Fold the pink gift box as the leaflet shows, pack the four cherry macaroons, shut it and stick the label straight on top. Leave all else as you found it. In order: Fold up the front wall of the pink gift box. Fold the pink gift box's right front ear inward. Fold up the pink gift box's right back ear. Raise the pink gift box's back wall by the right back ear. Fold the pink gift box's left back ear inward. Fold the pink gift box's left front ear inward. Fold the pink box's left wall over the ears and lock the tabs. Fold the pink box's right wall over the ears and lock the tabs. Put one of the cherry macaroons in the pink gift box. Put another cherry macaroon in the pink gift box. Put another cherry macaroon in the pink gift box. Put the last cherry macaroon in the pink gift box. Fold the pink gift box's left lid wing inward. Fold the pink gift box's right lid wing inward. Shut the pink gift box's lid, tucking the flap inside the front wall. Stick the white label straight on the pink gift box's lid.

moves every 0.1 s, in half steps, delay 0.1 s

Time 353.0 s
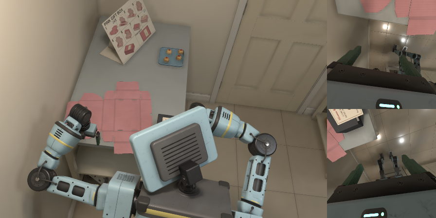C551 R550822461500600500598500482110e621780433 L428834463500600501598500481110e394814403

hold
B500499501
B501498503
B502496506
B503493509
B504490512
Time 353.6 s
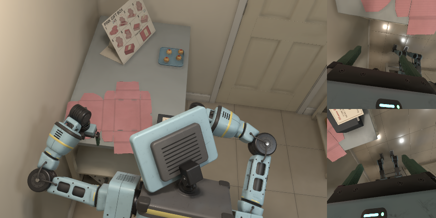C551 R550822461500600500599500483110e622780435 L428834462500600501598500482110e395814401

B506488516
B507487519
B507485521
B508482524
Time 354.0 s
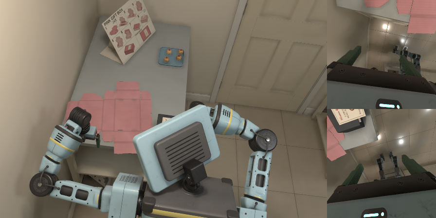C551 R550822464500600500599500488110e623780442 L428834458500600501599500487110e399814395

B509480527
B510479529
B511477531
B512475535
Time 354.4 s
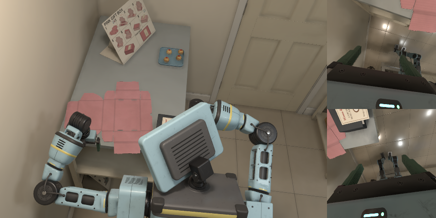C551 R551821467500600500600500496110e625780452 L429834451500600501600500496110e406814385

B513473537
B514471539
B515470541
B516469543
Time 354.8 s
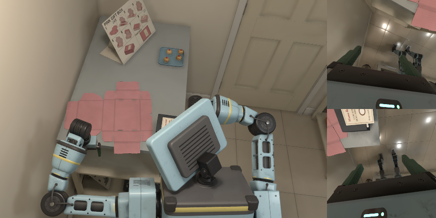C551 R550821472500600500600500508110e626780466 L432834442500600501600500508110e417814374

B516468544
B516467546
B517465548
B518464550
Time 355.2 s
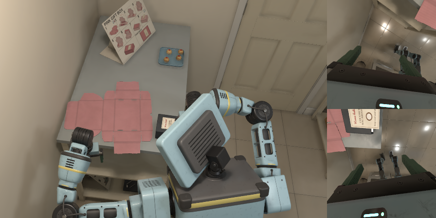C551 R549821478500600500598500522110e625780483 L436834432500600501598500521110e431814362

B518464550
B519463551
B519462552
B519462553
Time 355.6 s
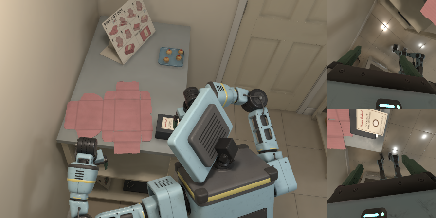C551 R547821484500600500593500537110e621780501 L442834421500600501593500536110e449814351

B519462553
B520461554
B520461554
B519461553
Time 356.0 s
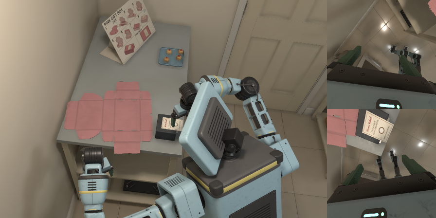C551 R544821490500600500586500552110e614780520 L451834411500600501586500551110e469814343

B519462553
B519462553
B519462553
B519463551
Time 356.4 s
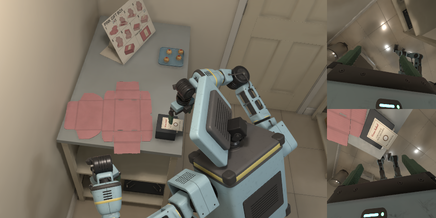C551 R539821496500600500576500565110e604780536 L461834402500600501576500565110e490814338

B518464550
B518464549
B517465548
B517466547
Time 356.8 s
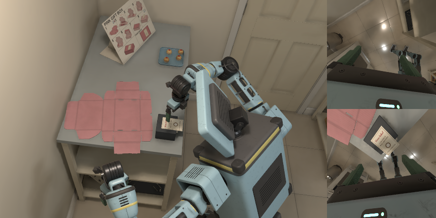C551 R534821501500600500565500576110e592780550 L471834396499600501565500576110e510814337

B516467545
B515469543
B515470541
B514472539
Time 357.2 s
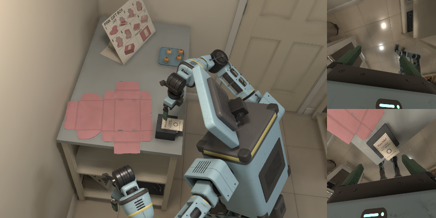C551 R530822504500600500554500584110e580780561 L482834392499600500554500584110e527814338

B513473537
B512475535
B511476533
B510478530
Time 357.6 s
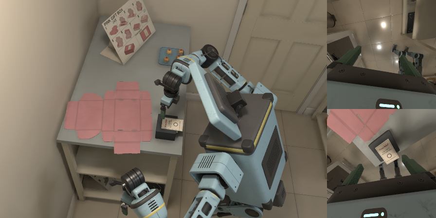C551 R525822506500600500544500590110e569780568 L490834389499600500544500590110e541814341

B510480527
B509482524
B507484521
B506486519
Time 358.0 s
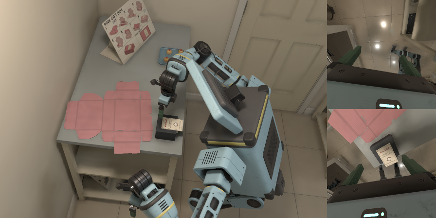C551 R522822508500600500537500593110e562780573 L496834388499600500537500593110e551814344

B505489516
B504491513
B504493510
B503495507
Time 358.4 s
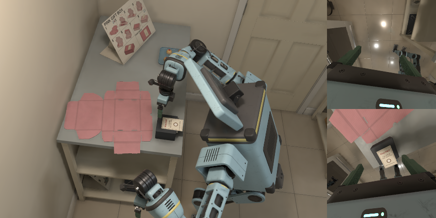C551 R520822508500600500532500595110e557780575 L500834388499600500533500594110e556814346

B501497503
hold
B500499501
B501499503
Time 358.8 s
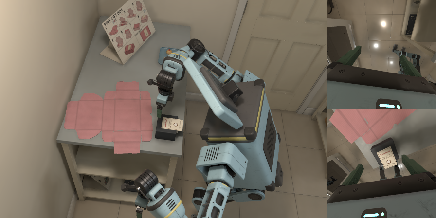C551 R520822508500600500532500595110e556780575 L501834388499600500532500595110e556814346

B501498504
B501496504
B502495505
B503495506
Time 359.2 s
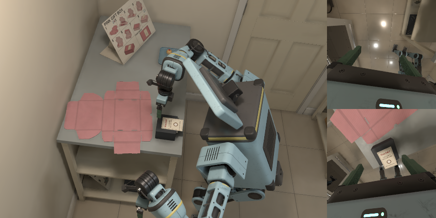C551 R519822508500600500530500595110e555780576 L502834387499600500531500595110e558814347

B503495507
B503494509
B503493510
B503493510
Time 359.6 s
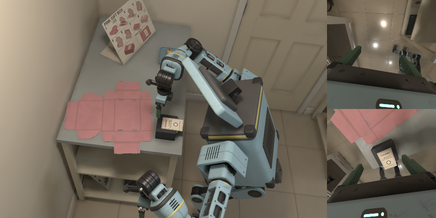C551 R518822509500600500528500596110e552780577 L504834387499600500528500596110e561814348

B503492510
B504492511
B504491512
B504491513
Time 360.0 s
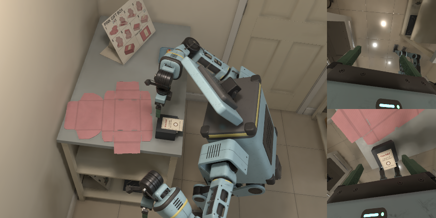C551 R517822509500600500525500597110e548780578 L506834387499600500525500597110e565814350

B504491513
B504491512
B505490513
B505490513
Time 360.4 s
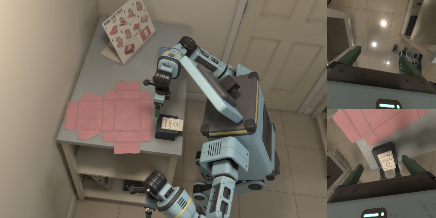C551 R515822509500600500521500598110e544780580 L510834387499600500521500598110e570814353

B504490513
B504491513
B504491513
B504491512
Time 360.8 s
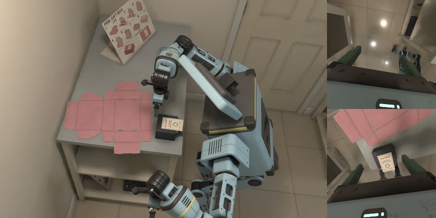C551 R514821510500600500517500599110e539780581 L513834387499600500517500598110e574814355

B504491512
B504492511
B504492511
B503493510
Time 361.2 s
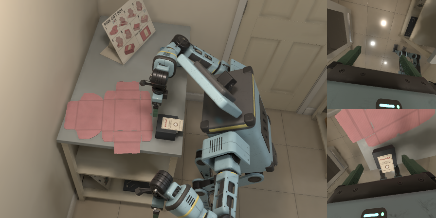C551 R512822510500600500513500599110e535780582 L516834388499600500514500599110e578814358

B503493509
B503494508
B503494507
B502495506
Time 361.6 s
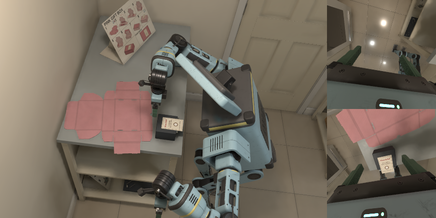C551 R511822510500600500511500599110e532780583 L518834388499600500511500599110e581814359

B501496506
B501497505
B501498503
hold
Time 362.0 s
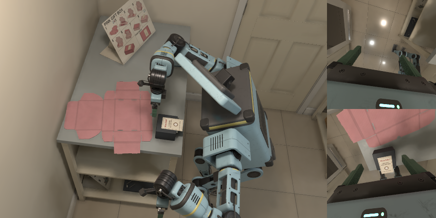C551 R510821510500600500509500600110e531780583 L519834388499600500510500600110e583814360

B501499501
hold
hold
hold
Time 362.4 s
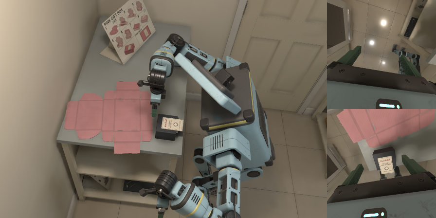C551 R510822510500600500509500600110e530780583 L519834388499600500509500600110e583814361

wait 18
L500502500
L500502502502498500500
L500504502504496500500
L500504502504496502500
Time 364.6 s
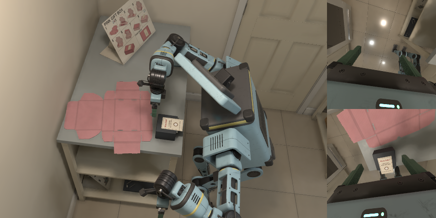C551 R510822510500600500509500600110e530780583 L519835388499600501508499600110e583814361

L500506504504496502500
L500506506506496500500
L500508506506494500500
Re500500500 L498510508508494502500e502514500
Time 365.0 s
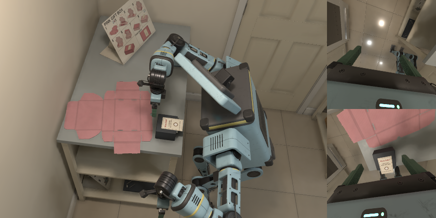C551 R510822510500600500509500600110e530780583 L519836389499600505505495600110e584815361

L498510510510494502500e502518502
L498508512510494502500e504514500
L498512514510492502500e502514502
L496514516512492502500e500516502
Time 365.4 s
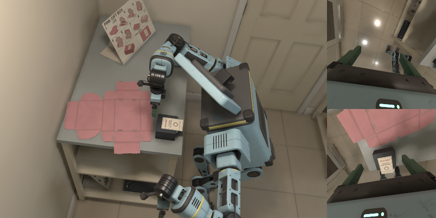C551 R510821510500600500509500600110e530780583 L519838392497599512500488599110e585819361

L494512518512492500500e498520502
L492512520514494500500e496522502
L492512524514494502500e498522502
L492514528514492502500e494522504
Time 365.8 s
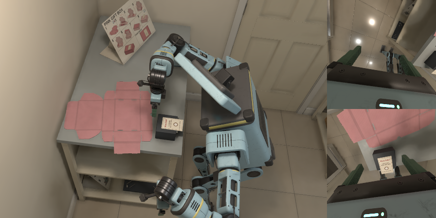C551 R510822510500600500509500600110e530780583 L517841396495598521495478598110e584823361

L490512532516492500500e492524504
L488512536518494500500e492522504
L486512540518496500500e486524506
L486508542518496500500e482526508
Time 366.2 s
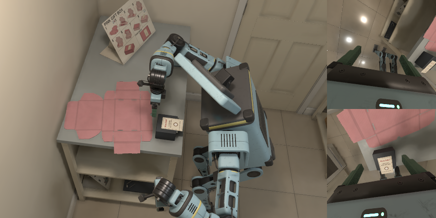C551 R510822510500600500509500600110e530780583 L515844404494594533490467594110e582828362

L484506546518496500500e480526508
L484504550518498498500e474526510
L484502556518498498500e474522510
L484498558518498498500e470520512
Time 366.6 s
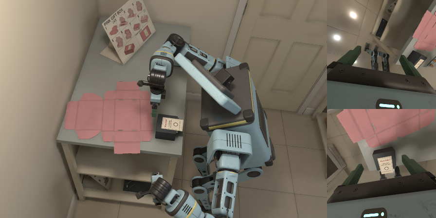C551 R510822510500600500509500600110e530780583 L511845414494589545488454588110e577833364

L484496560518500498500e470520512
L484494562516502498500e464516514
L484494560514502496500e462512514
L484494560512502496500e460510516
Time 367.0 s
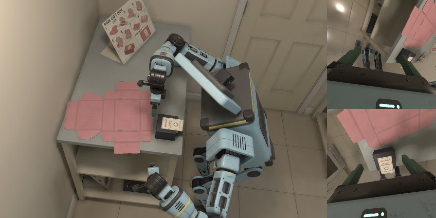C551 R510822510500600500509500600110e530780583 L508844428496583556487444582110e569837367

L482494558510504496500e458506518
L482496554506504496500e454502520
L480498550502504498500e454500520
L476500548500506498500e452496522
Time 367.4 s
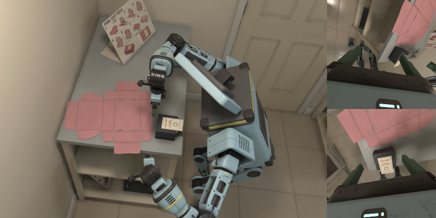C551 R510822510500600500509500600110e530780583 L504843440501580560487440579110e559837371

L474500546496506498500e450490524
L472502542492506500500e452488524
L472504538490504500500e452482526
L472502536488504502500e454476526
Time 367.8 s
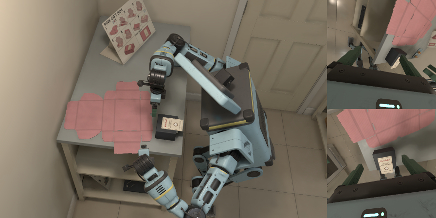C551 R510822510500600500509500600110e530780583 L498843450504582557490444582110e547835377

L472502534486506504500e456474526
L474500532484504504500e456466526
L474498528482502504500e460464526
L474498524482502506500e464464526
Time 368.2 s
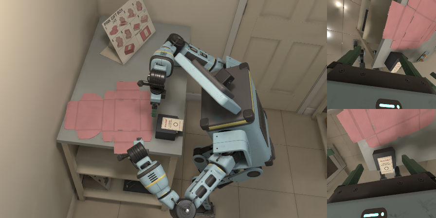C551 R510822510500600500509500600110e530780583 L492843458504588546494454588110e538828383

L474496520482504506500e466460526
L476496516480502506500e472458522
L476492512480500508500e474456524
L476492510480500508500e478458522
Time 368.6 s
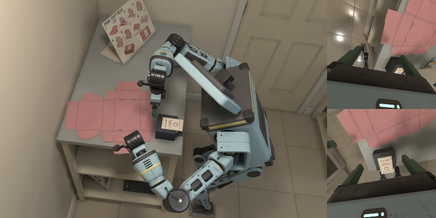C551 R510822510500600500509500600110e530780583 L487843462501594533498467594110e531818389

L476492506480498508500e482458520
L478490502482498508500e486458518
L480486500482498508500e490460516
L480488498482498510500e488464520
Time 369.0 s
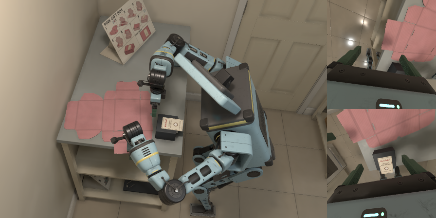C551 R510822510500600500509500600110e530780583 L482841463495598519498481598110e527809393

L480488496484498510500e492464516
L482488494486496508500e494468512
L484486494488496506500e496470514
L488490494488498506500e496470514
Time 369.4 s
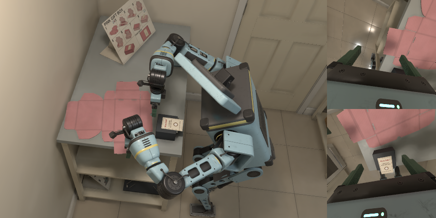C551 R510821510500600500509500600110e530780583 L478837462488599507496493600110e526802397

L488490492488498506500e498476510
L490488494492498506500e500482506
L490490496494498504500e500484506
L494494496494498502500e500490504
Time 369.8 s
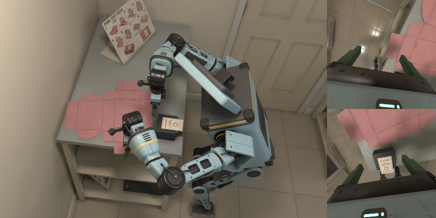C551 R510822510500600500509500600110e530780583 L475835461484599499495500600110e526797398

L496496496496498502500e500490504
L498498498498500502500
hold
hold
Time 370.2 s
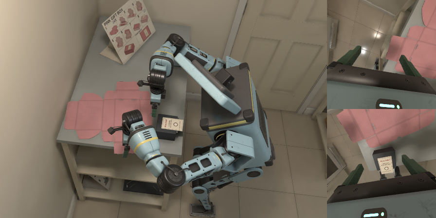C551 R510822510500600500509500600110e530780583 L474835460483598496494503600110e526796399

hold
R496512514500484500500
R492524528500468500500
R490528534502464500500
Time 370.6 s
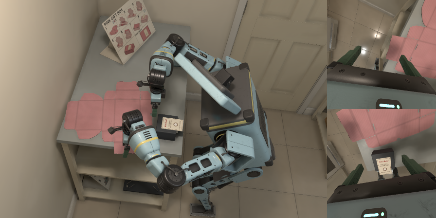C551 R509824513500600500497500600110e530783586 L474835460483598496494503600110e526796399

R488528532502464502500
R490526530500464502500
R490526532500464500497
R490526532502464500500
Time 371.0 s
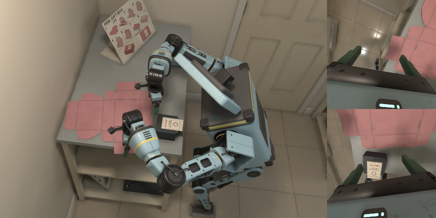C551 R507830520499600500469500595110e530789593 L474835460483598496494503600110e526796399

R490528532502462502496e504516528
R490528532502462502500
R490526532502464500500
R490528532502464500500
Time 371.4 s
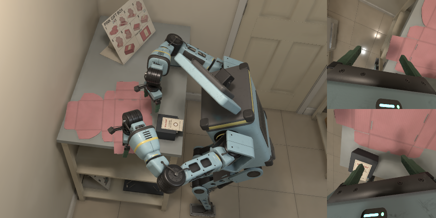C551 R505836527498600501443498582106e530793599 L474835460483598496494503600110e526796399

R490528532500464502500 L498504508
R490526532500464502500 L492518542
R490526532502464500497 L486532580
R490528532502464500500 L484540598
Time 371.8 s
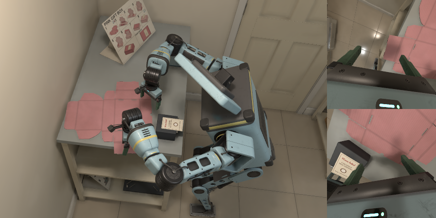C551 R502842534497600501423497563103e532799605 L473838469483598496494503600110e521797406

R490528532502464500500 L484542600500500500496
R490526532502464502500e512512528 L484540596e468510582
R490528530500464502500 L484540596500500500496e472508588
R490526532500464502500 L484540598e476514588
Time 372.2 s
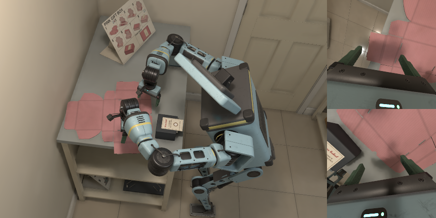C551 R500848541496600501408496539103e534802611 L469847491484599496494503600105e514800425

R490528532502464500497 L484542598e482522594
R490528528502464500500 L484548594e488528590
R492530524500464502500 L486556584e494530582
R494540524500470502500 L492578554e496538556
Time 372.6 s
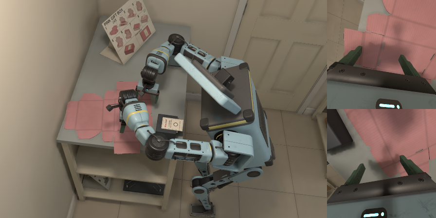C551 R498855547495600500401495512100e537807616 L466858511484599496494503600105e511806445

R492552524502476500500 L496588526
R494568516502486500500 L498574506
R498574506 L498548500
R502556502 L500538498
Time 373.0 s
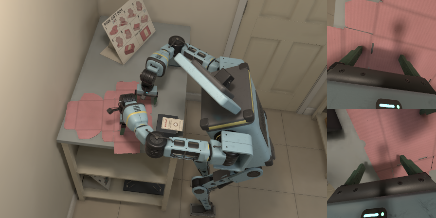C551 R497869551495600500400495500100e538814618 L466871515483599498494501600104e511813448

R498532500 L500550498
R496524500 L500550496
R494522502
R494514502
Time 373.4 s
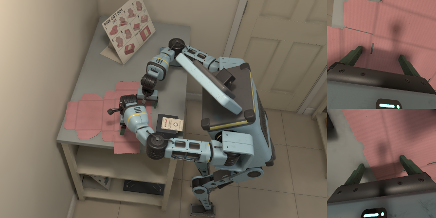C551 R498873551495600500400495501100e538817618 L466872515482598499494500600104e511814448

hold
hold
R478508504 L500550498494500498500
R466506504
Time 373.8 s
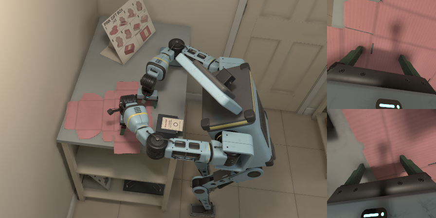C551 R497874551496600500400496501101e538817618 L466872515482598499494500600104e511814448

R462506504
R472506502e496492494
R480504502
R480502502498502506500
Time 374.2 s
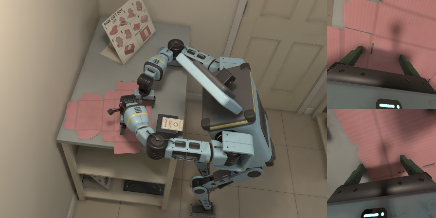C551 R494874551497600500400497500102e536816616 L466872515481598499494500600104e511814448

R482500502488502506500
R484498502478502506500
R484496502470500504500
R482496500470496504500
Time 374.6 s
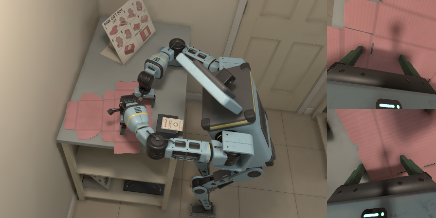C551 R494873551497599486400497500101e540819621 L465872515481598499494500600104e511814448

R484494494480486504500
R486490490492478504500
R484488492498484502500
R484482496498496504500
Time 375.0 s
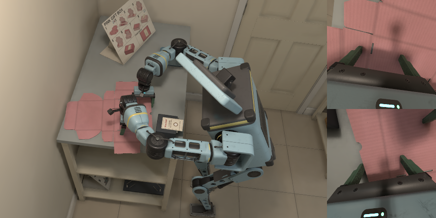C551 R494872550499597478401496488101e542820622 L465872515481598499493500600104e511814448

R482474500498502514500
R480468500496506524500
R478462502500508532500
R476460502506510536500
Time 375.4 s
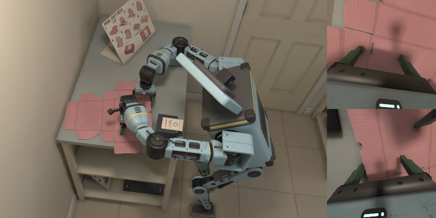C551 R493866550484596478402482491101e544818626 L465872515481598499493500600104e511814448

R472462500510512536500e504470506
R468466498512512536500
R460468498512510536500
R456474498512508536475
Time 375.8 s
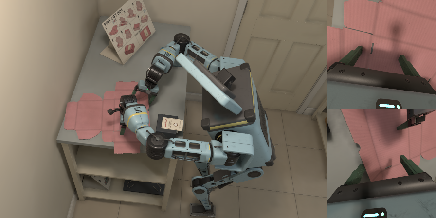C551 R488858550459591488409458495101e544813626 L465872515481598499493500600104e511814448

R460486500510508534500
R464496500510506530460
R452510500506504518469
R438524500502502508500
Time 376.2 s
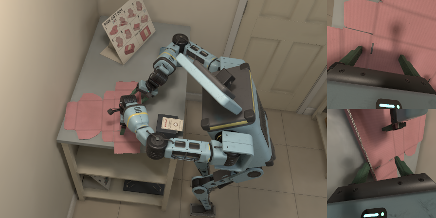C551 R481857549443582496418442495058e542813623 L465872515481598499493500600104e511814448

R436534500
R442544500
R456546500
R466546502e492516488
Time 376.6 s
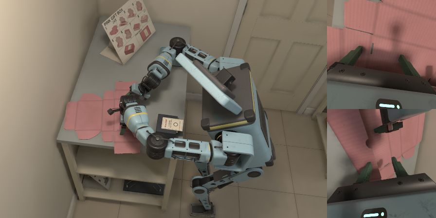C551 R473862549442581496419442495056e539817620 L465872515481598499493500600105e511814448

R470546502
hold
hold
hold
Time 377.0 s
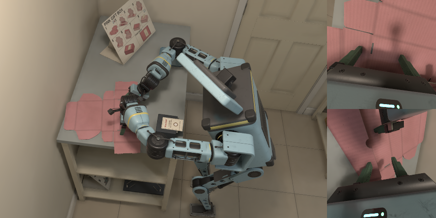C551 R472863549443582496418443495055e538816619 L465872515480598499493500600105e511814448

hold
hold
hold
hold
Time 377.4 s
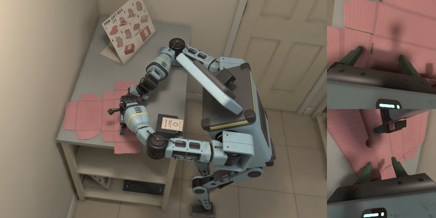C551 R471865549443582497418443494055e538817619 L465872515481598499493500600105e511814448

hold
hold
hold
hold
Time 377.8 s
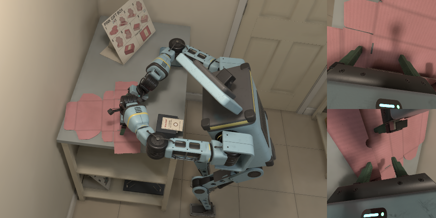C551 R471865549442582497418442495055e538817619 L465872515481598499493500600105e511814448

R500500504500500488500
R516482508502498474495
R534472510500500468500
R548468516498502468481
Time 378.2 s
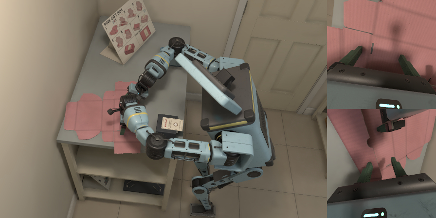C551 R475861550457590497410456494050e538813618 L465872515481598499493500600105e511814448

R562468530492508470500
R570468544486516472480e540482548
R566478544486522474500e538486542
R556488536488526478480e532494532
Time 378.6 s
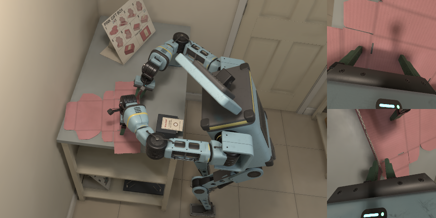C551 R490854557475597492403476507016e545810626 L465872515481598499493500600105e511814448

R550494532488528478500e534498534
R546506532488526476500
R524542530490524474500
R502578528490522474500
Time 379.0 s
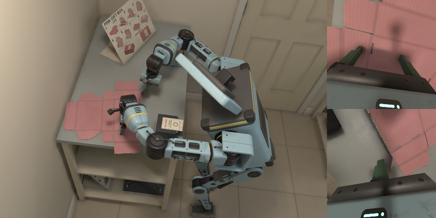C551 R500856564490599488404493528000e551812632 L465872515481598499493500600105e511814448

R486586534490518476500
R476570540492514482500
R464540546496510490500
R452514548500506496500e498498498
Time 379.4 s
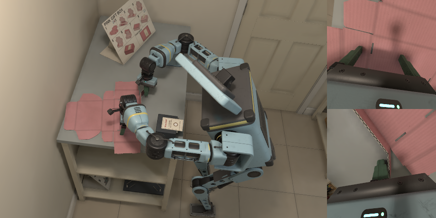C551 R496870572501598483408508538000e552819633 L465872515481598499493500600105e511814448

R444504534500512496500e486492488
R444502514500522494500
R448504500502528494500
R450504492502532492500
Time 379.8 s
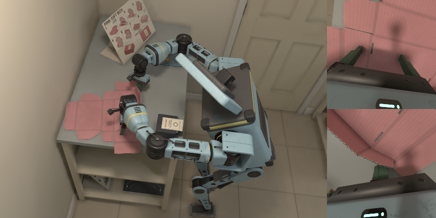C551 R485870576502598483415511551000e548818629 L465872515481598499493500600105e511814448

R456504484502534492500
R462504476502536492500
R468504472502536492500
R472504468502534492500
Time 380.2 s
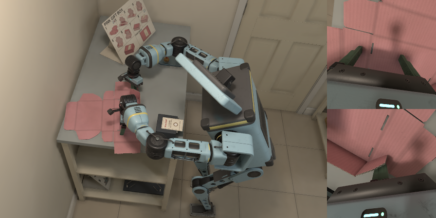C551 R478870571504598483432515572000e541818622 L465872515481598499493500600105e511814448

R480504462502534492500
R488506460502534490500e480494472
R494506460502534490500
R502506460502534492500
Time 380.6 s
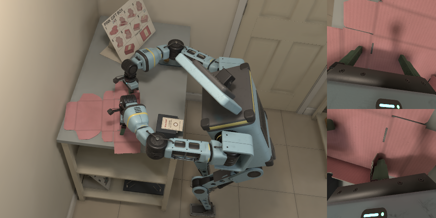C551 R476871563507598484455518587000e536817615 L465872515481598499493500600105e511814448

R510506462502534492500
R516506466502532492500
R524506468500522494500
R528506474
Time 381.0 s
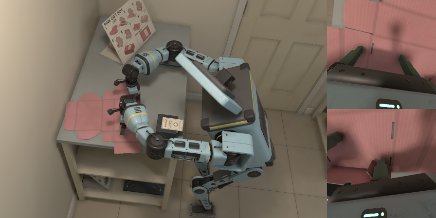C551 R481871555508598484476518595000e535817614 L465872515481598499493500600105e511814448

R518504486
R500498500
R476474514
R460444522e492466488
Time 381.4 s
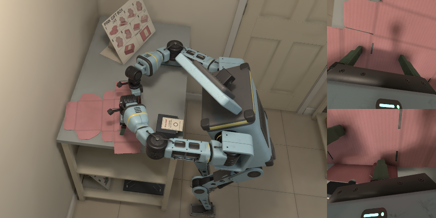C551 R482868554508598483477518596000e535817614 L465872515481598499493500600105e511814448

R462422510e486454478
R466414498502502500537e484454470
R442434508506506502500e476462454
R412466524512508506540e472470438
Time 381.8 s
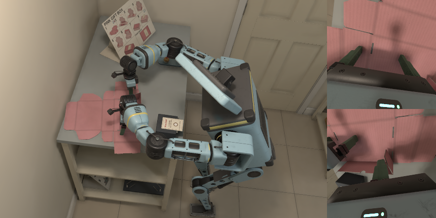C551 R473851556506599485478516596012e532807607 L465872515481598499493500600105e511814448

R404494534514510506540e472482430
R404504538514510506540
R414532540510508512540
R420560542504506520540
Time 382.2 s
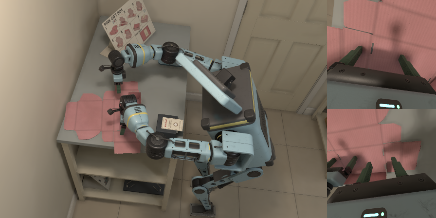C551 R454851563500600493484506599069e526805592 L465872515481598499493500600105e511813448

R438584538500504516531
R462602524500500506500
R482590510502500500500
R490556504
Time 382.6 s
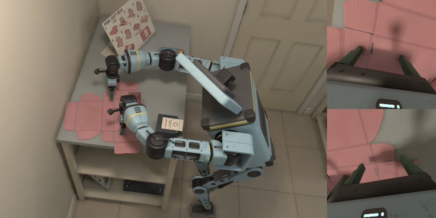C551 R446869568494600494486505599100e524815588 L465872515482598499493500600105e511813448

R492530504
R496526502
R496520500
R494512502
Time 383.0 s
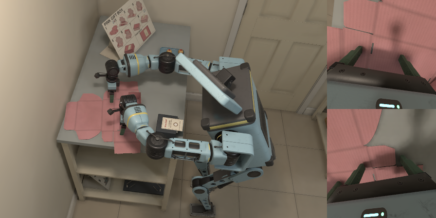C551 R445873569493600494486505599100e524817588 L465872515481598499493500600105e511813448

hold
hold
R496506500
hold
hold
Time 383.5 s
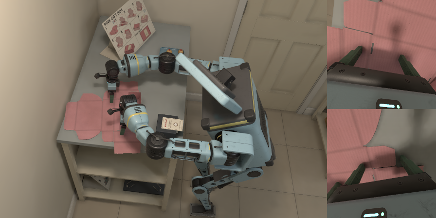C551 R445874569493600494486505599100e524817588 L465872515481598499493500600105e511813448

R494510502
R494512502
hold
hold
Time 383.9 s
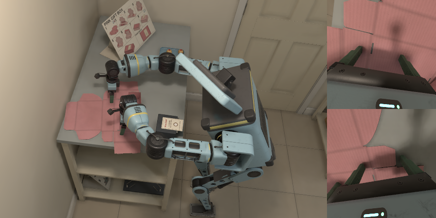C551 R445874569493600495486504599100e524817587 L465872515481598499493500600105e511814448

R496512490498498498500
R496512480
R496510476
R496510478496498498500
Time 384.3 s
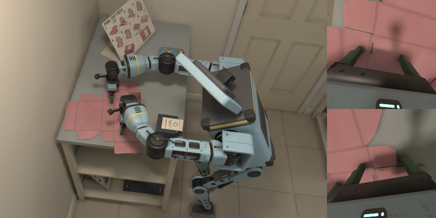C551 R446874567493600495486504599101e524817586 L465872515481598499493500600105e511814448

R496510486
hold
R494506492494500506500e506496530
R494504494494500514500
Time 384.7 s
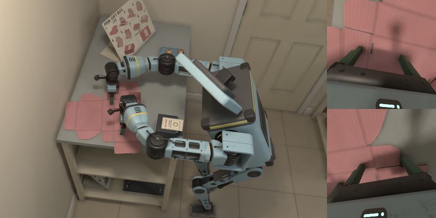C551 R446874566493600496486503599101e524817588 L465872515481598499493500600105e511814448

R494502494492500522500
R492500492492504526500
R488500492494516518500
R484498490496524506500
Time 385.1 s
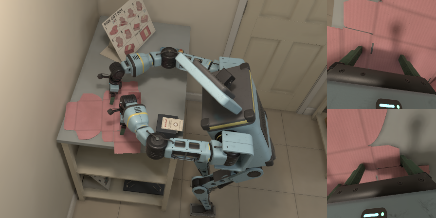C551 R445873566477597494489504599101e528817600 L465872515481598499493500600105e511814448

R488492490496516502500
R492486488496504500500
R494480486486500496500
R496472484474498492500
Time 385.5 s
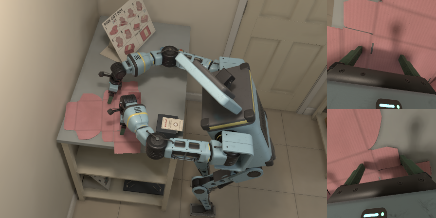C551 R444870565475597495499505600102e528815600 L465872515481598499493500600105e511814448

R498468482468494488500
R498468480466492486500
R498472474464492486500
R498474470464492488500
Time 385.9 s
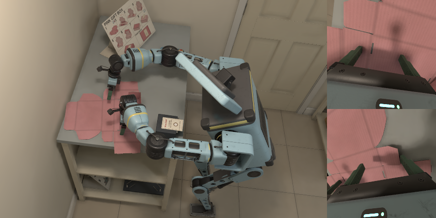C551 R444862564484595474498526596101e527815597 L465872515481598499493500600105e511814448

R498480460464492492500
R498488452462494496460
R500508448462494496460
R502536444466494496460
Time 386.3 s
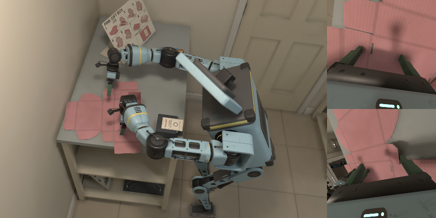C551 R445853560488587452495548588085e526814595 L465872515481598499493500600105e511814448

R502566436476494496468e500546498
R500586438e500548492
R496558448e500532490
R498544468498500500500
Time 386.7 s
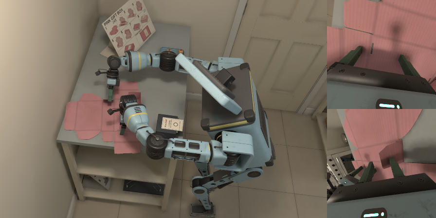C551 R446864547492581442493558581045e526822593 L465872515481598499493500600105e511814448

R496514496512500500500
R492480518526500502500
R490472532532500504500
R488482540532500502487
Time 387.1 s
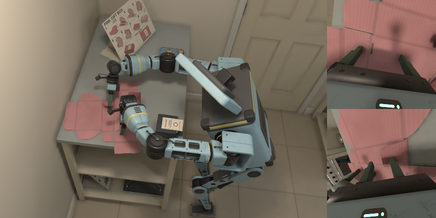C551 R446864547490587453493547588045e525818593 L465872515481598499493500600105e511814448

R482496542532502504500
R476510540532502506479
R474518536532502508500
R474522534532502508496
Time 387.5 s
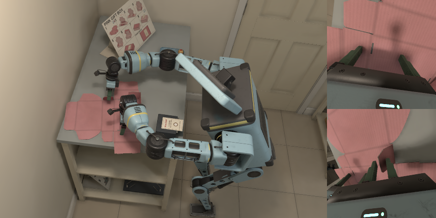C551 R443863556486596475492524597024e524814589 L465872515481598499493500600105e511814448

R476522528532500508500
R480522524530500508500
R486516512518500504500
hold
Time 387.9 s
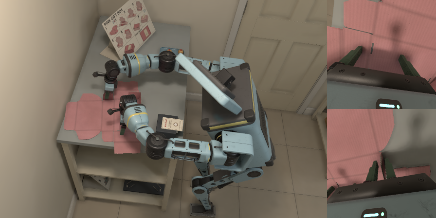C551 R439866561480598497492501600020e523813585 L465872515481598499493500600105e511814448

hold
R494506502500500500500
R494506502500500500497
hold
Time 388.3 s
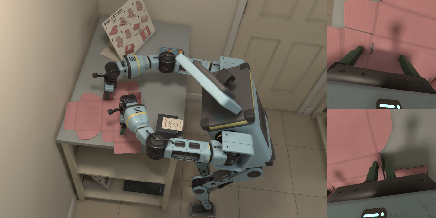C551 R439867561480598498492500600020e523813585 L465872515481598499493500600105e511814448

R496504502500500500497
hold
R494506502500500498497
hold
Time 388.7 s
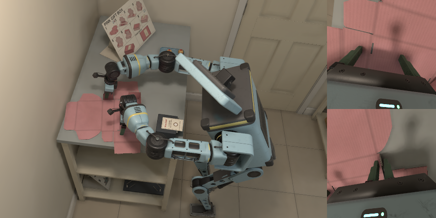C551 R439866561479598498492500600011e523813585 L465872515481598499493500600105e511814448

R496506500500500500497
hold
R494504502500500500497
hold
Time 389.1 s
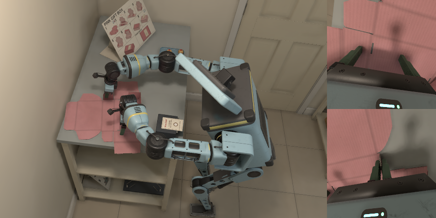C551 R439867561479598498492500600003e523813585 L465872515481598499493500600105e511814448

R496502506
R506494506500502506500e510484542
R520486506500502512500e522480576
R534482508500500512500
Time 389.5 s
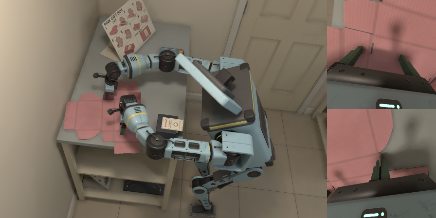C551 R440866561475597498493500600002e526812594 L465872515482598499494500600105e511813448

R540482504500500510506
R544490502498498508500
R544498502498496508500
R544510502500496508500
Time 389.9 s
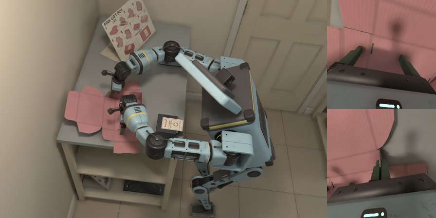C551 R448863562464593498494500600003e532810609 L466872516482598499496500600105e511814448

R546520502500496506500
R544530500500498506500e526502540
R540538502500498506500
R530548500500498502500
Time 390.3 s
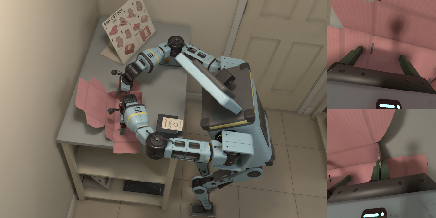C551 R457864563453588497494500600003e538810619 L466872516482598499497500600105e511813448

R520552500500498500500
R508558500
R498560500
R490558500502498494500
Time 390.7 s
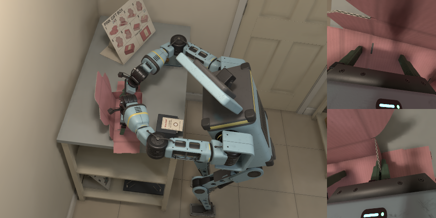C551 R461869563450586496493500600002e540813621 L466872516481598499496500600105e511814448

R486562500
R486548500
R488540500500498496500
hold
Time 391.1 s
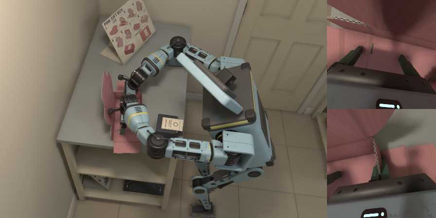C551 R461872563450587496493500600003e540815620 L466872516481598499496500600105e511814448

hold
R486512500500498496490
R484488502500498496513
R484484500
R488486500
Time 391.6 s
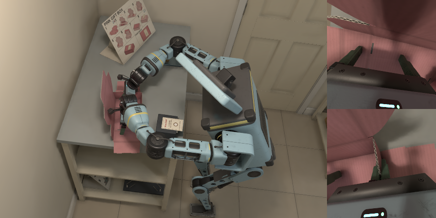C551 R459871563452587496492501600012e539814620 L466872516482598499496500600105e511813448

hold
R492502502500502498504
R478490502502504484500
R462476500502506470500e462472444
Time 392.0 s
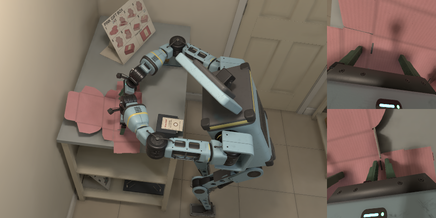C551 R459869563453588497493500600020e538813618 L466872516482598499496500600105e511814448

R454474500502504466500
R454480502502502466500
R468488500500500476500
hold
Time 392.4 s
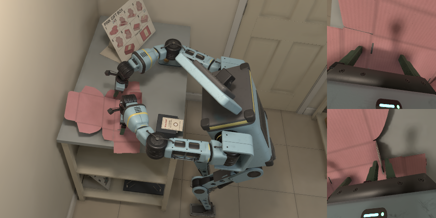C551 R450863563476597499495500600020e529809602 L466872516482598499496500600105e511814448

hold
hold
hold
hold
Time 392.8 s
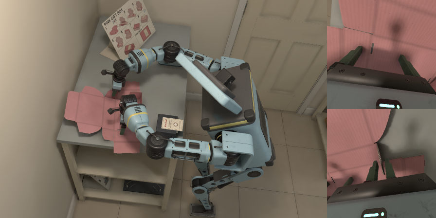C551 R450863563477597499495500600020e529809602 L466872516482598499496500600105e511814448

hold
R490508502
R488510502
hold
hold
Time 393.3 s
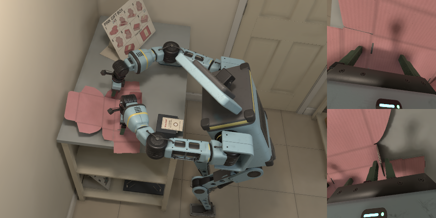C551 R449864563477597499495500600020e529810601 L466872516482598499496500600105e511814448

R482504500502500492500
R470504498502500486500
R478506494500500490500
R490506500500500496500
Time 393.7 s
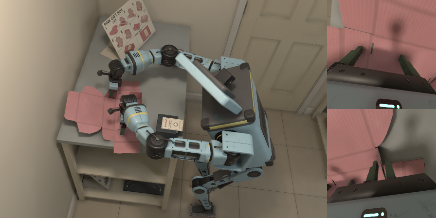C551 R446864562483599499495500600020e525810593 L466872516482598499496500600105e511814448

hold
hold
R494506500500500500495
hold
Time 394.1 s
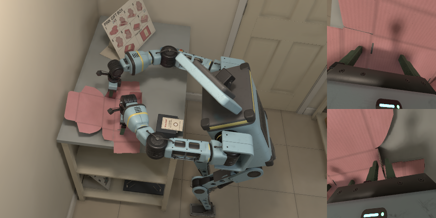C551 R446863563483599499495500600020e525810593 L466872516482598499496500600105e511814448

hold
R494504500500500498495
hold
R496504500500500500497
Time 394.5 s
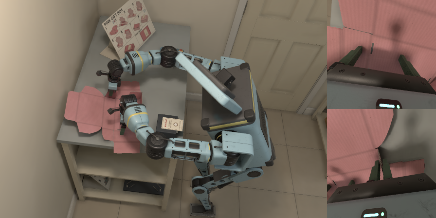C551 R446863563484599499495500600009e525810592 L466872516482598499496500600105e511814448

hold
R494506504500500498497
R494506504
R494506506502502500500
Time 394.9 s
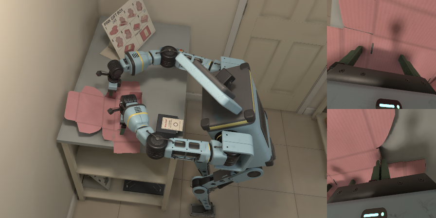C551 R446863562484599499495501600002e525810592 L466872516482598499496500600105e511814448

R496504506502502502500
R500502504502502514500
R508500504500500526505
R520502504500500524500
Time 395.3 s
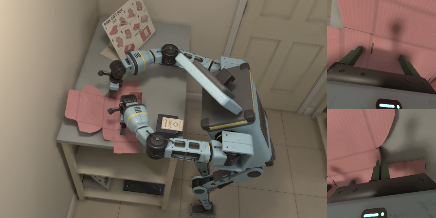C551 R447863562473596499495500600002e529810601 L466872516482598499496500600105e511814448

R530504504500500514500e530488558
R536508504500500508500
R540514504500500506500
R540522504500500506500
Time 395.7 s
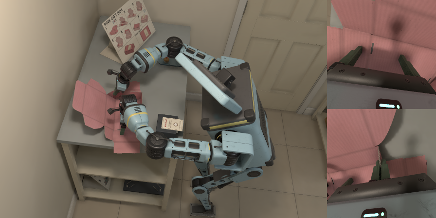C551 R453862562459591498496500600002e535808613 L466872516482598499496500600105e511813448

R540528502500500504500
R536534502500500504500
R532540502502500504500
R522546502502498500500
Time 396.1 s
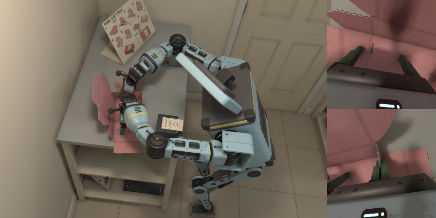C551 R460865563450587498496500600003e540810620 L466872516482598499496500600105e511813448

R510548502
R502552502502500492505
R494556502502500494500
R488560502
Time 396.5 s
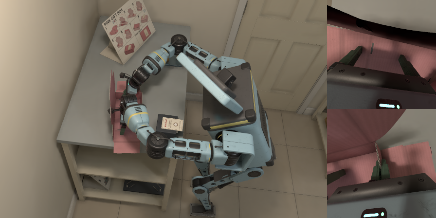C551 R463870563449586498496500600003e541813621 L466872516481598499496500600105e511814448

R486556502e490514488
R488548502
hold
R488542504
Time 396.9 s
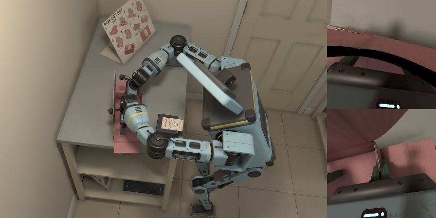C551 R462872563450586498496500600002e540813621 L466872516481598499496500600105e511814448

hold
R488540502502498494490 L500544490496496494460
L504508486506498492460
L508470480520498490460
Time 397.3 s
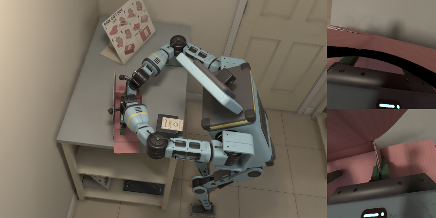C551 R462872563450587497495500600002e540813621 L466871514483598501495499600088e511814446

L506450472532500494460e504486412
L502454456534500498460
L502474446534500500467
L498488442536500500468
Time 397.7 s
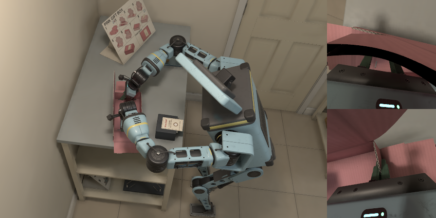C551 R461872563450587497495500600002e540813621 L468862506484596525496474596030e513814424

L498490440536500500500
L498490440536500500484
L492490444536500502500
L482494446534498502500
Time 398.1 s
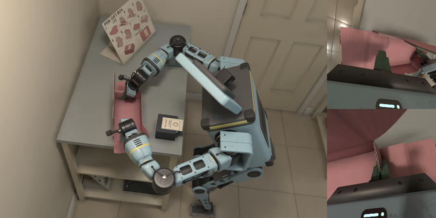C551 R461872563450587497495500600002e540813621 L468859492483585551496448585000e522821402

L452506450532494506500e534528450
L422518460528490512500e518530478
L416528494520490512500e496534514
L430534530512494508500e480528540
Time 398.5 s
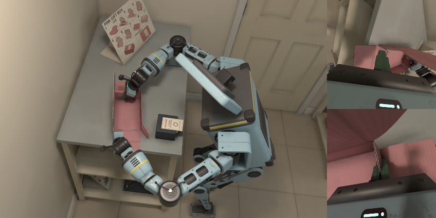C551 R461872563450587497495500600002e540813621 L455861485474571566496431573000e526828397

L466534546
L504528544498498502500
L536518528486496504500
L556512516476494504500
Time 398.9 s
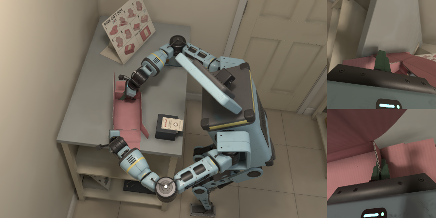C551 R461872563450587497495500600002e540813621 L455866493471571564497433574000e523829402

L558510524472494504500
L548510536470496504500
L534508550468496506500e468468550
L522508558468496506500e462468570
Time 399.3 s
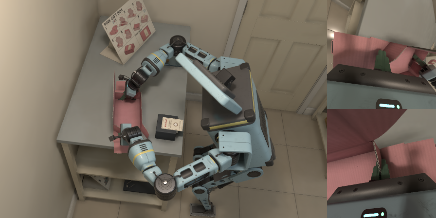C551 R461872563450587497495500600002e540813621 L467867500465582545496451587000e520823406

L506508562468496506500e462474586
L490508562468496506500e464474600
R496538502502500496500 L474512560470496506500
L460508550474498506500
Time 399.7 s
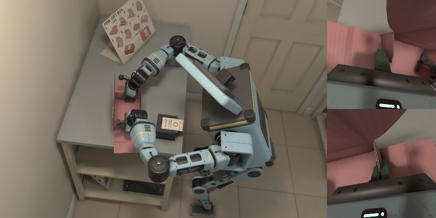C551 R461872563450587497495500600002e540813621 L466868513458588523495473596000e512817427

L454506536484500504500
L456504526
L472506514
L492500502
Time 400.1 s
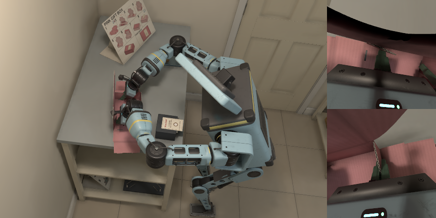C551 R461872563450587497495500600002e540813621 L459869519457589517495479598000e511817439

L518478486
L538452478e504466460
L532426490e504452476
L524414504500500496500e504448494
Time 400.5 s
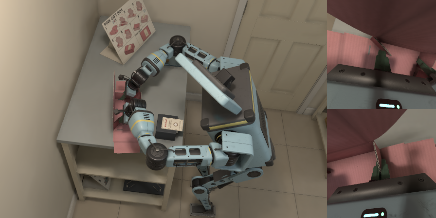C551 R461872563450587497495500600002e540813621 L465858516456588517495479598000e511810433

L544432498500502486500
L572462480498504474500
L590486464498506468500
L602500460498506466500
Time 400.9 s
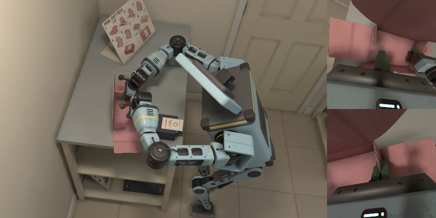C551 R461872563450587497495500600002e540813621 L481847512471594517495480598000e513805428

L604516460498506464500e510506454
L600532464500506466500
L580556478500506472500
L556580492500504478500
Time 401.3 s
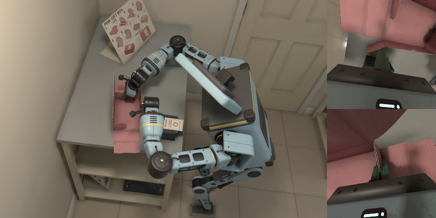C551 R461872563450587497495500600002e540814621 L502853504493598518496482598000e514809419

L522592502
L490588500
L468552476500500498500
L454516454e512500468
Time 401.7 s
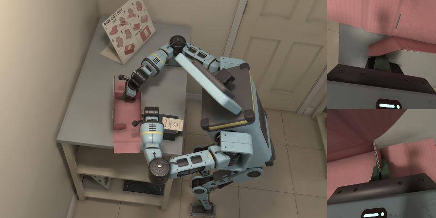C551 R461872563450587497495500600002e540813621 L503870502499598518495482598000e515819417

L438498460500500498500
L428496482500500496500
L426498508500500496500
L432498530500502496500
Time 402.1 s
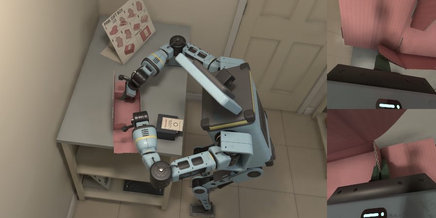C551 R461872563450587497495500600002e540813621 L489868498501598518495482598000e515818416

L446500550500502496500
L464502566500500496500
L488504572500500496500e486496570
L508508570500500496500e492496558
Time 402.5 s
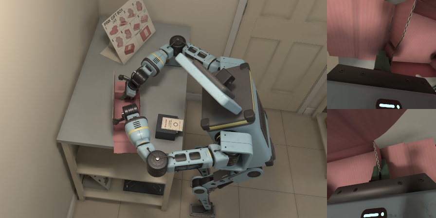C551 R461872563450587497495500600002e540813621 L482868511505598518495482598000e511818431

L524508556
L530508540
L518506520
L500500506
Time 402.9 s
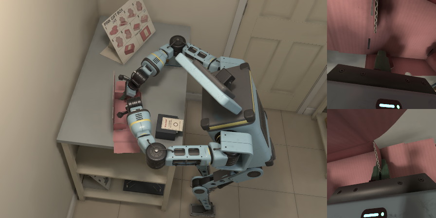C551 R461872563450587497495500600002e540813621 L488869520506598518495483598000e511818438

L484480488
L472460476
L472448478492500500500
L480444490484500504500
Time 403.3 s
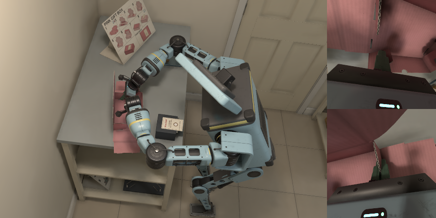C551 R461872563450587497495500600002e540813621 L484861516505599516495485599000e511814437

L490444502478500506500
L494450506476500508500
L496470504484500506500
L496492502e502480510
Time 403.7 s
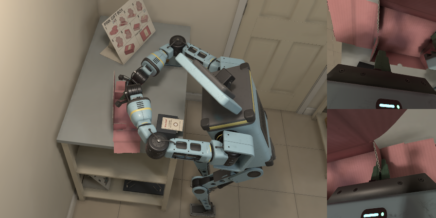C551 R461872563450587497495500600002e540813620 L484850516500600501495499600000e511805445

Le500492504
hold
hold
hold
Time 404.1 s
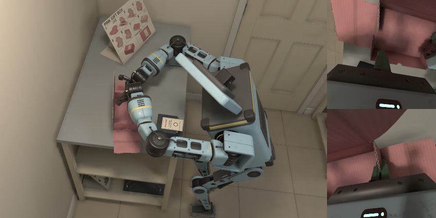C551 R461872563450587497495500600002e540813621 L484850516500600501495499600000e511804445

L494504500
L488506500498500500500
L460516498498498512500
L434530496498498524500
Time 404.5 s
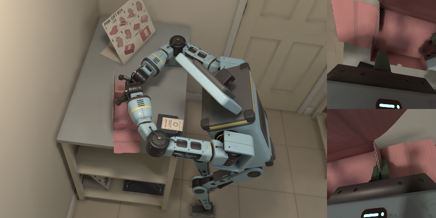C551 R461872563450587497495500600002e540813621 L480851516496600500495500600000e511804445

L432552494498498522500
L448564492498498516500
L470546488
L488518482
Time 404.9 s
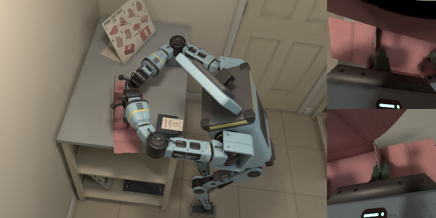C551 R461872563450587497495500600002e540813621 L470861514484599498493501600000e511809445

L498504480e500492478
L500498480500500498500
L504474492500500490500
L512448504500500482500
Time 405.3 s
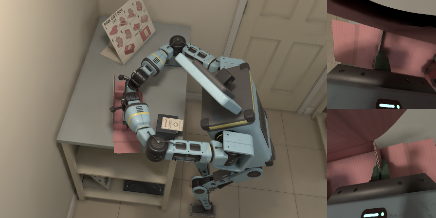C551 R461872563450587497495500600002e540813621 L471859511486599499493500600000e511808442

L536450504500500480500
L558468498500500484500
L568490488502500488500
L564506484500500490500e502500464
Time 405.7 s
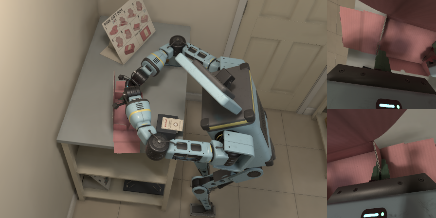C551 R461872563450587497495500600002e540813621 L483851510497600500494500600000e511805439

L532522490500500492500e502502478
L498532498e500514492
L478532498
L472524498
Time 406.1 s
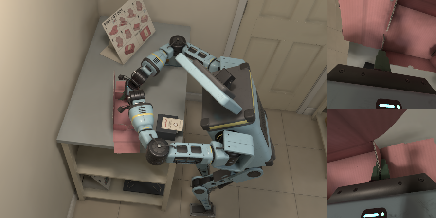C551 R461872563450587497495500600002e540813621 L486855508500600500494500600000e511807436

L472522500
L474520500
L482516500
L486510498500500500511
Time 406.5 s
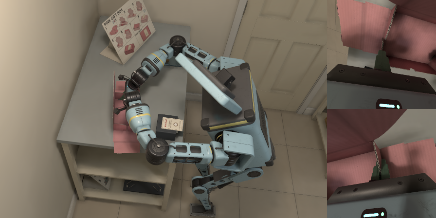C551 R461872563450587497495500600002e540813620 L482857508501600500494500600000e511808437

L482482484
L476456464502502502540
R498538504 L472456440506506502532
L468482420510508500540e514494424
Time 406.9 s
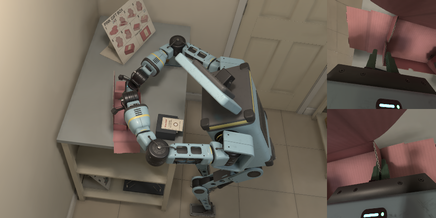C551 R461872563450587497495500600002e540813621 L478850500500600502496498600040e512806431

L468506412510508498526
L474524416506506500500
L486552430504502500500
L498574448
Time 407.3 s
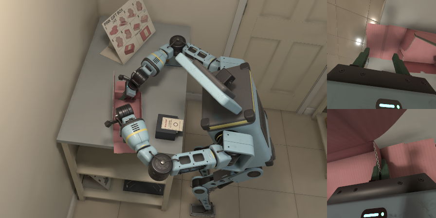C551 R461872563450587497495500600002e540813621 L474855482500600508500492600066e516810414

L500582470
L498576490e506530486
L498556498
L496532500
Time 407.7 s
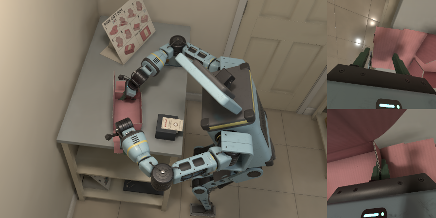C551 R461872563450587497495500600002e540813621 L474870478501600508500492600066e517817410

L496520502
L496520502
hold
L496506500
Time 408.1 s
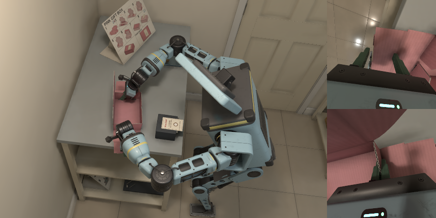C551 R461872563450587497495500600002e540813621 L474873478500600509500491600066e518818410

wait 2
L494506510502502500500
L492506518506502500500
L492506522
L494504518
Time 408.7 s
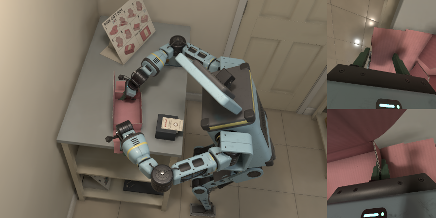C551 R461872563450587497495500600002e540813621 L474873480500599512501488599066e517819411

hold
L496504512502500502500
L496500510502500510500
L496498510502500522500
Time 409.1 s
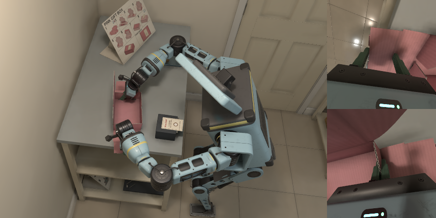C551 R461872563450587497495500600002e540813621 L474873481499599511500489599067e517819411

L494496510500496528500
L494496510502492528500
L492494510502484518500e504490490
L490494510502476508500e496488506
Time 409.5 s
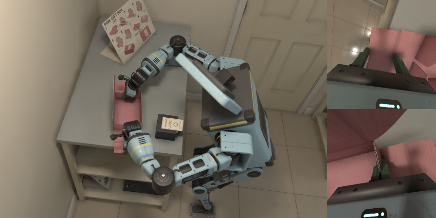C551 R461872563450587497495500600002e540813621 L473872481479597510497489599066e519818407

L490490512502482502500
L494486514
L496482516
L496480518
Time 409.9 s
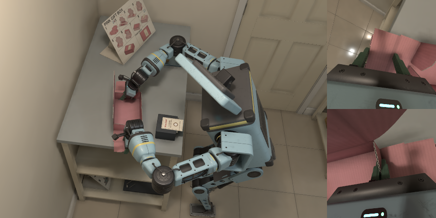C551 R461872563450587497495500600002e540814621 L472869481476597507487489599067e518816408

L494478522
L494478526
L494480530
L494482532
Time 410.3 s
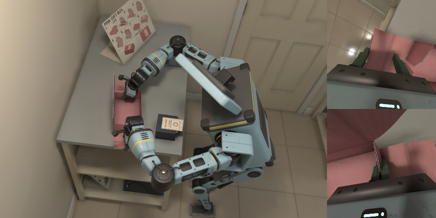C551 R461872563450587497495500600002e540814621 L472864483476597507487490599067e517813411

L494484536
L492488538
L492490538
L494490530504500498482
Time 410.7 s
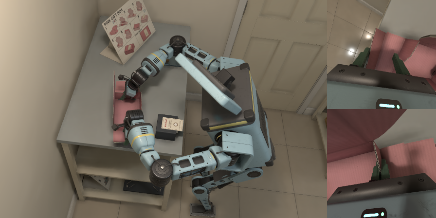C551 R461872563450587497495500600002e540814621 L472860490476597508487489599066e515812416

L498482496512504494500
L500478460522508488471
L500492434526510486500e538514416
L502510426526510488476e546522412
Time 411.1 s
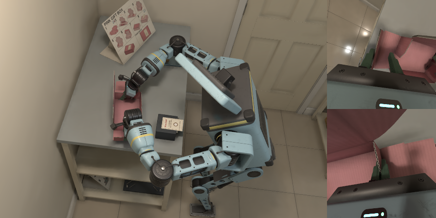C551 R461872563450587497495500600002e540813621 L472856486483597519490479597029e519813406

L502528428526508490500e548532420
L502542434526508488486
L500560452526508488500
L498574472522506488500
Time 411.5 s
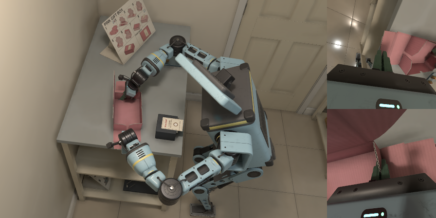C551 R461872563450587497495500600002e540814621 L474862471493592539494460592000e529822391

L498550488512504494500
L496518498
L496504502
hold
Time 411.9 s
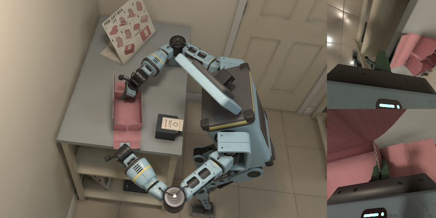C551 R461872563450587497495500600002e540814621 L474870468497588547495453588000e531825390

hold
L496502500500500498500
R498538502502500496504 L500498516
L506492544502498498500
L506476556506496500510
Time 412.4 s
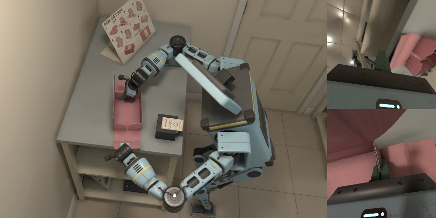C551 R461872563450587497495500600002e540814621 L475870471498588547495453588000e530825391

L498456552508498500506e484482518
L492444548510500500511
L490444550508500500500
L492454554508500500522
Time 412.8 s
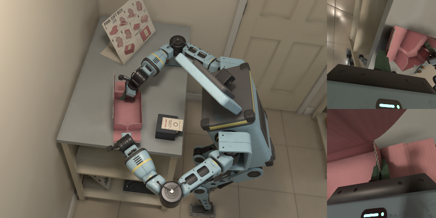C551 R461872563450587497495500600002e540813621 L475859482497585552494448585000e526822396

L490462564508500500500
L490474570508500500528
L488488574
L488500574502500500509e472492552
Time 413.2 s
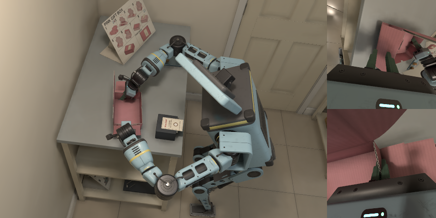C551 R461872563450587497495500600002e540813621 L474851495497582556494443582031e520821405

L490508572498500500500
L490516560492500500506
L492522544484500500500
L490526528476496504500
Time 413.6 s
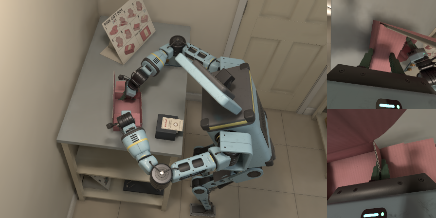C551 R461872563450587497495500600002e540813621 L473852510496585553494447584046e515818417

L488532514470494508500
L486538506468492514500
R498538502 L480542502470492520500
L476548500474492524500
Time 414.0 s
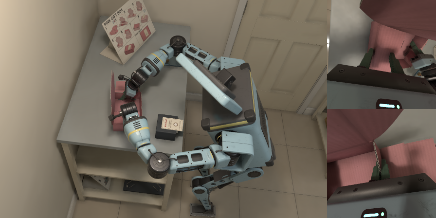C551 R461872563450587497495500600002e539814620 L473853512486593534493465593045e513811426

L470554498474492526500e496492524
L464562496474494528500e496494526
L466554498478494530500
R500538504502500494500 L478526496480496532500
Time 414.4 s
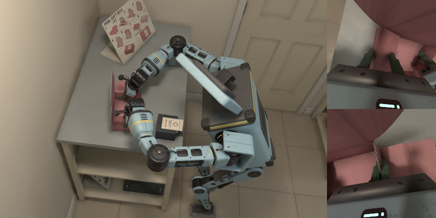C551 R461872563450586497495500600002e540813621 L469861512467593515493482598046e511809432

L480524494480496532500
L478526494480496530500
L476526496478498530497
L480522492482500524500
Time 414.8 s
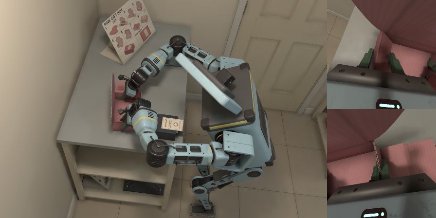C551 R461872563450586497495500600002e540813621 L465865512446584501493495600046e511809438

L488516486490498510494
L490514482
L490512476498498498494e502494484
R500532504 L492510476
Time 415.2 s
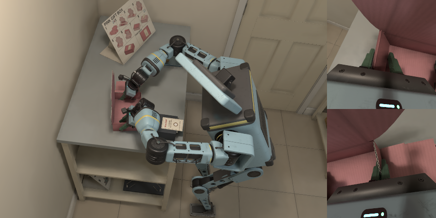C551 R461872563450586497495500600002e540813620 L464867511439579498494499600036e511808438

R500520504 L492506478496496500494
R500514508 L494506482
R498512508 L494506486496496500494
hold
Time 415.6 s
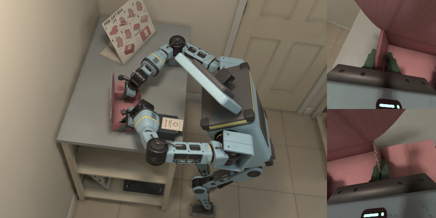C551 R461872562450587497494501600002e540813620 L464867509439579497494499600031e511808437

L496506490498498500494
hold
L496506492498498500494
hold
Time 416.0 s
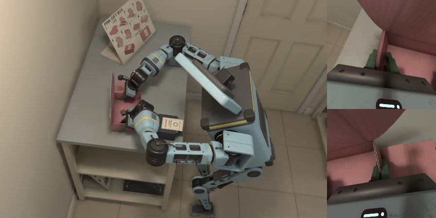C551 R461872562451587497494501600002e540813620 L463867509439579497494499600025e511808436

L496506494498498500494
hold
L498504496498498500494
hold
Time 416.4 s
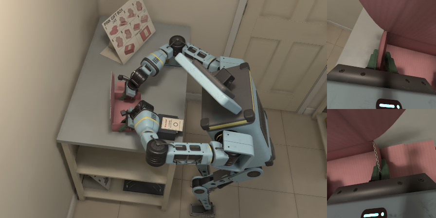C551 R461872562451587497494500600002e540813620 L463867508439579497494499600020e511808436

L498504498498498500494
L498504500
L498504500498498500494
hold
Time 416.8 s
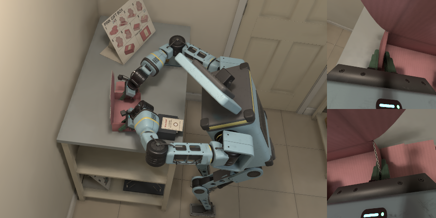C551 R461872562451587497495500600002e540813620 L463867508439579497494499600015e511808436

L498504500498498500495
hold
L498504502498498500496
hold
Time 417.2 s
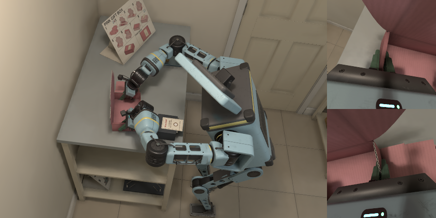C551 R461872563451587497495500600002e540813620 L463867508439579497494500600011e511808436

hold
R502512502502500498511 L498504502500498500497
L498504502500498500497
L498502502498498500497
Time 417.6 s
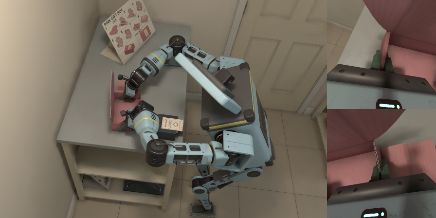C551 R461872563451587498495500600012e540813620 L463867508439579497494499600009e511808436

hold
R512492500 L498508502
R532456500 L498514502
R538424508500500498505 L500522500
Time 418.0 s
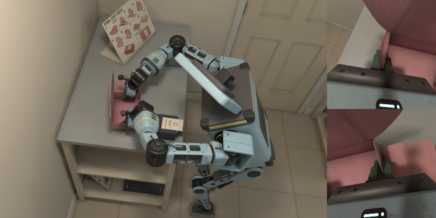C551 R463871563452587498495499600013e541811622 L463867508439579497495500600009e511808436

R536420518500500494500e526458526 L500532498
R522440528498498486513e520462518 L500536500
R506464534498496474500
R494484540498494468512 L500538500
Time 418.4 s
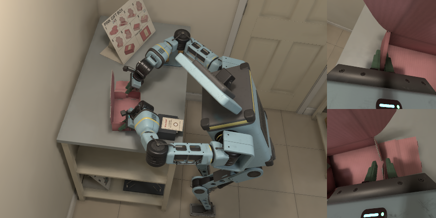C551 R470855567458591497494500600031e545804626 L463868508438579497494500600009e511809436

R488490544498492466500 L500544498
R484494550498492464513 L500550498
R482498550498494464500 L500554498
R484506548496494468509 L500556498
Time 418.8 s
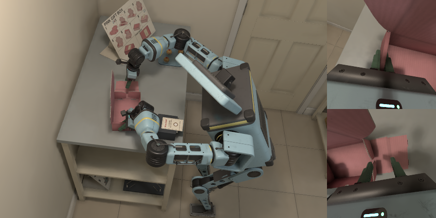C551 R468852577483598494489504599057e541803621 L463868508438578497494500600009e511809436

R486514550498494472500
R486532554500496480500
R488558558500498490500e500524502
R492560550e506522512
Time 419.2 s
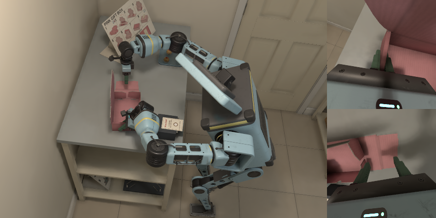C551 R466857588501600492487508599066e538807618 L463868508438579497494499600009e511810436

R494532526e504508508
L500548498
L500540498
L500536498
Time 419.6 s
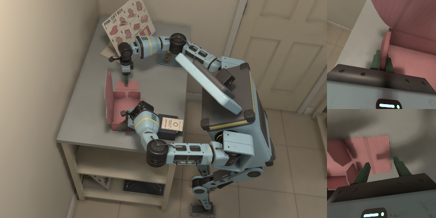C551 R466863593501600492486508599066e539808619 L463868508439579497494499600009e511810436

hold
hold
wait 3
R498502500
hold
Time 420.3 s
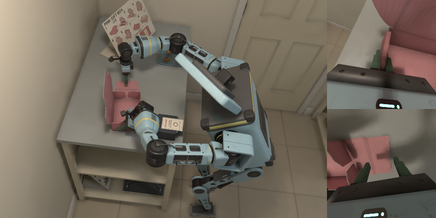C551 R466863593501600492486508599066e539808619 L463868508439579497494500600009e511810436

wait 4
L500540498
L500548498e498518510
L500552498e498518510
hold
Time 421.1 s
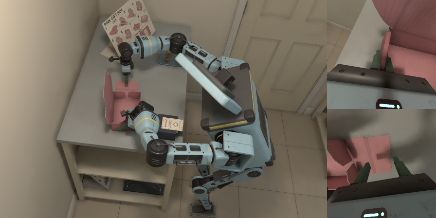C551 R466862593501600492486508599066e539808619 L463868508439579497494500600009e511809436

hold
L500552498
L500548498
L500540498
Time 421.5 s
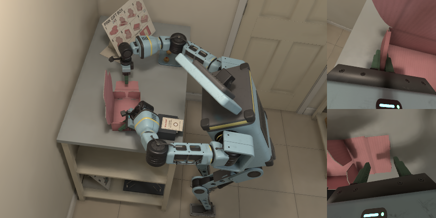C551 R466862593501600492486508599066e539808619 L463868508439579497494500600009e511809436

L500536498
hold
hold
L496502500500500500500
hold
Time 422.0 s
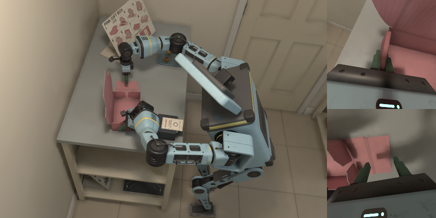C551 R466863593501600492487508599066e539808619 L463868508439579497494500600009e511809436

hold
hold
hold
L500500500500500500500
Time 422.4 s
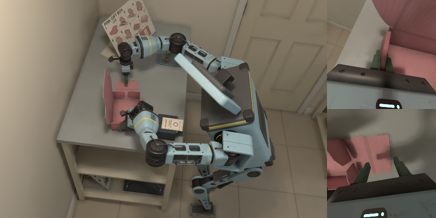C551 R466863593501600492486508599066e539808619 L463868508439579497494500600009e511809436

hold
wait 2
L500500500500500500504
hold
hold
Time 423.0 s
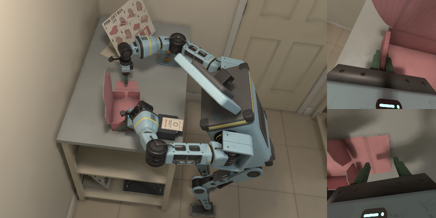C551 R466863593501600492486508599066e539808619 L463868508439579497494499600013e511809436

hold
L500506500
L500526498
L502550498498498500500
L504552496
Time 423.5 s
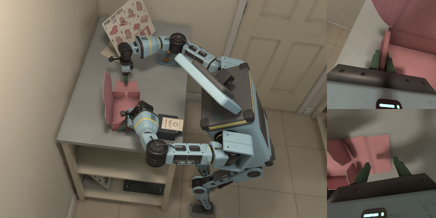C551 R466862593501600492486508599066e539808619 L463869508439579497494499600013e511810436

L502548496496498500497
L502546496496498504497
hold
L500544496496498508497
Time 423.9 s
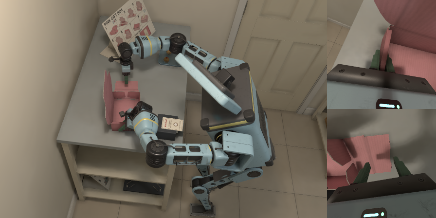C551 R466863593501600492486508599066e539808619 L463869509442581498494498600011e511811436

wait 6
L500542496
L500536496
L500528496
L500526496
hold
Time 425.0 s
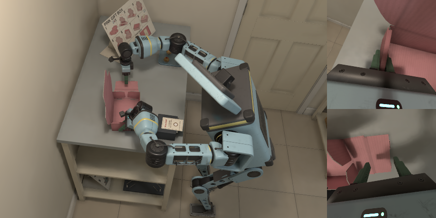C551 R466863593501600492486508599066e539808619 L463869508442581498494499600010e511811436

hold
L500516496
L498508496
L498506498
L498506498
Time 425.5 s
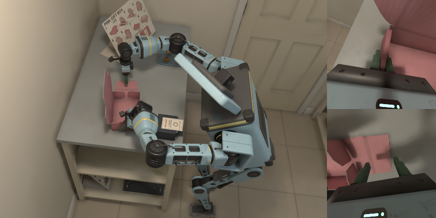C551 R466863593501600492486508599066e539808619 L463869508442581497494499600010e511810436

L498508498498498508497
hold
L498510500498500506500
Le500496504
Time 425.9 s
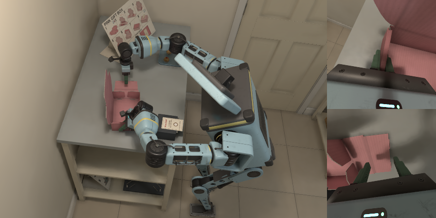C551 R466863593501600492486508599066e539808619 L463869508441581496493499600009e511810436

hold
hold
L498508500498498506504
L498504500
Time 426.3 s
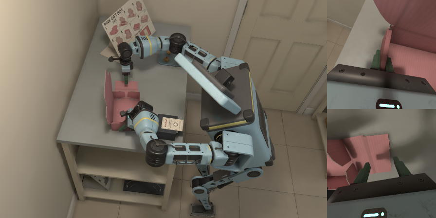C551 R466863593501600492486508599066e539808619 L463869508441581496493500600009e511809436

hold
L498506500500500504497
L498508500
hold
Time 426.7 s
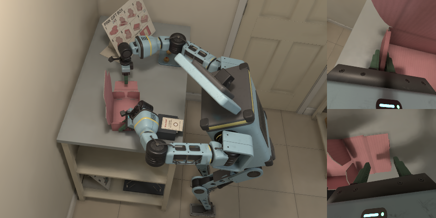C551 R466863593501600492486508599066e539808619 L463868508440580496493499600010e511809436

L498508500498500502497
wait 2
L498510500
L498516500
L500522500
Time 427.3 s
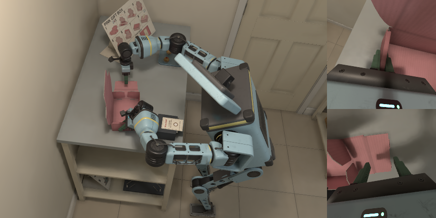C551 R466863593501600492486508599066e539808619 L463868508440580496493500600009e511809436

L500530500
L500538500
L500546500
L500552500
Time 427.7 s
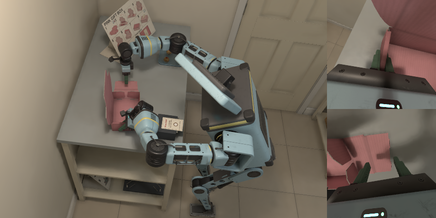C551 R466862593501600492486508599066e539808619 L463868508440580496493500600009e511810436

L500552500
hold
hold
hold
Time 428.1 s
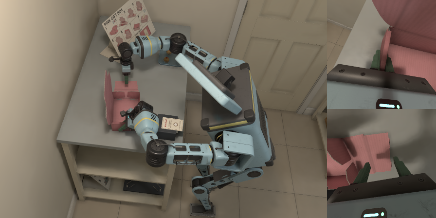C551 R466863593501600492486508599066e539808619 L463869508440580496493500600009e511810436

hold
hold
L500540500
L500530500
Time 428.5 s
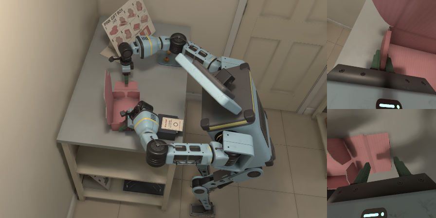C551 R466863593501600492486508599066e539808619 L463869508440580496493500600009e511810436

hold
L498528500
hold
hold
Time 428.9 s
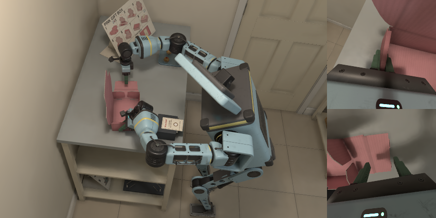C551 R466863593501600492486508599066e539808619 L463869508440580496493500600009e511810436

L496502500500500500500
hold
L496502500
hold
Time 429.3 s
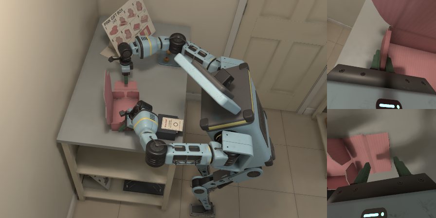C551 R465863593502600492487508599066e539808619 L463869508441581496493500600009e511810436

hold
hold
L500500500500500500500
hold
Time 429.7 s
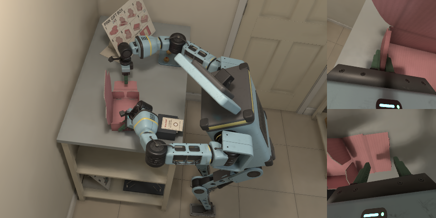C551 R466863593501600492486508599066e539808619 L463869508441581496493500600009e511810436

hold
hold
L500500500500500500504
hold
L500502500
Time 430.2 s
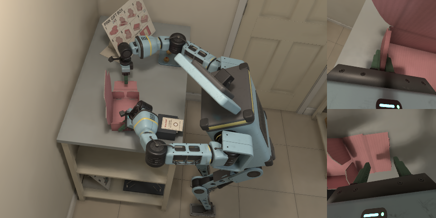C551 R466863593501600492486508599066e539808619 L463869508441581496493500600013e511810436

L500522500500500504500
L502544500498500506500
L504550498
hold
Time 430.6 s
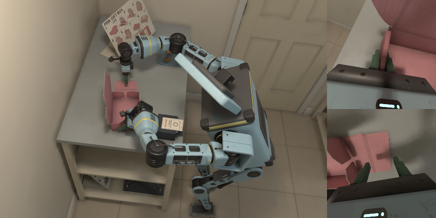C551 R466862593501600492486508599066e539808619 L463869508440580497493499600013e511811436

hold
hold
L500534496
L500524496496500510500
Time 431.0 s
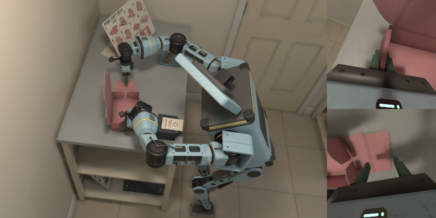C551 R466863593501600492486508599066e539808619 L463870508443582497493499600013e511811436

L500522496
hold
L500524498
hold
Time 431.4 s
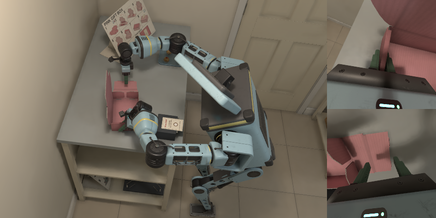C551 R466863593501600492486508599066e539808619 L463869508442581497493499600013e511811436

hold
R490532502 L502526498498500508496
R484560504
R488554504
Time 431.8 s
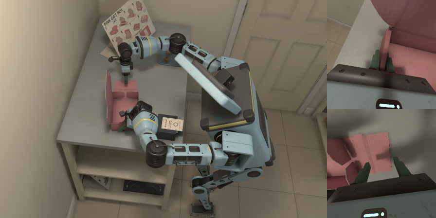C551 R465867594502600492487508599066e538811618 L463869508442581497493499600010e511811436

R494528502
R496518500
R498516500
R498510500
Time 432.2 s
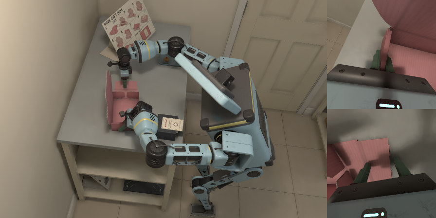C551 R464874594501600492487508599066e537814617 L463869508442581497493499600010e511811436

hold
hold
R502508492
R506510484498502500500
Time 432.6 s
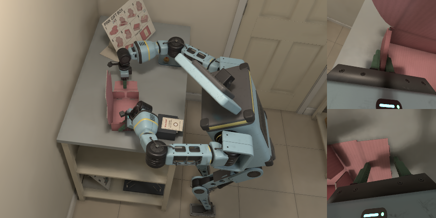C551 R464874594501600493487507599066e537813618 L463869508442581497493499600010e511811436

R506508478
R506508478
R502508482
R500506490496500500500
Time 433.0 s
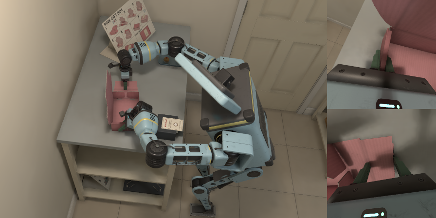C551 R464874591500600494487506599067e538813618 L463869508442581497493499600010e511811436

R500504492494500510500
R500502492492502522500e530494540
R500500492492504528500e540496548
R498500492494508528500
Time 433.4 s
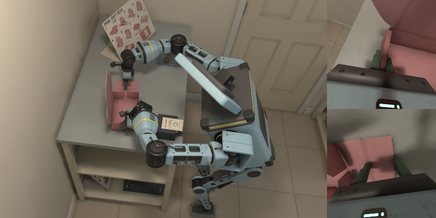C551 R464873591486599492488507599067e543813625 L463869508442581497493499600010e511811436

R496498490494516516500
R494494490496524504500 L500526498
R494490490498518500500
R498488488
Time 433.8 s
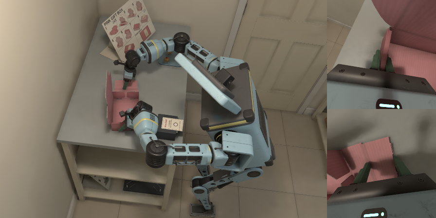C551 R463872591477597494501507600067e546812627 L463869508442581497493499600010e511811436

R500484486
R500480482
R500476478
R500476474
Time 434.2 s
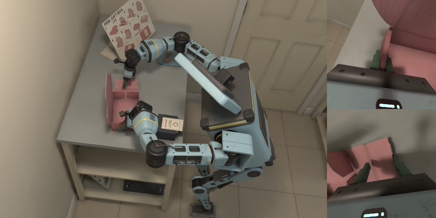C551 R464868590477597494502506600067e545811627 L463869508442581496493499600010e511811436

R500478472
R500480468
R502484462
R502488460
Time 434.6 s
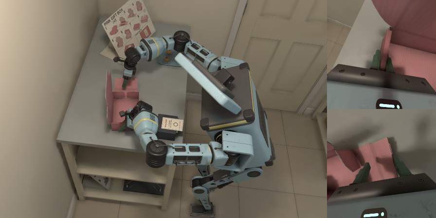C551 R464862586477597494502506600067e544808626 L463869508442581496493499600010e511811436

R500492460e490490488
R500490468494498498485e492490490
R500480498484496494500
R498474532476494488468
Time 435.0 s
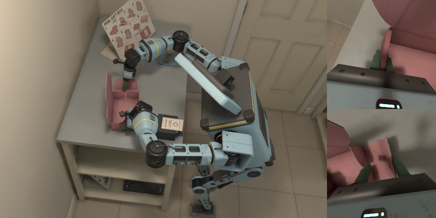C551 R464858581479597489500512599052e543807624 L463869508441581497493499600010e511811436

R498490562472492484500
R496510576472490484473
R496526578472490486500
R496538570474490486484
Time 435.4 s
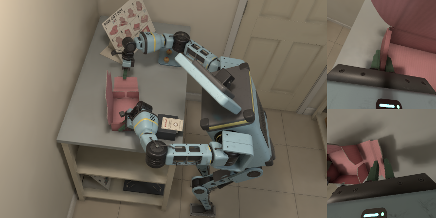C551 R464859596492594467496533594010e544812626 L463869508441581497493499600010e511811436

R496556550478492486500
R496570530480494486500
R496554514488496490500
R498524506496498496500
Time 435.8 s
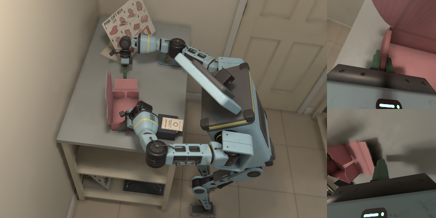C551 R463871604503588453495547588000e538820618 L463869508441581497493499600010e511811436

R498504502
hold
hold
R504496482500500500500
R512488458498500500510e522494530
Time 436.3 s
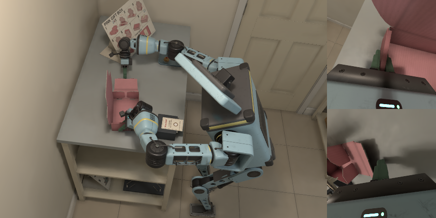C551 R464871604503588453495547588000e539820619 L463869508441581497493499600010e511811436

R512472450494500500507e520484526
R506452452492500500512
R502444452492500498500
R502446450490500498513
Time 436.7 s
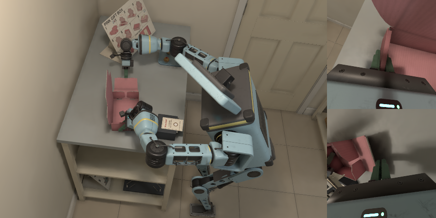C551 R466863593503586450495550586012e542816623 L463869508441581497493499600010e511811436

R500456444490500500500
R500466438492500500509
R502478430494500500500
R502490428496500500510e492494492
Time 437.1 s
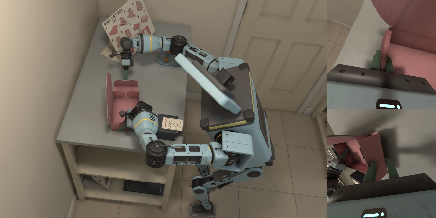C551 R467854580503583445495555583031e541814622 L463869508441581497493499600010e511812436

R502500428
R500506430502500500505
R500516444510500500500
R498524462518500502500
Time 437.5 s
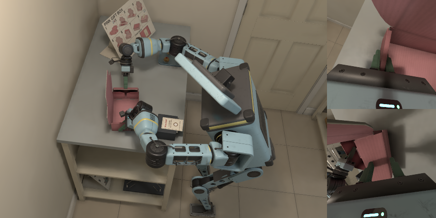C551 R468853565503584445495555583046e539814619 L463869508441581497493499600010e511811436

R496526480524504508500
R492526490528508516500
R490522498528508520500
R488520500526508524500e510476510
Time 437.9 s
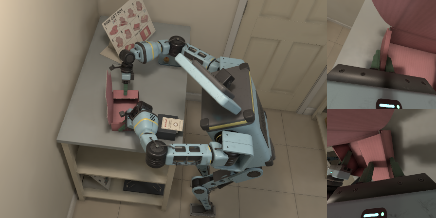C551 R467858560494592462494538592046e538811619 L463869508441581497493499600010e511811436

R488520500522510528500e512482514
R488520502520508530500e512488514
R488522502518506530500
R486522502518506530500
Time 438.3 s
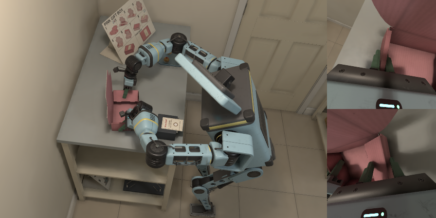C551 R465862560472593478494521598046e541808622 L463869508441581497493499600010e511811436

R486524504518506530497
R484526506518504532500
R482526506516504532500
R482524504516502532494
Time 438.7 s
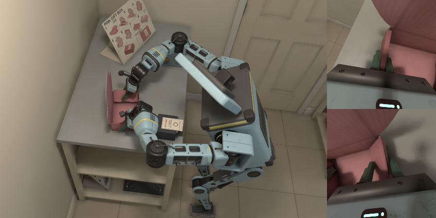C551 R463866561449586491494507600043e542809623 L463869508441581497493499600010e511811436

R488518506512502522500
R494510512504500508494
R496506518
R494506524502502500494 L500526498
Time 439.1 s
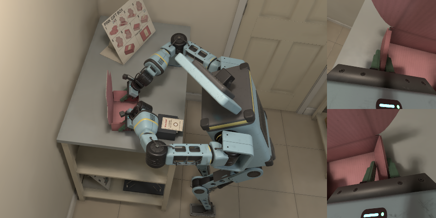C551 R461868561438579495493501600032e542811623 L463869508441581497493499600010e511811436

R494506524
R494506520502502500494
hold
R494506516502502500494
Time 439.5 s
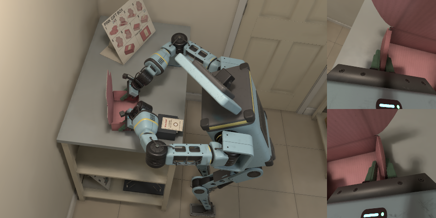C551 R461869562439579495493501600023e542811624 L463869508441581497493499600010e511811436

hold
R496504514502502502494
Re502494502
R494504510502502500494
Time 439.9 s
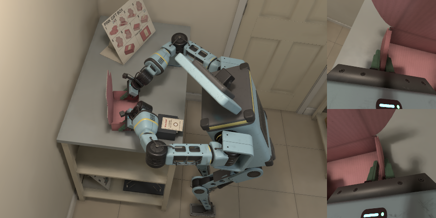C551 R461869563439579496494500600016e543810624 L463869508441581497493499600010e511811436

R494504510
R494504508502500500495
hold
R496504508502502502494
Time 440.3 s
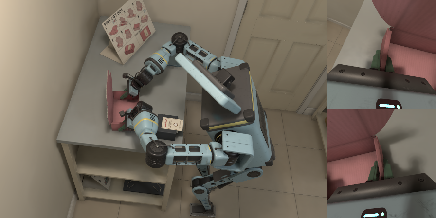C551 R461869563439579496494500600013e543810624 L463869508441581497493499600010e511811436

R496508508
R496514504
R496516504502500500503
R496516504502500500497
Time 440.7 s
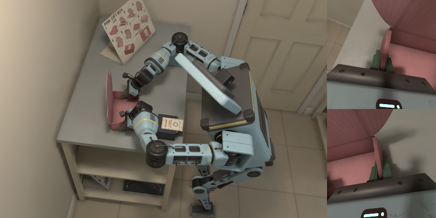C551 R461869563438579496494500600009e543810624 L463869508441581497493499600010e511811436

R496516504502502500496
hold
R496522504
R496532504
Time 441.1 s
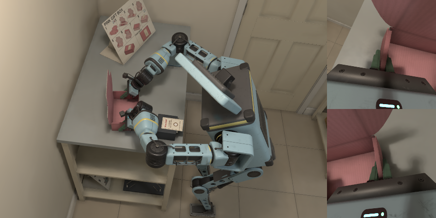C551 R461869564439579496494500600009e543811624 L463869508441581497493499600010e511811436

R496542504
R496552504
R496556504
R496552504502500500503
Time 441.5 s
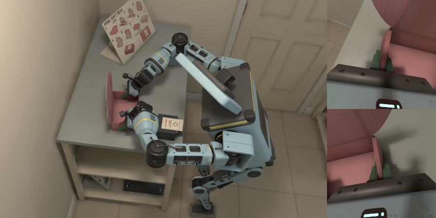C551 R461870564438579496494500600010e543811624 L463869508441581497493499600010e511811436

hold
hold
hold
hold
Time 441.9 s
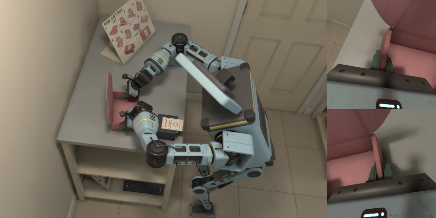C551 R462871563440580496494500600012e542811624 L463869508441581497493499600010e511812436

R492544504500502506500
hold
R492538504
R492530504
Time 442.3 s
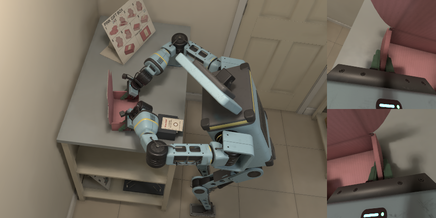C551 R462871563441581496494501600012e542811624 L463869508441581497493499600010e511812436

R492526504
hold
hold
R492516504502502506508 L500514496496500506510
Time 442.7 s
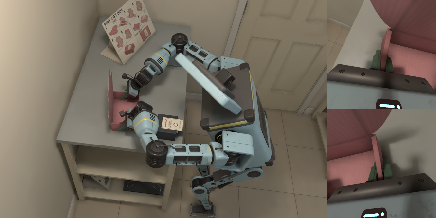C551 R462871563440580496494500600012e542811624 L463869508441581497493499600010e511811436

R494500504502502502510 L500498496496500504512
R498460504502502492500e500470496 L504460498498500494500e502468496
R506418504500502480503e500444492 L506420498502500482500e504450496
R524402512500500474500e506440496 L508406492504502478500e506452488
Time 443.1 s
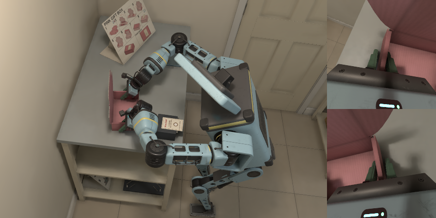C551 R461865564445583498495499600025e542805623 L464863508446584496493500600022e511805435

R536418528502500474503 L506418486504506480500e506464482
R548454556502500482500 L496446482504514498500e508478466
R560488578500500490504 L486472476504522516494
R568504588 L484488472506524524500
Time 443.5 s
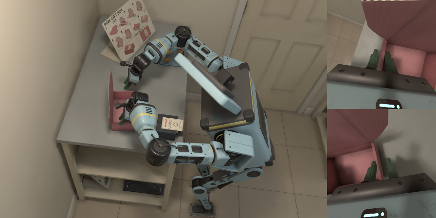C551 R470850573459591498495499600032e551799630 L464848505452588503501498600022e513800427

R566506586500500496504 L482492468506524526492
R566504586500500496500 L482490466506526526500
R566504586500500494503 L482492464506526524500
R566504588 L482492464508524524500
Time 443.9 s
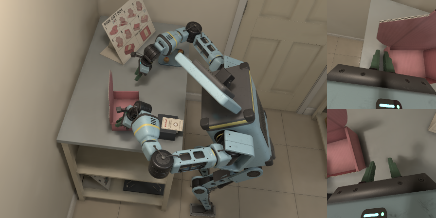C551 R485851593461592498495500600039e569803644 L460845497438576517521495598011e517803412

R566504588500500496504 L482490466508524526496
R568506588502500494500 L484490466506526526500
R566506586500500494504 L484490466506524526495e534516440
R566506588500500496500 L484492464506524526500
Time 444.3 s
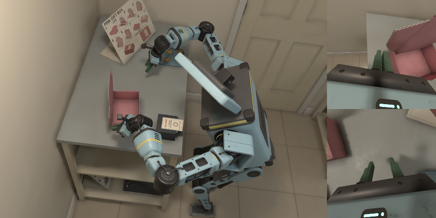C551 R500851612464593498494500600047e590809651 L456843490429562533540497591000e524807398

R566504588500500496503 L486492468506524522500
R566502588500500496500 L492492480504514514500
R566504588502500496504 L498498494502504506500
R566506588502500494500e572526494 L500500502
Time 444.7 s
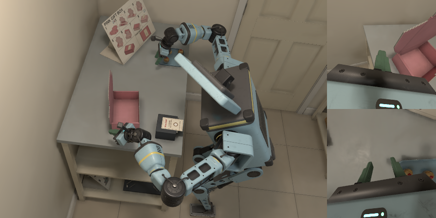C551 R515852631466594498494500600054e609814652 L454841484426551545552500585000e529810391

R562512584e564528492
R550538566500500496500e554526490
R534560544
R516546520
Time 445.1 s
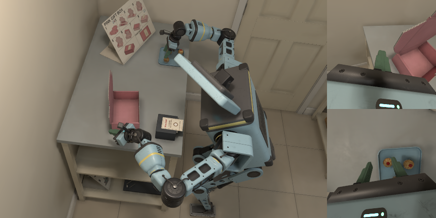C551 R527858647469595498494500600054e621819651 L454840484426550545552500585000e529810391

R504518506
hold
hold
R500500500
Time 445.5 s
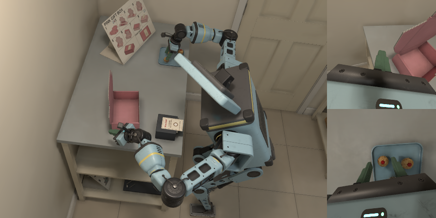C551 R528862649469595498494500600054e622820651 L454841484426550545552500585000e529810391

hold
R502500500
R504498500
hold
hold
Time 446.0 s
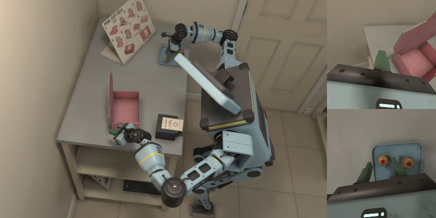C551 R529861649469595499494500600054e622820651 L454841484426550545552500585000e529810391

hold
R498522502
R498540504
R500544504
R500534502500502500500
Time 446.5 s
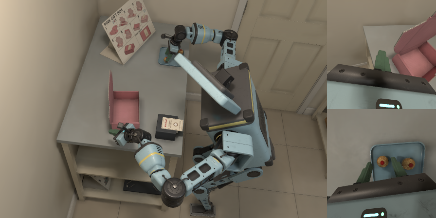C551 R528867650469595498494500600054e623820650 L454841484426550545552500585000e529810391

R500518500
R500506500
hold
R500500500500500500497
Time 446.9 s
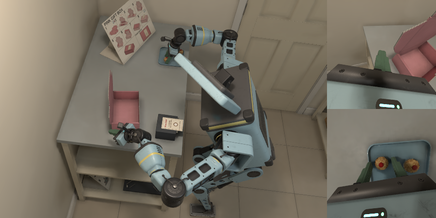C551 R528870650469595499495500600054e623820650 L454841484426550545552500585000e529810391

R500500500500500500496
R500500500500500500497
hold
R500500500500500500497
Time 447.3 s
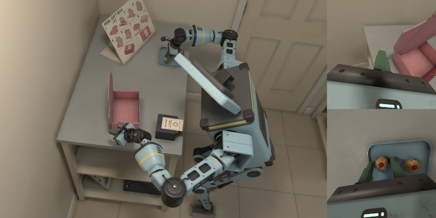C551 R528870650469595499495500600048e623820650 L454841484426550545552500585000e529810391

hold
R500500500500500500497
hold
R500500500500500500497
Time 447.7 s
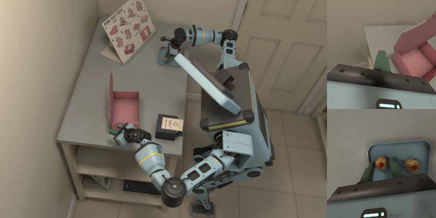C551 R528870650469595499495500600042e623820650 L454841484426550545552500585000e529810391

hold
R500500500500500500497
hold
R500500500500500500497
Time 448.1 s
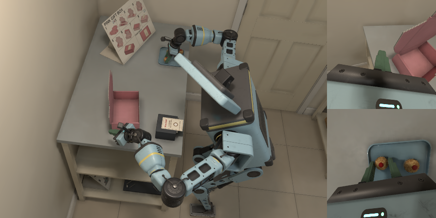C551 R528870650469595499495500600036e623820650 L454841484426550545552500585000e529810391

hold
R500492500
R500454500
R498414494
R486406474500500500497
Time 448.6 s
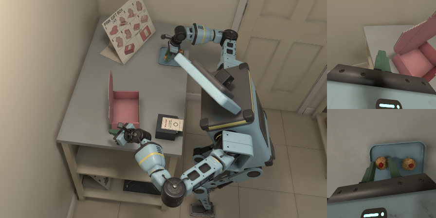C551 R528861649469595499495500600035e622819651 L454841485426550545552500585000e529810391

R472420448500500500508
R458454426
R450484410
R448498404
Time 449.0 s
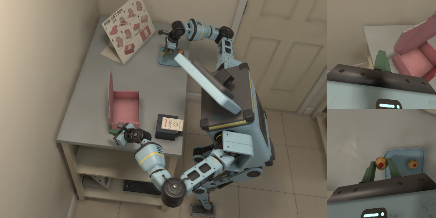C551 R520849634469595499495499600035e610814652 L454841484426550545552500585000e529810391

R448500404
R446500402e416470494 Le498500500
R448500404e414466488
R448498404e410470482
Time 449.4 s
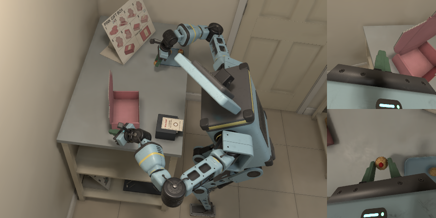C551 R508849613469595499495499600035e592808651 L454841485426550545552500585000e529810391

R448502404e406472474
R448500404e406468466
R448498404
R448498402
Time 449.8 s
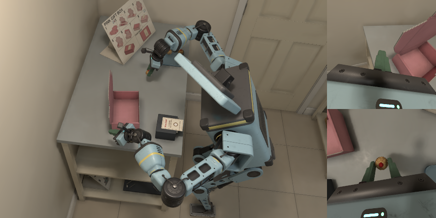C551 R497849591469595499495500600035e571802644 L454841484426550545552500585000e529810391

R448500404
R446500404
R446500404e418482432
R448500404e424480426
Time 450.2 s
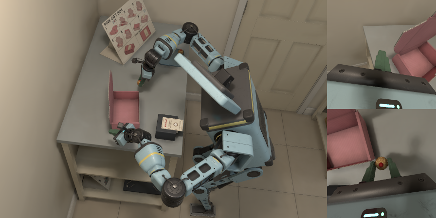C551 R485850570470595499495500600035e551798630 L454841485426550545552500585000e529810391

R450498404e428486420
R448500404e434494418
R448500404e440496414
R448498404e446500410 L500500500
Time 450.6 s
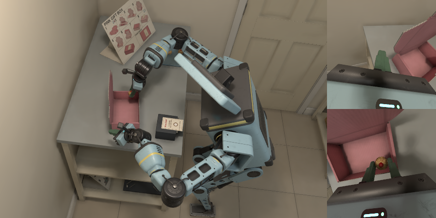C551 R474850549470595499495500600035e536796612 L454841484426550545552500585000e529810391

R448500404e452498404
R452512410
R458518422
R476516456
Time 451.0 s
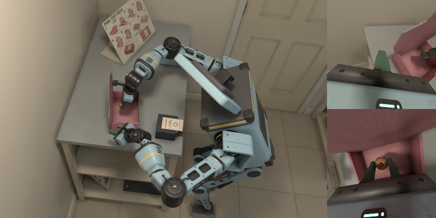C551 R463852529470595499495500600035e527797591 L454841484426550545552500585000e529810391

R492504488
R498498502
hold
R500506500
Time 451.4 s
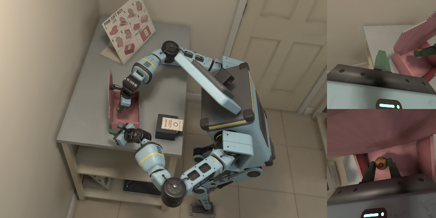C551 R462852527469595498495500600035e526798589 L454841485426550545552500585000e529810391

R502534498500498500500
R502562498
R502572500e494534500
R500566500e496524498
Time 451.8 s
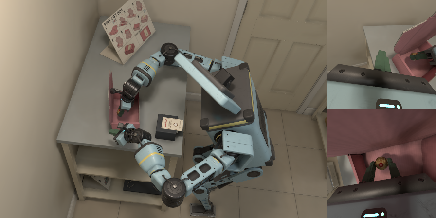C551 R462864527469595498494500600035e525804590 L454841485426550545552500585000e529810391

R500546498e498522500
R500528500e498516500
R500512500
R500504500500500500519
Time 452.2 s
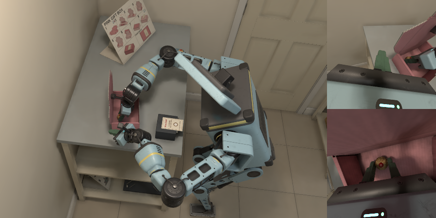C551 R462871527469595498494500600035e525807589 L454841484426550545552500585000e529810391

hold
hold
hold
hold
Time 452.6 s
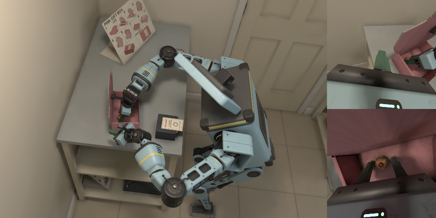C551 R462871527469595498494500600054e525807589 L454841484426550545552500585000e529810391

hold
R500454500
R502410504
R514402520500504500500e516444522
R528422540500512498500
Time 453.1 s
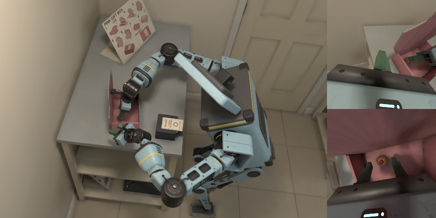C551 R464856528469595498495500600054e526799592 L454841484426550545552500585000e529810391

R542456566500520500500
R554486584500524500500
R558498592500526498500
R560500592500526498500e548488580
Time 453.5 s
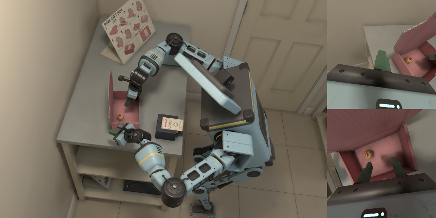C551 R474850545469595503512500599054e534795608 L454841485426550545552500585000e529810391

R560504592500528500500
R560504590500528500500
R560502590500526498500
R560502592500526498500
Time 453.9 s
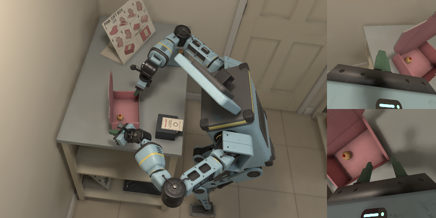C551 R488850565470595509532501595054e546795625 L454841484426550545552500585000e529810391

R560504592500528498500e568504564
R560504590502526498500e572504560
R560502590502526500500e576516558
R562504592500528498500e582518554
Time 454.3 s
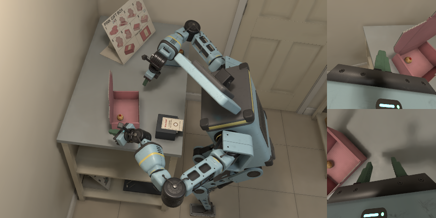C551 R501851585473595516551500586054e563797639 L454841484426550545552500585000e529810391

R560502590500526498500
R560502590500526500500
R560502590500526500500
R560502590500526498500
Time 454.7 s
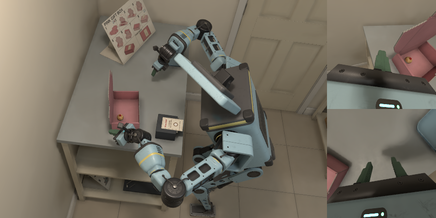C551 R515851606477595520567501574054e583804649 L454841484426550545552500585000e529810391

R560502588502526498500
R562502590502528500500
R560502590500526500500
R560502590500526498500
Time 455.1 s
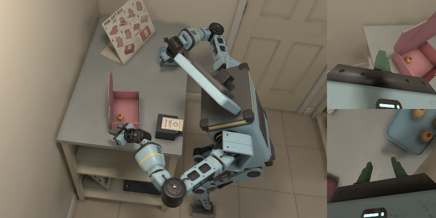C551 R528852625481595524580501560054e603812652 L454841484426550545552500585000e529810391

R562502590502526498500
R562502588502526500500
R560504588500528500500
R558510588500528498500
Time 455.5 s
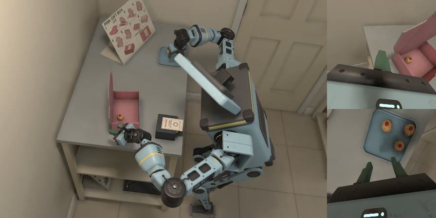C551 R542852645487595528591500542054e621819651 L454841484426550545552500585000e529810391

R546536568500520498500
R530560544502512500500e542522486
R514544520
hold
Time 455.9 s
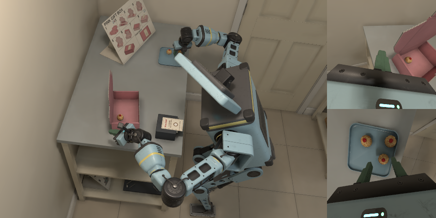C551 R549861656490595529595500532054e630823648 L454841485426550545552500585000e529809391

hold
hold
R500500500
hold
R502512502
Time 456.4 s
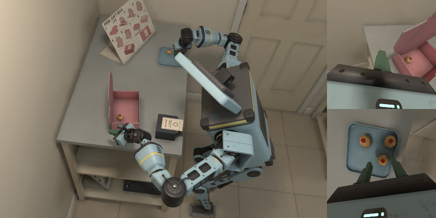C551 R549861656490595529595500532054e630824648 L454841484426550545552500585000e529810391

R502532506500502500500
R502542506
R502540504
R502528500
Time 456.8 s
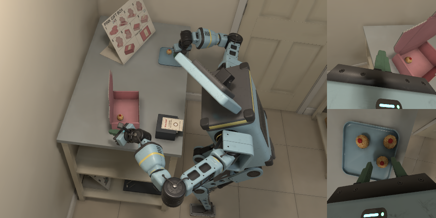C551 R549868657491595529595500531054e631823648 L454841485426550545552500585000e529810391

hold
hold
R500500500498500500497
hold
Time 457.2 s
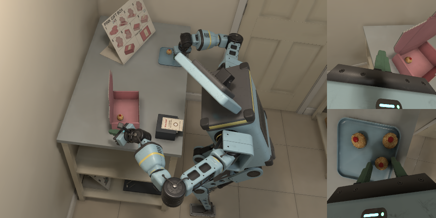C551 R550870657491595529595500531053e632823648 L454841484426550545552500585000e529810391

R498500500500500500497
hold
R500500500500500500497
hold
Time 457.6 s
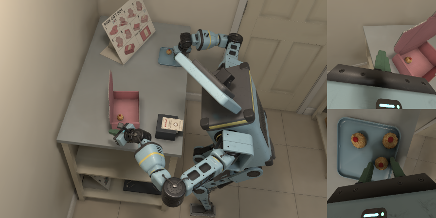C551 R549870657491595529595500531044e631823648 L454841484426550545552500585000e529810391

R500500500500500500497
hold
R500500500500500500497
hold
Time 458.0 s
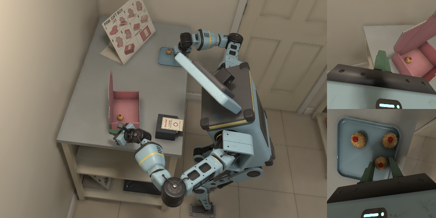C551 R549870657491595529595500531039e631823648 L454841484426550545552500585000e529810391

R500500500500500500497
hold
R500492500
R500454500500500500497
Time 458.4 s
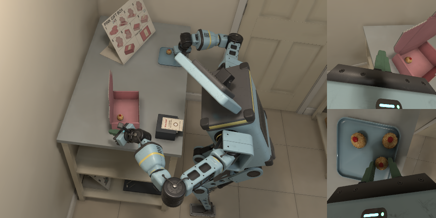C551 R549870657491595529595500531037e631823648 L454841484426550545552500585000e529810391

R498416496e486498506
R486408476500494500500e468498510
R474422454500488500500
R458450432500480500500
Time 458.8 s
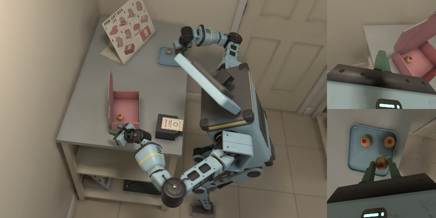C551 R547853653489595529594500534036e625822650 L454841484426550545552500585000e529810391

R452484416500474498500
R446494408500472500500
R446498406500472500500
R446500406500472500500
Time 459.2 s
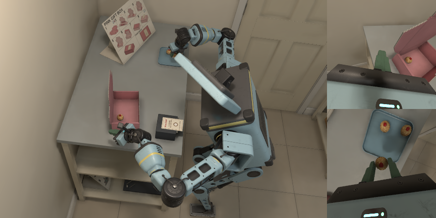C551 R537849635484595526586500552036e611815652 L454841484426550545552500585000e529810391

R446500408500472500500
R446500406498472500500
R446500406498472502500
R446500406498474502500e410462478
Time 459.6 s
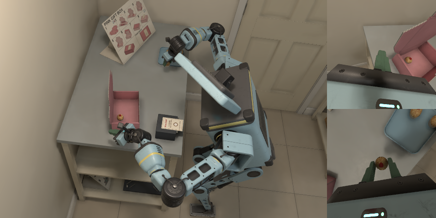C551 R525849614479595522573500569036e592808651 L454841484426550545552500585000e529810391

R446498404500472500500
R446496406500472500500
R448500406498472500500
R448500406498472500500
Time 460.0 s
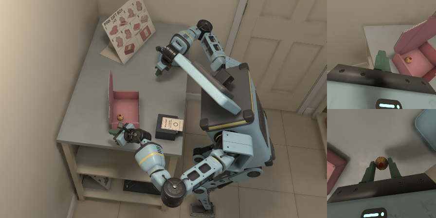C551 R513849593475595517557500582036e571800644 L454841484426550545552500585000e529810391

R448500408500472502500
R446500406500474502500e420478442
R446500404500472500500
R448498406500472500500
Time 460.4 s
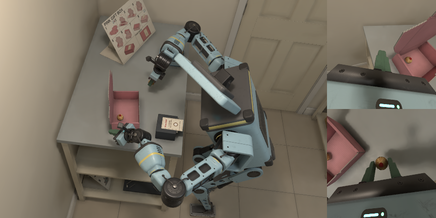C551 R501849572472595512538500592036e552796631 L454841485426550545552500585000e529810391

R448500406498472502500
R448498406498472502500e440492428
R448500406500472500500e446492428
R448498406500472502500e450496424
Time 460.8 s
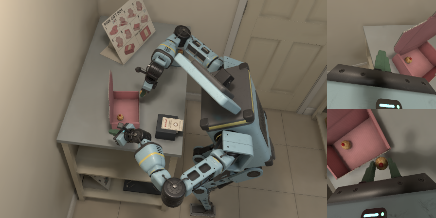C551 R490849551470595505518500598036e538795615 L454841485426550545552500585000e529810391

R448502408500474502500
R452510414500476500500
R460520428498478500500
R478514460498488502500
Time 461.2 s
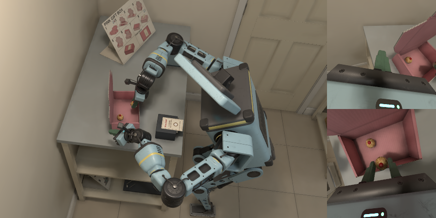C551 R479851531470595500498500600036e529797599 L454841484426550545552500585000e529810391

R492504490500496502500
R498500502
R500500502
R500506500
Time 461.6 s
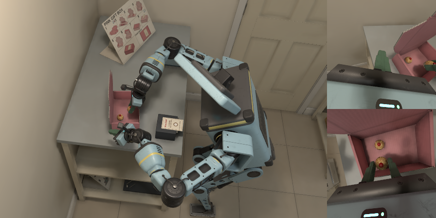C551 R477852528469595498494500600036e529798598 L454841485426550545552500585000e529810391

R502534500
R504564500e494524502
R502574500
R502566500
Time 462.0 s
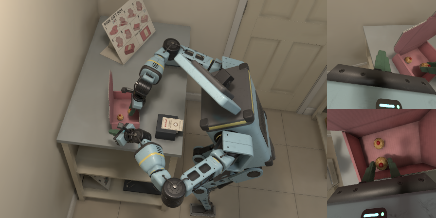C551 R477861528469595498495500600036e528803598 L454841484426550545552500585000e529810391

R502550500
R500528500
R500512500
R500504500500500500518
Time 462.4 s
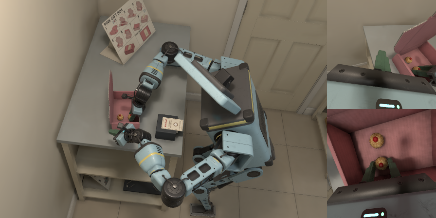C551 R477871528469595498495500600036e527807598 L454841484426550545552500585000e529810391

hold
hold
hold
hold
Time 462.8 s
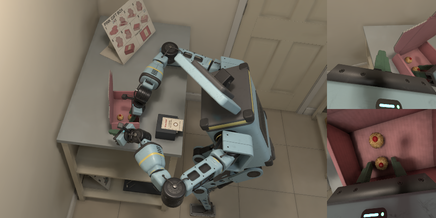C551 R477871528469595498495500600054e527807598 L454841484426550545552500585000e529810391

hold
R500454500
R502410504e508452508
R508402520e518446522
R518420544e526458542
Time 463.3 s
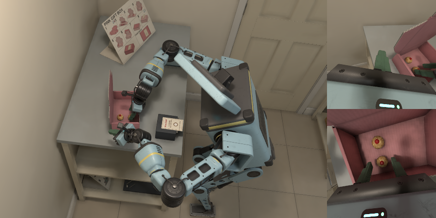C551 R478858528469595498494500600054e529799600 L454841484426550545552500585000e529810391

R528456570e536478566
R534484590e546494582
R538502600e556506592
R536500598e560510586
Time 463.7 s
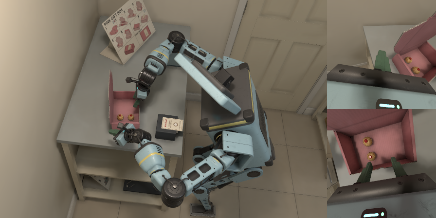C551 R484850545469595498494500600054e539797617 L454841484426550545552500585000e529810391

R538502596e566510582
R538504598e572512578
R538502598e578516574
R538504598e580520566
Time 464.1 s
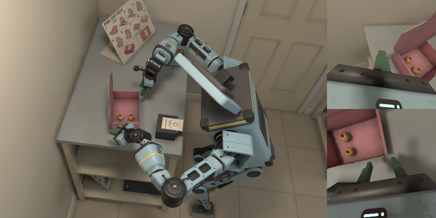C551 R493850567469595498494500600054e555800634 L454841484426550545552500585000e529810391

R538502600e586516560
R538502598
R538502598
R538504598
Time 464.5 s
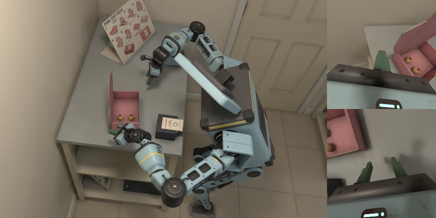C551 R501851588469595498494500600054e575805646 L454841484426550545552500585000e529810391

R538502598
R538502598500498500500
R538504596
R538504598
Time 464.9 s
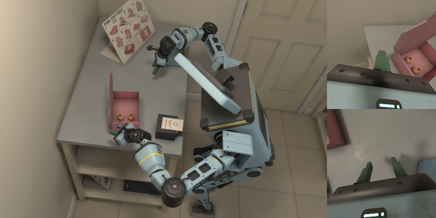C551 R510851610469595497493501600054e595810652 L454841484426550545552500585000e529810391

R538502600
R540502600500502500503
R538502598
R538502598e554518496
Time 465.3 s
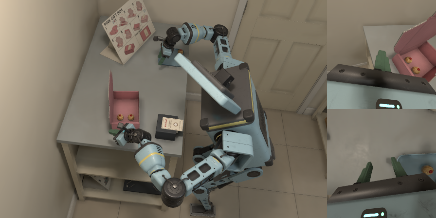C551 R518852632468595497494501600057e611814652 L454841484426550545552500585000e529810391

R538502598e544520496 Le502504500
R538502596
R538504598
R536512594502500498500
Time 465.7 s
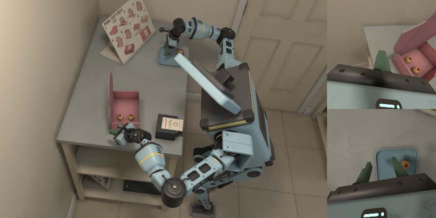C551 R527852654468595497494501600057e620818651 L454841484426550545552500585000e529810391

R528536574
R518560548
R510544524
R502514508
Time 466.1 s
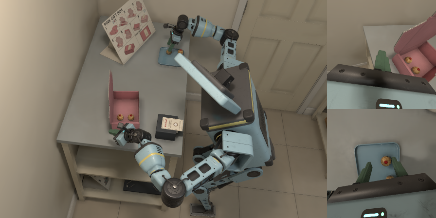C551 R532861668469595498494500600057e624819650 L454841485426550545552500585000e529811391

hold
R500500498
R500504500
R502520504e502508498
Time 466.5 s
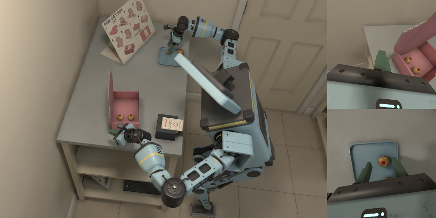C551 R532862668469595498494500600057e624819650 L454841484426550545552500585000e529811391

R504536506e506510498
R504538506
R502534502
R500518500
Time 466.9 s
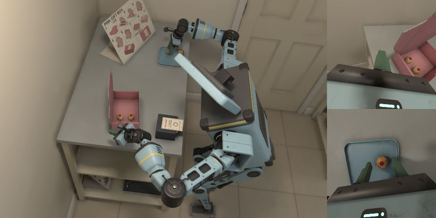C551 R533869669469595498494500600057e625820650 L454841485426550545552500585000e529811391

R500506500
hold
R500500500500500500497
R500500500500500500496
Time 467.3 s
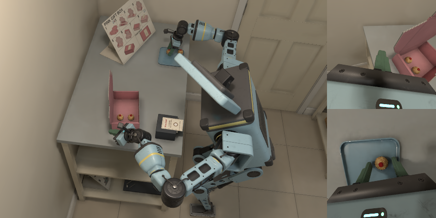C551 R533870669469595498494500600053e625820650 L454841484426550545552500585000e529811391

R500500500500500500497
hold
R500500500500500500497
hold
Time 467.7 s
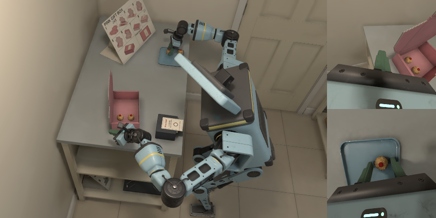C551 R533871669469595498494500600047e625820650 L454841484426550545552500585000e529811391

R500500500500500500497
hold
R500500500500500500497
hold
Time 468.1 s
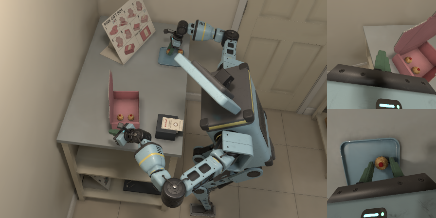C551 R533871669469595498494500600041e625820650 L454841484426550545552500585000e529811391

R500500500500500500497
hold
R500500500500500500497
hold
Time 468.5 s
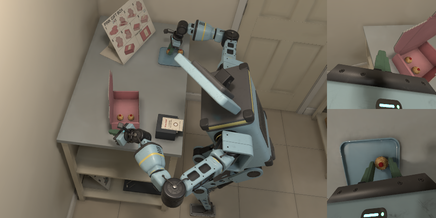C551 R533871669469595498494500600037e625820650 L454841484426550545552500585000e529811391

R500492500
R500454500500500500497
R498416496
R488408478
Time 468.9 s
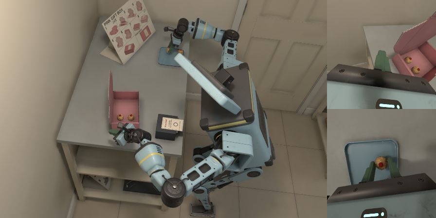C551 R533861669469595498494500600035e624819650 L454841485426550545552500585000e529811391

R474422456
R460452432
R452482418
R448496410
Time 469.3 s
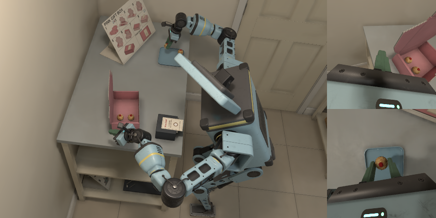C551 R525850655469595498494500600035e617816652 L454841484426550545552500585000e529811391

R448498410
R448500410
R446500410
R446500408
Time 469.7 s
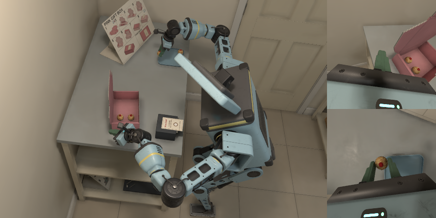C551 R513849635469595498494500600035e604813652 L454841484426550545552500585000e529811391

R448500410e430478494 Le498500500
R448500408e426474490
R448496410e422474484
R448500410 Le500494500
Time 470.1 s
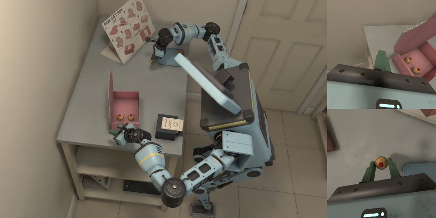C551 R502849615469595498494500600035e587808650 L454841484426550545552500585000e529811391

R448498410
R448500410
R448500408
R448500408
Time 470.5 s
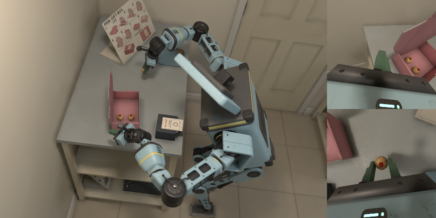C551 R490849595470595498494500600035e568804643 L454841485426550545552500585000e529810391

R448498410e420478448
R448500410
R448498410
R448500410
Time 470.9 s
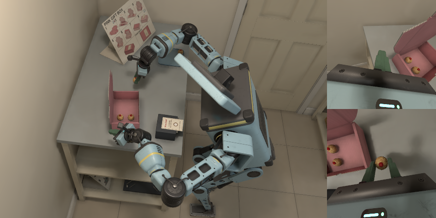C551 R479849575470595498494500600035e550800630 L454841484426550545552500585000e529810391

R448498408e434488428
R448498408e438488422
R448502410e444494420
R452514416
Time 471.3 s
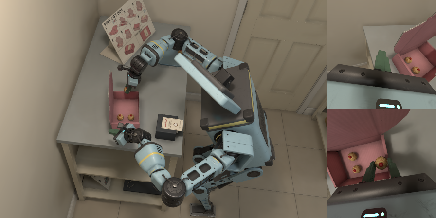C551 R467850555470595498494500600035e536798613 L454841484426550545552500585000e529810391

R458518428
R476514458
hold
R500500502
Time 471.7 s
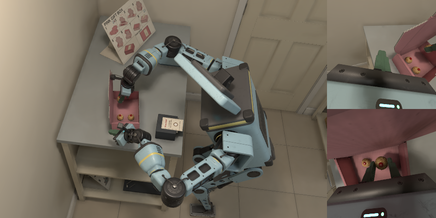C551 R461852545470595498494500600035e530800603 L454841484426550545552500585000e529810391

hold
R500506500
R500534502
R500562504500500502500
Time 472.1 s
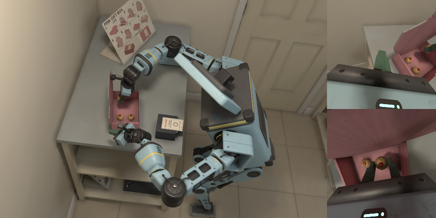C551 R461855545469595498494500600035e530802603 L454841484426550545552500585000e529810391

R500572504e498532506
R500566500e498526502
R500548498e496518496
R500528500e496514496
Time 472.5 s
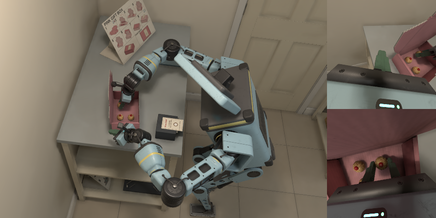C551 R461869545469595498494500600035e530808604 L454841484426550545552500585000e529810391

R500512500
R500506500500500500519
hold
hold
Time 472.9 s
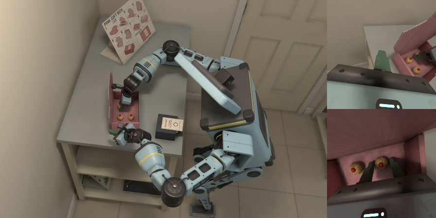C551 R461871545468595498494500600054e530809604 L454841484426550545552500585000e529810391

hold
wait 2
R500454500
R502410504
R516402520e516450522
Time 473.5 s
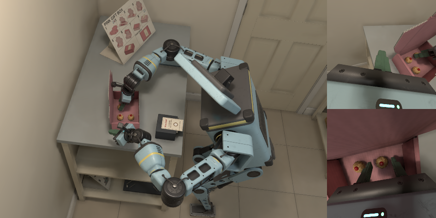C551 R461861545468595498494500600054e530805604 L454841484426550545552500585000e529810391

R530422540e528458540
R544456564e542474564
R558488580500500498500
R562498586
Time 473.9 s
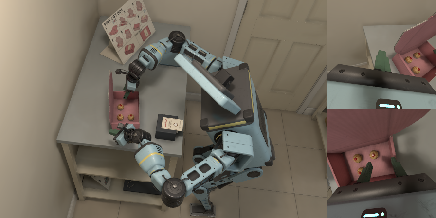C551 R471850558468595498494500600054e539799618 L454841484426550545552500585000e529810391

R564502588
R564504588
R564504588e578510570
R564502588e584506564
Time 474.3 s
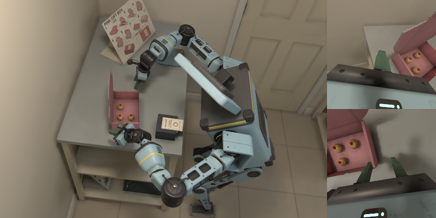C551 R485850578468595498494500600054e556801635 L454841484426550545552500585000e529810391

R564502586
R564504588
R562502588
R562502586500500498500
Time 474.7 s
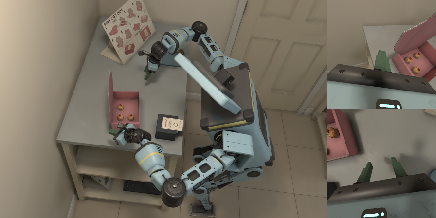C551 R499851597468595498494500600054e576805647 L454841484426550545552500585000e529810391

R564502586
R564502586
R564504588
R564504588
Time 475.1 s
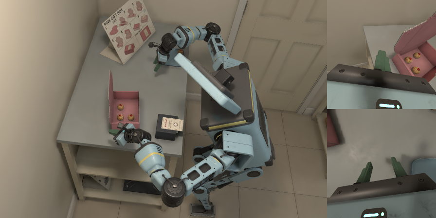C551 R513851616469595498494500600054e598811652 L454841484426550545552500585000e529810391

R562502586
R562502586
R564502588e580530492 Le502500500
R564502588e572532488
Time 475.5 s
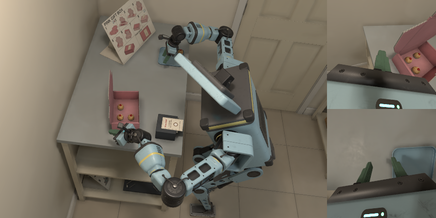C551 R527852636469595498494500600054e618817651 L454841484426550545552500585000e529810391

R562502586e564526486
R564504586500500498500e556520484
R564502586e548518484
R562502586e542518484
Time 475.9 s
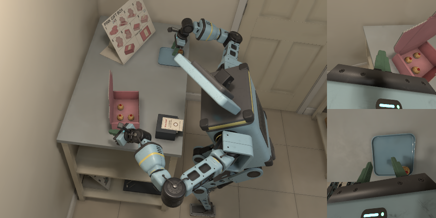C551 R541852655469595497493501600054e632822648 L454841484426550545552500585000e529810391

R560510582
R546538566
R532560546
R516544522
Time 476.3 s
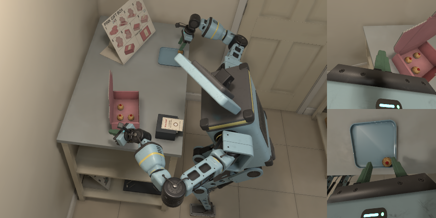C551 R552859669469595497493501600054e639825645 L454841484426550545552500585000e529810391

R506516506
hold
hold
R502520504
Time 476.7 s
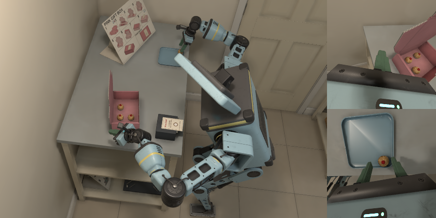C551 R552861670469595498494500600054e640825644 L454841484426550545552500585000e529810391

R504540506e506508496
R502542504e504514496
R500534502
R500518500
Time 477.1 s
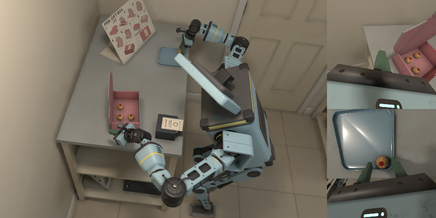C551 R553870671469595498494500600054e641827644 L454841484426550545552500585000e529810391

hold
R500500500
R500500500502500500497
hold
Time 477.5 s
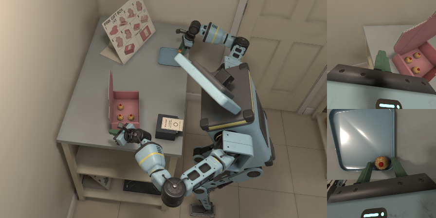C551 R553870671469595498494500600054e641827643 L454841484426550545552500585000e529810391

hold
R500500500498500500497
hold
R500500500500500500497
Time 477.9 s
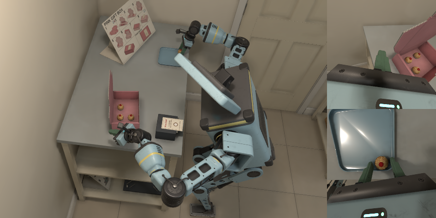C551 R553870671469595498494500600048e641827643 L454841484426550545552500585000e529810391

hold
R500500500500500500497
hold
R500500500500500500497
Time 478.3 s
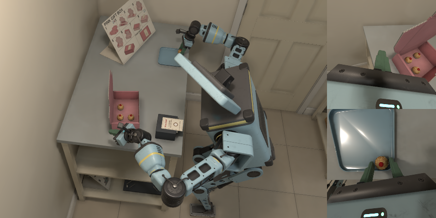C551 R553870671469595498494500600042e641827643 L454841484426550545552500585000e529810391

hold
R500500500500500500497
hold
hold
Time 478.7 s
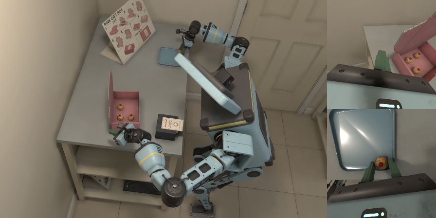C551 R553870671469595498494500600036e641827643 L454841484426550545552500585000e529810391

R500500500500500500497
hold
R500492500
R500454500
R496416496
R486408476e476490512
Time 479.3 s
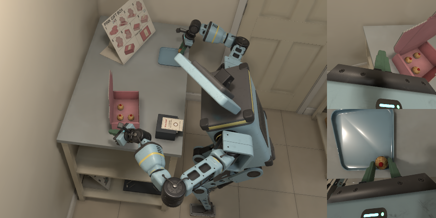C551 R553863671469595498494500600035e640825644 L454841485426550545552500585000e529810391

R472422454e470492514
R458452432e468490514
R448484418e466488514
R444496412
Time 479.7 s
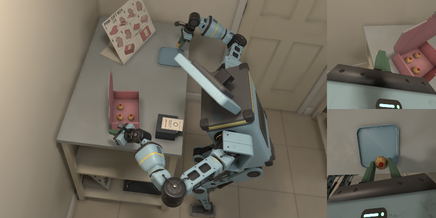C551 R546849659469595498494500600035e633823647 L454841484426550545552500585000e529810391

R444500410
R446500408
R444500408
R444500410
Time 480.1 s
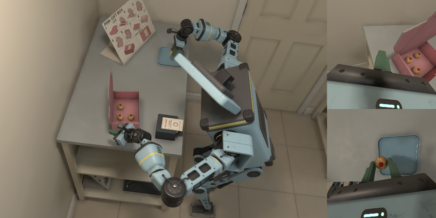C551 R533849639470595498494500600035e622818651 L454841484426550545552500585000e529810391

R444500410
R444500410
R444500408500500502500
R444500410
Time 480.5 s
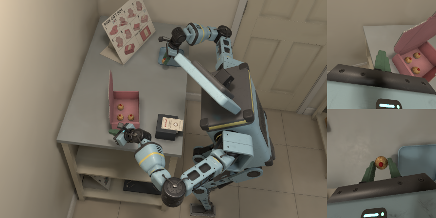C551 R521850619470595498494500600035e603812652 L454841484426550545552500585000e529810391

R444498410e404468488 Le500500498
R444500410
R444498410
R444500408
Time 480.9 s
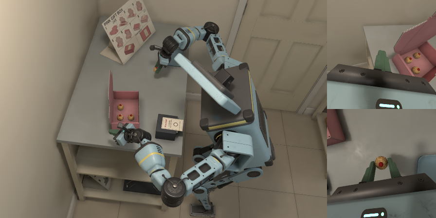C551 R509850599469595499494500600035e581806648 L454841484426550545552500585000e529810391

R444500410
R444500410
R446500410e410478444
R446500410e414476436
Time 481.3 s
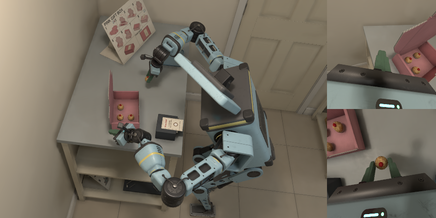C551 R496850579469595498494500600035e560801638 L454841484426550545552500585000e529810391

R444498410e418480430
R444500410
R446502410
R450512416
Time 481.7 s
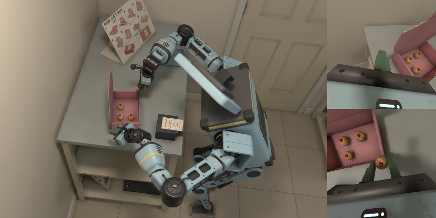C551 R484850559470595498494500600035e542799621 L454841484426550545552500585000e529810391

R456518428
R472516456
hold
hold
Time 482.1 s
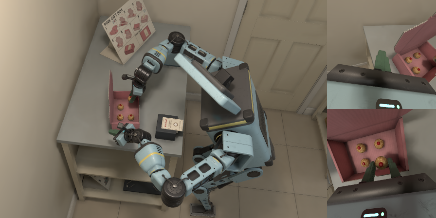C551 R476853546469595498494500600035e535800612 L454841484426550545552500585000e529810391

hold
hold
hold
R502532500e498508500
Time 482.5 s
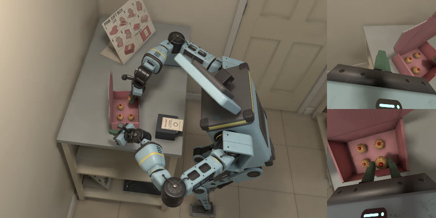C551 R476853546469595498494500600035e535800612 L454841484426550545552500585000e529810391

R504564500e498520502
R502574502
R500564502
R500544500
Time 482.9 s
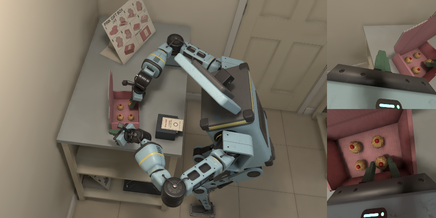C551 R477867546469595498494500600035e535806612 L454841484426550545552500585000e529810391

R500528500
R500512500
R500504500500500500518
hold
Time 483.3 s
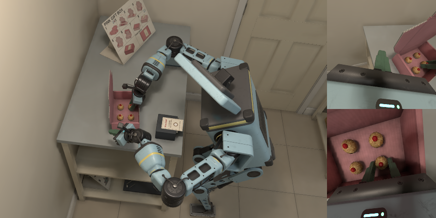C551 R477871546469595498494500600039e534808612 L454841484426550545552500585000e529809391

hold
hold
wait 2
R500454500
R500410504500500500494
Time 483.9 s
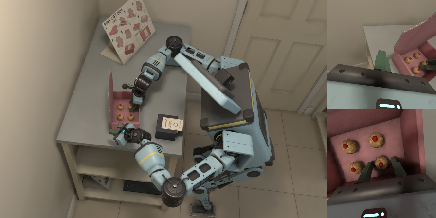C551 R477870546469595498494500600053e534807612 L454841484426550545552500585000e529810391

R500402524500502504500e522452520
R500424552500502510487e534464540
R498456580500500514500e550488564
R496486592500500516500e558506572
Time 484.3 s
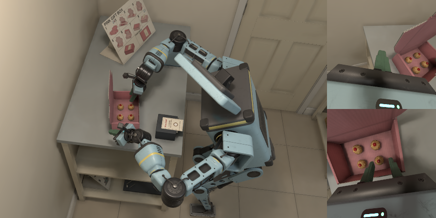C551 R476851554464593498495500600034e542799621 L454841484426550545552500585000e529809391

R498502562500500512500e540506546
Re514504516
hold
hold
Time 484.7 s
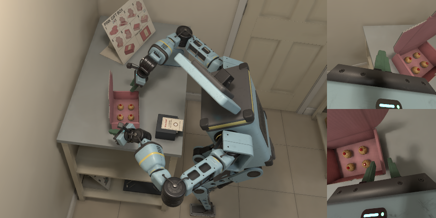C551 R476850565458591498494500600034e547800627 L454841484426550545552500585000e529809391

hold
hold
R500498502
hold
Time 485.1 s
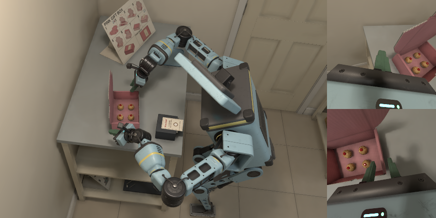C551 R476850565458591498494499600034e547801627 L454841485426550545552500585000e529809391

hold
hold
R484540498498500500494 L496498508
R472578498498498500488 L492496514
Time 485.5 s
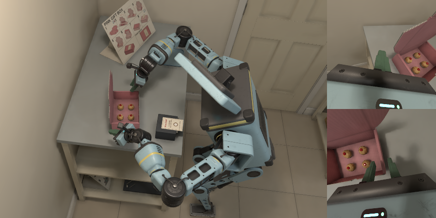C551 R475853565458591498495500600032e546802627 L454841485426550545552500585000e529809391

R472588498 L486500516
R478568498e484526486 L482500516
R490538498 L480500514
R498512500500500502478 L482498514
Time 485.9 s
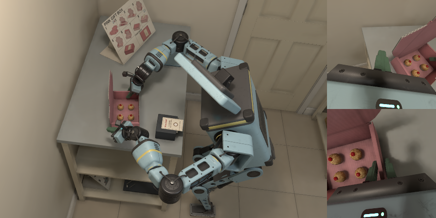C551 R470868564458591497494500600022e543809624 L450841489426550545552500585000e526809395

L482498514
L486500516
L510502526
L538502536
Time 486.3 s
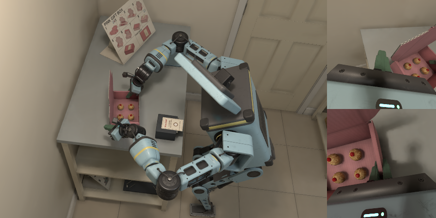C551 R470868564458590497494500600009e543809625 L449841493426550545552500585000e524810399

L552504536
L556506536500502500500e494500510
L550506548
L538504558
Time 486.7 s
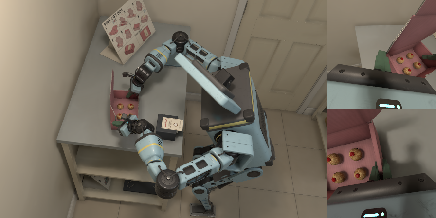C551 R470868565457590499496500600009e543809625 L460841500426550545552500585000e522810401

L520500564
L502494566
L480494560e474492560
L466496552e478490558
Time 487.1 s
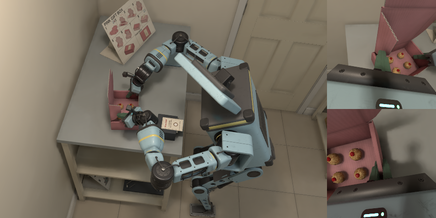C551 R470868565458590498495500600009e543809625 L461840514427550545553500585000e516810413

L456498540
L452500530
L454506516
L458508508
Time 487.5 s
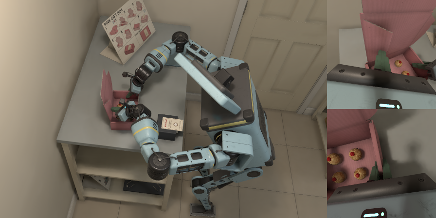C551 R470868565457590498496500600009e543809624 L451841521427551546553500585000e514810422

L474506504
L496504502
L524500494e504494486
L548496482e510492468
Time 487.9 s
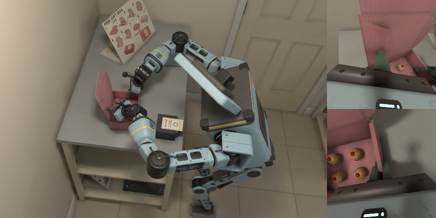C551 R470868565458591498496500600009e543809624 L450841521427550546553500585000e513810422

L556496466e514496456
L554496454e518500448
L550502444e524500438
L542502440e528500438
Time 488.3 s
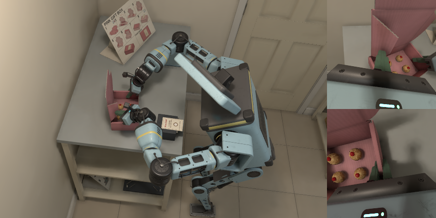C551 R470868564458590497494500600009e543809625 L462840511426550546553500585000e517810410

L526504460
hold
hold
hold
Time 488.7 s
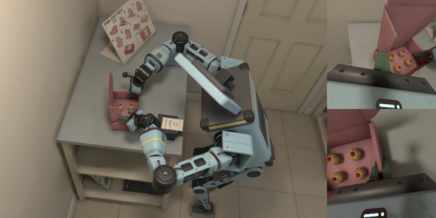C551 R470868564458590497494500600009e543809625 L465841506427550546553500585000e520810405

hold
hold
R500500500500500500511 L514504500496488490510
R500492500500500500514 L528508500490478480509
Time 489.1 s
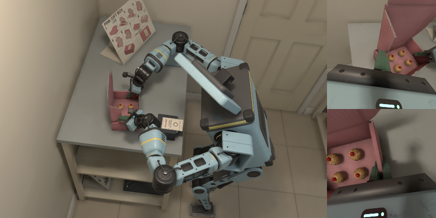C551 R470868564458591497494500600017e543809625 L466841506427553542550499587003e519810407

R506454502 L532510502488474476500
R512418504 L532512502490474476505
R506414510498496504500 L528510502490474476500e484478550
R492430518496490510495 L524512504492474474507e486476550
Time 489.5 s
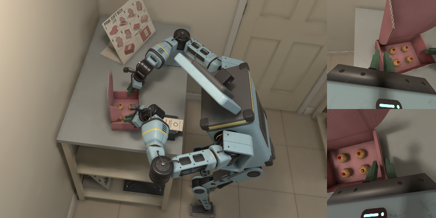C551 R472854565456590496493501600023e546804627 L473844506431569523531499595013e516805416

R478458526494484518500 L518512508494474474500
R470478528492478522497 L514512508494474474507
R466490530490474524500 L512514508496474474500
R462488532490474526496 L512514508498474474507
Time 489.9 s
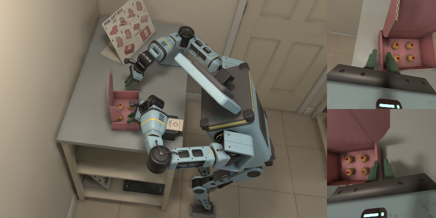C551 R466847571445582483476504597015e553806633 L476846508443582508512499599027e513803426

R462490534490476526500e530518526 L510516508498474474500
R464490532490476524500e528516522 L506522506496476476495
R466490532492474524500 L494548504496484484500
R466488532492474526495 L482572504500494494493
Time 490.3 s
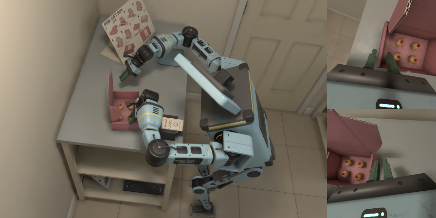C551 R458845578435568466457505590011e559810638 L477852509457590498495500600029e511805434

R466492530490476526500 L480582500e496538506
R464488528490476524495 L482568500500500500500
R462490518492478522500 L490536500
R458492502494484518500 L498512500500500500478
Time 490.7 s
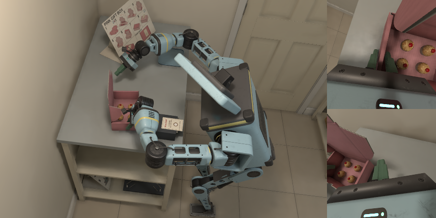C551 R450843584432553450441502581000e560816639 L474867510458591497494500600022e511813435

R456496480498490510500 L498500498
R458498466
R472500474
hold
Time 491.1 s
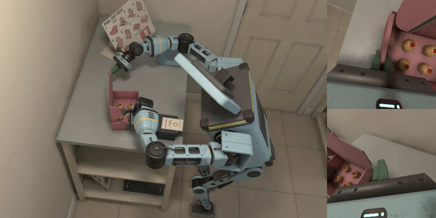C551 R441842579432550446438500578000e552819633 L473867509458591498494500600009e511813435

hold
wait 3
R500500498
hold
hold
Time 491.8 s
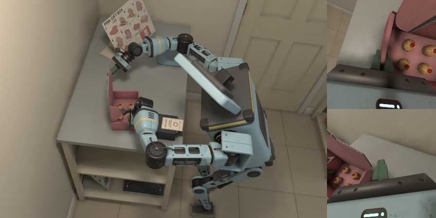C551 R441842579432550446438500578000e552819633 L473867509458591497494500600009e511813435

hold
R522500484
R546502468e526484522
R556504468e534482526
R558506468e534488524
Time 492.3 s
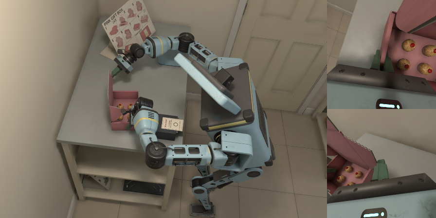C551 R448842576431550447438500579000e557816637 L473867509458591496493501600009e511813435

R552506458
R540504448
R524498440
R508494434
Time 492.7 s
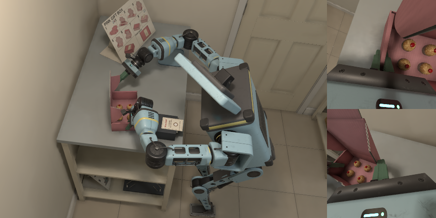C551 R458843567432550447438500579000e559814639 L473867509458591496492501600009e511813435

R488496436
R470496442e456492466
R460500454e454492462
R456502466
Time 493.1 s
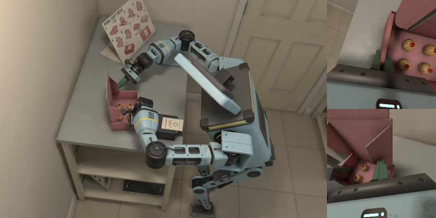C551 R454842554432550446438500578000e550813631 L473867509458591497493500600009e511813435

R458506478
R460508486
R476506494 L502500502
R498502500
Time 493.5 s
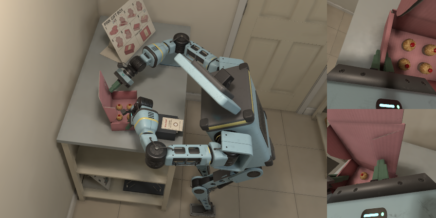C551 R445843550432550446438500578000e544814626 L473867509458591496492500600009e511813436

R530498516
R558494536
R564494564
R556492576502500502510e572494556
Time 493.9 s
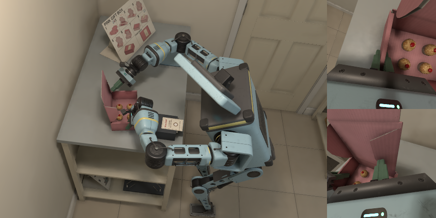C551 R454842555432550446438500578000e553814634 L473867509458591497493500600009e511813435

R542484556512498506507
R530474528522496512505
R520466508528496516500
R516458500530498516508
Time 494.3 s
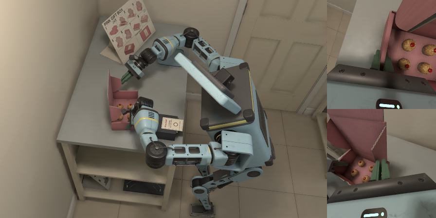C551 R462838565429551451437487577009e562811640 L473867510458591497494500600009e511812435

R516454496532498518500
R516454492532496518505
R514454490530496518500
R510456488530496518504e494470492
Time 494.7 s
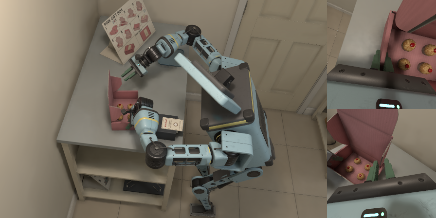C551 R465827564424551461439461569018e562806640 L473867510458591497494500600009e511812435

R506458484532496518500
R500458482530498518504
R494462478530498518500
R490460474530498520504
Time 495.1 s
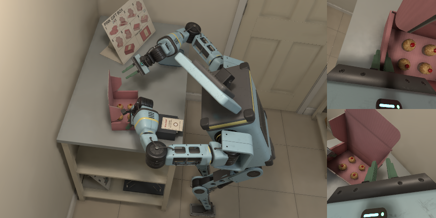C551 R466818560417548471445438555026e558800636 L473867509458591497494500600009e511812435

R486462472528498522500
R484464470528498522504
R482464470530500520500e472472468
R482462470530500520504e474472468
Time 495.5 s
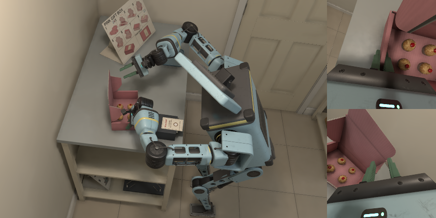C551 R463810554411540479455419538034e552794630 L473867510458591497494500600009e511812435

R482462470528498522500e476476468
R478464470528498522500e476472464
R468468468530500516500e470474456
R454468464530502514500e464476446
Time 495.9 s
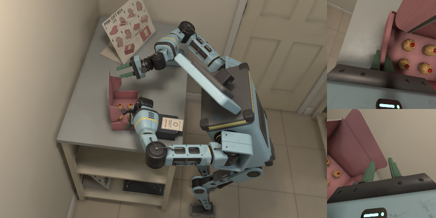C551 R458802547405529486469407518038e546789621 L473867510458591497494500600009e511813435

R432474458528502508500e458474430
R424478458524504504503e458476422
R450486474514504502500
R484498492
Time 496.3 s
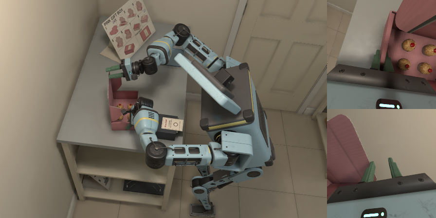C551 R444796538404526494474403499041e538784607 L473867510458591497494500600009e511813435

R500500502500500500500
hold
hold
hold
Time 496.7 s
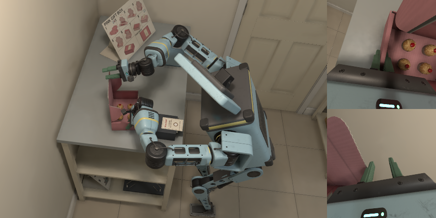C551 R443796538404526494474403499041e538784607 L473867510458591497494500600009e511813435

R496512500500498500500
R492522500
R500524502500498500500
R510516500
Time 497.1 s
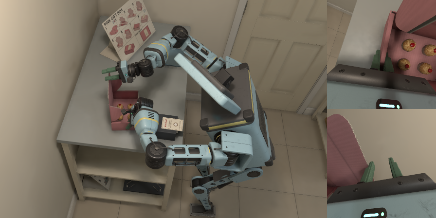C551 R443799538404526493474403498040e537786608 L473867510458591497494500600009e511813435

R520514502
R526516502
R528520502
R528522502
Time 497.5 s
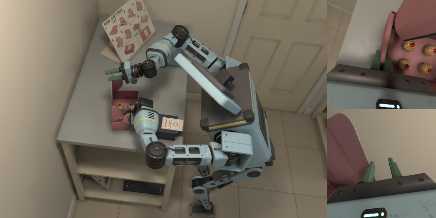C551 R448800539403524493476403498039e539787610 L473867510458591497494500600009e511813435

R528524502
R526528502e508498512
R522534502e506500510
R516540502e500512508
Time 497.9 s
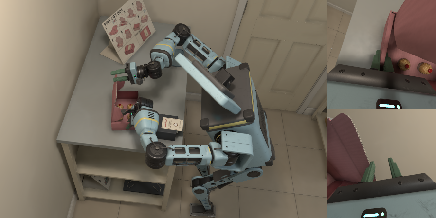C551 R455801539403524493476403499038e541786613 L473867510458591497494500600009e511813435

R506538502
R496534500
hold
hold
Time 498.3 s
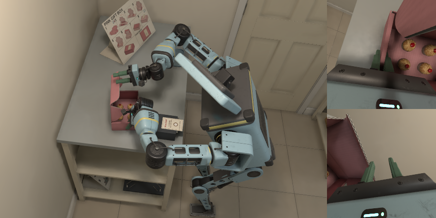C551 R456805539403525493475403498040e540787614 L473867510458591497494500600009e511813435

hold
R506526500502500488503
R512544500502500476507
R508540502502500468500
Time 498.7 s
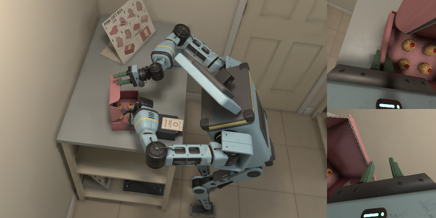C551 R457809539406533493467406498046e540787614 L473867510458591497494500600009e511813435

R502528500504500464506
R498522500504500462500
R496520500504500462504
R494516500502500462500e492482472
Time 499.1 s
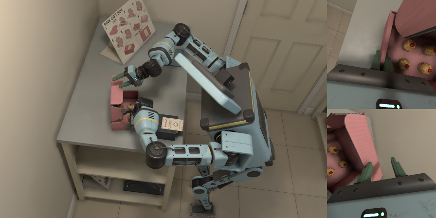C551 R457814539418557494443418495055e540784610 L473867510458591497494500600009e511813435

R492516500502502462500e488484466
R492516500504502462500e484492464
R492520500504500464500e482498464
R494528500502500464500
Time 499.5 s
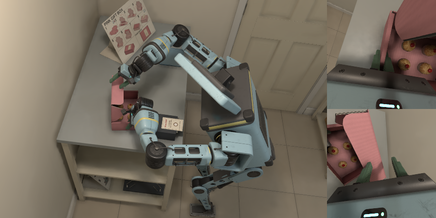C551 R456817539437578496423437494056e537782603 L473867510458591497494500600009e511813435

R496532502502500462500
R494532502504500464500
R494532500504500466493
R502530500502500468500
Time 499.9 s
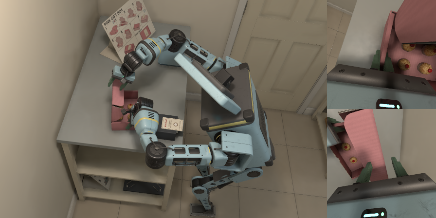C551 R455822539461592497408460493055e532784594 L473867510458591497494500600009e511813435

R510532502502500474481
R514530502502500484500
R516530502502500490487
R510530502500500490500
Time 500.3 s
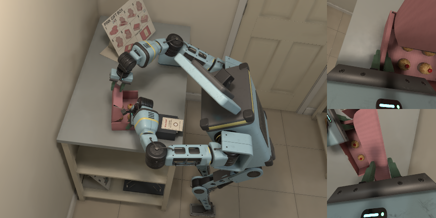C551 R458827539474596498404474493024e530787591 L473867510458591497494500600009e511813435

R500534502500500488500
R494524500
hold
hold
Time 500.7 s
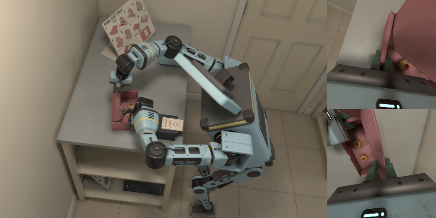C551 R458831539479598498402479493023e528789589 L473867509458591497494500600009e511813435

hold
L500500500500502500515
hold
hold
hold
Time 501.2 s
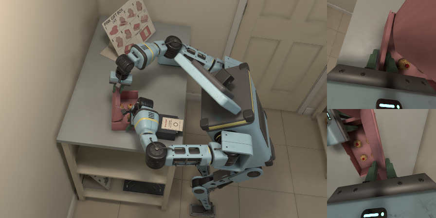C551 R458831539479598498403479493023e528789589 L474867509458591498494500600024e511813435

L508478500
L524440502500498500500
R504508502500500504500e504496512 L534416496
R514512504500500512500e512492534 L536414482
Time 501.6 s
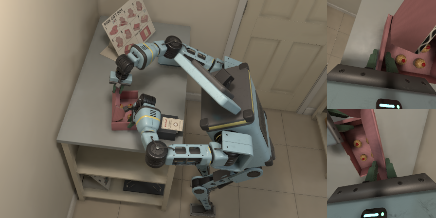C551 R459831539478598498403478493023e529788590 L478856509458591497494500600024e511807434

R522518504500500522500 L530426458500500498500
R530524506500500530500 L522444432500500494500e518466434
R534530506498500534500 L512460422502500490500
R534534504498500536500 L498472432506504490500
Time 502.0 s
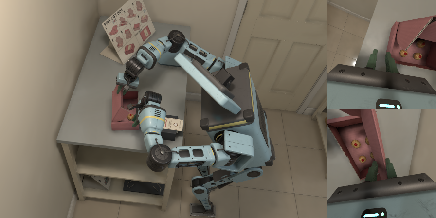C551 R465835540458591497410458493024e534788603 L483842496461592498494499600024e515800421

R530540504498500536500 L490484452512508486495
R526540504498500536500 L488494480518514484500
R524542504496500536500 L484500496520516482492
R522544504496500536500 L482502502522518482500
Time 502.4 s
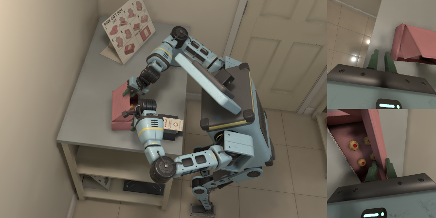C551 R471842541434575496425434495024e538791613 L481840490472595513503487599015e518804411

R520546504498500536500 L482504506524518482496
R516548502498500538500 L480504506524518482500
R512538500498498520504e496532504 L478504508522518482500
R512522500500498490500e500494496 L478502508522518484500
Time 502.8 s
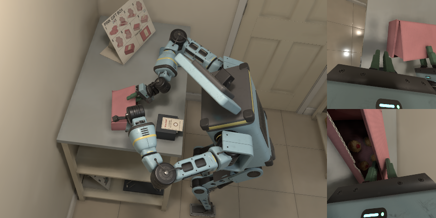C551 R475851541418557494443418496028e538799617 L477840492489594532514469594011e518810408

R512508500502500472504 L480502508524518484496
R512502500502500464500 L482504504524518482500
R512500500502500464505 L480500506524518482495
R512502502502500464500 L480500508524518482500
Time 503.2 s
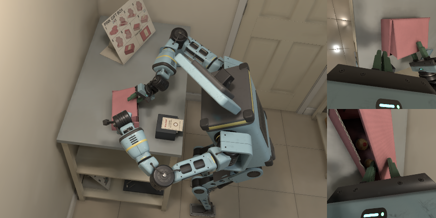C551 R477851541434575495425434494039e539794615 L473840493507587549521450584000e517816410

R512500502504500464505 L486500506518514488500
R512500502504500464500 L494502502508506494500
R514502500502500464512
R518504500502500464500e492490482 L500500500
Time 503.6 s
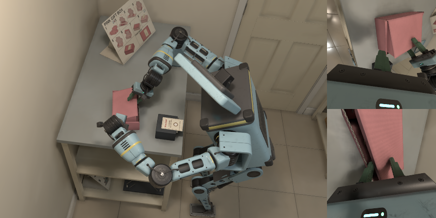C551 R480851541456590497410456493058e538792612 L471840494516582556523442578000e516818413

R522508502502500468512
R524518502502500474500
R520528502502502482500
R514532500
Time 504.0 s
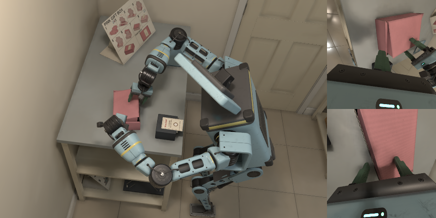C551 R485854542474597498404474493070e536792610 L471840494516582556523442578000e516818413

R508532500500500496500
R504528502
R502522502500500500503
hold
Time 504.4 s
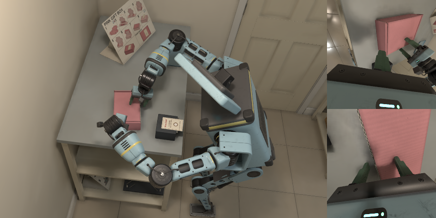C551 R486860542475597498403475493073e535795610 L471840494516582555523442578000e516818413

hold
hold
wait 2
R502480500500500498493
R504456500500500498486
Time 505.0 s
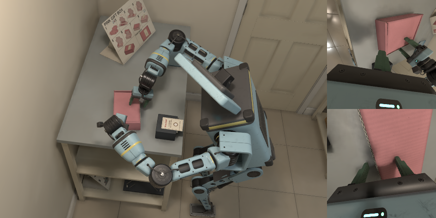C551 R486859542475597498403475493071e536794610 L471840494516582555523442578000e516818413

R504440500e510466498
R506444500
R504466500
hold
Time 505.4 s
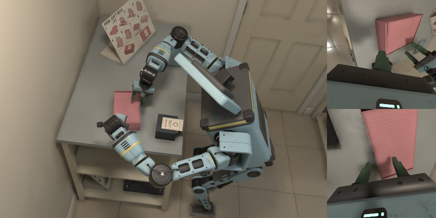C551 R487848542475597498403475493059e538789611 L471840494516582556523442578000e516818413

R498498500
hold
R500500500
hold
B496501496
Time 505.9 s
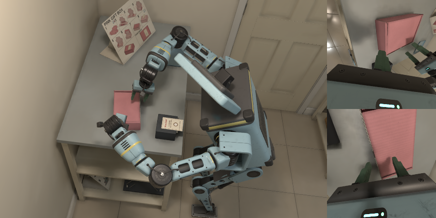C551 R487848542475597498403475493059e538789611 L471840494516582555523442578000e516818413

B486505484
B472511467
B459516453
B451519444
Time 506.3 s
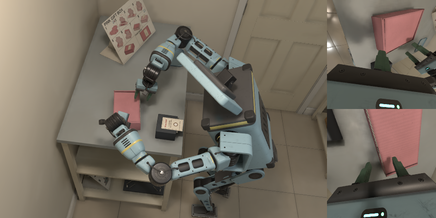C551 R497848547476597500403476500059e558789612 L478841500520582554528442577000e519818417

B449520442
B454519446
B462515455
B473510468
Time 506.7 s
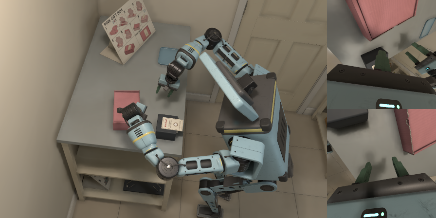C551 R527847555475597504405475516059e596789610 L500840512528582550541442571000e525818424

B488505485
R496502504500500498500
hold
hold
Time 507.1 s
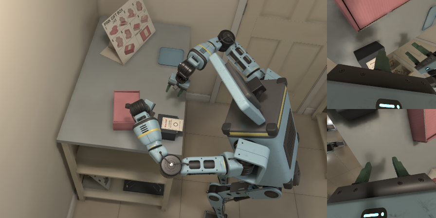C551 R534848557476597505405476520059e602789609 L505840515530582549544442569000e526818425

hold
hold
hold
R498502500
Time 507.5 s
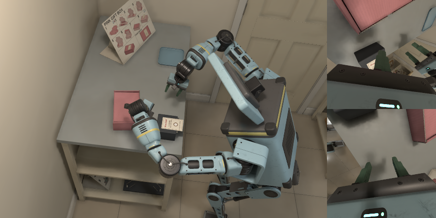C551 R534847557476597505405476520059e601789609 L505840515530582549544442569000e526818425

hold
hold
R510498476502498514497 L484500488504506514500
R518498452504496528495 L464502476506514528500
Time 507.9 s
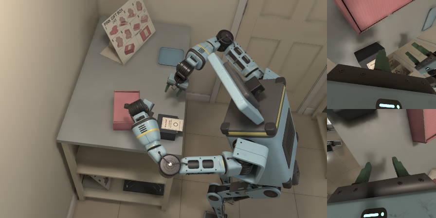C551 R534848556475597505405474520057e602788609 L505840515530582549545443568000e526818424

R522496442506496534500 L460502470506516534500
R522496442506496534500 L460502470506516534500
R524496444504496532500 L460502472508516534500
R522496446504496532495 L460502472508516534500
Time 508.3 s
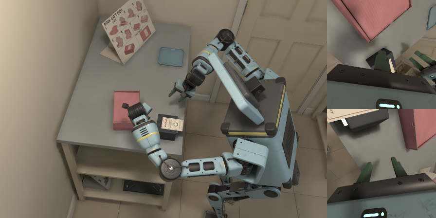C551 R539847544451587508414451515054e601785606 L495841509514585551566453559000e527818418

R522496444506496532500 L460500472506516534500
R522494444506496532497e470484458 L458500472506514532500
R522494444504496532500 L460500474508514532500
R524496440504496530500 L460500472508516534500
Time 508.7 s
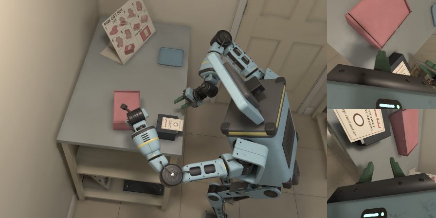C551 R544845532431572509429430510046e594783598 L486841503499584555582469548000e529820411

R526502432504496522500 L460500472508516534500e510502466
R526510422504498514500 L460498472508516534500
R524514416 L460498472506514532500
R522516416500500502500 L464500474506514530500
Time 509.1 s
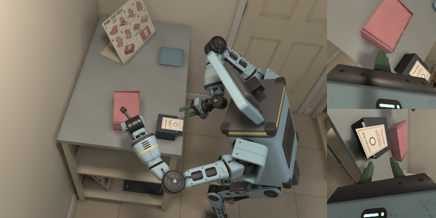C551 R550847516421560510440420507046e583784579 L478840497485578561593490536000e531821404

R514510448 L478498486504508520500
R506504484
hold
L500502502500500500500
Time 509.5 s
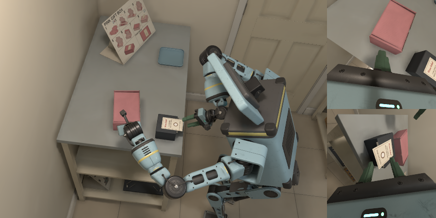C551 R552848507421560510440420507046e580785571 L474840494479574564595500531000e532822402

hold
hold
R484516502500498500500
R470530504e496512506
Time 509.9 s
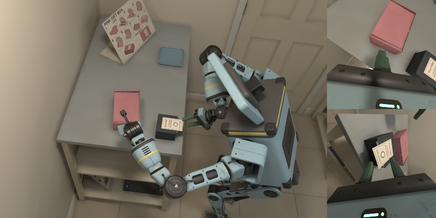C551 R552848507421560509440420507046e580786571 L474840494479574564595500531000e532822402

R466530504
R472522502
R486512502
hold
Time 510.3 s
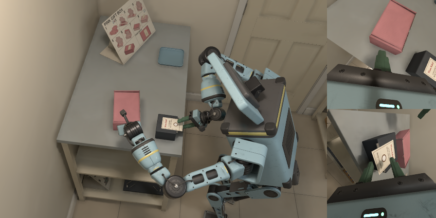C551 R545854507421560509440420507046e579789572 L474841494479574564595500531000e532822402

R500500500
R500500500500498500460
R500500500500500500460
R500498500500500500460
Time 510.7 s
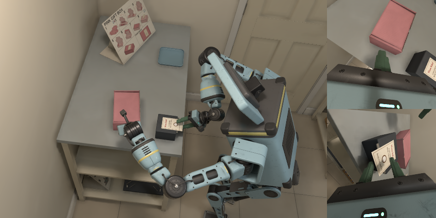C551 R545855508421560508440420506032e579789572 L474841494479574564595500531000e532822402

hold
hold
hold
R496516500
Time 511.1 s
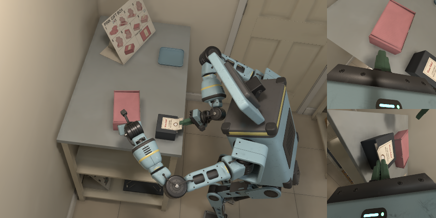C551 R545852508419558509442419507000e579787572 L474840494479574564595500531000e532822402

R490504500
R482488502
R478474502
R482466502
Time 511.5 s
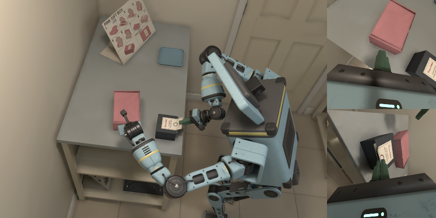C551 R543850508420560509441420506000e580786574 L474840494479574564595500531000e532822402

R492462500
R494460500
R494450502e518468508
R490442504e522464512
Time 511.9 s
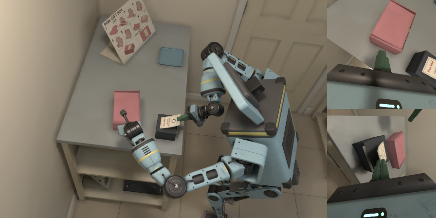C551 R541842508421560508440420506000e583781576 L474840494479574564595500531000e532822402

R468448516500498502500e522478528
R440462532500496504500e520496542
R420478544500494504500e516510548
R412492548500492504500e512520546
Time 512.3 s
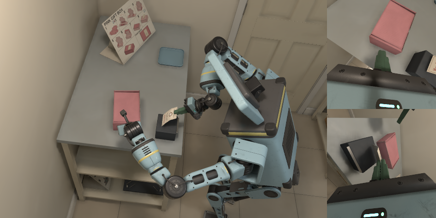C551 R532831513419559507441419505000e588779584 L474840494479574564595500531000e532822402

R408496548500492506500e510524542
R408498548500492506500e506526532
R408498548500494506500e504524526
R408498550500494506500e500524518
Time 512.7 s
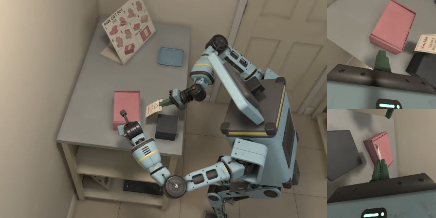C551 R511830523417556502444417502000e589784591 L474840494479574564595500531000e532822402

R410500548500492504500e498524514
R410498548500492504500e494526508
R408500548500492506500e490526500
R410504546500492506500e486528494
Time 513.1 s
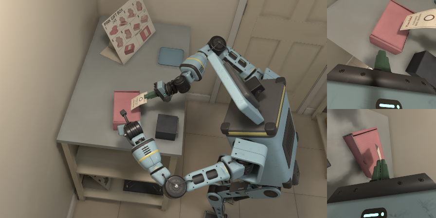C551 R491830534415553498447415499000e588789593 L474840494479574564595500531000e532822402

R422522538500494506500e482530488
R440540530500496504500e482534488
R466532514e490528494
hold
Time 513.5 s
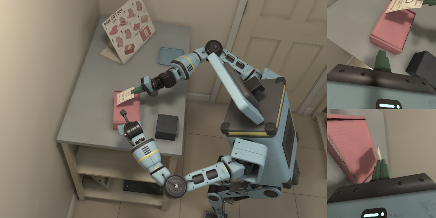C551 R476835542414550495450414496000e584796590 L474840494479574564595500531000e532822402

hold
hold
R500516498
R502532496498500500500 L498500506
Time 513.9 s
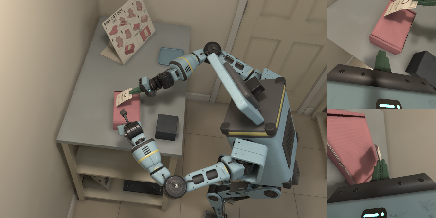C551 R475836542414550494450413496000e584797590 L474840494479574564595500531000e532822402

R508536496 L488504540
R512532498 L480506576
R514530502 L476506594
R516530502 L474506592500500500500
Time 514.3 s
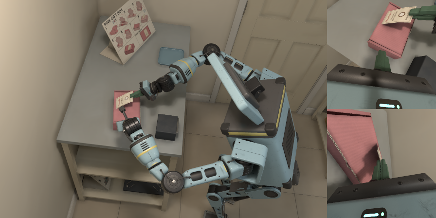C551 R477843541414550494450413497000e584801592 L471841505480574564595500530000e528822415

R516530500 L476506592
R514532500 L476506592e492484596
R510534502 L476504592
R508530502 L474504590
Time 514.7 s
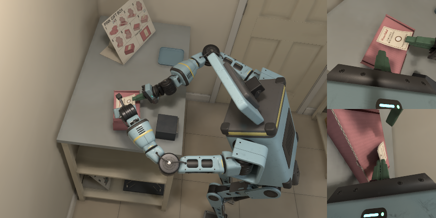C551 R480850542414550494450413497000e585806595 L465843526480575564595499530000e526819437

R504518500 L476512582
L480518570
R500500500 L486528550
L494542524
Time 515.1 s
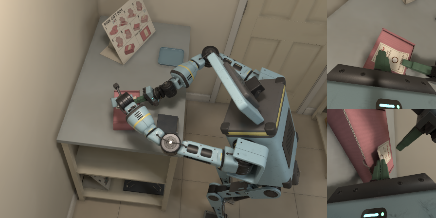C551 R481853542414550494450413497000e585807595 L461846543481574564595499530000e530817460

L496548504
L498538496
R498498498500500500511 L500522498
R496494498
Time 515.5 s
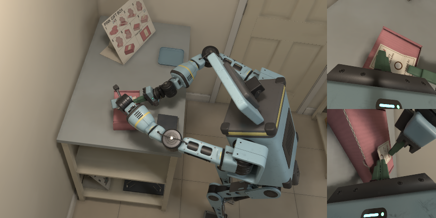C551 R481853542414550494450413497000e585807595 L460853544480574564595500530000e530821459

R494490498500500500518
R492488500e498484494
R494492500
hold
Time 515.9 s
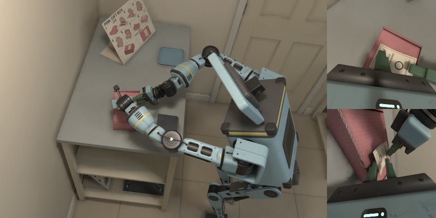C551 R480851542413550494450413497022e584805594 L461853544479573565595500530000e530821459

hold
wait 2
R496502502
hold
R496502502
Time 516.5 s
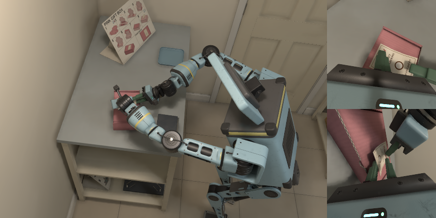C551 R480851542414550494450413497022e584805594 L461853544479573565595500530000e530821459

hold
hold
hold
R518498504502500494500
R536492510502500488505
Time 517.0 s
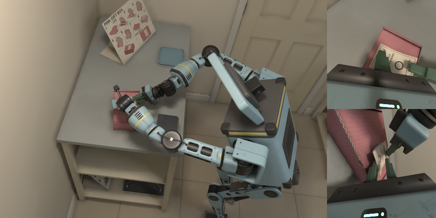C551 R480851542414550494450414497022e585804594 L461853544479573565595500530000e530821459

R528478534502500482500
R514470556502500474508 L500514500
R502464572502500470500 L500500500
R494464580502500470510 L504486500
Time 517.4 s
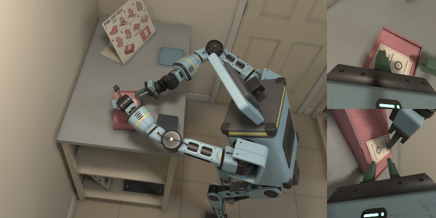C551 R486846551423563495437423495032e590794598 L461853544479574564595500530000e530821460

R488472582500500474500 L524486504
R484482580500498478509 L546496504e486512446
R480488584502500478500 L538518500e490516456
R480488586502500478509 L516530500
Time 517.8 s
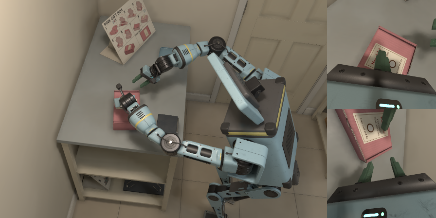C551 R483840569436577496424436495051e590794598 L467852545479574564595500531000e528822451

R482490578502500480500 L502526502
R484492566502500484500
R484492558502500486500
R490496540502500490500 L502508500
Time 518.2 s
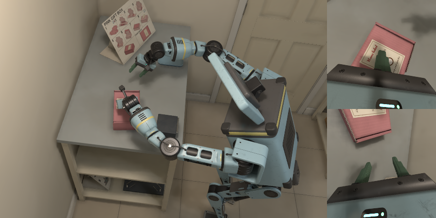C551 R479837585447585496415447494060e584798590 L468853545479573565595500531000e528823451

R496500518 L504490500
L522486502
L544490504
L540512502
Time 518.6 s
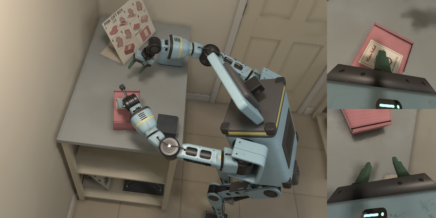C551 R478837589450587497414450494060e582798588 L471852545480574564595500531000e528823448

L516530500
L502526502
hold
L500506500
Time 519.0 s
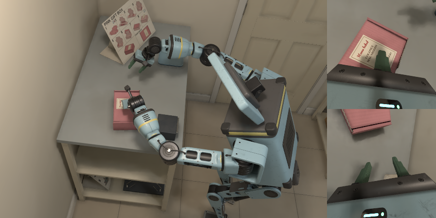C551 R478837589450587497414450494060e582798588 L475854545479573564595500531000e528825446

L502490500
R498500500 L520484502
L546490504e496494476
L542512502e498504476
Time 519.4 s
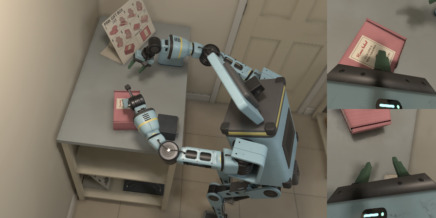C551 R478837589450587497414450494060e582798588 L478852546480574564595500531000e527824443

L516528502e502516490
L502526502e502512498
hold
L500520500498502498500
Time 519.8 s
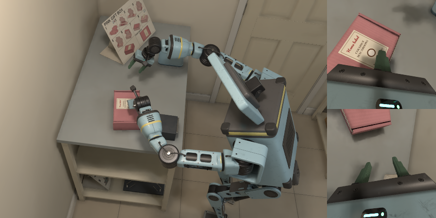C551 R478837589450587497414450494060e582798588 L482854546479573565595500531000e527826441

hold
hold
L500478498
L500440492496500498512
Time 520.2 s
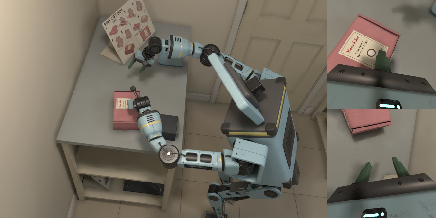C551 R478837589450587497414450494060e582798588 L482854545480574565595500530000e527825441

L502426464
L508450428500500500524
L506468410e498488414
L506480406500500498512
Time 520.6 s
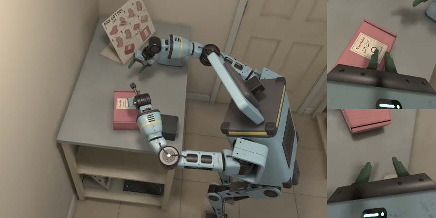C551 R478837589450587497414450494060e582798588 L483841535479574564595500530024e526820429

L508484404
L510484404500500500512
L508484404
L508484404500500498511
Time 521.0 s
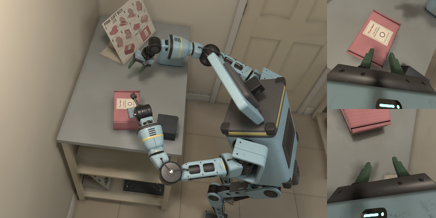C551 R478837589450587497414450494060e582798588 L485837514479574564595500531048e529820410

L508484404e528492420
L508486410
L504490444
hold
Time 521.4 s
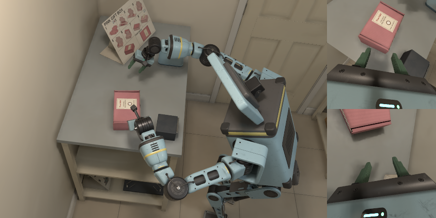C551 R478837589450587497414450494060e582798588 L486834494479574564595500531059e535819395

hold
hold
hold
hold
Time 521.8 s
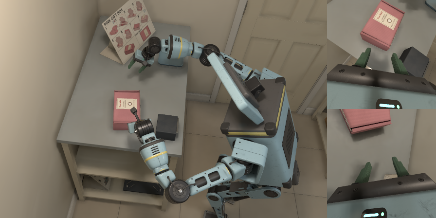C551 R478837589450587497414450494060e582798588 L486834493480574564595499531059e535819395

hold
hold
hold
hold
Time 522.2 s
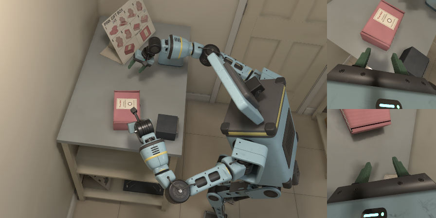C551 R478837589450587497414450494060e582798588 L486834493480574564595499531059e535819395

hold
hold
hold
hold
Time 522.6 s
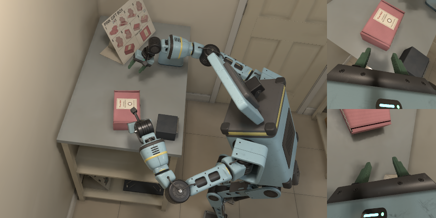C551 R478837589450587497414450494060e582798588 L486834493480574564595499531059e535819395

done
